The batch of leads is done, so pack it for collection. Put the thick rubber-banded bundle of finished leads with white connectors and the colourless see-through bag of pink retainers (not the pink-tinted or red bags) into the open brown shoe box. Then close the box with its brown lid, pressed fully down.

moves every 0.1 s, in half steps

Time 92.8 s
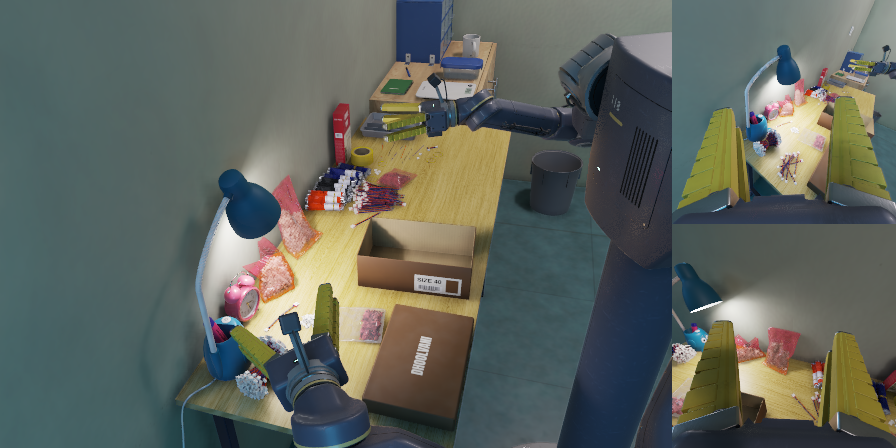C534 R517650578400508501502509600110e655671602 L471646406468507594591475533110e572660330

L500500500500500500496
R492504501499500496500 L510506505497498497500
R482508502496502489496 L525516513493496492486
R465512501494504481500 L547530522487494485500
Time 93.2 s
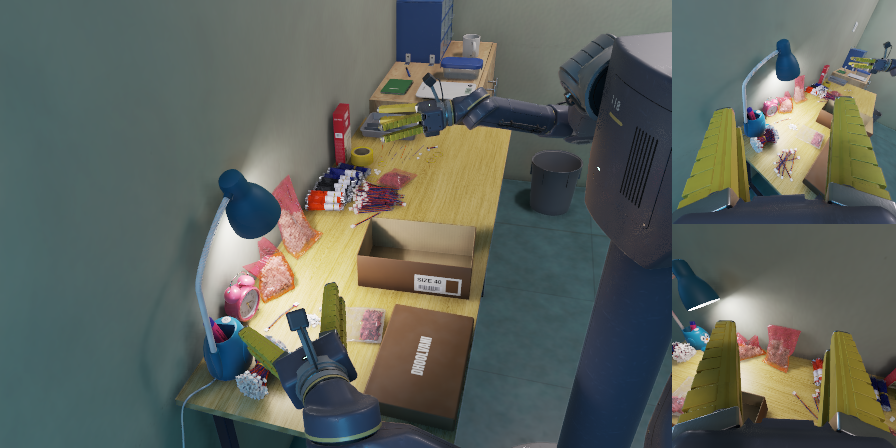C534 R515651578401514502503511599106e652670604 L475649408466512593589473536106e574660328

R447512498491506471496 L567542533482492478477
R438510491489506466500 L579548537479490473500
R437502483488508464496e364432566 L585552540476490472487
R445496474489508466500e363422557 L581548537477492474500
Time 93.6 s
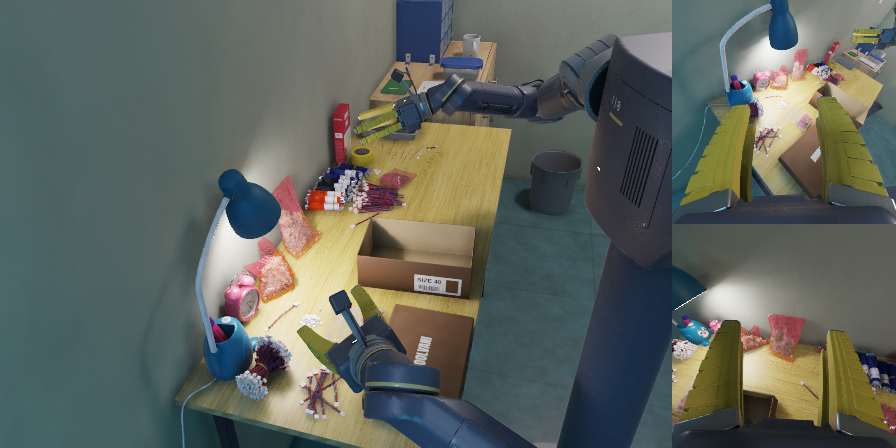C534 R502653576407537504512518598099e629660617 L492659417464533587580463547076e583656319

R453492467489508468500e369408549 L574544535479492475500
R463490464491508471496 L567540531482492478489
R472490465493508479500e403398532 L552532523486494483500
R484494471494506483500e428414519 L539524517489496487500
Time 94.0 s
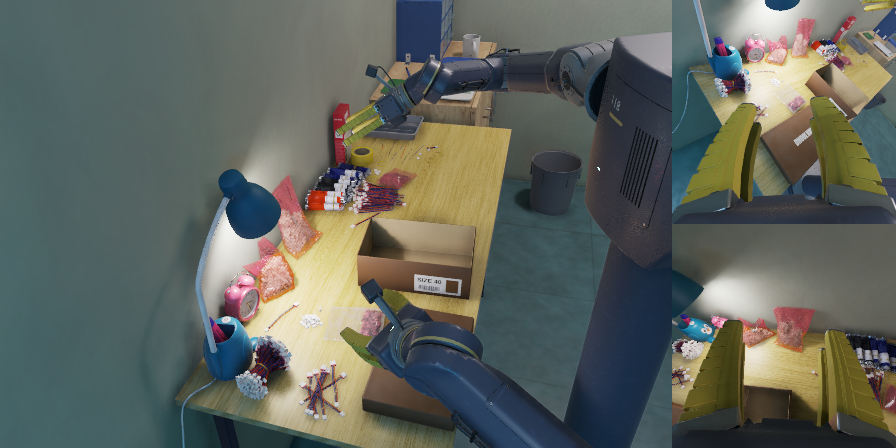C534 R495651568416553507521521596095e604640625 L504667422464548580572459556066e586651314

R490496476495506485500e442456504 L532518515490498489500
R490494476494506487500e446494490 L532518515490498489500
R489494472494504487495e445520480 L530520515492496488490
R490494463493506485500e433544467 L538522519491496486500
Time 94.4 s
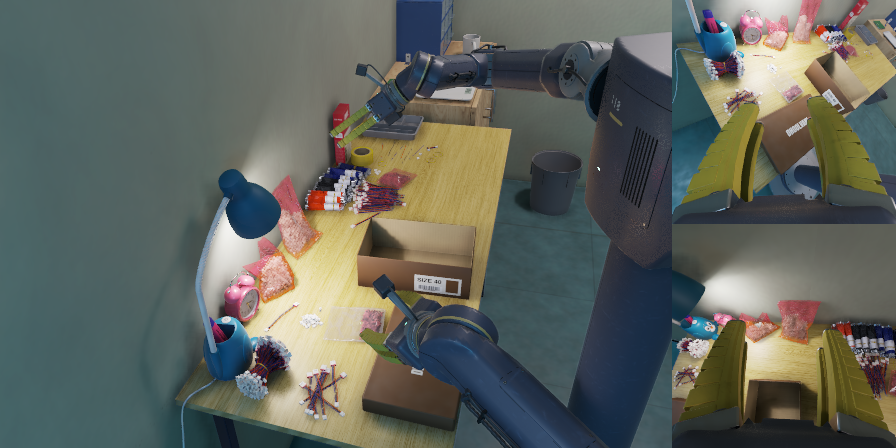C534 R493650563422562508527522594090e592636624 L511671426467556576567457561057e585650314

R491496453493508484500e417560451 L545526521487496485500
R491496446492510482500e405560441 L550530524486494483500
R493496441492510482495e401546436 L555532526486494483489
R495498432489512480500e397518437 L562538530483494480500
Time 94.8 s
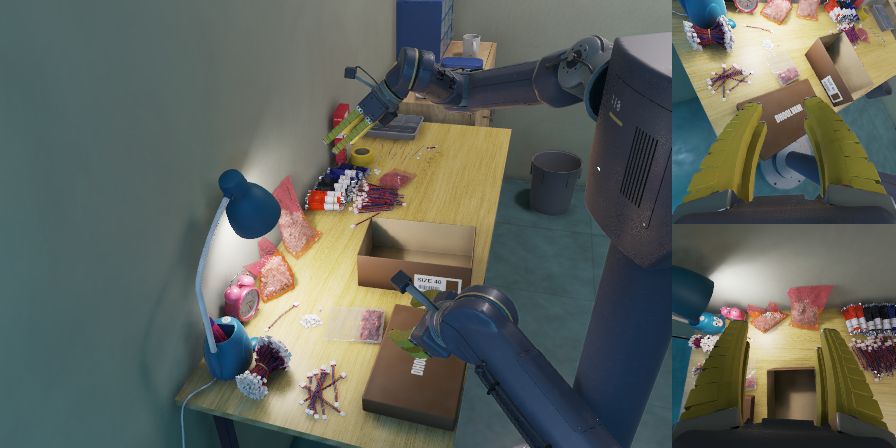C534 R491649551431572509537524590086e573648612 L522678431471567569559456568047e583651316

R496502423488516477494e396484446 L567540531480492477485
R500506416488520477500e396456452 L566546535479492475500
R503512413488522475494e402444452 L563552538479492475485
R503516413486524475500e410438451 L568556541477490474500
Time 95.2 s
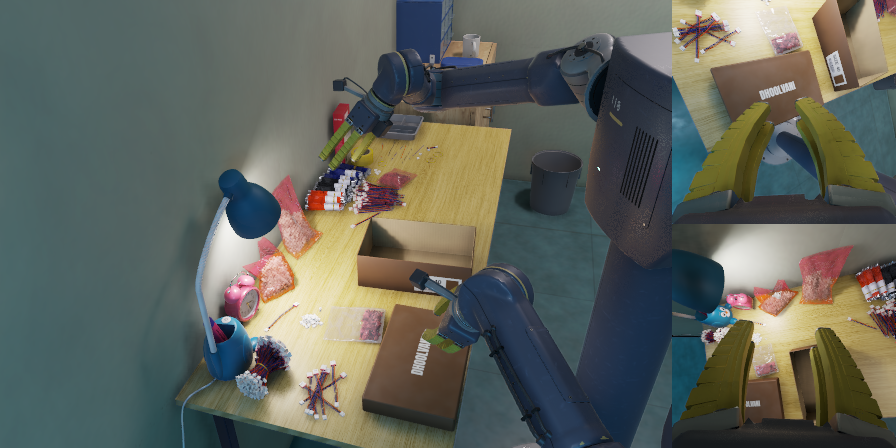C534 R491651533446584511554524581075e551641601 L537688439480581556546458578026e575655323

R502522411484526478494e419432451 L577556542476490472487
R499528414485530480500 L583548540477490474500
R497532415483532480494 L587540535479492473494
R491536415484532484500 L574528526482494478500
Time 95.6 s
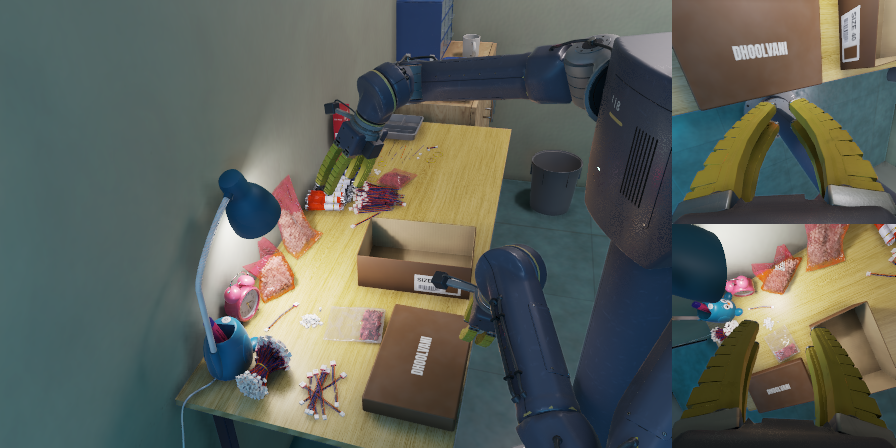C534 R491657514462592512574522564064e535629589 L554698447493591541532463587015e565661337

R485538416486534488495 L554518518487496485500
R479540416486534490500e454510423 L532510508493498492500
R475544416487536492500e459522419 L514504504
R470548415487536494500e464528417
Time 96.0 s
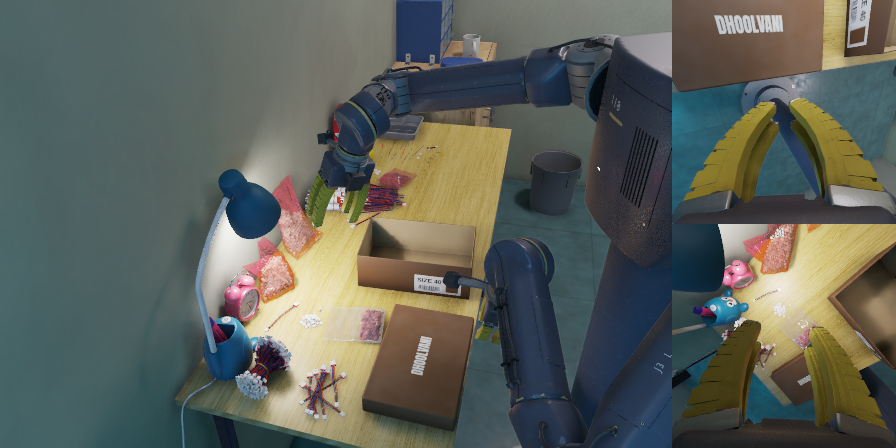C534 R486666496472595513589521540060e524630572 L560700449497593537529466589015e562663343

R463550419488536495500e471530419
R458552423489536497500e478536419
R454554424490536501500e482540418
R452556425490536503500e487544416
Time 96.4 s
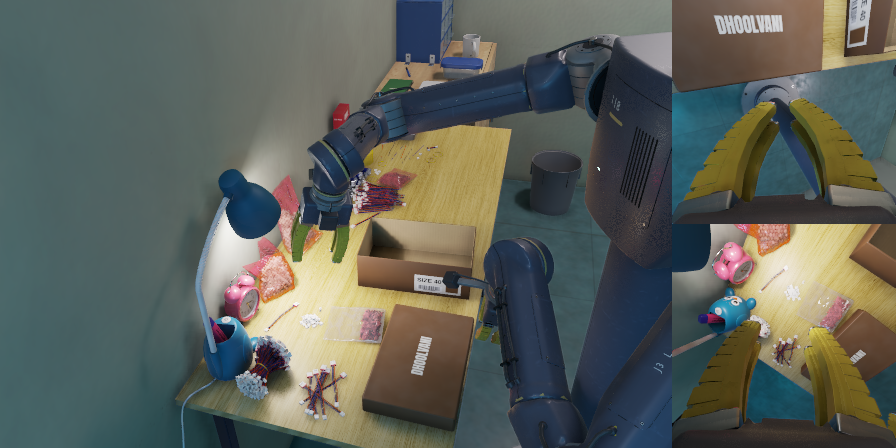C534 R477677480477597513597521513060e518637554 L560700449497593537529466589015e562663343

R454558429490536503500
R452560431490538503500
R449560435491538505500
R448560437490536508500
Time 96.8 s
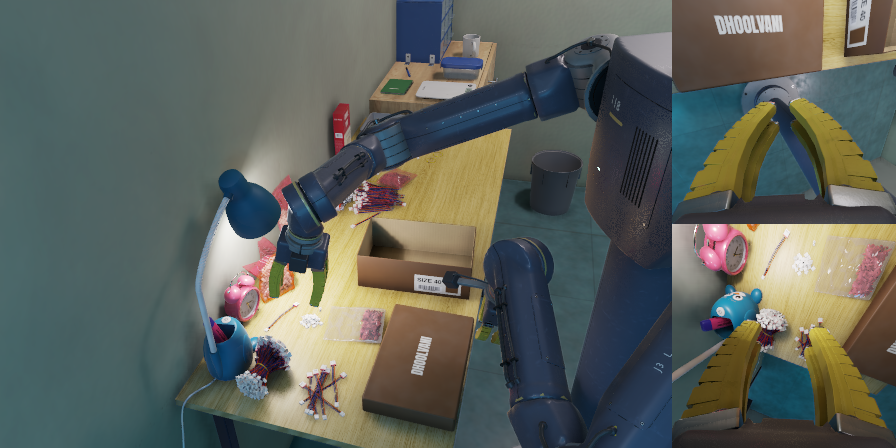C534 R466690465480597513596522484060e517644536 L560700449497593537529466589015e562663343

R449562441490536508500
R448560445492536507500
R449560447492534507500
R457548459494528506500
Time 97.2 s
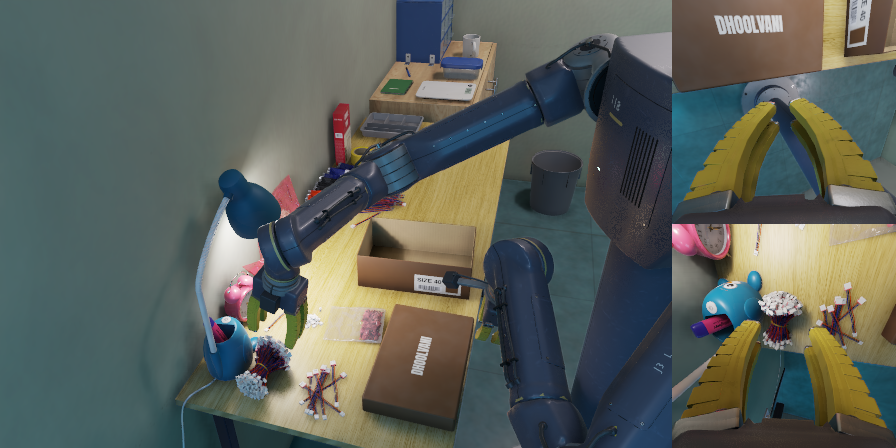C534 R456703453480597513588523458060e518649517 L560700449497593537529466589015e562663343

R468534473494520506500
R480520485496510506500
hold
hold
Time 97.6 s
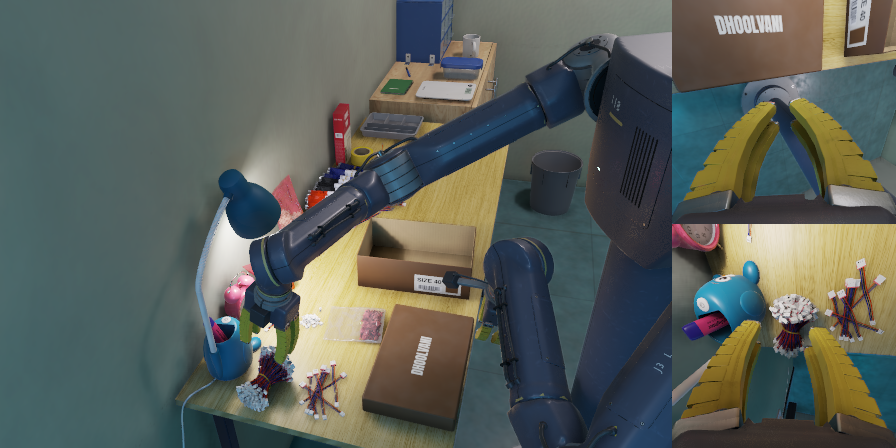C534 R453706450479597512584524452060e519650510 L560700449497593537529466589015e562663343

R499500503500500500500
hold
R499500496500502500500
R500504481500504500500
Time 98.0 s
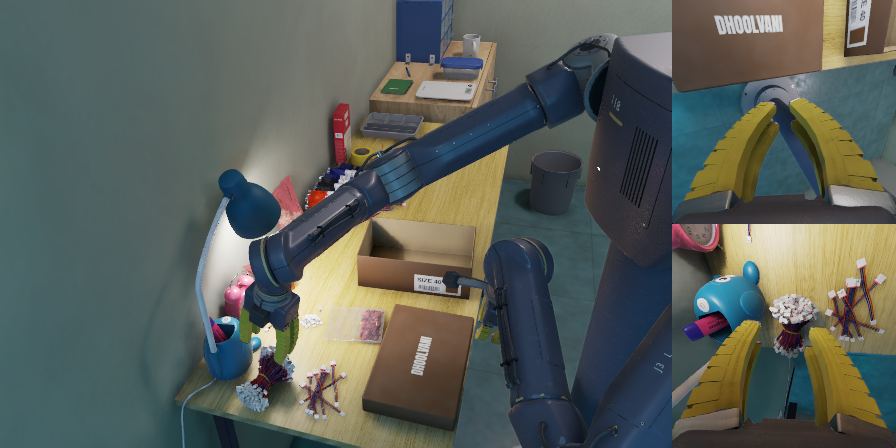C534 R452707450479597512584524451060e519650510 L560700449497593537529466589015e562663343

R500514466500508500500
R497534459500510500500
R493552466501510502500
R490560482
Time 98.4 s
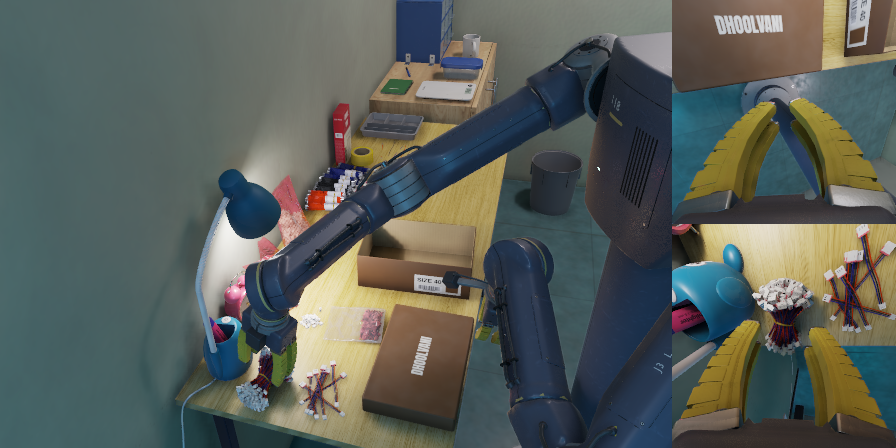C534 R452715442480597514580524446060e521650499 L560700449497593537529466589015e562663343

R487560500
R489560510
R490556509498500501500
R491546505
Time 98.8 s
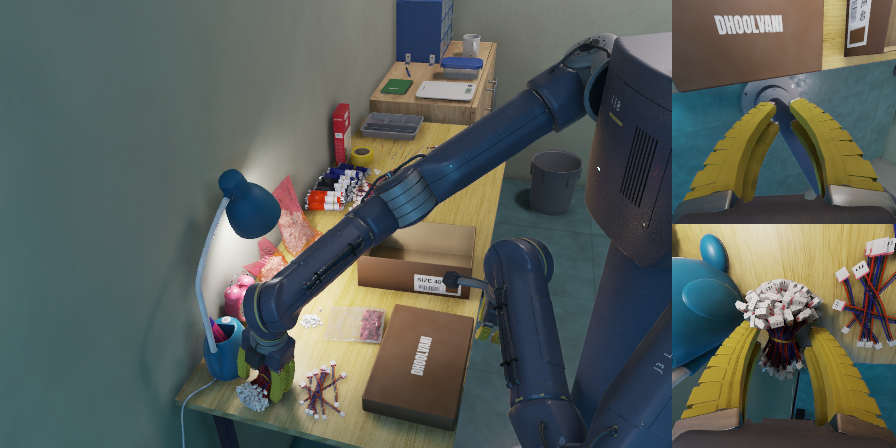C534 R449727444481597514580524445060e523652493 L560700449497593537529466589015e562663343

R491532505
R494516502
R498506501
hold
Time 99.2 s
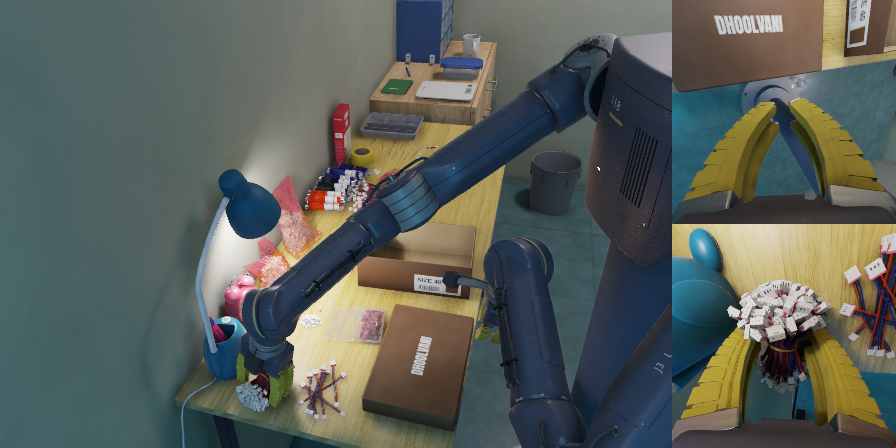C534 R448730444480597514580524445060e524652490 L560700449497593537529466589015e562663343

R500500500500500500460
R501500502500500500460
R500500500500500500460
R500500500500500500460
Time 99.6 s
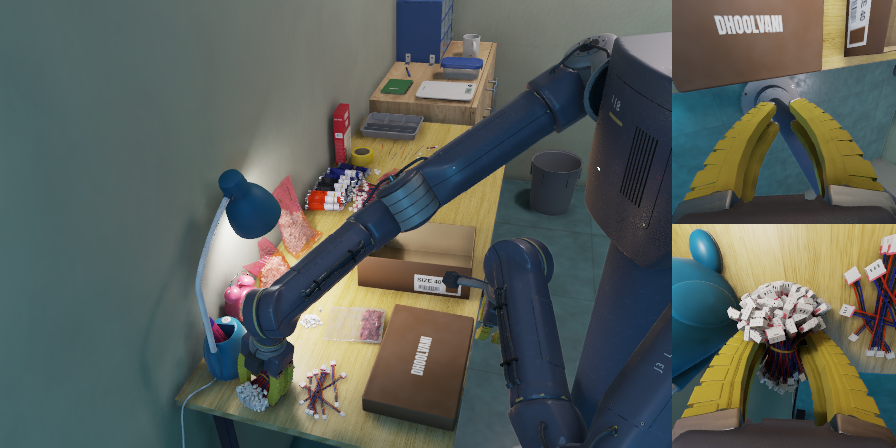C534 R448730444480597514580524445043e524652490 L560700449497593537529466589015e562663343

R500498500500500500460
R500500500500500500490
R500500500500500500490
R500500500500500500490
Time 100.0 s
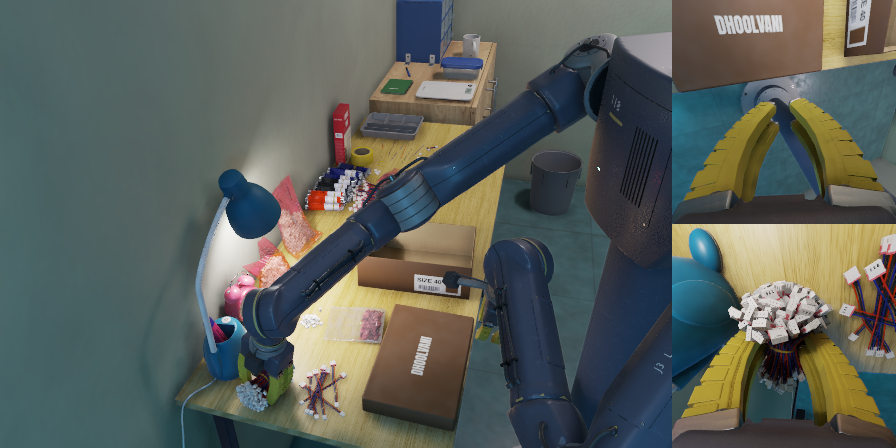C534 R448730444480597513580524446041e524652490 L560700449497593537529466589015e562663343

hold
hold
hold
hold
R502482499
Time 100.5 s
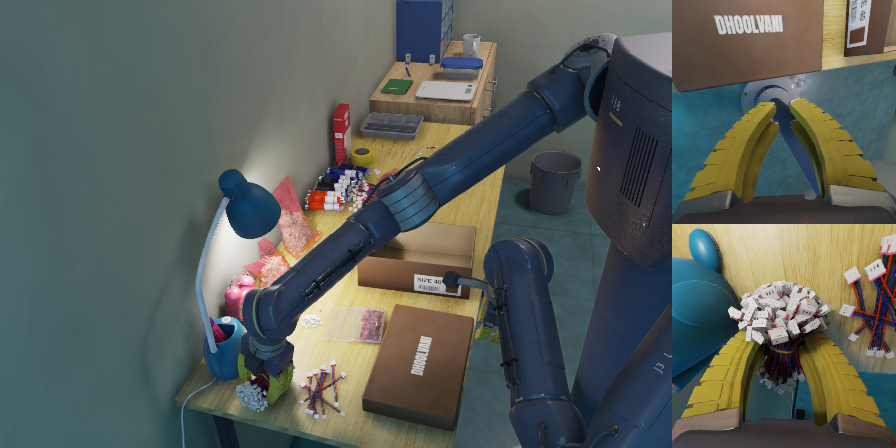C534 R448730444480597513580524445041e524652490 L560700449497593537529466589015e562663343

R504464499
R506442500
R512428504
R520418515
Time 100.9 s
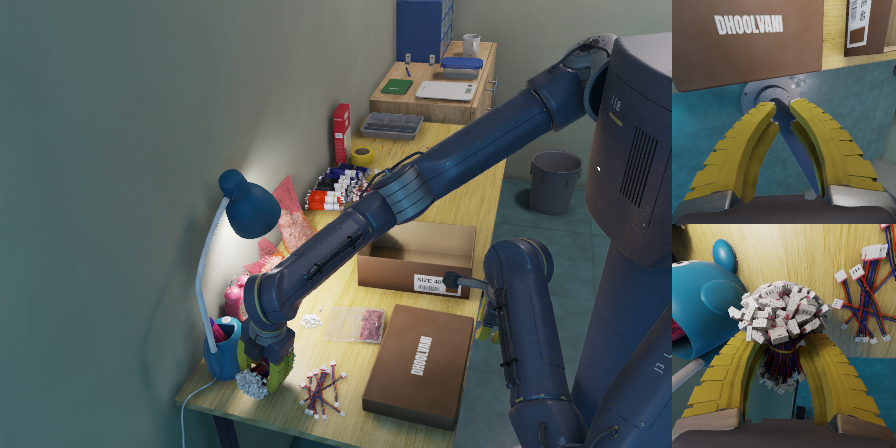C534 R450719444480597513580524445041e522652498 L560700449497593537529466589015e562663342

R526418523e483490563
R528424529
R529432531
R523448524
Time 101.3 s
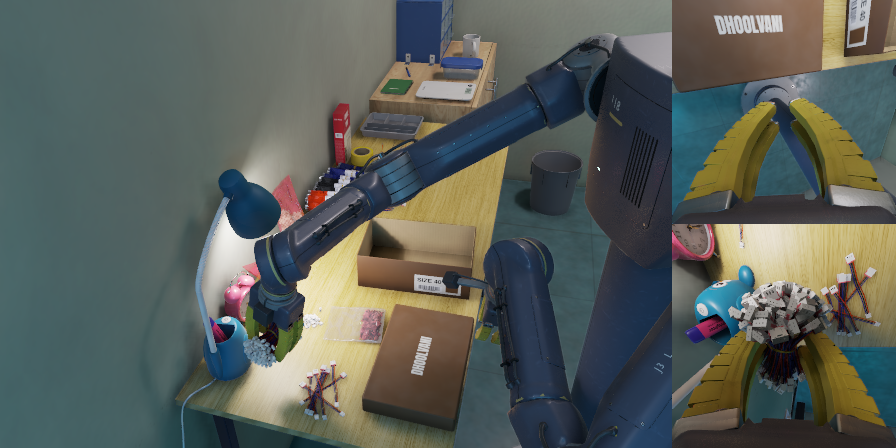C534 R456703450479597513580524445041e519651512 L560700449497593537529466589015e562663342

R516466516
R509482508
hold
hold
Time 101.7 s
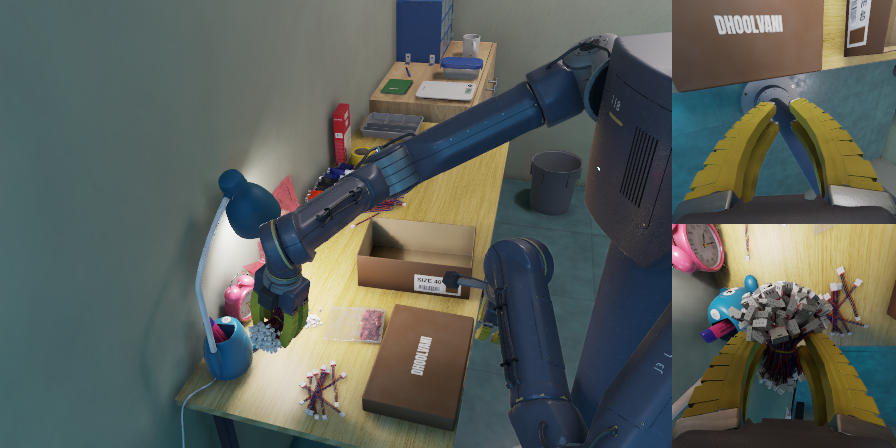C534 R458699452480597513580524445041e518650515 L560700449497593537529466589015e562663343

R499500498
R501500502
R511498515500498500500
R524498534500496500500
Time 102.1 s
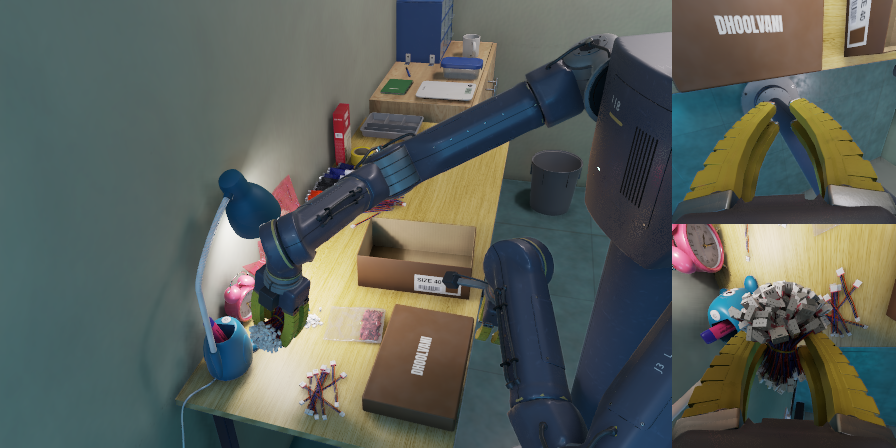C534 R459699453480597513581524446041e518650517 L560700449497593537529466589015e562663343

R539498557500494500500
R551498572502492499500
R558496582501492497500
R561498585501492497500
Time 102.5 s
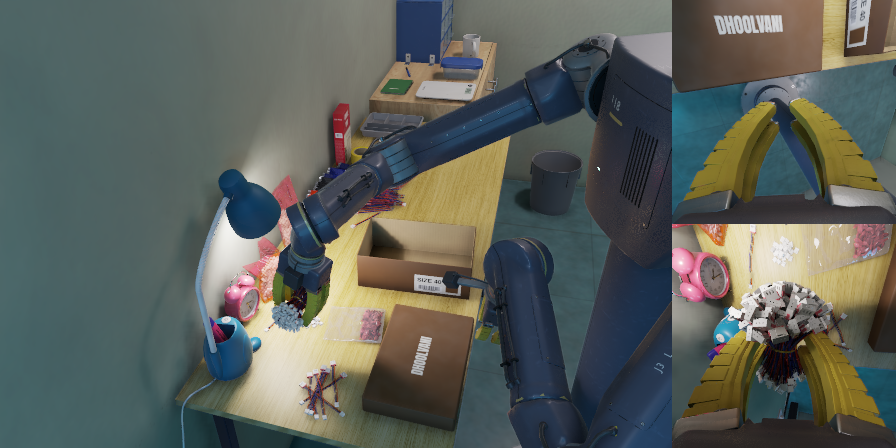C534 R469698467478597512583525450041e521654536 L560700449497593537529466589015e562663342

R562498587501490497500
R562496587501490497500
R562496587501490497500e537504600
R562496587499490498500
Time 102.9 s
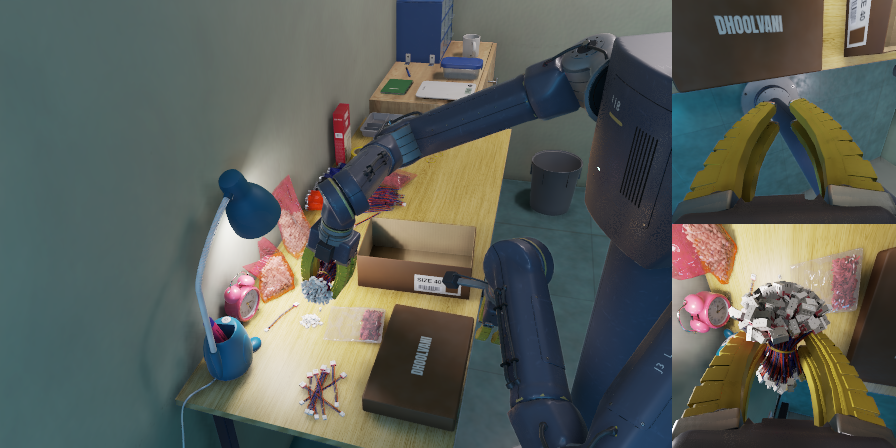C534 R482697486477597511587525457041e527654558 L560700449497593537529465589015e562663342

R562498587499490498500
R560496586501490497500
R562498587501490497500
R562496587501492497500
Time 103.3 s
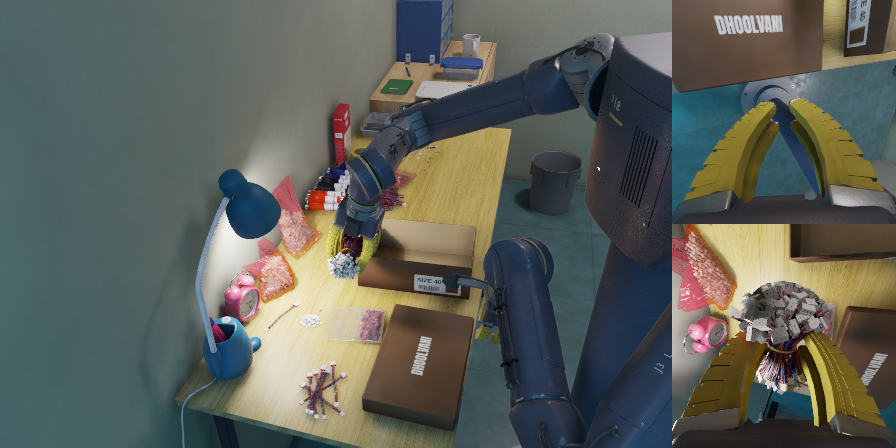C534 R495697504477597509590525464041e538653579 L560700449497593537529465589015e562663342

R562498587501490497500e566492588
R560496586499490498500
R560498588500490500500
R560500586502490499500
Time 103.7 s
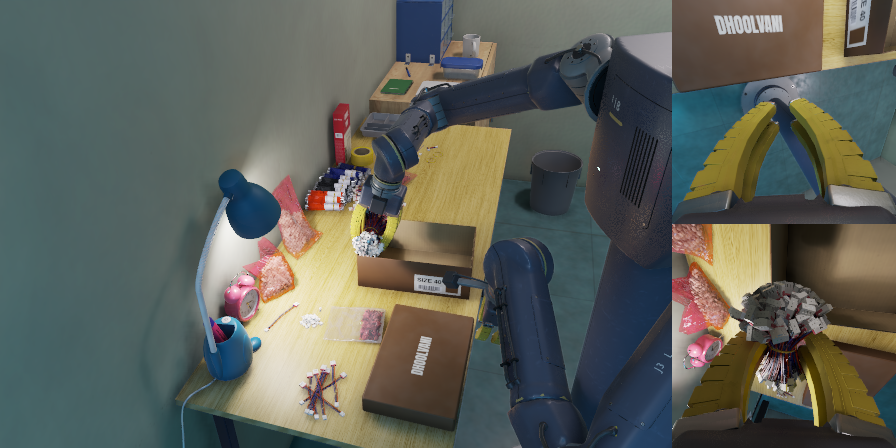C534 R509696523477597507592524470041e554650598 L560700449497593537529466589015e562663342

R558514580502490499500
R551534572500492500500
R538558551500494500500
R519578527
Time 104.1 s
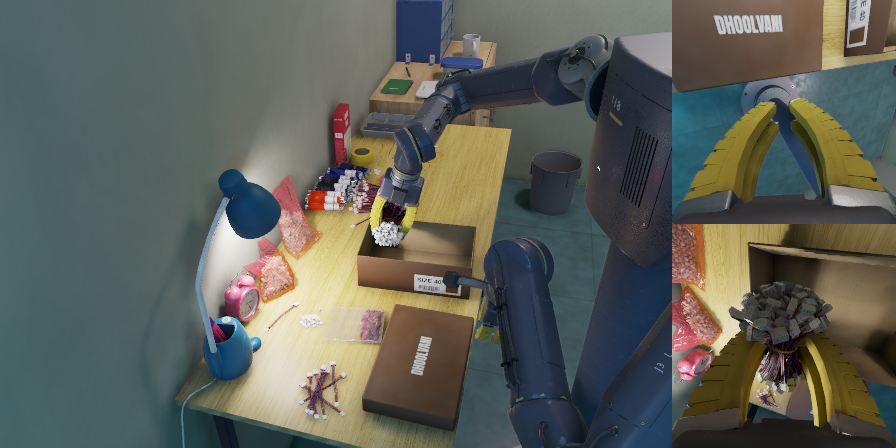C534 R519703537476597506594524476041e571647611 L560700449497593537529466589015e562663342

R508588512
R503586503
R502576499e520542485
R500562500
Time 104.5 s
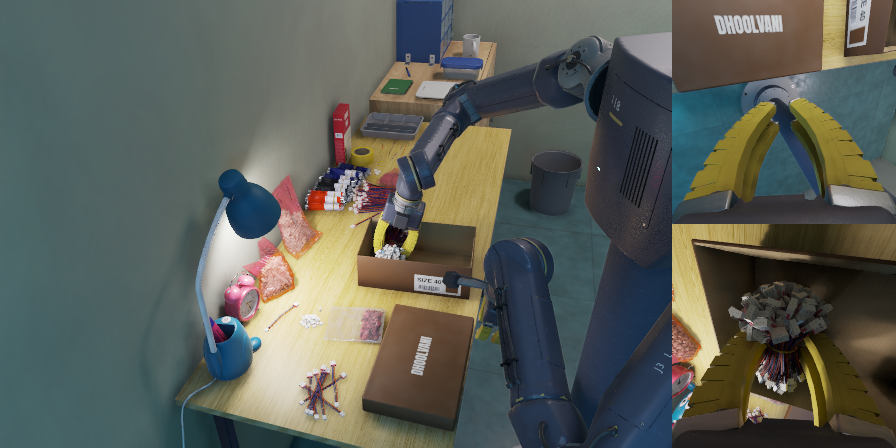C534 R520721539477597506594524477041e576655610 L560700449497593537529466589015e562663343

R500546500
R500532500500500500516
R499518498
hold
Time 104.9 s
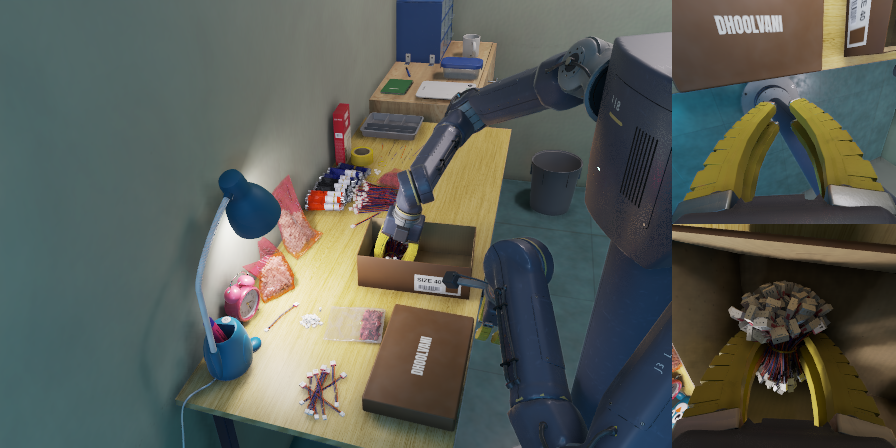C534 R520729539477597506594524477043e578659608 L560700449497593537529466589015e562663343

hold
hold
hold
hold
hold
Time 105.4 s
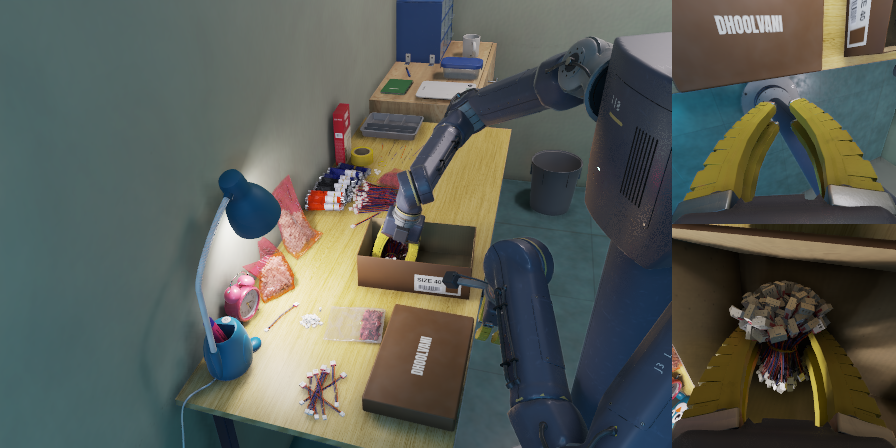C534 R520729538477597506594524477059e578659608 L560700449497593537529466589015e562663343

R506480500
R510456499
R511432496
R511416496
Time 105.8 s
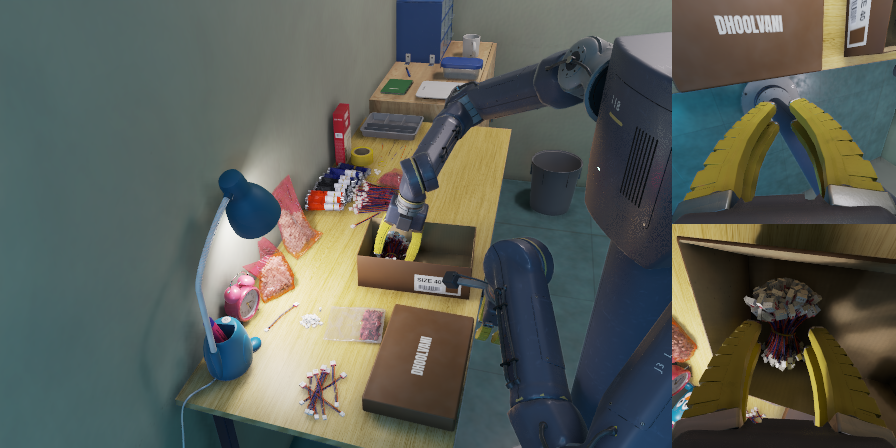C534 R522718538476597506594524477059e577655610 L560700449497593537529466589015e562663343

R508408498502496499500
R502414499502490499500
R496434499504478499500
R492456496506468498500
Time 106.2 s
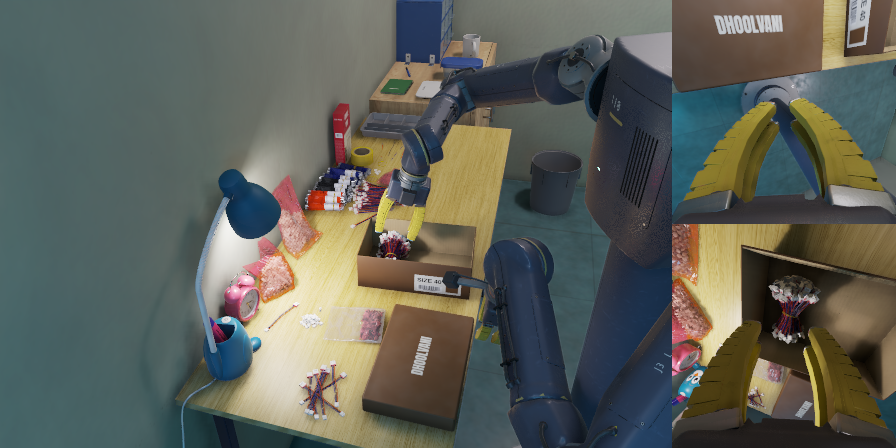C534 R522702538476597505596525488059e573646613 L560700449497593537529466589015e562663343

R490474489506464500500
R489484480506462500500
R489490468506462500500
R490494457506462500500
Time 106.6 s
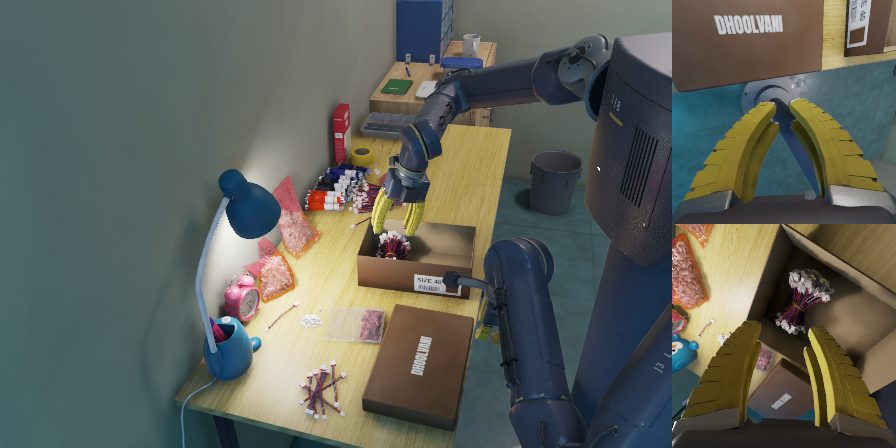C534 R520699532475597503595525516059e569646611 L560700449497593537529466589015e562663343

R490498451506462500500
R492500450506464500500e467530462
R490502451506464500500e469530462
R489504453506462500500e469526462
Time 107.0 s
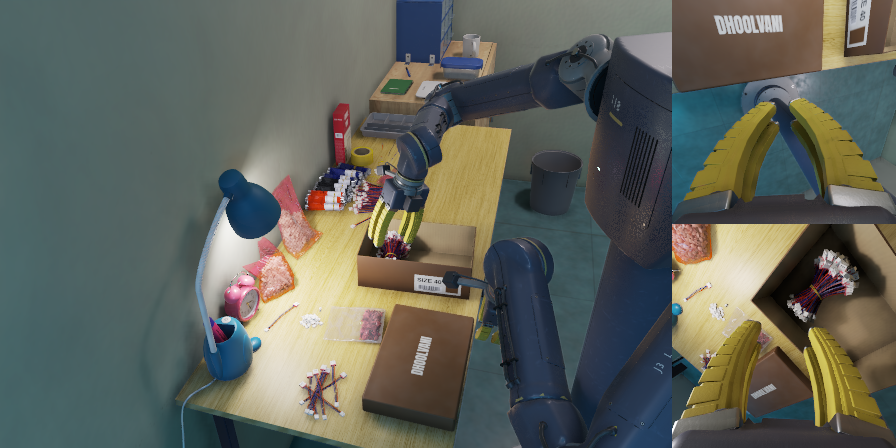C534 R518699522474597500587523543059e562652603 L560700449497593537529466589015e562663343

R487506454506462500500
R485504454506464500500
R487504454506464500500
R487504454506462500500
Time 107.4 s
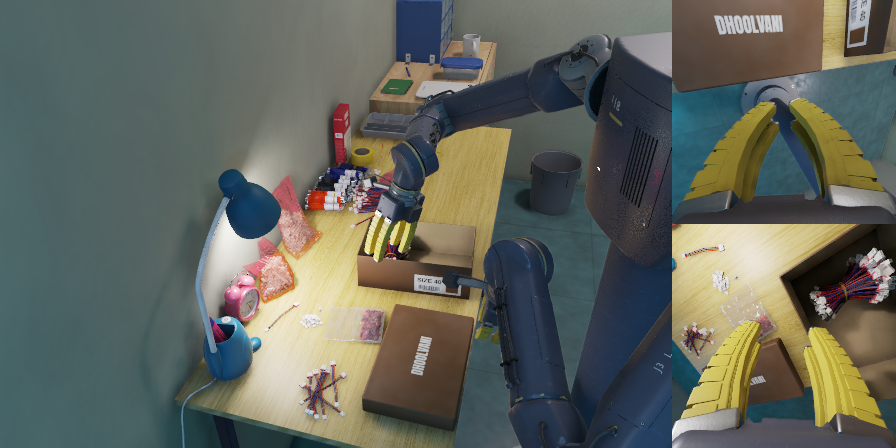C534 R515700512475597498572520567059e555656596 L560700449497593537529466589015e562663343

R487504454506462500500
R487504454506464500500
R487504454506464500500
R485504454506462500500e479520461
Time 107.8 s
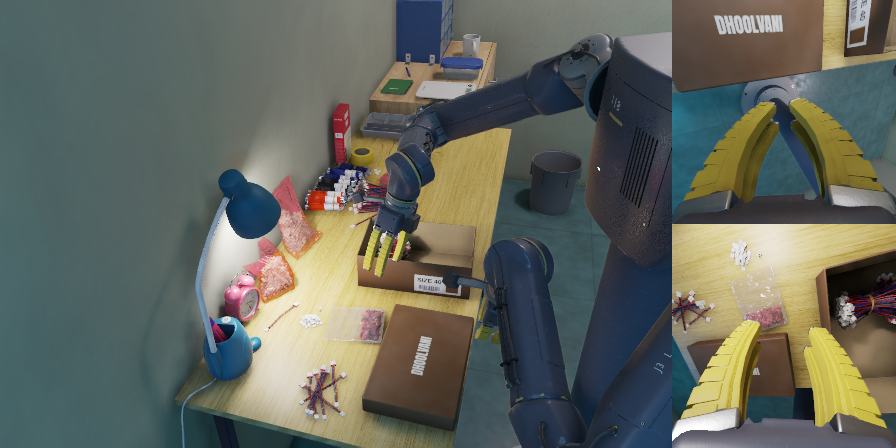C534 R512701502476597496551516585059e549659587 L560700449497593537529466589015e562663343

R487504454504462501500
R487506454504464501500
R488504456506466500500
R489504459506468500500
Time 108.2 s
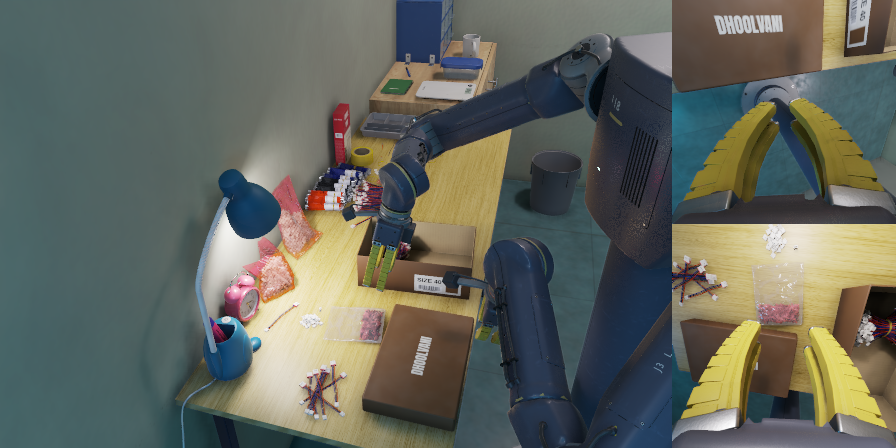C534 R509702492477597494526512596059e544662579 L560700449497593537529466589015e562663343

R492502469504474501500
R496502480502482499500
R497500490
hold
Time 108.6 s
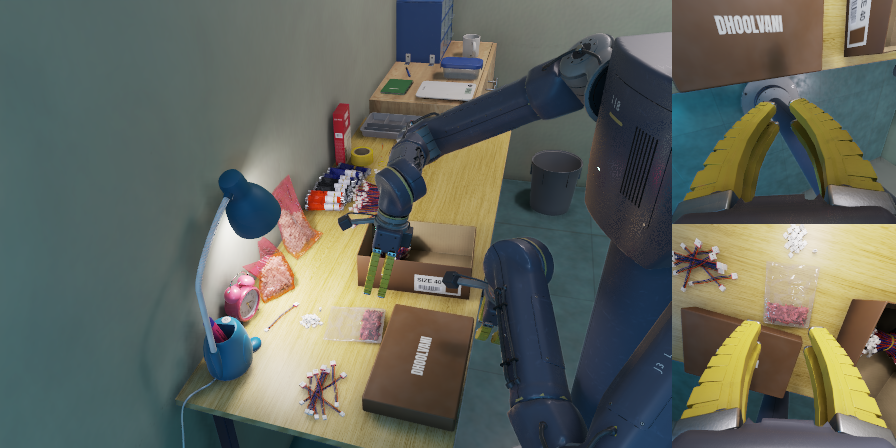C534 R508702489478597493515510598059e542663574 L560700449497593537529466589015e562663343

hold
hold
R497516503
R492536502e522530497
R489558504500502500500e532544494
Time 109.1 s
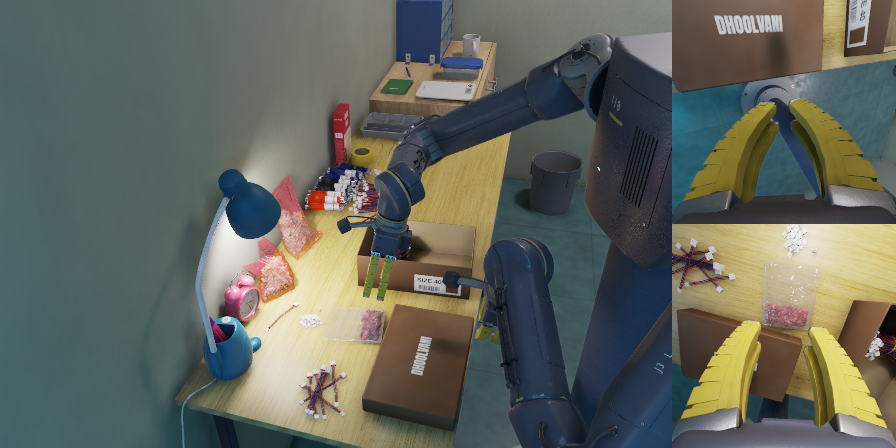C534 R508706489478597493516510598059e544666574 L560700449497593537529466589015e562663343

R486570502
R484574501
R485570499
R487556498
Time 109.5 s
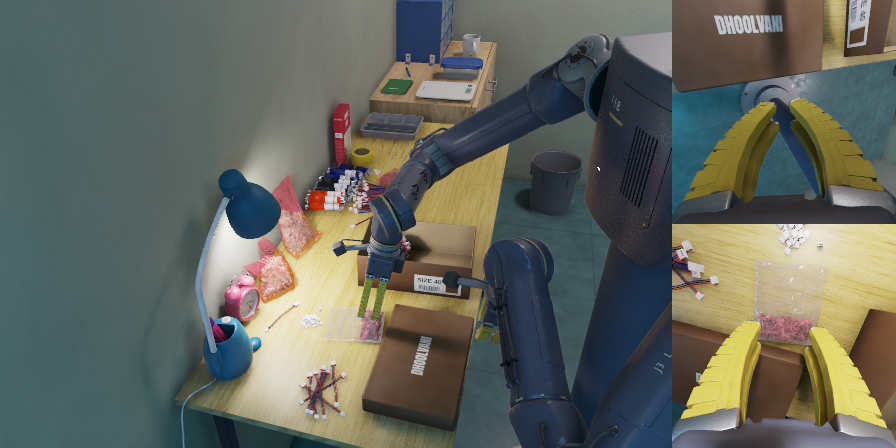C534 R504721489479597494517510598059e550674572 L560700449497593537529466589015e562663343

R491542497
R493532498
R496526499
R496514499
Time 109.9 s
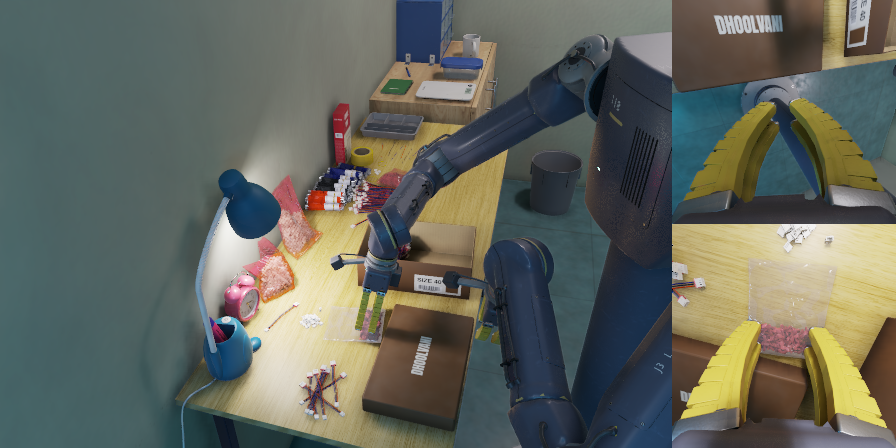C534 R503728489478597494517510598059e552678570 L560700449497593537529466589015e562663343

hold
R499506498498500501460
R499506498498500501460
R501506497498500501460
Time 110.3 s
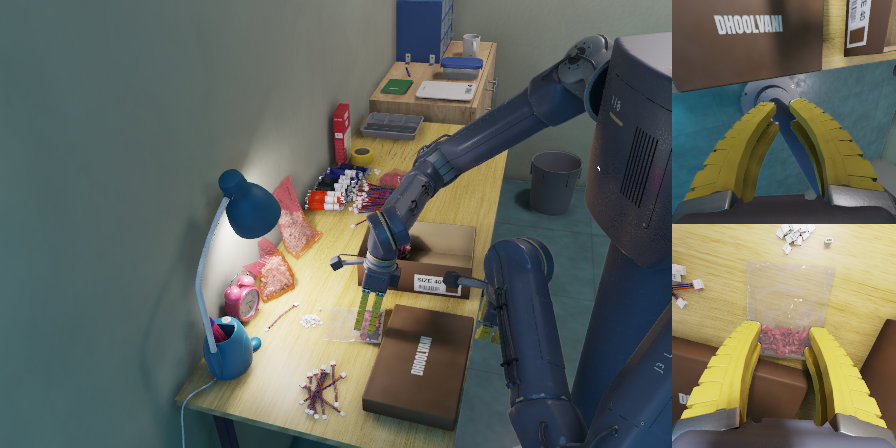C534 R502728489478597494517510598058e552678570 L560700449497593537529466589015e562663343

hold
R501504497498500501460
R499504498498500501490
R499506498498500501490
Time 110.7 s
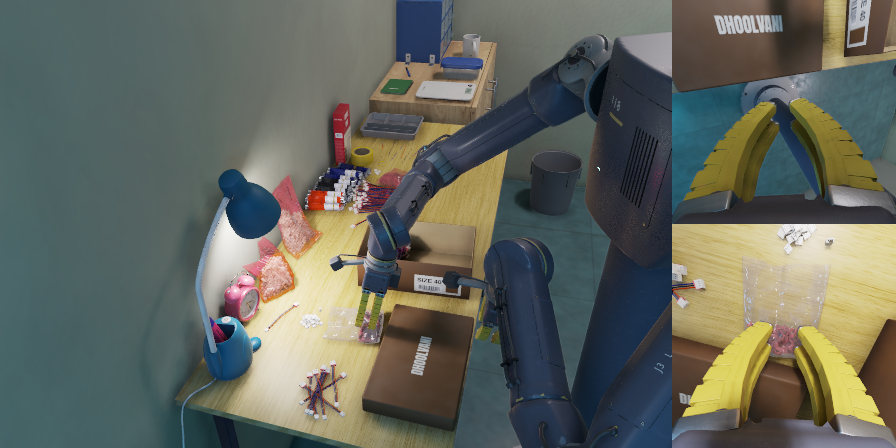C534 R502728489478597494516510598025e552678570 L560700449497593537529466589015e562663343

R502504499498500501490
R502506499500500500490
R502506499500500500490
R500504500500502500490
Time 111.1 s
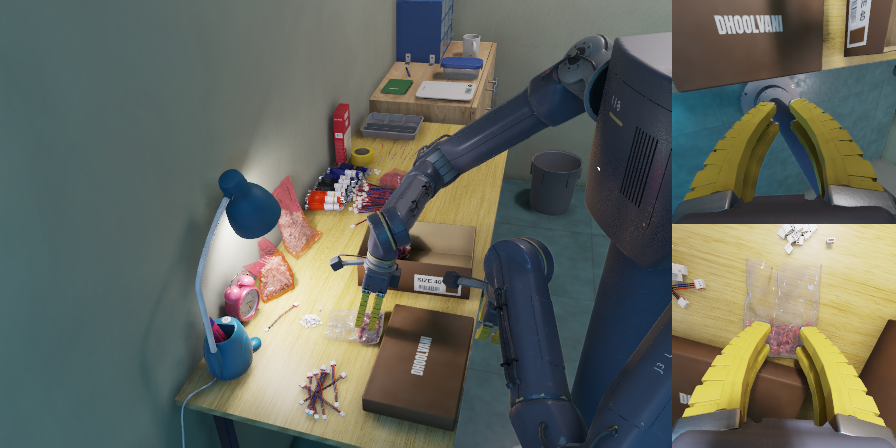C534 R502728489478597493516510598033e552678570 L560700449497593537529466589015e562663343

R500504500500502500490
R500504500500500500490
R500504500500500500490
R501504502500500500490
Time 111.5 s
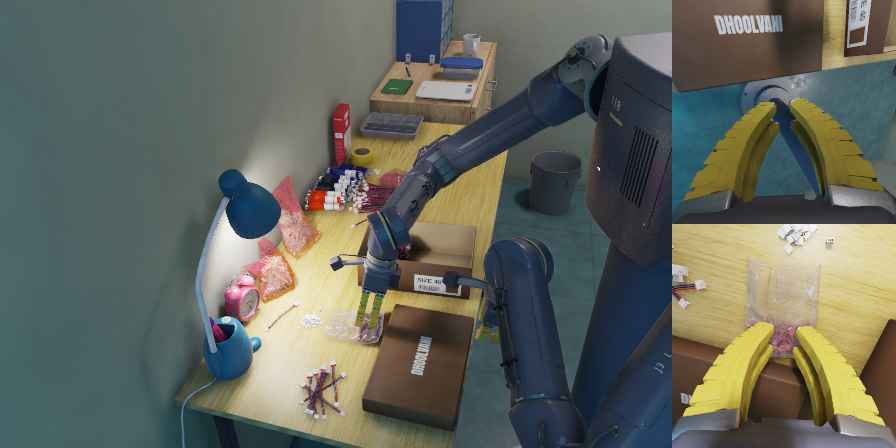C534 R502728489478597493517511598025e552678570 L560700449497593537529466589015e562663343

Re505508496
R500504500502500499490
R502506499502500499490
R502506499501500502491
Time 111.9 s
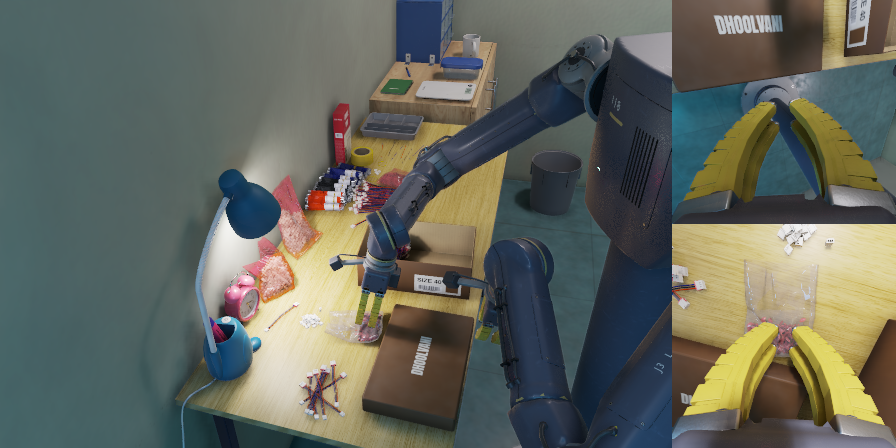C534 R502728489478597494517510598013e553678570 L560700449497593537529466589015e562663343

R502506499500500500493
R502506499500500500494
R502506499500500500494
hold
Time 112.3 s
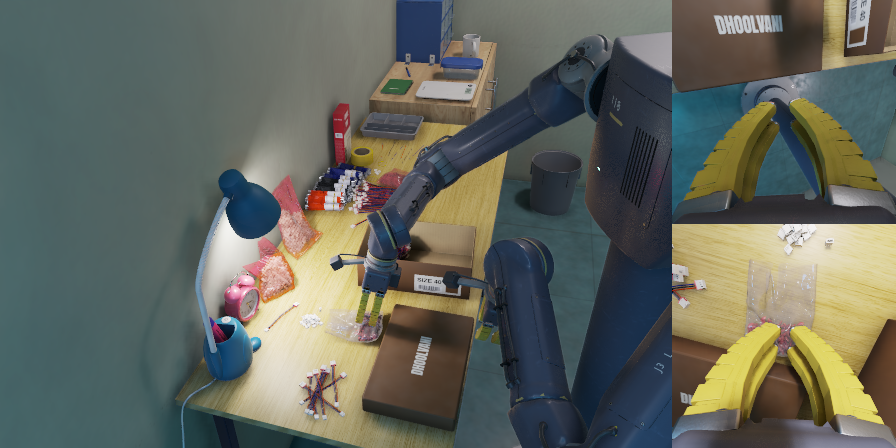C534 R502728489478597493517510598008e553678570 L560700449497593537529466589015e562663343

hold
hold
hold
hold
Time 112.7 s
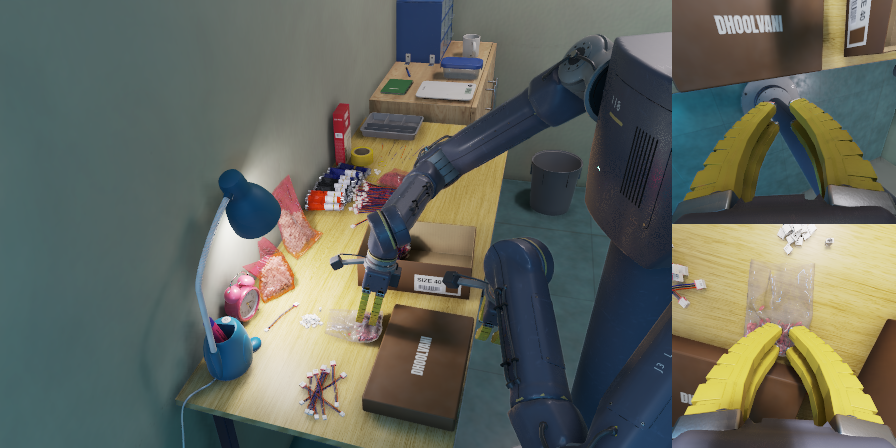C534 R502728489478597493517510598007e553678570 L560700449497593537529466589015e562663343

hold
hold
hold
hold
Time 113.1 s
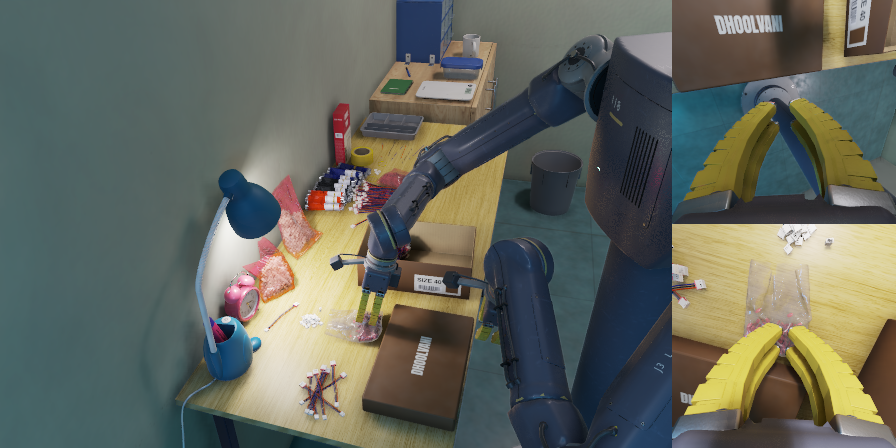C534 R502728489478597493517510598006e553678570 L560700449497593537529466589015e562663343

hold
hold
hold
R500506500500500500490
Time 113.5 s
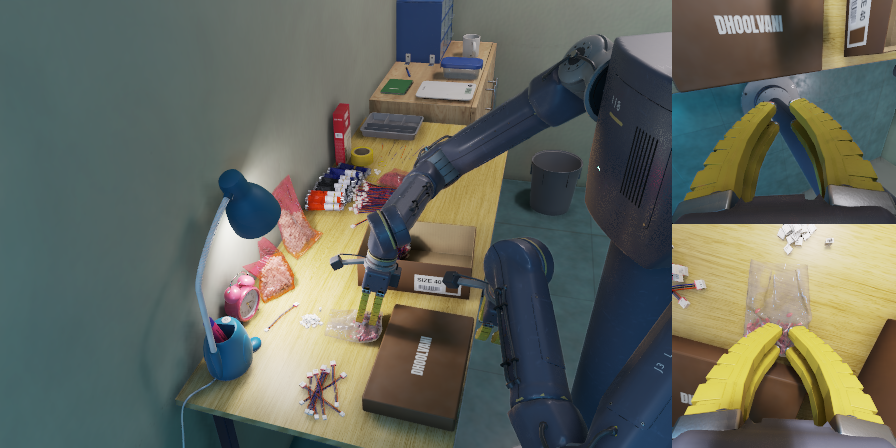C534 R502728489478597493517511598006e553678570 L560700449497593537529466589015e562663343

hold
hold
hold
hold
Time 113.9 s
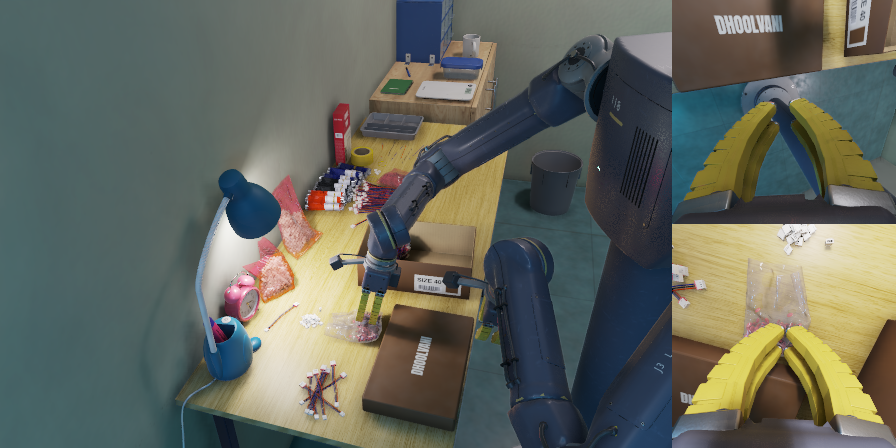C534 R502728489478597493516511598000e553678570 L560700449497593537529466589015e562663343

hold
hold
hold
hold
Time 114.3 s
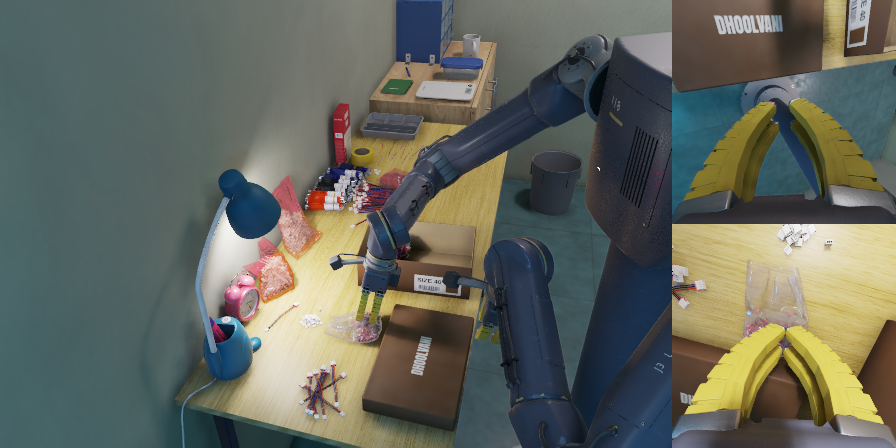C534 R502728489478597493516511598000e553678570 L560700449497593537529466589015e562663343

R502504499
hold
R502502499
hold
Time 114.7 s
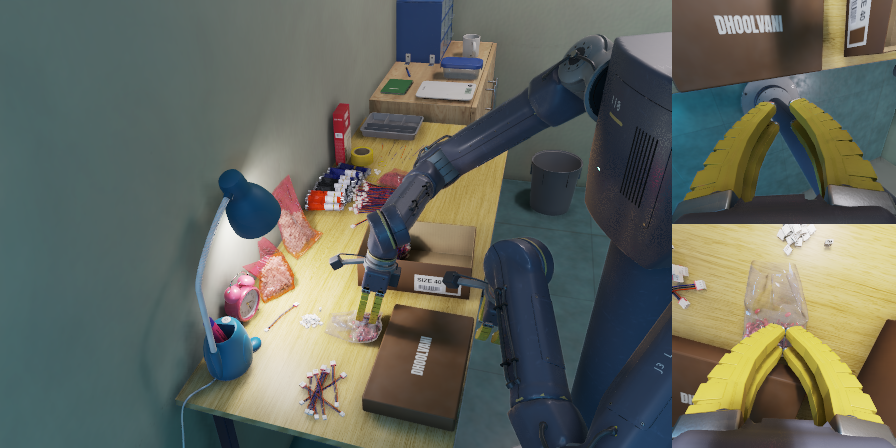C534 R502728489478597493517511598000e553678570 L560700449497593537529466589015e562663343

R502500499
hold
R501498497
hold
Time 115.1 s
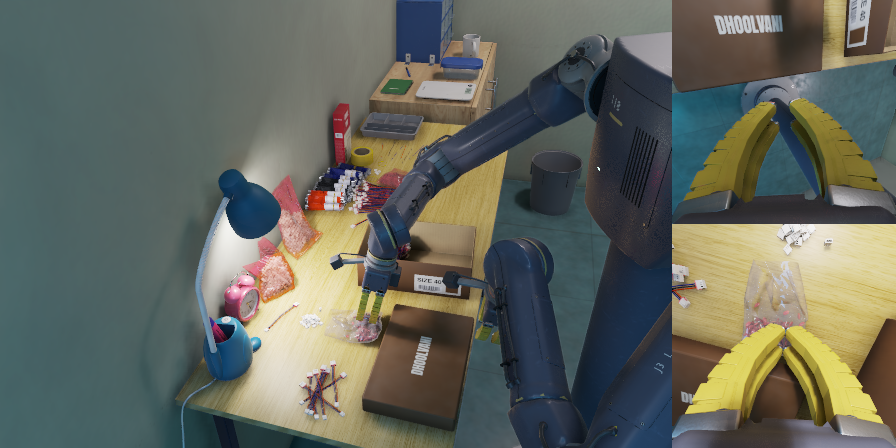C534 R503728489478597493517510598000e553678570 L560700449497593537529466589015e562663343

R500500500
hold
hold
hold
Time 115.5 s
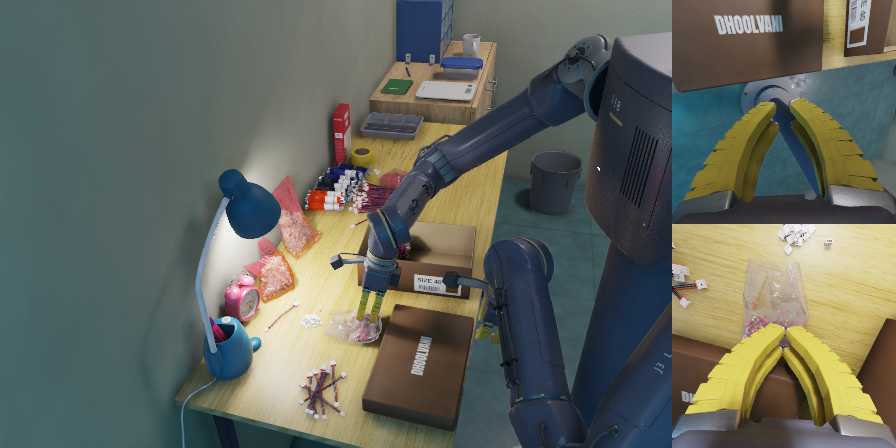C534 R503727489478597493517510598000e553678570 L560700449497593537529466589015e562663343

hold
R500490500
R500480500
R500472500
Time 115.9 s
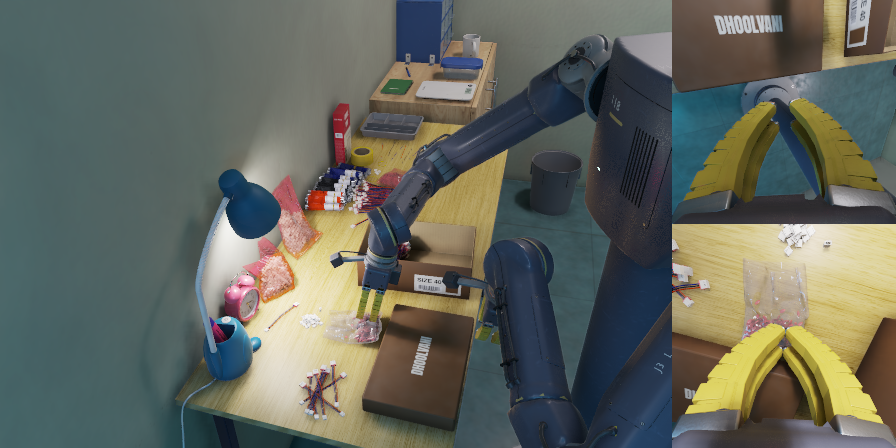C534 R503725489478597493517511598000e552677571 L560700449497593537529466589015e562663343

R500466500
R501452502
R501462502
hold
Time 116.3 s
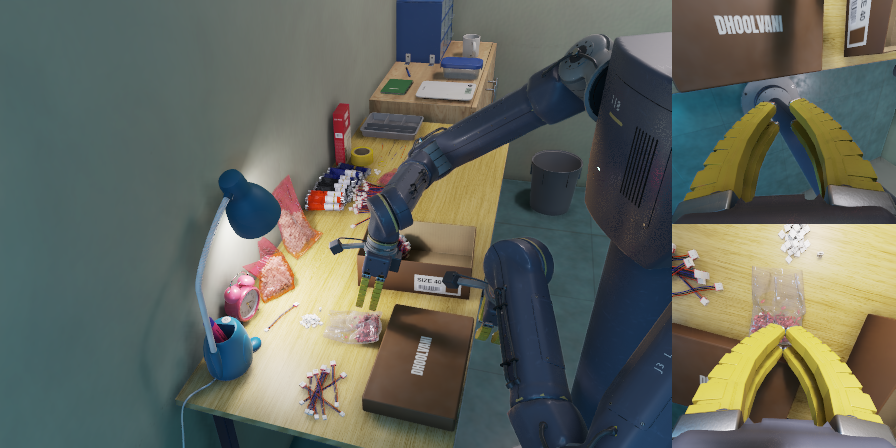C534 R503717489477597493517511598000e548673572 L560700449497593537529466589015e562663343

hold
R500504494503500495540
R498508488508500491540
R497512484510500486540
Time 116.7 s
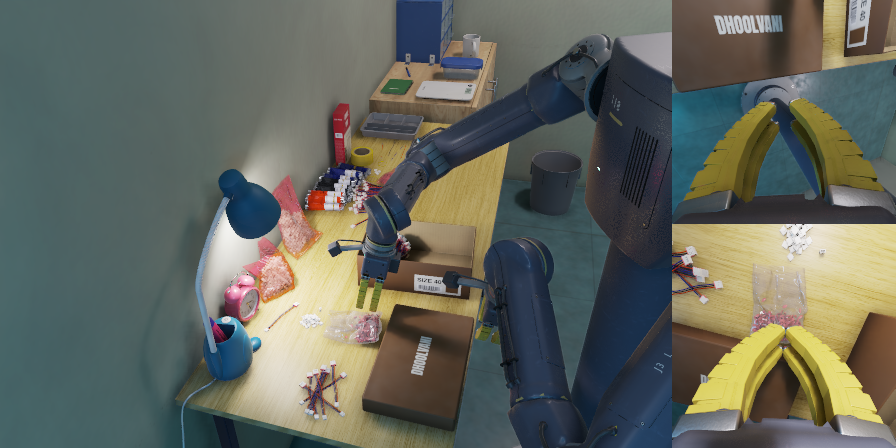C534 R503718488481598496517508598000e546672569 L560700449497593537529466589015e562663343

R499516484510500486540
R498522488507500489540
R497528490506500492540
R496534495503500497532
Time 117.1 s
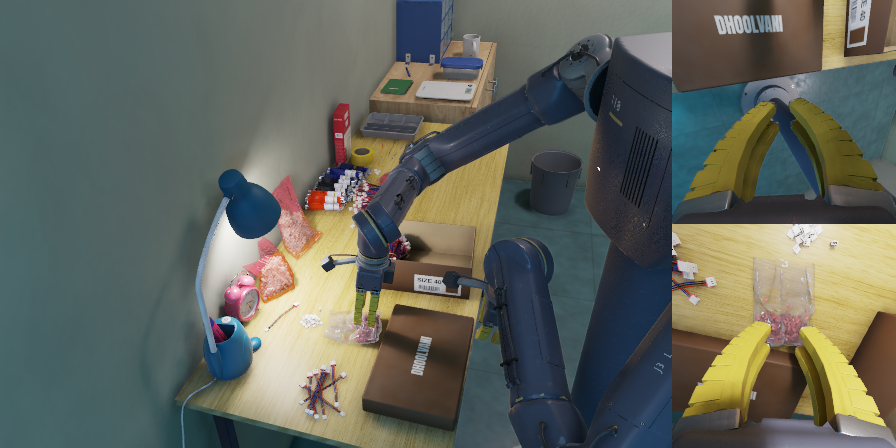C534 R502723485489599502517500599041e542672563 L560700449497593537529466589015e562663343

R496536499
R498536501500500500500
R498530501
R498518501
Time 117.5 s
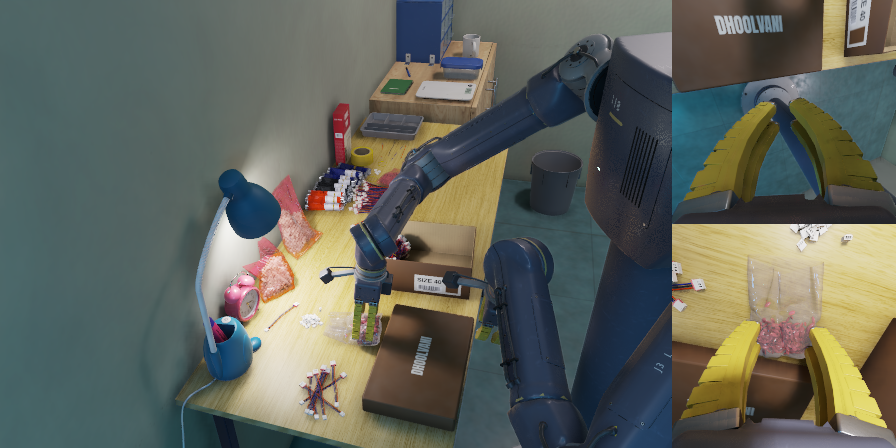C534 R501729485490599502517500599060e544675561 L560700449497593537529466589015e562663343

R499512503500502500490
R499512503500502500490
R501512502501500502490
hold
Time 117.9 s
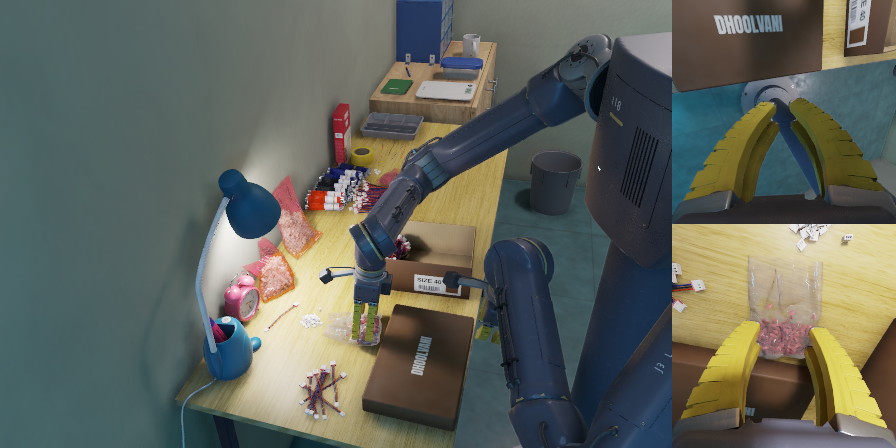C534 R501729485490599502517500598060e544675561 L560700449497593537529466589015e562663343

hold
R501512502500500500490
R501514502500500500490
R501514502500502500490
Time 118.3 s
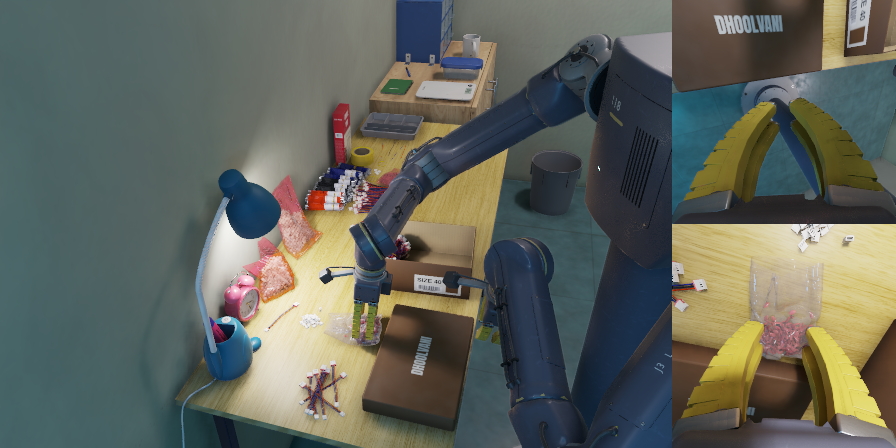C534 R501729484490599501517501599049e544675562 L560700449497593537529466589015e562663343

R501514504503502501490
R499514504503500501490
R499514504501500502490
R501514504501502502490
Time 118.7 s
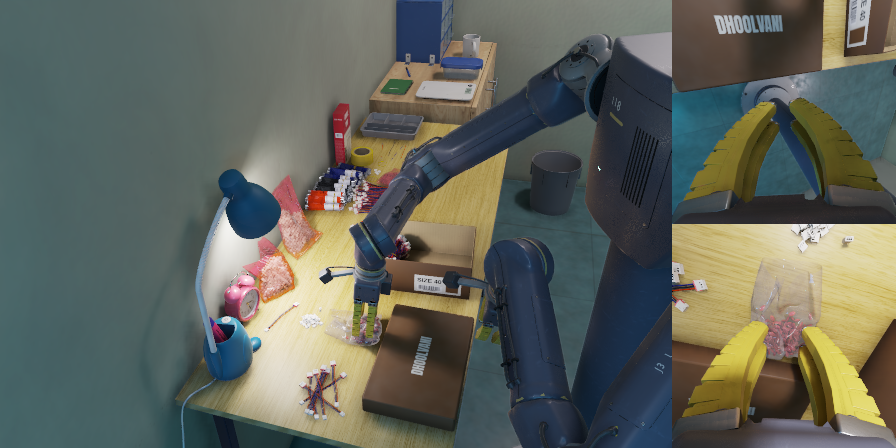C534 R501729484490599501517500599039e544675562 L560700449497593537529466589015e562663343

R501514504501502502490e510512497
R501514502502500499490e510512497
R501516504502500499490
R501514504503500501490
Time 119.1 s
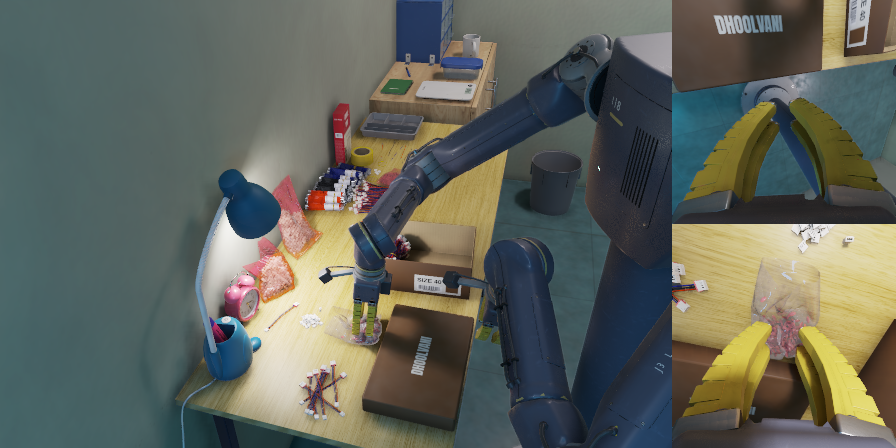C534 R501729484490600501517501599032e544676561 L560700449497593537529466589015e562663343

R501514504503500501490
R501514504503502501490
R502514506503502501490
R502514506501500502490
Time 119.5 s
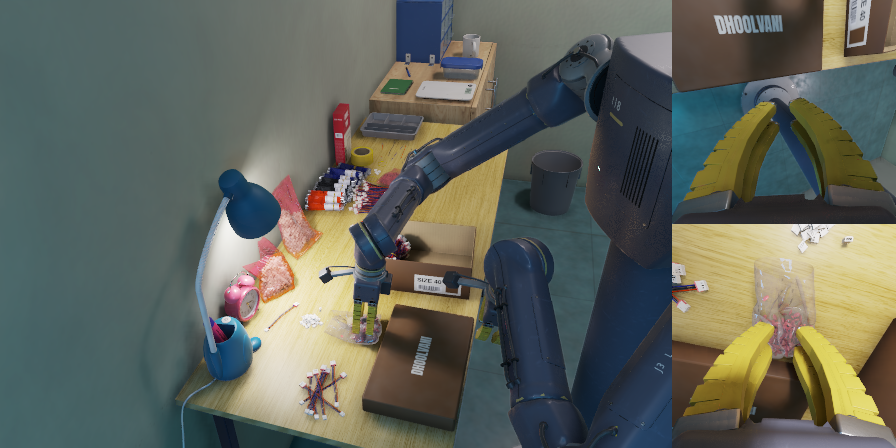C534 R501729484490599501518500598026e544676561 L560700449497593537529466589015e562663343

R501512504501500502490
R501512504502500499490
R501512504502502499490
R501510504503502501490
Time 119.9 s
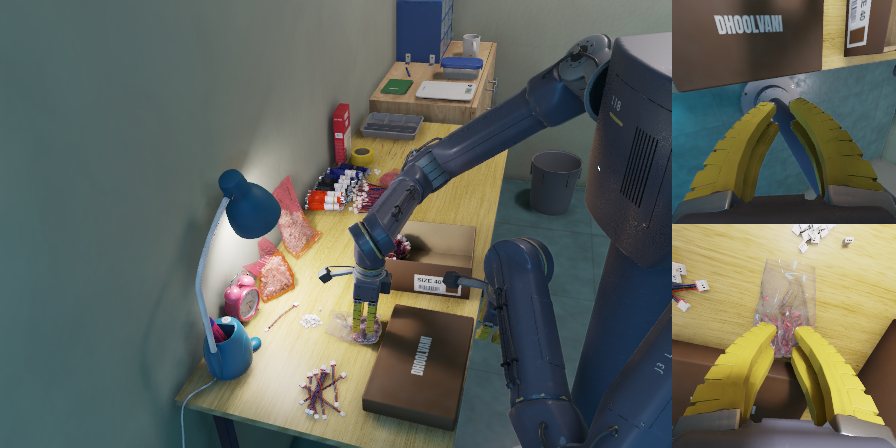C534 R501728484490600501517501599020e544675561 L560700449497593537529466589015e562663343

R501510504503500501490
R501510504501500502491
R502510506501502502492
R502510506502502499492
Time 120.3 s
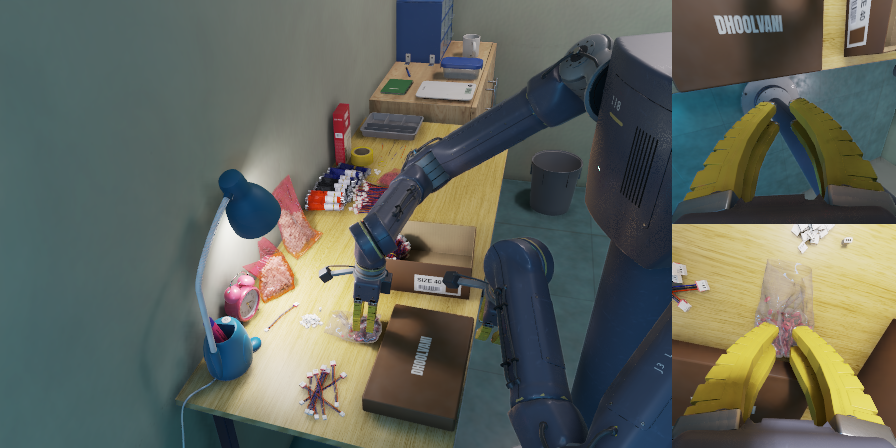C534 R501728484490599501517501598015e544675561 L560700449497593537529466589015e562663343

R501512504502500499493
R501512504503500501494
R501510504501500502494
R501512504501500502495
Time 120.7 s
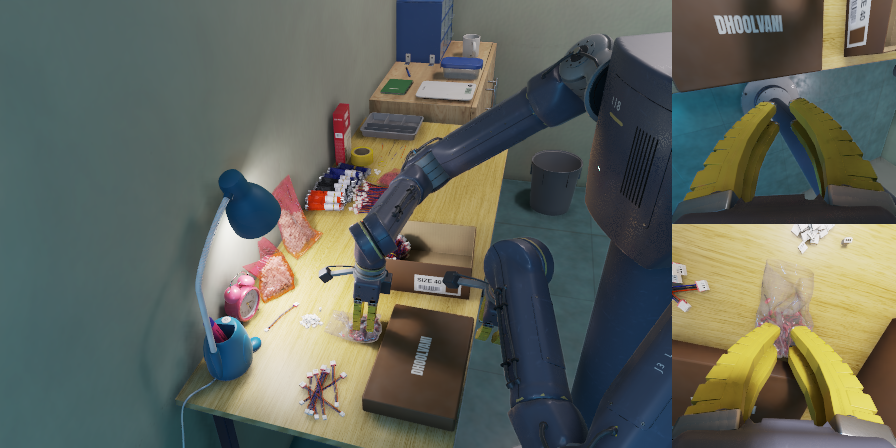C534 R501728484490599501517501599010e544675561 L560700449497593537529466589015e562663343

R502512506502500499495
R501512504502502499495
R501512504
hold
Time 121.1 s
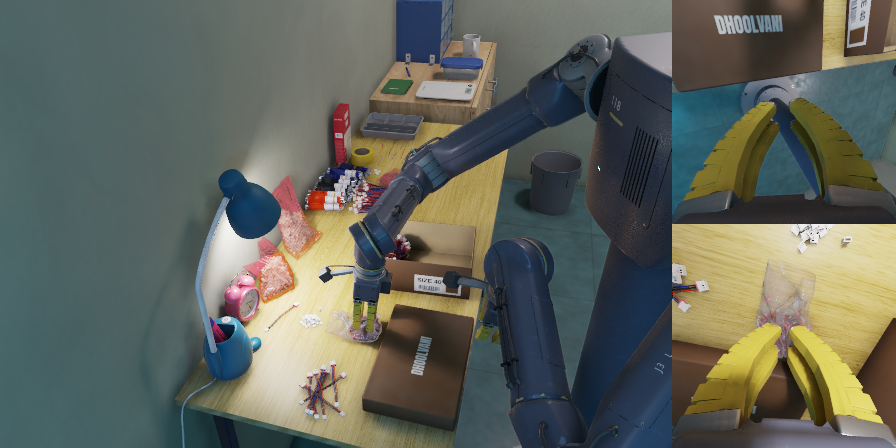C534 R501728484490599501518501598007e544675561 L560700449497593537529466589015e562663343

hold
R501510504
R501498504
R501486504
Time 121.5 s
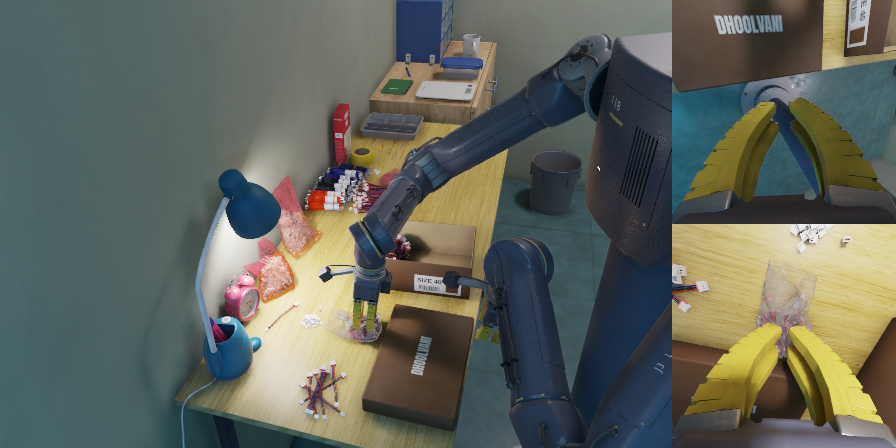C534 R501728485490599501518501598006e544675562 L560700449497593537529466589015e562663343

R501474502
R500462500
R503446501500498500490
R506428506
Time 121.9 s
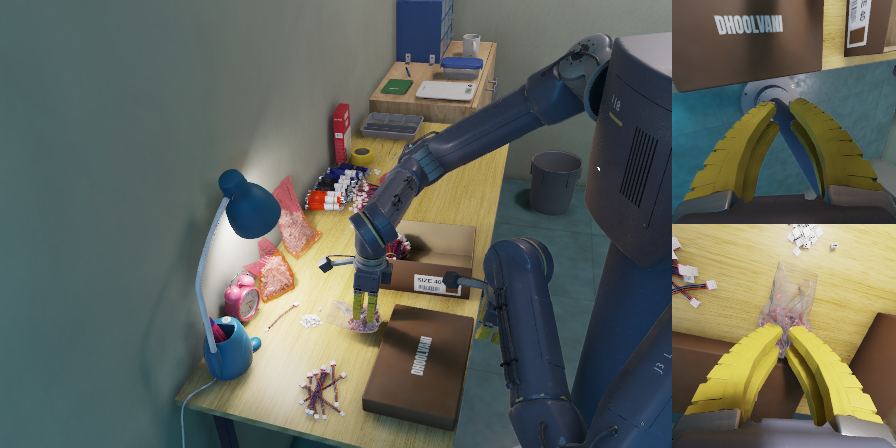C534 R502720485489599501518500598005e541670563 L560700449497593537529466589015e562663343

R514416517e472448524
R521414525e475442533
R526418529e478438537
R526428529e483440537
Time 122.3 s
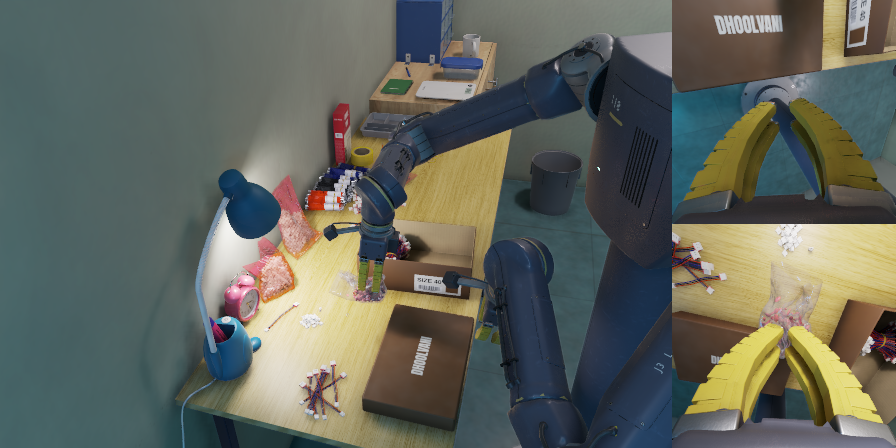C534 R506702489489599501517501599002e536659570 L560700449497593537529466589015e562663342

R523446524e488452529
R516464516e491466518
R507482508e494482508
R501494504e496494501
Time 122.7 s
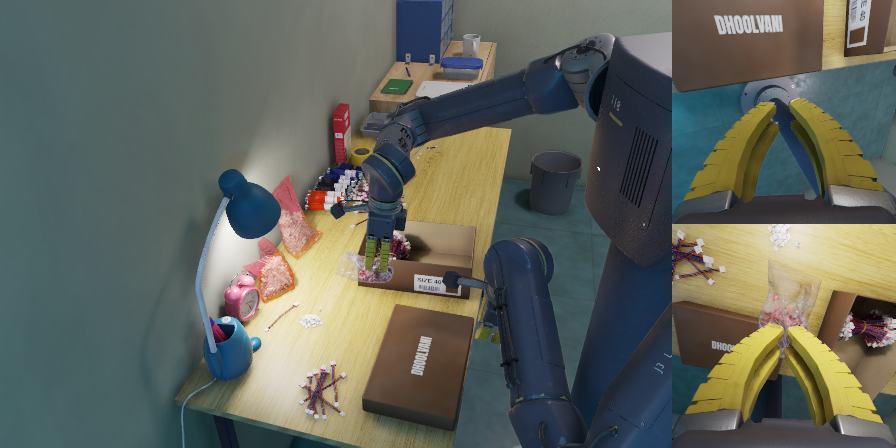C534 R509694493489599501517501599002e534651575 L560700449497593537529466589015e562663343

hold
hold
hold
hold
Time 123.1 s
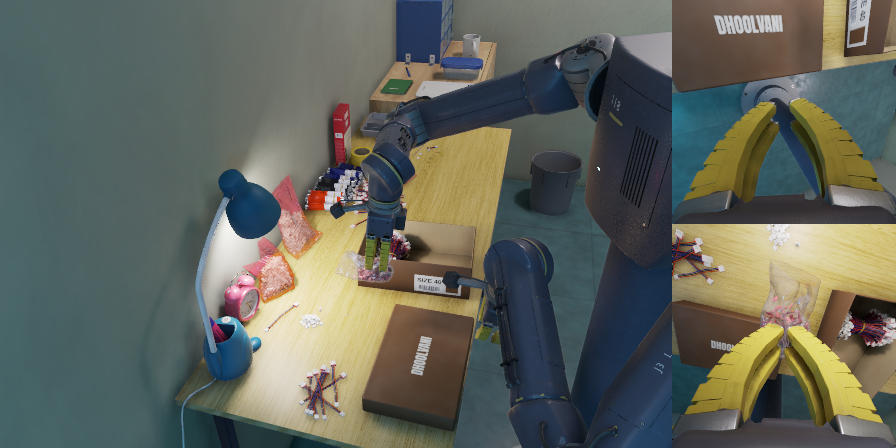C534 R509694493490599502517500599001e534651575 L560700449497593537529466589015e562663343

hold
hold
R513500513499502498500
R528498529498502494500
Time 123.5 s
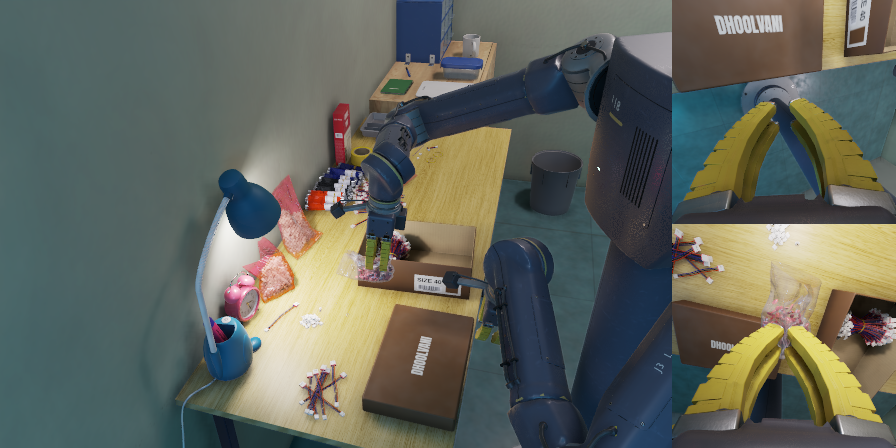C534 R510694494490599502518500598001e535651576 L560700449497593537529466589015e562663343

R546498550497502490500
R558498563496502487500
R567500571495504485500
R568498574495504485500e568490579
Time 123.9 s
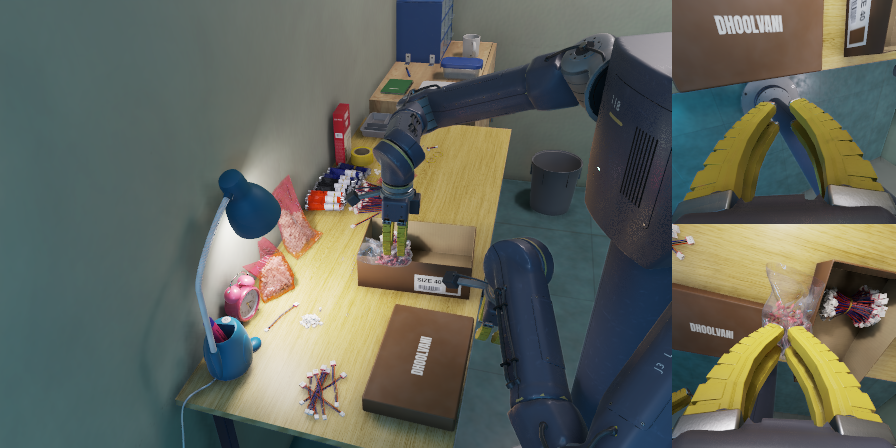C534 R522693506498600499520502598001e544648590 L560700449497593537529466589015e562663342

R570498574493502484500e574488579
R571498576493502484500
R571498576494504483500
R570502572495504485500
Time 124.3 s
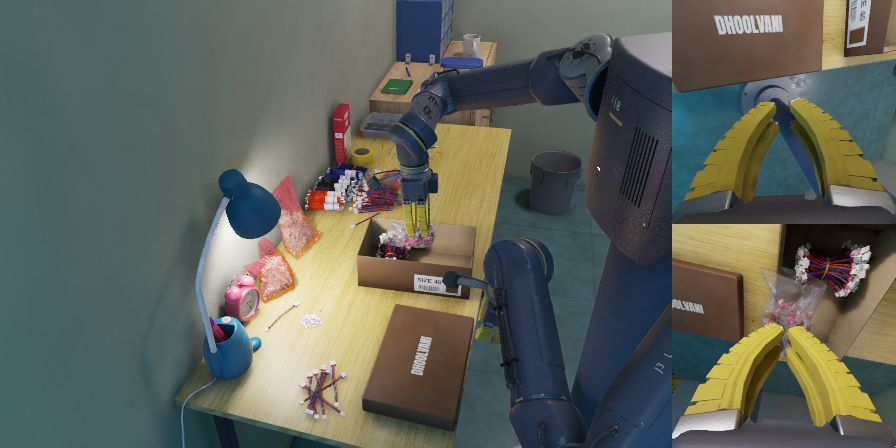C534 R537693523509599493522504597001e561644607 L560700449497593537529466589015e562663342

R566518560498502488500
R560536548499502492500
R546558525504502499500
R532574507506502506500
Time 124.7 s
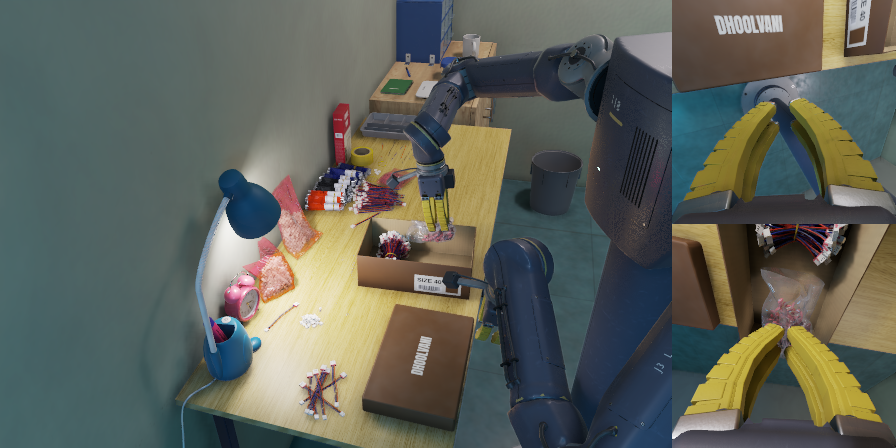C534 R549700533514599493524504597001e575641616 L560700449497593537529466589015e562663342

R525580494508500510500
R523578494507500508500e525554486
R520568496504500507500
R514556498504500507500
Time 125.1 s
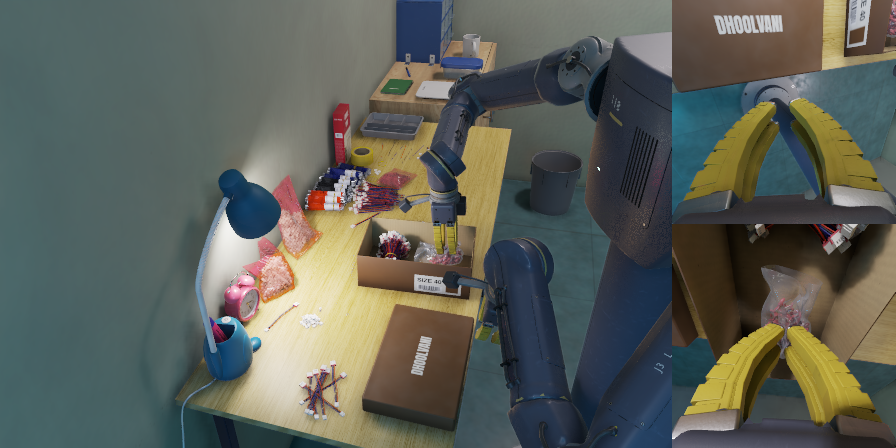C534 R554717532509600497524501597001e580651614 L560700449497593537529466589015e562663343

R510544497
R506534498501500502540
R502518499500500500540
R500504500500500500540
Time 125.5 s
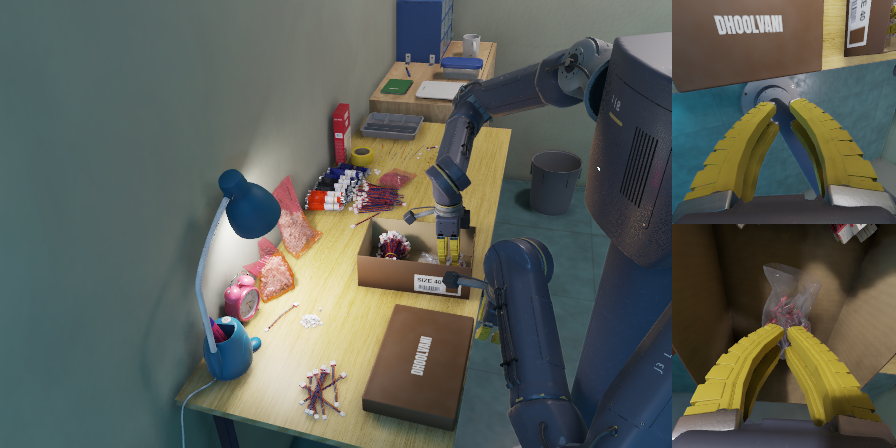C534 R556724531507600498524500597001e582655612 L560700449497593537529466589015e562663343

R500500500500500500540
R500500500500500500540
R500500500500500500540
R500500500500500500529
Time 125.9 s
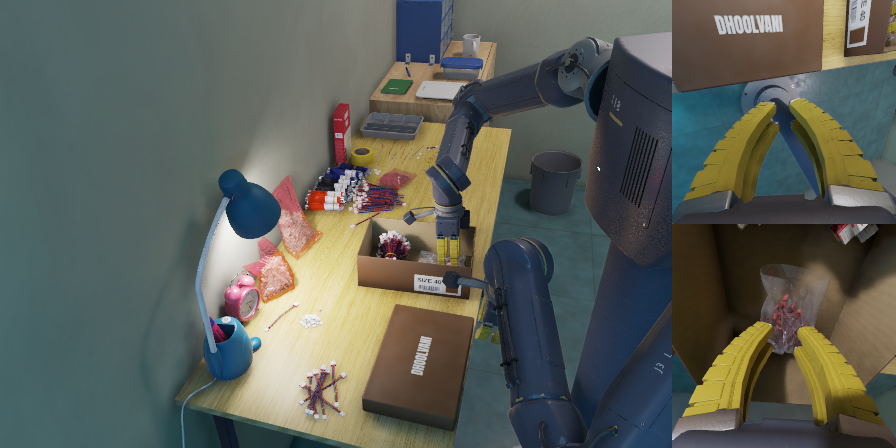C534 R556724531507600498524500597036e582655612 L560700449497593537529466589015e562663343

hold
hold
hold
hold
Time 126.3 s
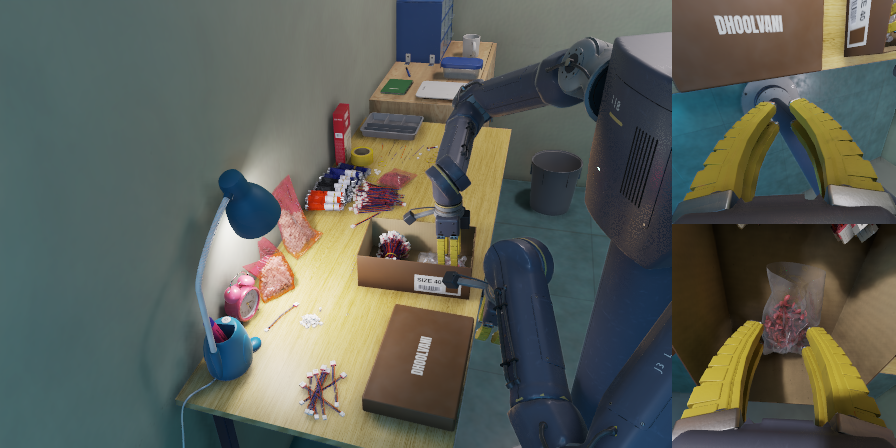C534 R556724531507600498524500597053e582655612 L560700449497593537529466589015e562663343

hold
hold
R498480501499500496500
R496456501495500491500
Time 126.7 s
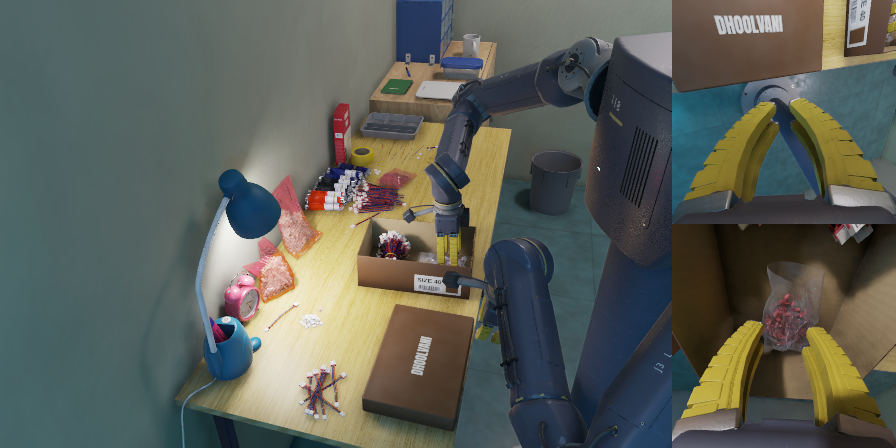C534 R555721532508600498524500597053e582654613 L560700449497593537529466589015e562663343

R490434501494500487500
R486420502491498484500
R478416505489490485500
R474424504488480489500
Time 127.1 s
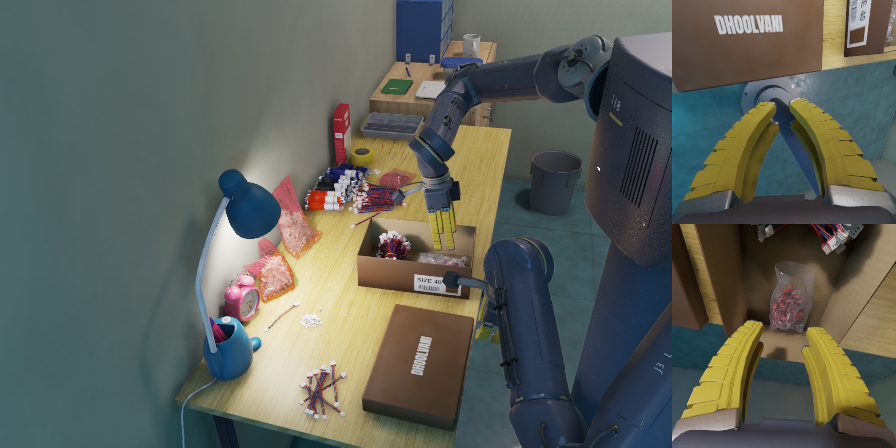C534 R552705532518598491519505598053e577644616 L560700449497593537529466589015e562663343

R472446490487472494500
R470466472486468496504
R467482450487466498500
R464490434487464498507e441544448
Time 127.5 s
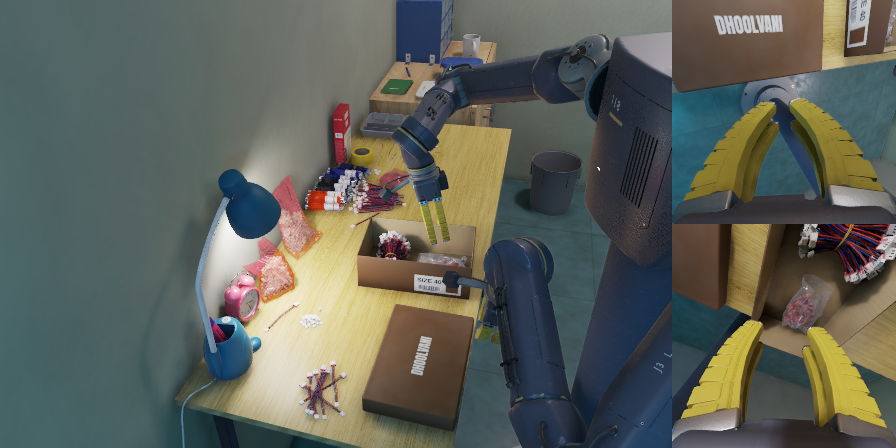C534 R545698525523596487496514599059e569643612 L560700449497593537529466589015e562663343

R464494430487464498500e440546440
R467498431487466500500
R468498433487466500500
R468498433487466500505
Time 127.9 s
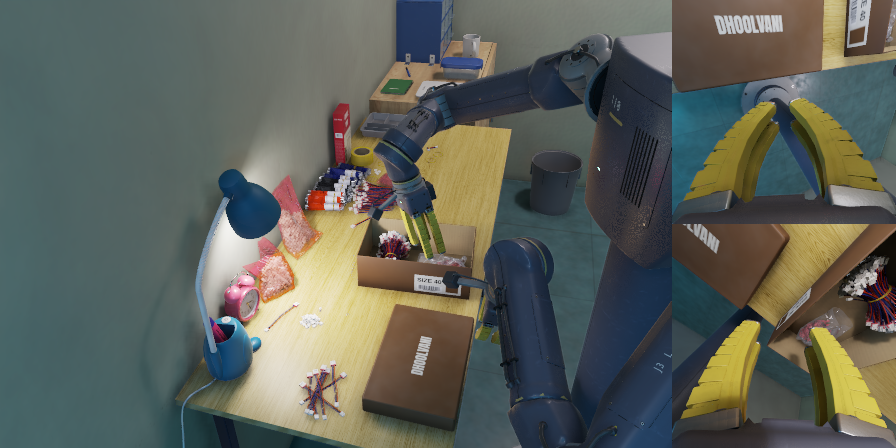C534 R538697510528595485471524593064e557652599 L560700449497593537529466589015e562663343

R468498433487466500500
R468498433485466499500
R468498433485466499500
R468498433487466500505e458526430
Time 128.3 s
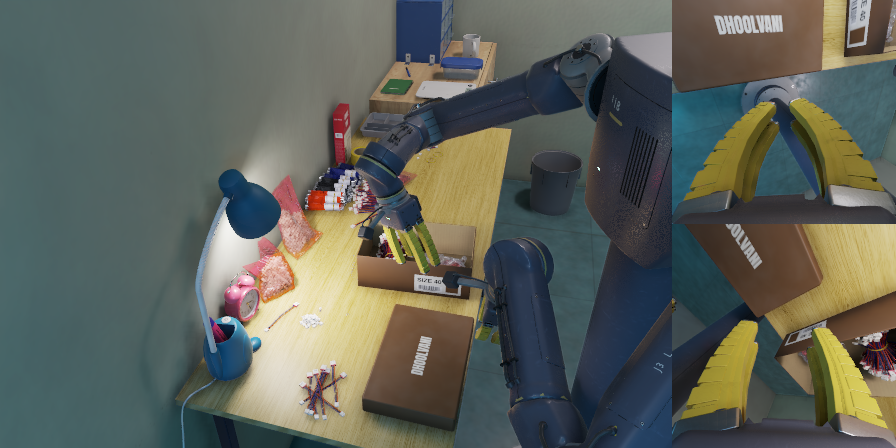C534 R531697496533593483449533579070e546657585 L560700449497593537529466589015e562663343

R468498433487466500500
R468498433485466501500
R468498433485466501500
R468498433487466500505
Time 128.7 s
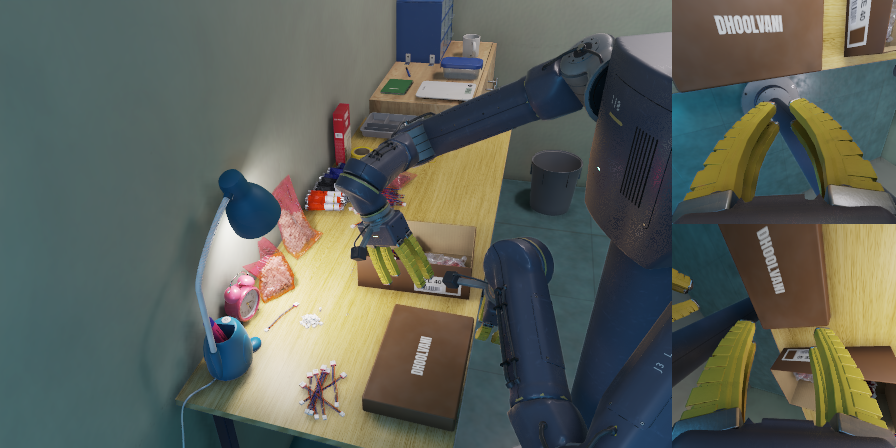C534 R524696481538591483431541560075e537661570 L560700449497593537529466589015e562663343

R466498433487466500500
R468500435487466500500
R471498438487468500500e477512423
R473498442487470500500
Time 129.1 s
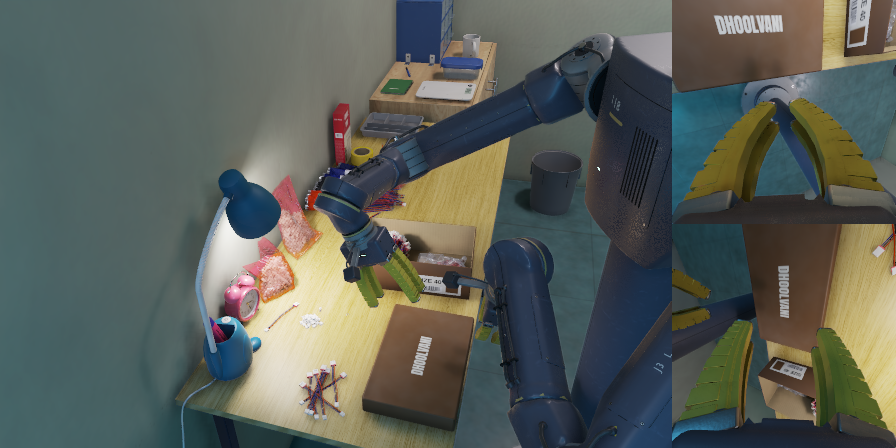C534 R517696467543589485419546537078e530663553 L560700449497593537529466589015e562663343

R479500456490478501500
R484500471494486500503
R491498486
hold
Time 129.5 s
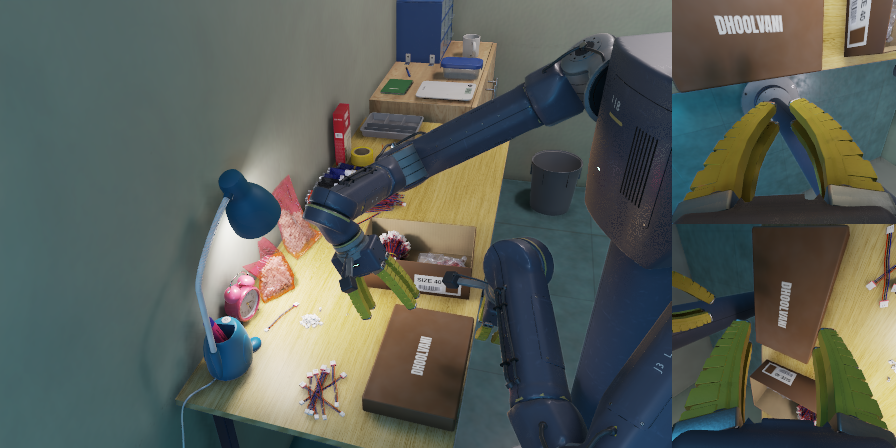C534 R514696462545588486416547527081e528663544 L560700449497593537529466589015e562663343

R500500500501500502500
hold
hold
hold
R502520499 L498520501
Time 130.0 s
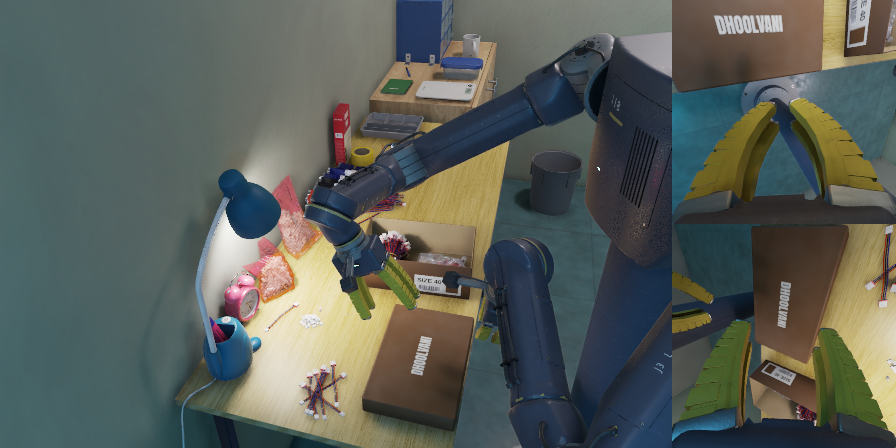C534 R514696462545588486416547527081e528663544 L560700449497593537529466589015e562663343

R502544499 L498544501
R502568499 L497568503
R503582501 L497580503
R504580501 L496578501
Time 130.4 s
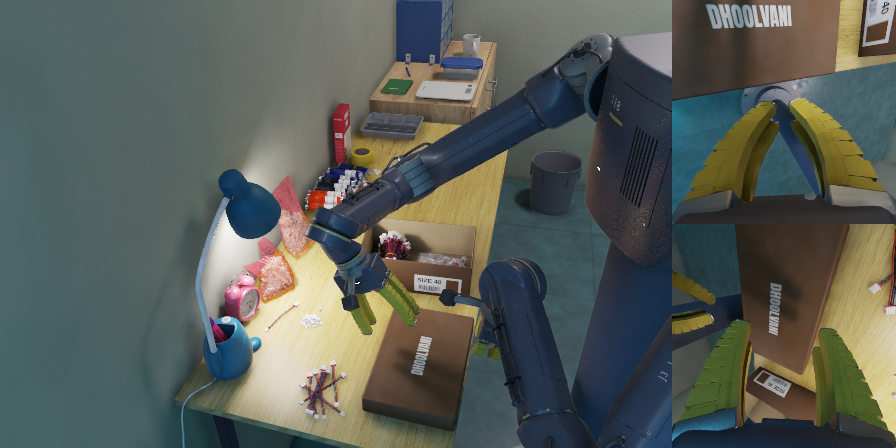C534 R515709462545588486416547527081e534672542 L559713449498593537529466589015e568670342

R504568499e538550481 L498566501
R502560499 L498560501
R502554499 L496554501
R506540498 L494538502
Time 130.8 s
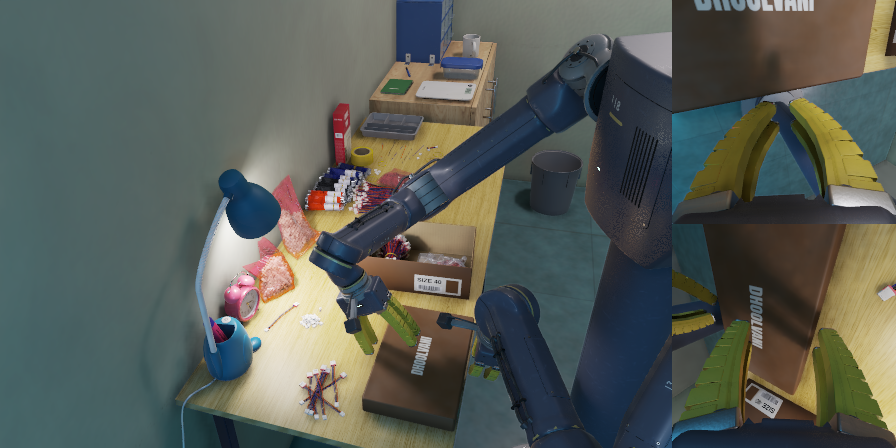C534 R515722462545588486416547527081e541681538 L559726449498593537529466589015e574675342

R510524497 L490522503
R513510496 L487508504
R513502496 L487502504
hold
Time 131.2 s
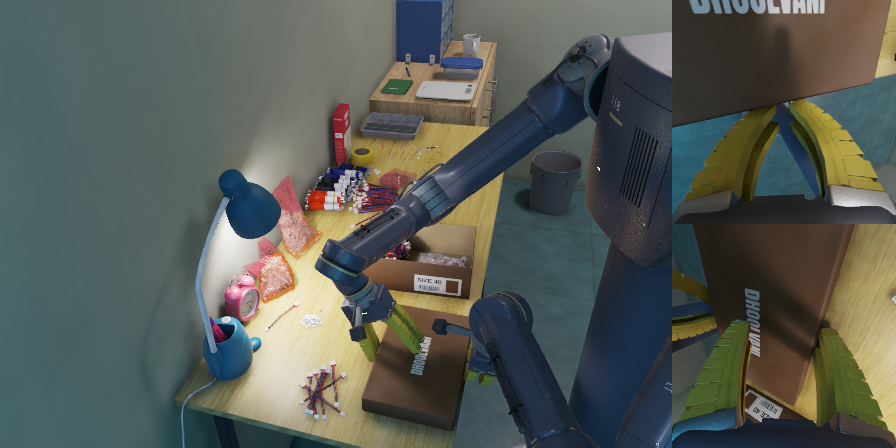C534 R517725461544588486416547527082e543683538 L557729450497593537529466589015e574676344

R506500498
hold
hold
R504486499 L496486501
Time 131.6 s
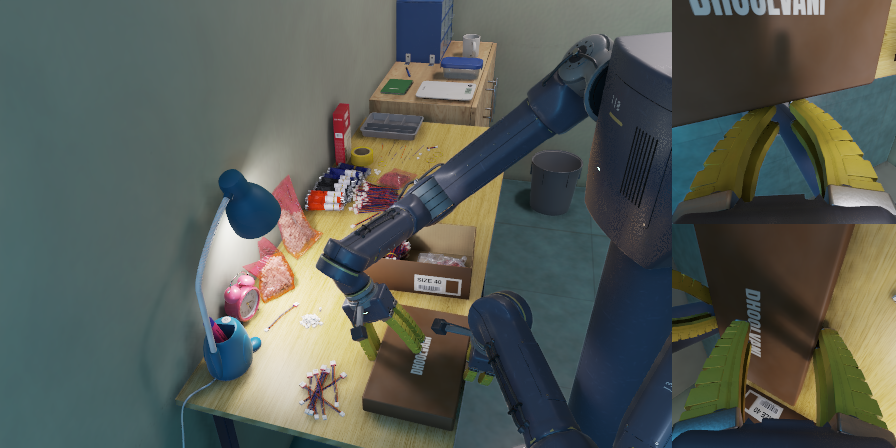C534 R518725461544589486416546527082e543683538 L556729450497593537529466589015e574676344

R504470499 L496468501
R504452499 L496448501
R504438499 L494436500
R504426499e467458515 L496426499
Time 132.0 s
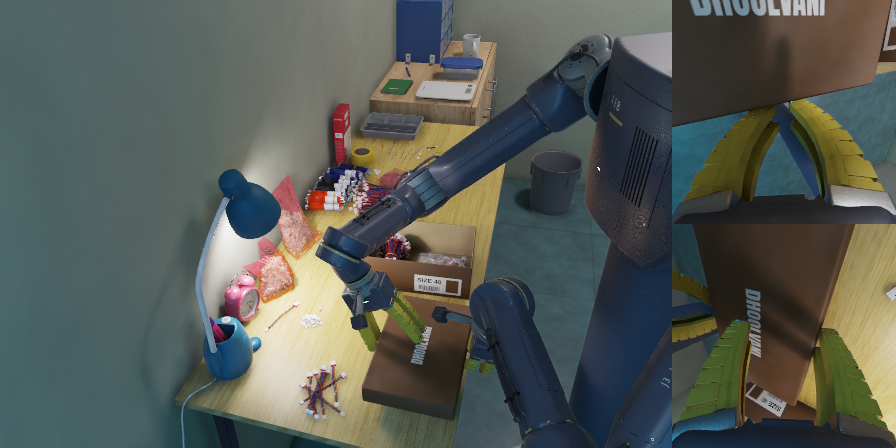C534 R518716461544589486415546528082e538677541 L556720450497593537529466589015e570673343

R502422499 L496422501
R504426499 L496426501
R503434497 L496434501
R503450497 L496450499
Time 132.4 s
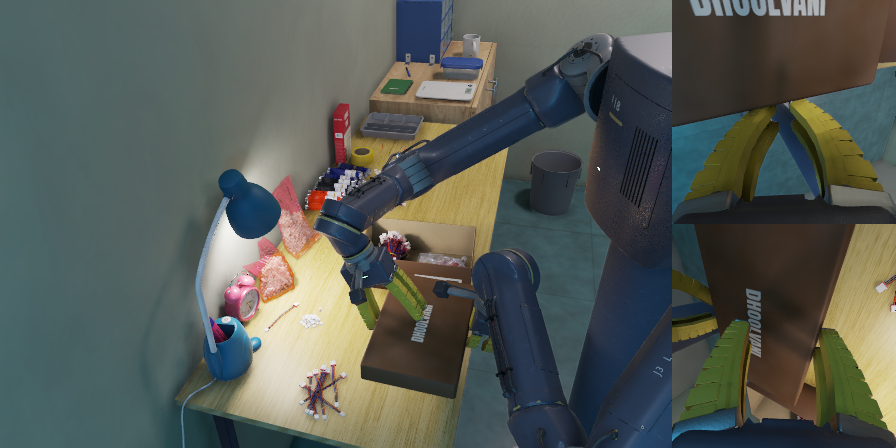C534 R518702461543589486415546528082e531667544 L556707450497593537529466589015e563666344

R504468499 L496466501
R504484499 L496482501
R504494499
hold
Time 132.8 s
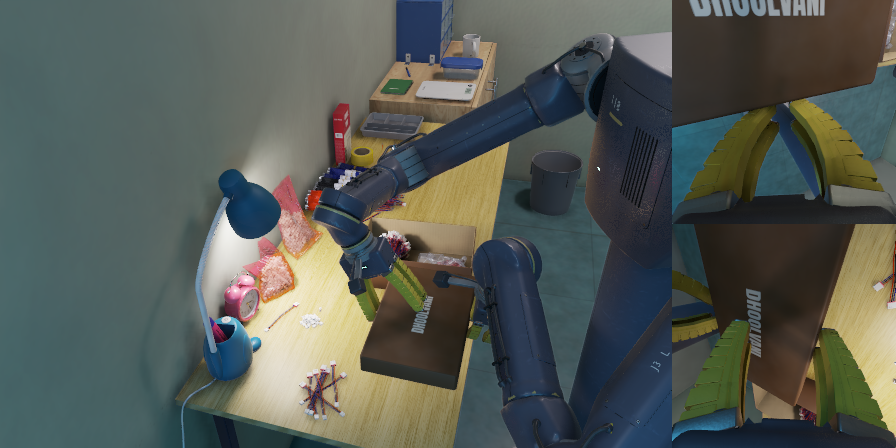C534 R518696461544589486416546527082e529664544 L556700450497593537529466589015e561664344

hold
R505500509499504498500 L497498505500504500500
R507500521499510498500 L497498509501510502500
R510500537500518500500 L495500516501516502500
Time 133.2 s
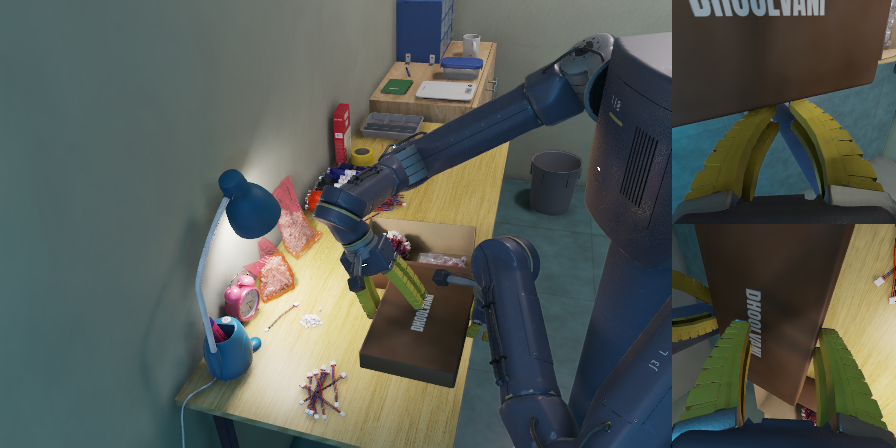C534 R518696463543589485417546530082e530664547 L556700451499593537532466588015e560663345

R512498549500522500500e530514560 L494500521501522502500
R512498557500528500500 L492500526501528502500
R514500563500530500500 L488500527503530503500
R515498565500530500500 L487500530503530503500
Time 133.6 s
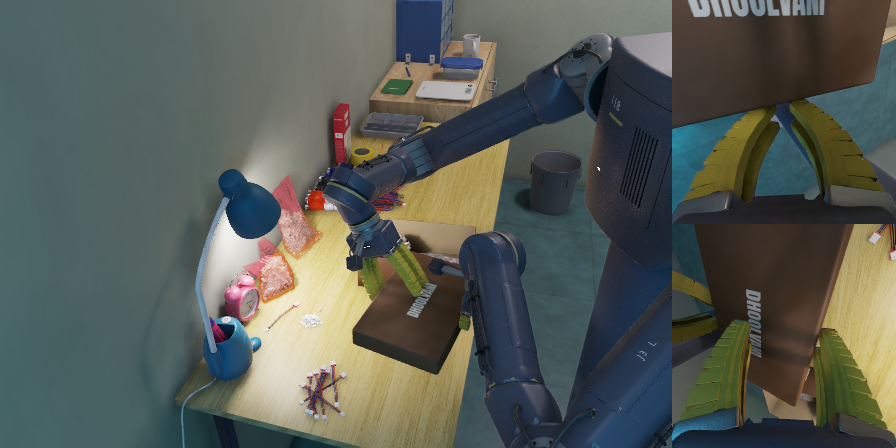C534 R520696475538590477423545546082e537667561 L555701456505593537549465580015e555661349

R517498564500530500500 L487500532501530502500
R517500564500530500500 L485500532501530502500
R517500564499532498500 L483500533503530503500
R518498561501532497500e556502568 L483498533503530503500
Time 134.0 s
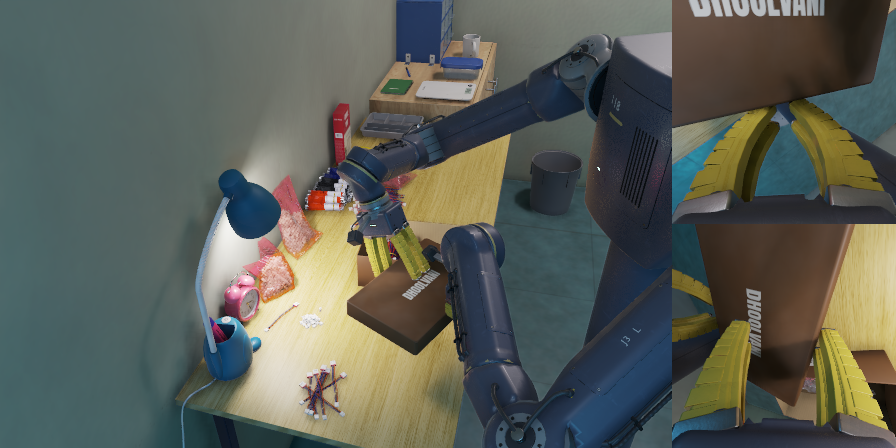C534 R523696489531590469435544562082e547667578 L553701462512592536566465567015e549659355

R518498561502530499500 L482500535501532502500
R518498561500530500500 L481500538501532502500
R518500561500532500500 L480500540501530504500
R519500559500532500500 L480500540501530504500
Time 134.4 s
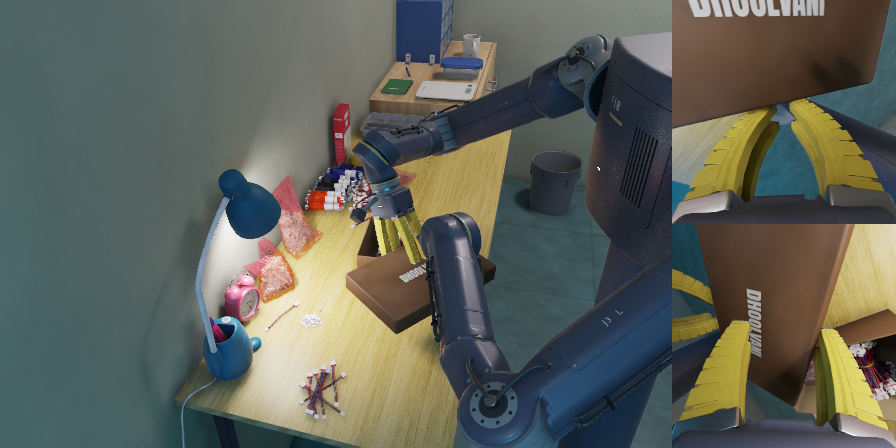C534 R525695500524590465448543574082e559665592 L550701469518592534578465552015e543655364

R519498559500530500500 L478498541503530501500
R519498559500530500500 L476498543503530501500
R519498557500530500500e566480554 L476500543501530504500
R521498556500530500500e567478552 L477500545501532504500
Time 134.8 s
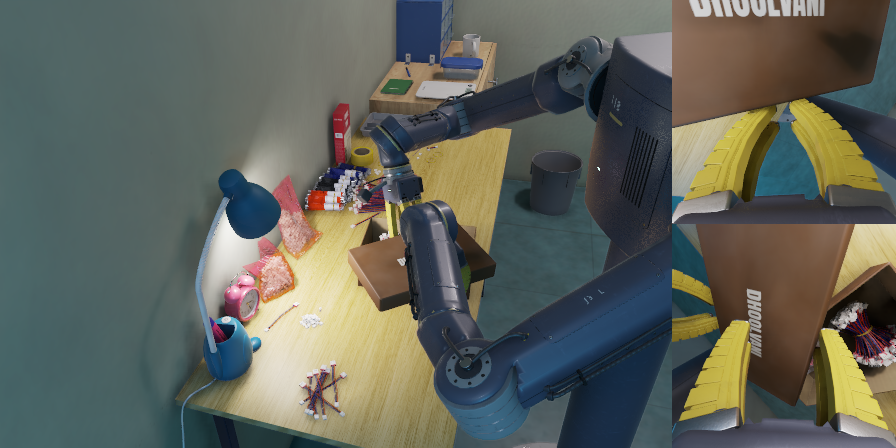C534 R529695515513591461468541585082e573661604 L545701478525592529589466531015e537650375

R521500556500532500500 L476498548503532503500
R520500555500532500500 L476498550503530503500
R520498555500532500500 L475498552501530502500
R518498555501532502500 L476500554501530502500
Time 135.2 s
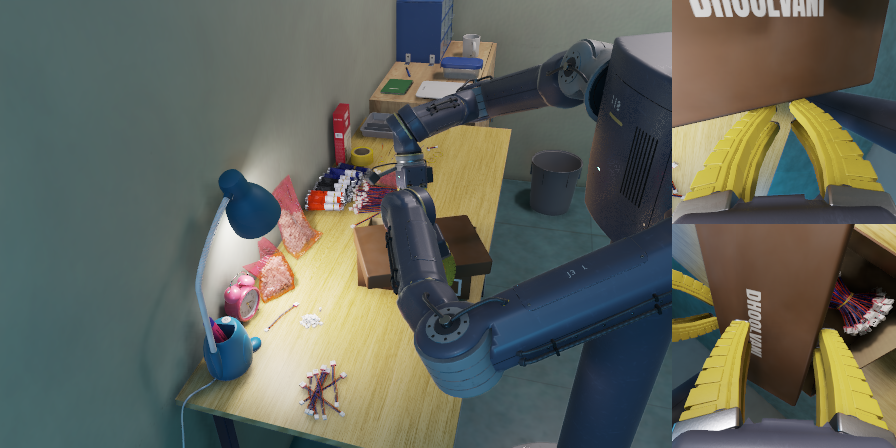C534 R533695527503591460488540591082e587653615 L540702488530592524594467509015e531645388

R518500555501530502500e567450543 L474500557501530504500
R519500551500530500500e563448538 L476500556501530504500
R518502549500530500500 L476500556503530503500
R517504545501528502500 L478504554503528503500
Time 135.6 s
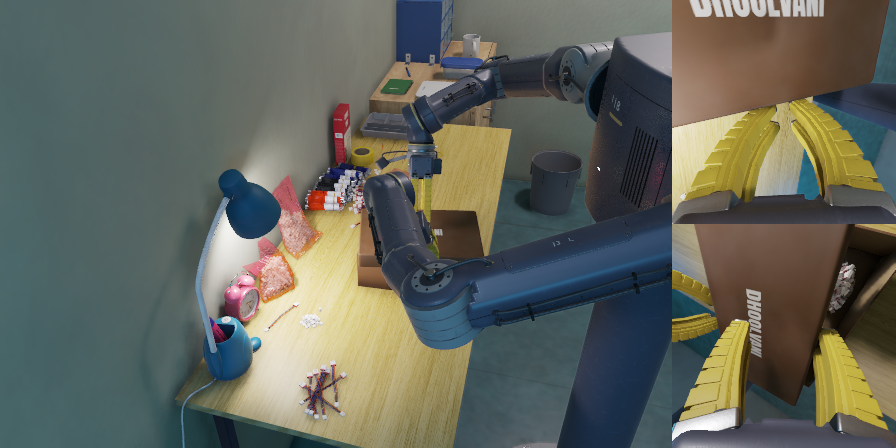C534 R537695539493592461508539592082e600641624 L534702499534592518594468488015e528640404

R514504537501524502500 L481506546501524504500
R509504527498518501500 L487504536501516502500
R505504515498512501500 L494502525501510502500
R502502508 L498500513501506502500
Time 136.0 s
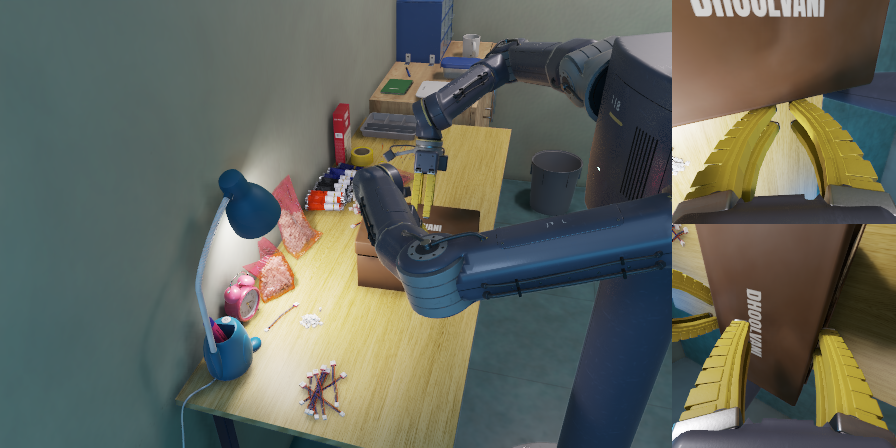C534 R539696545487592463520539590082e608633628 L531703506535593514592469475015e528637415

L500500506
hold
hold
R503500495499502498500 L504500507501502497500
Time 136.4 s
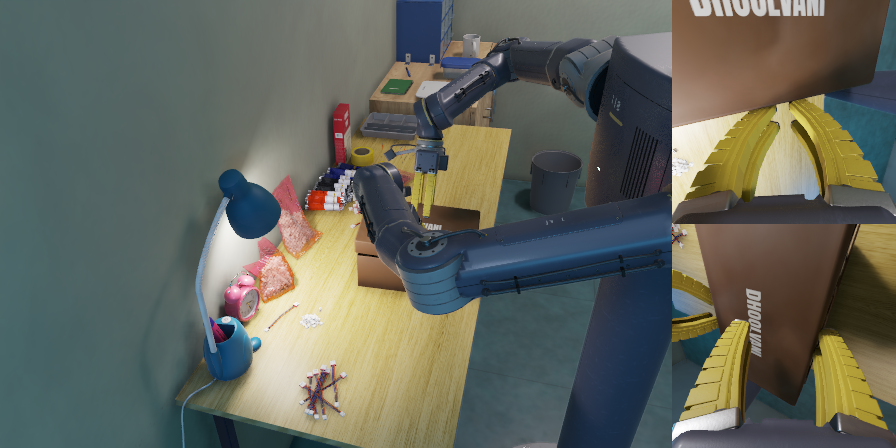C534 R539696546487592463520539590082e608632628 L531703507535593513592469474015e528636415

R504502494501502496500 L508504510503502497500
R504508494 L507508508
R502514493 L504512507
R499514496 L501512508
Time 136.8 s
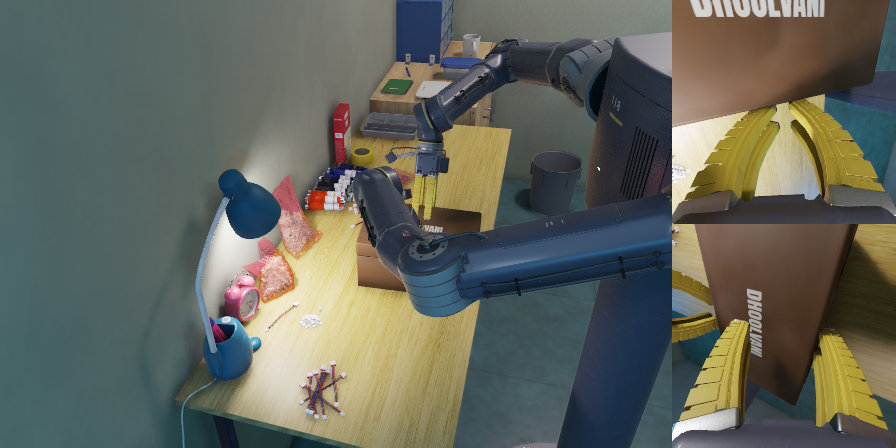C534 R540698545488593464522538590083e607633628 L532706507536592514591468473015e529638416

R494510500 L497508511
R494506500 L495502512
R494504500 L497502511
R495504497 L499504509499500498500
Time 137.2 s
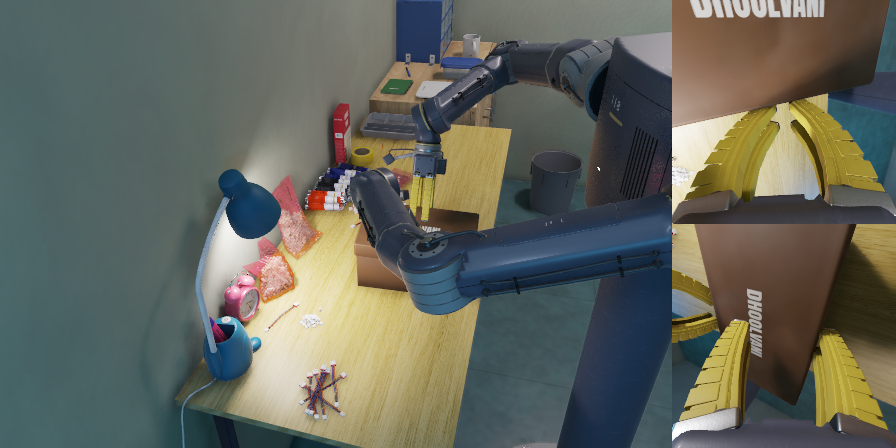C534 R539699547488593464522538590083e607634627 L530707508536592514591468473015e529638417

R497508497497500497500 L501506508
R497508499 L501506510501500497500
R497506499 L503504510501500497500
R499504498496500499500e506512498 L503502510
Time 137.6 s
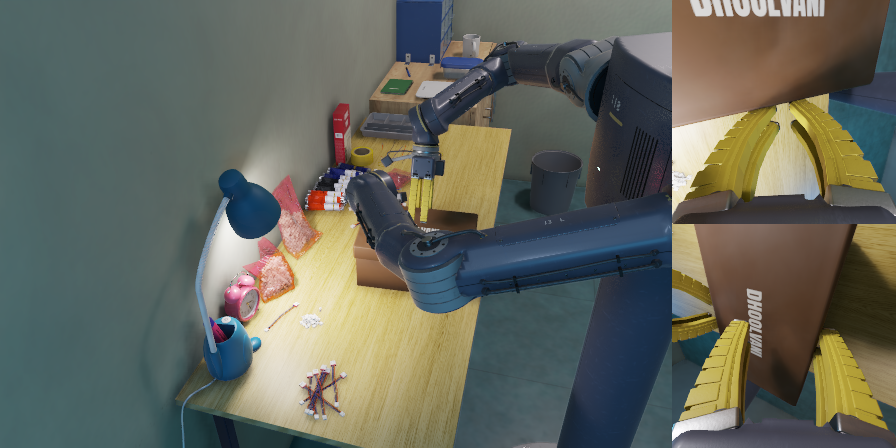C534 R538701547490593464522537590083e607635627 L530708509538592513590466474015e529639419

R501504497 L506502511
R501504497496500499500 L506500511499500498500
R501506497494502500500 L506500511497500499500
R501510496492502501500 L504500511496500501500
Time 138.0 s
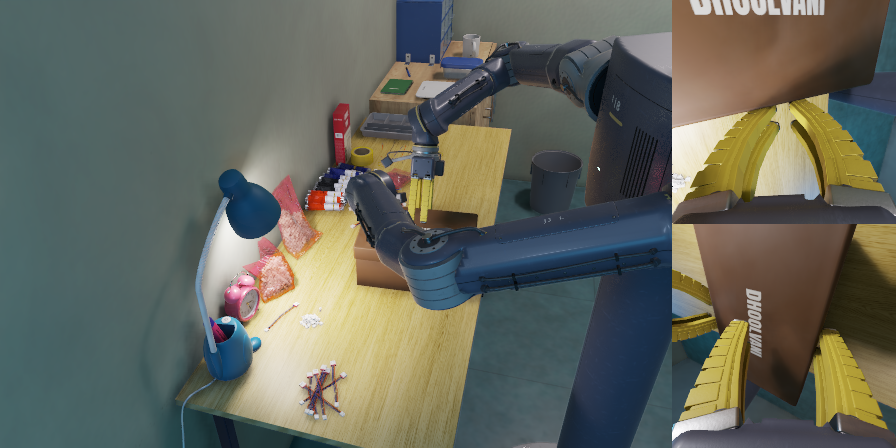C534 R539702548490592463523539589084e608635627 L530709509538592511590465474015e530639421

R501514496490500501500 L506500511494500502500
R502518493485500501500 L505502509492500501500
R502520493485500501500 L506504506490500501500
R501512491488500502500
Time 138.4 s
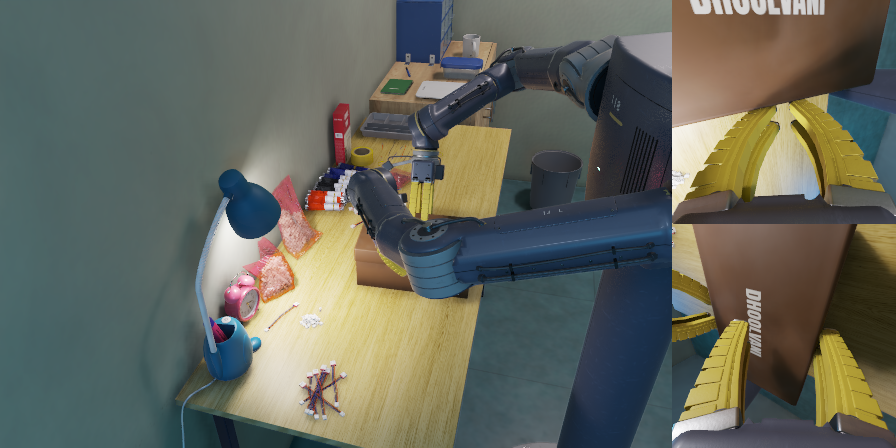C534 R539705549490590457523545587084e612639626 L530710509537593505591465476015e530637424

L504500507498500501500
hold
L505498509
R499502492 L505496509502500499505
R501508497 L503492503
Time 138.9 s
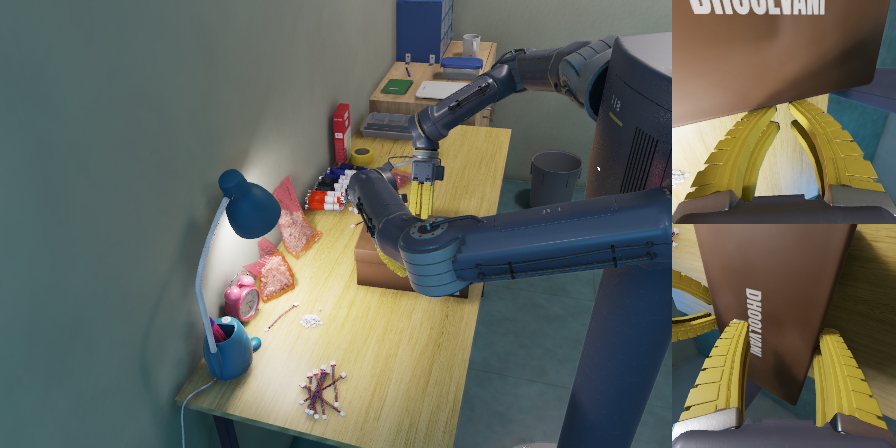C534 R539706549489589456522545586084e614640626 L530710509537593505591465477015e530637425

R503516503 L503488495502500499524
R503526501 L500478487
R500530500 L496468480
R500528500 L493450477
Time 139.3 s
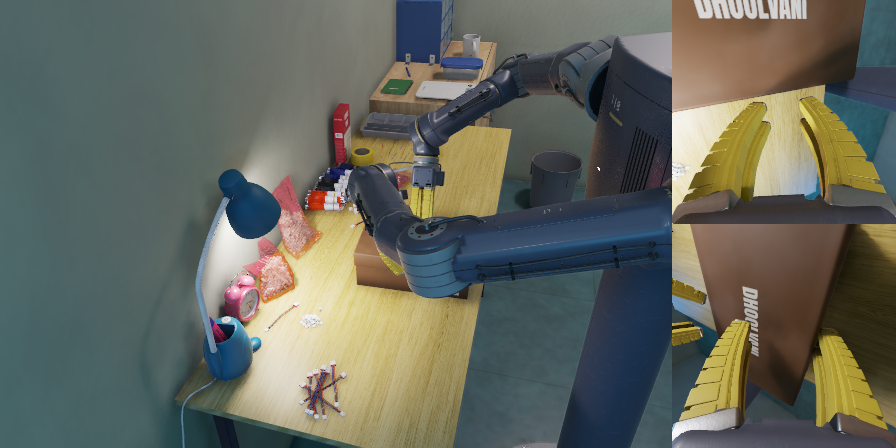C534 R539710549489588454522547585081e616643625 L530705507537593505591465476040e528634421

R500524500e507526489 L494432477499500498540
R500522500 L497420472
R500520500 L504414467e485454461
R501522502 L514418458e488458449
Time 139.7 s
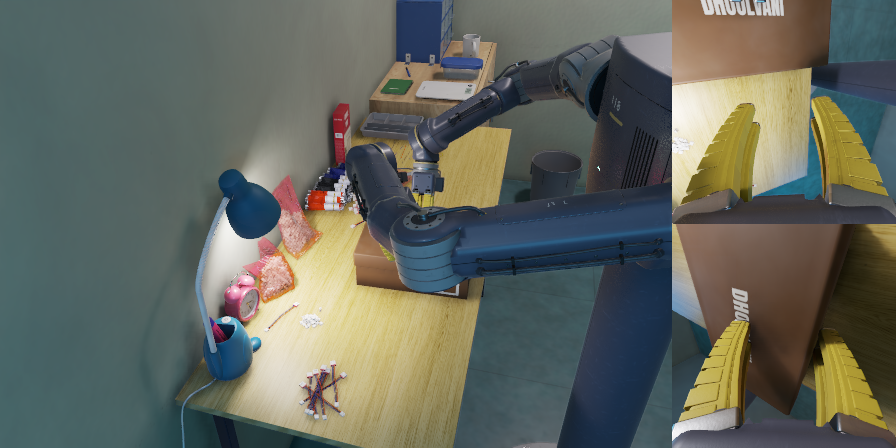C534 R539714549489588453522548585082e617647623 L530689501537593505591465476076e525625414

R503530501 L522426451e490460442
R503534501 L527436449e492466444
R503538503507500496506 L529444453e496472449
R505538503 L522458463
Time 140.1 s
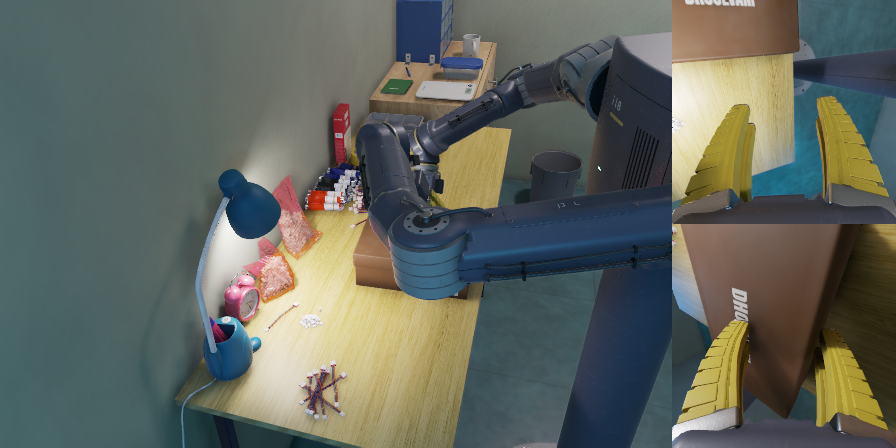C534 R539715549487585449520553583084e619650622 L535674491537593506591465476081e523617402

R505536503515502493500 L513474475
L505488490
hold
hold
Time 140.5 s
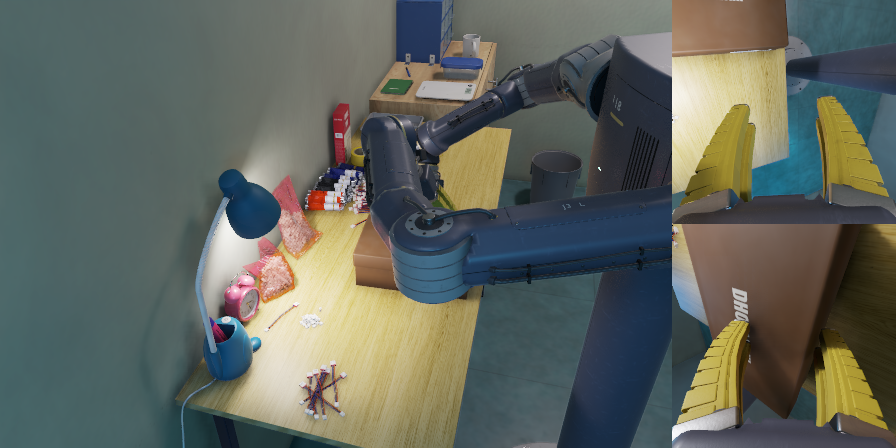C534 R539715549487585449521553582083e619650622 L537671487538592505590465476081e523615398

L498502501
hold
hold
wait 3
L497500503
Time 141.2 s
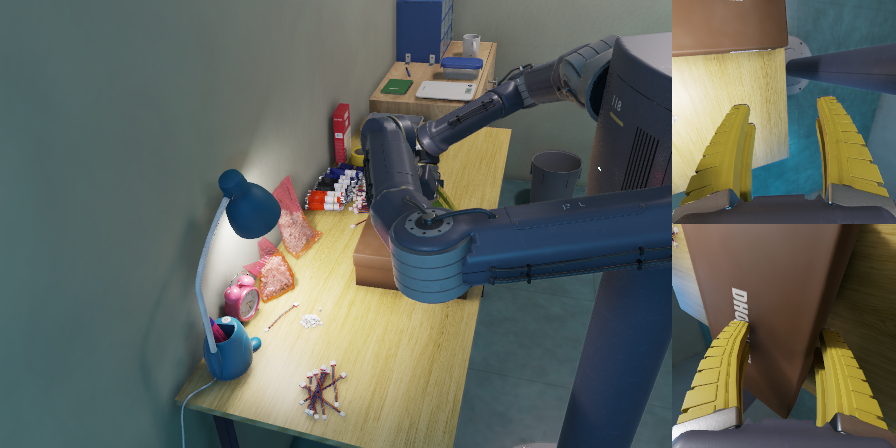C534 R539715549487585449521553582084e619650622 L537671487538592505590464476081e523615398

hold
hold
L498502501
hold
R506532504515502493510
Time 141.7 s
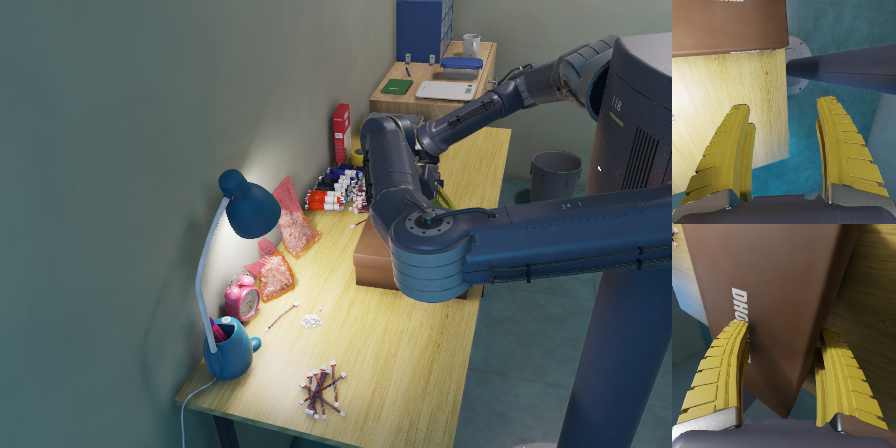C534 R539715549487585449521553582083e619650622 L537671487538592505590464476081e523615399

R506510504
R506486506515500493521
R507470515
R507460529e499448521
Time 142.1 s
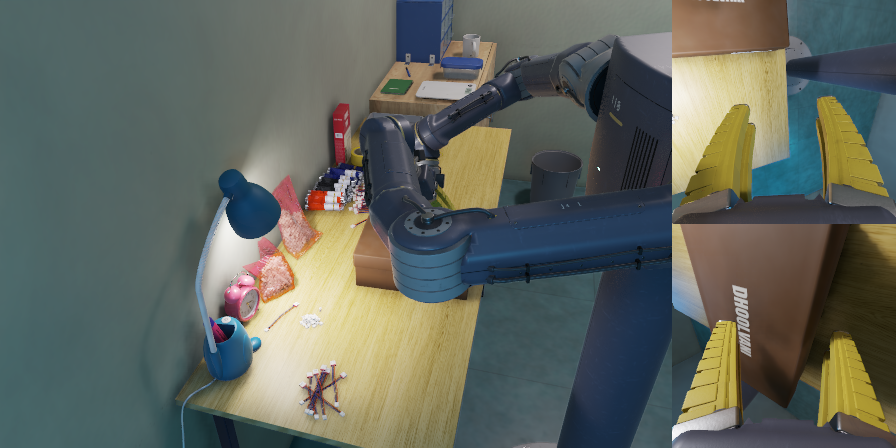C534 R540711551489588453522548585105e617644625 L537671487538592505590464476081e523615399

R509448535e513444521
R513428534e523444518
R527416525502500499500e540458512
R543414515e556478503
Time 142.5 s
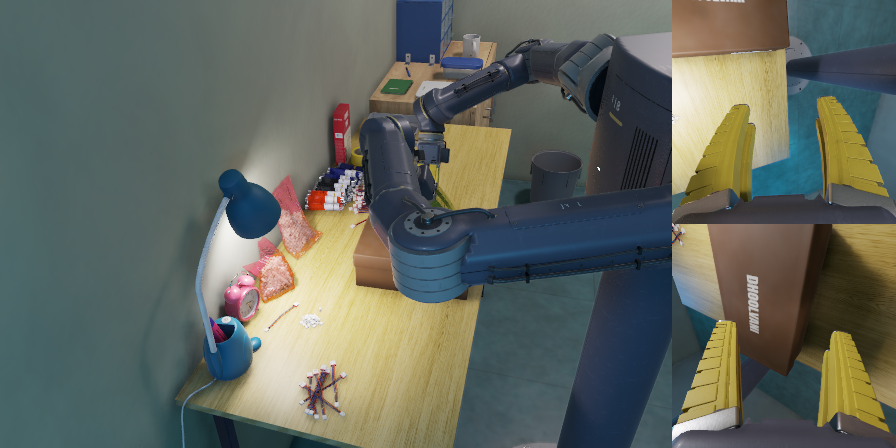C534 R544696558489588455522547585105e623634628 L537671487538592505590464476081e523615398

R552420506e564496496
R554428499e561518488
R546448498e548522486
R531466498e530520488
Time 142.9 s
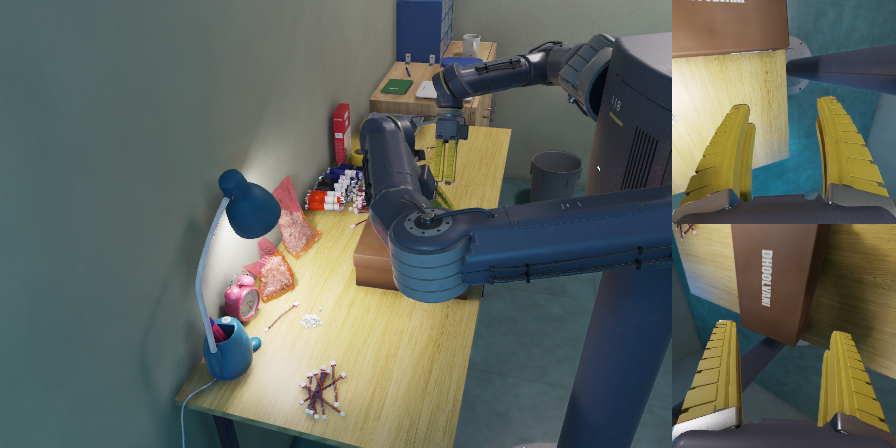C534 R555682558489589455522547586105e636637626 L537671487538592505590464476081e523615399

R515484499e513512494
hold
R500500500
hold
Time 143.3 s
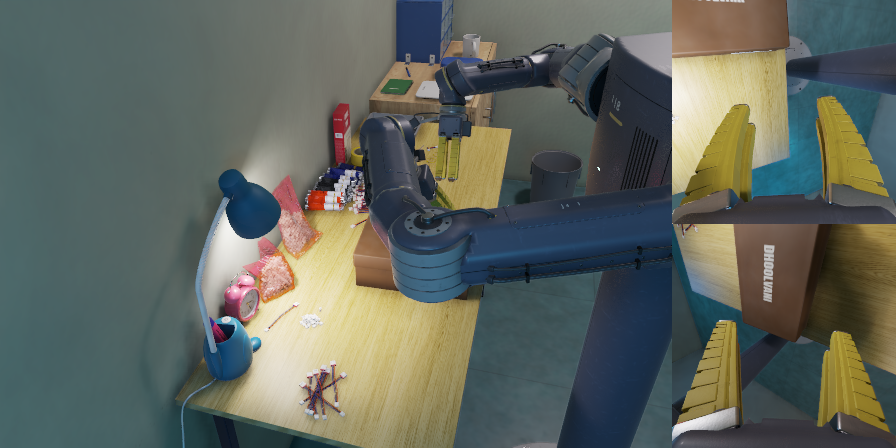C534 R556681558489588454522547585105e638638625 L537671487538592505590464476081e523615399

hold
R500500500
hold
hold
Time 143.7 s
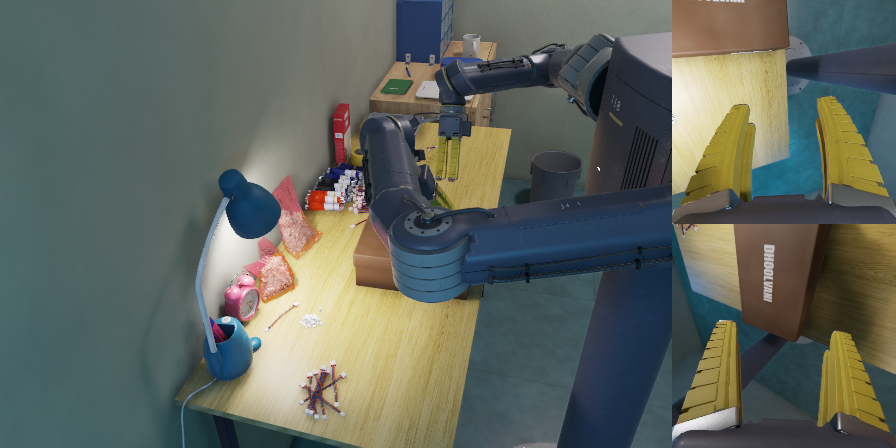C534 R556681558489588454522547585105e638638625 L537671487538592505590464476081e523615399

hold
hold
hold
hold
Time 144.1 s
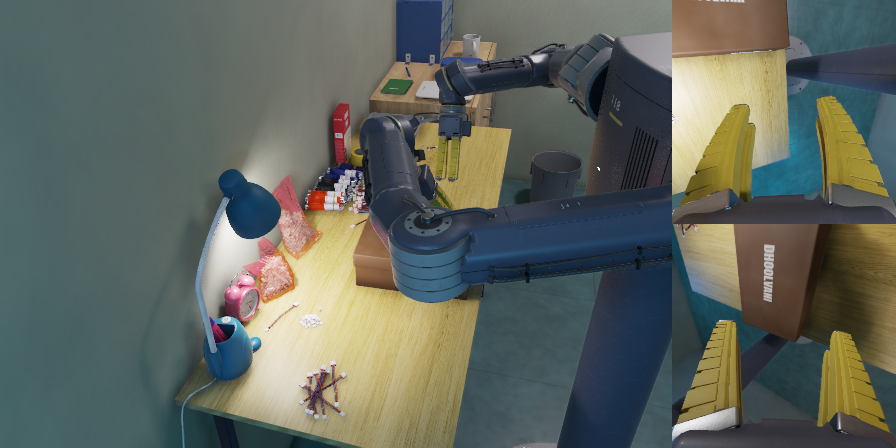C534 R556681558489588454522547585105e638638625 L537671487538592505590464476081e523615399

done
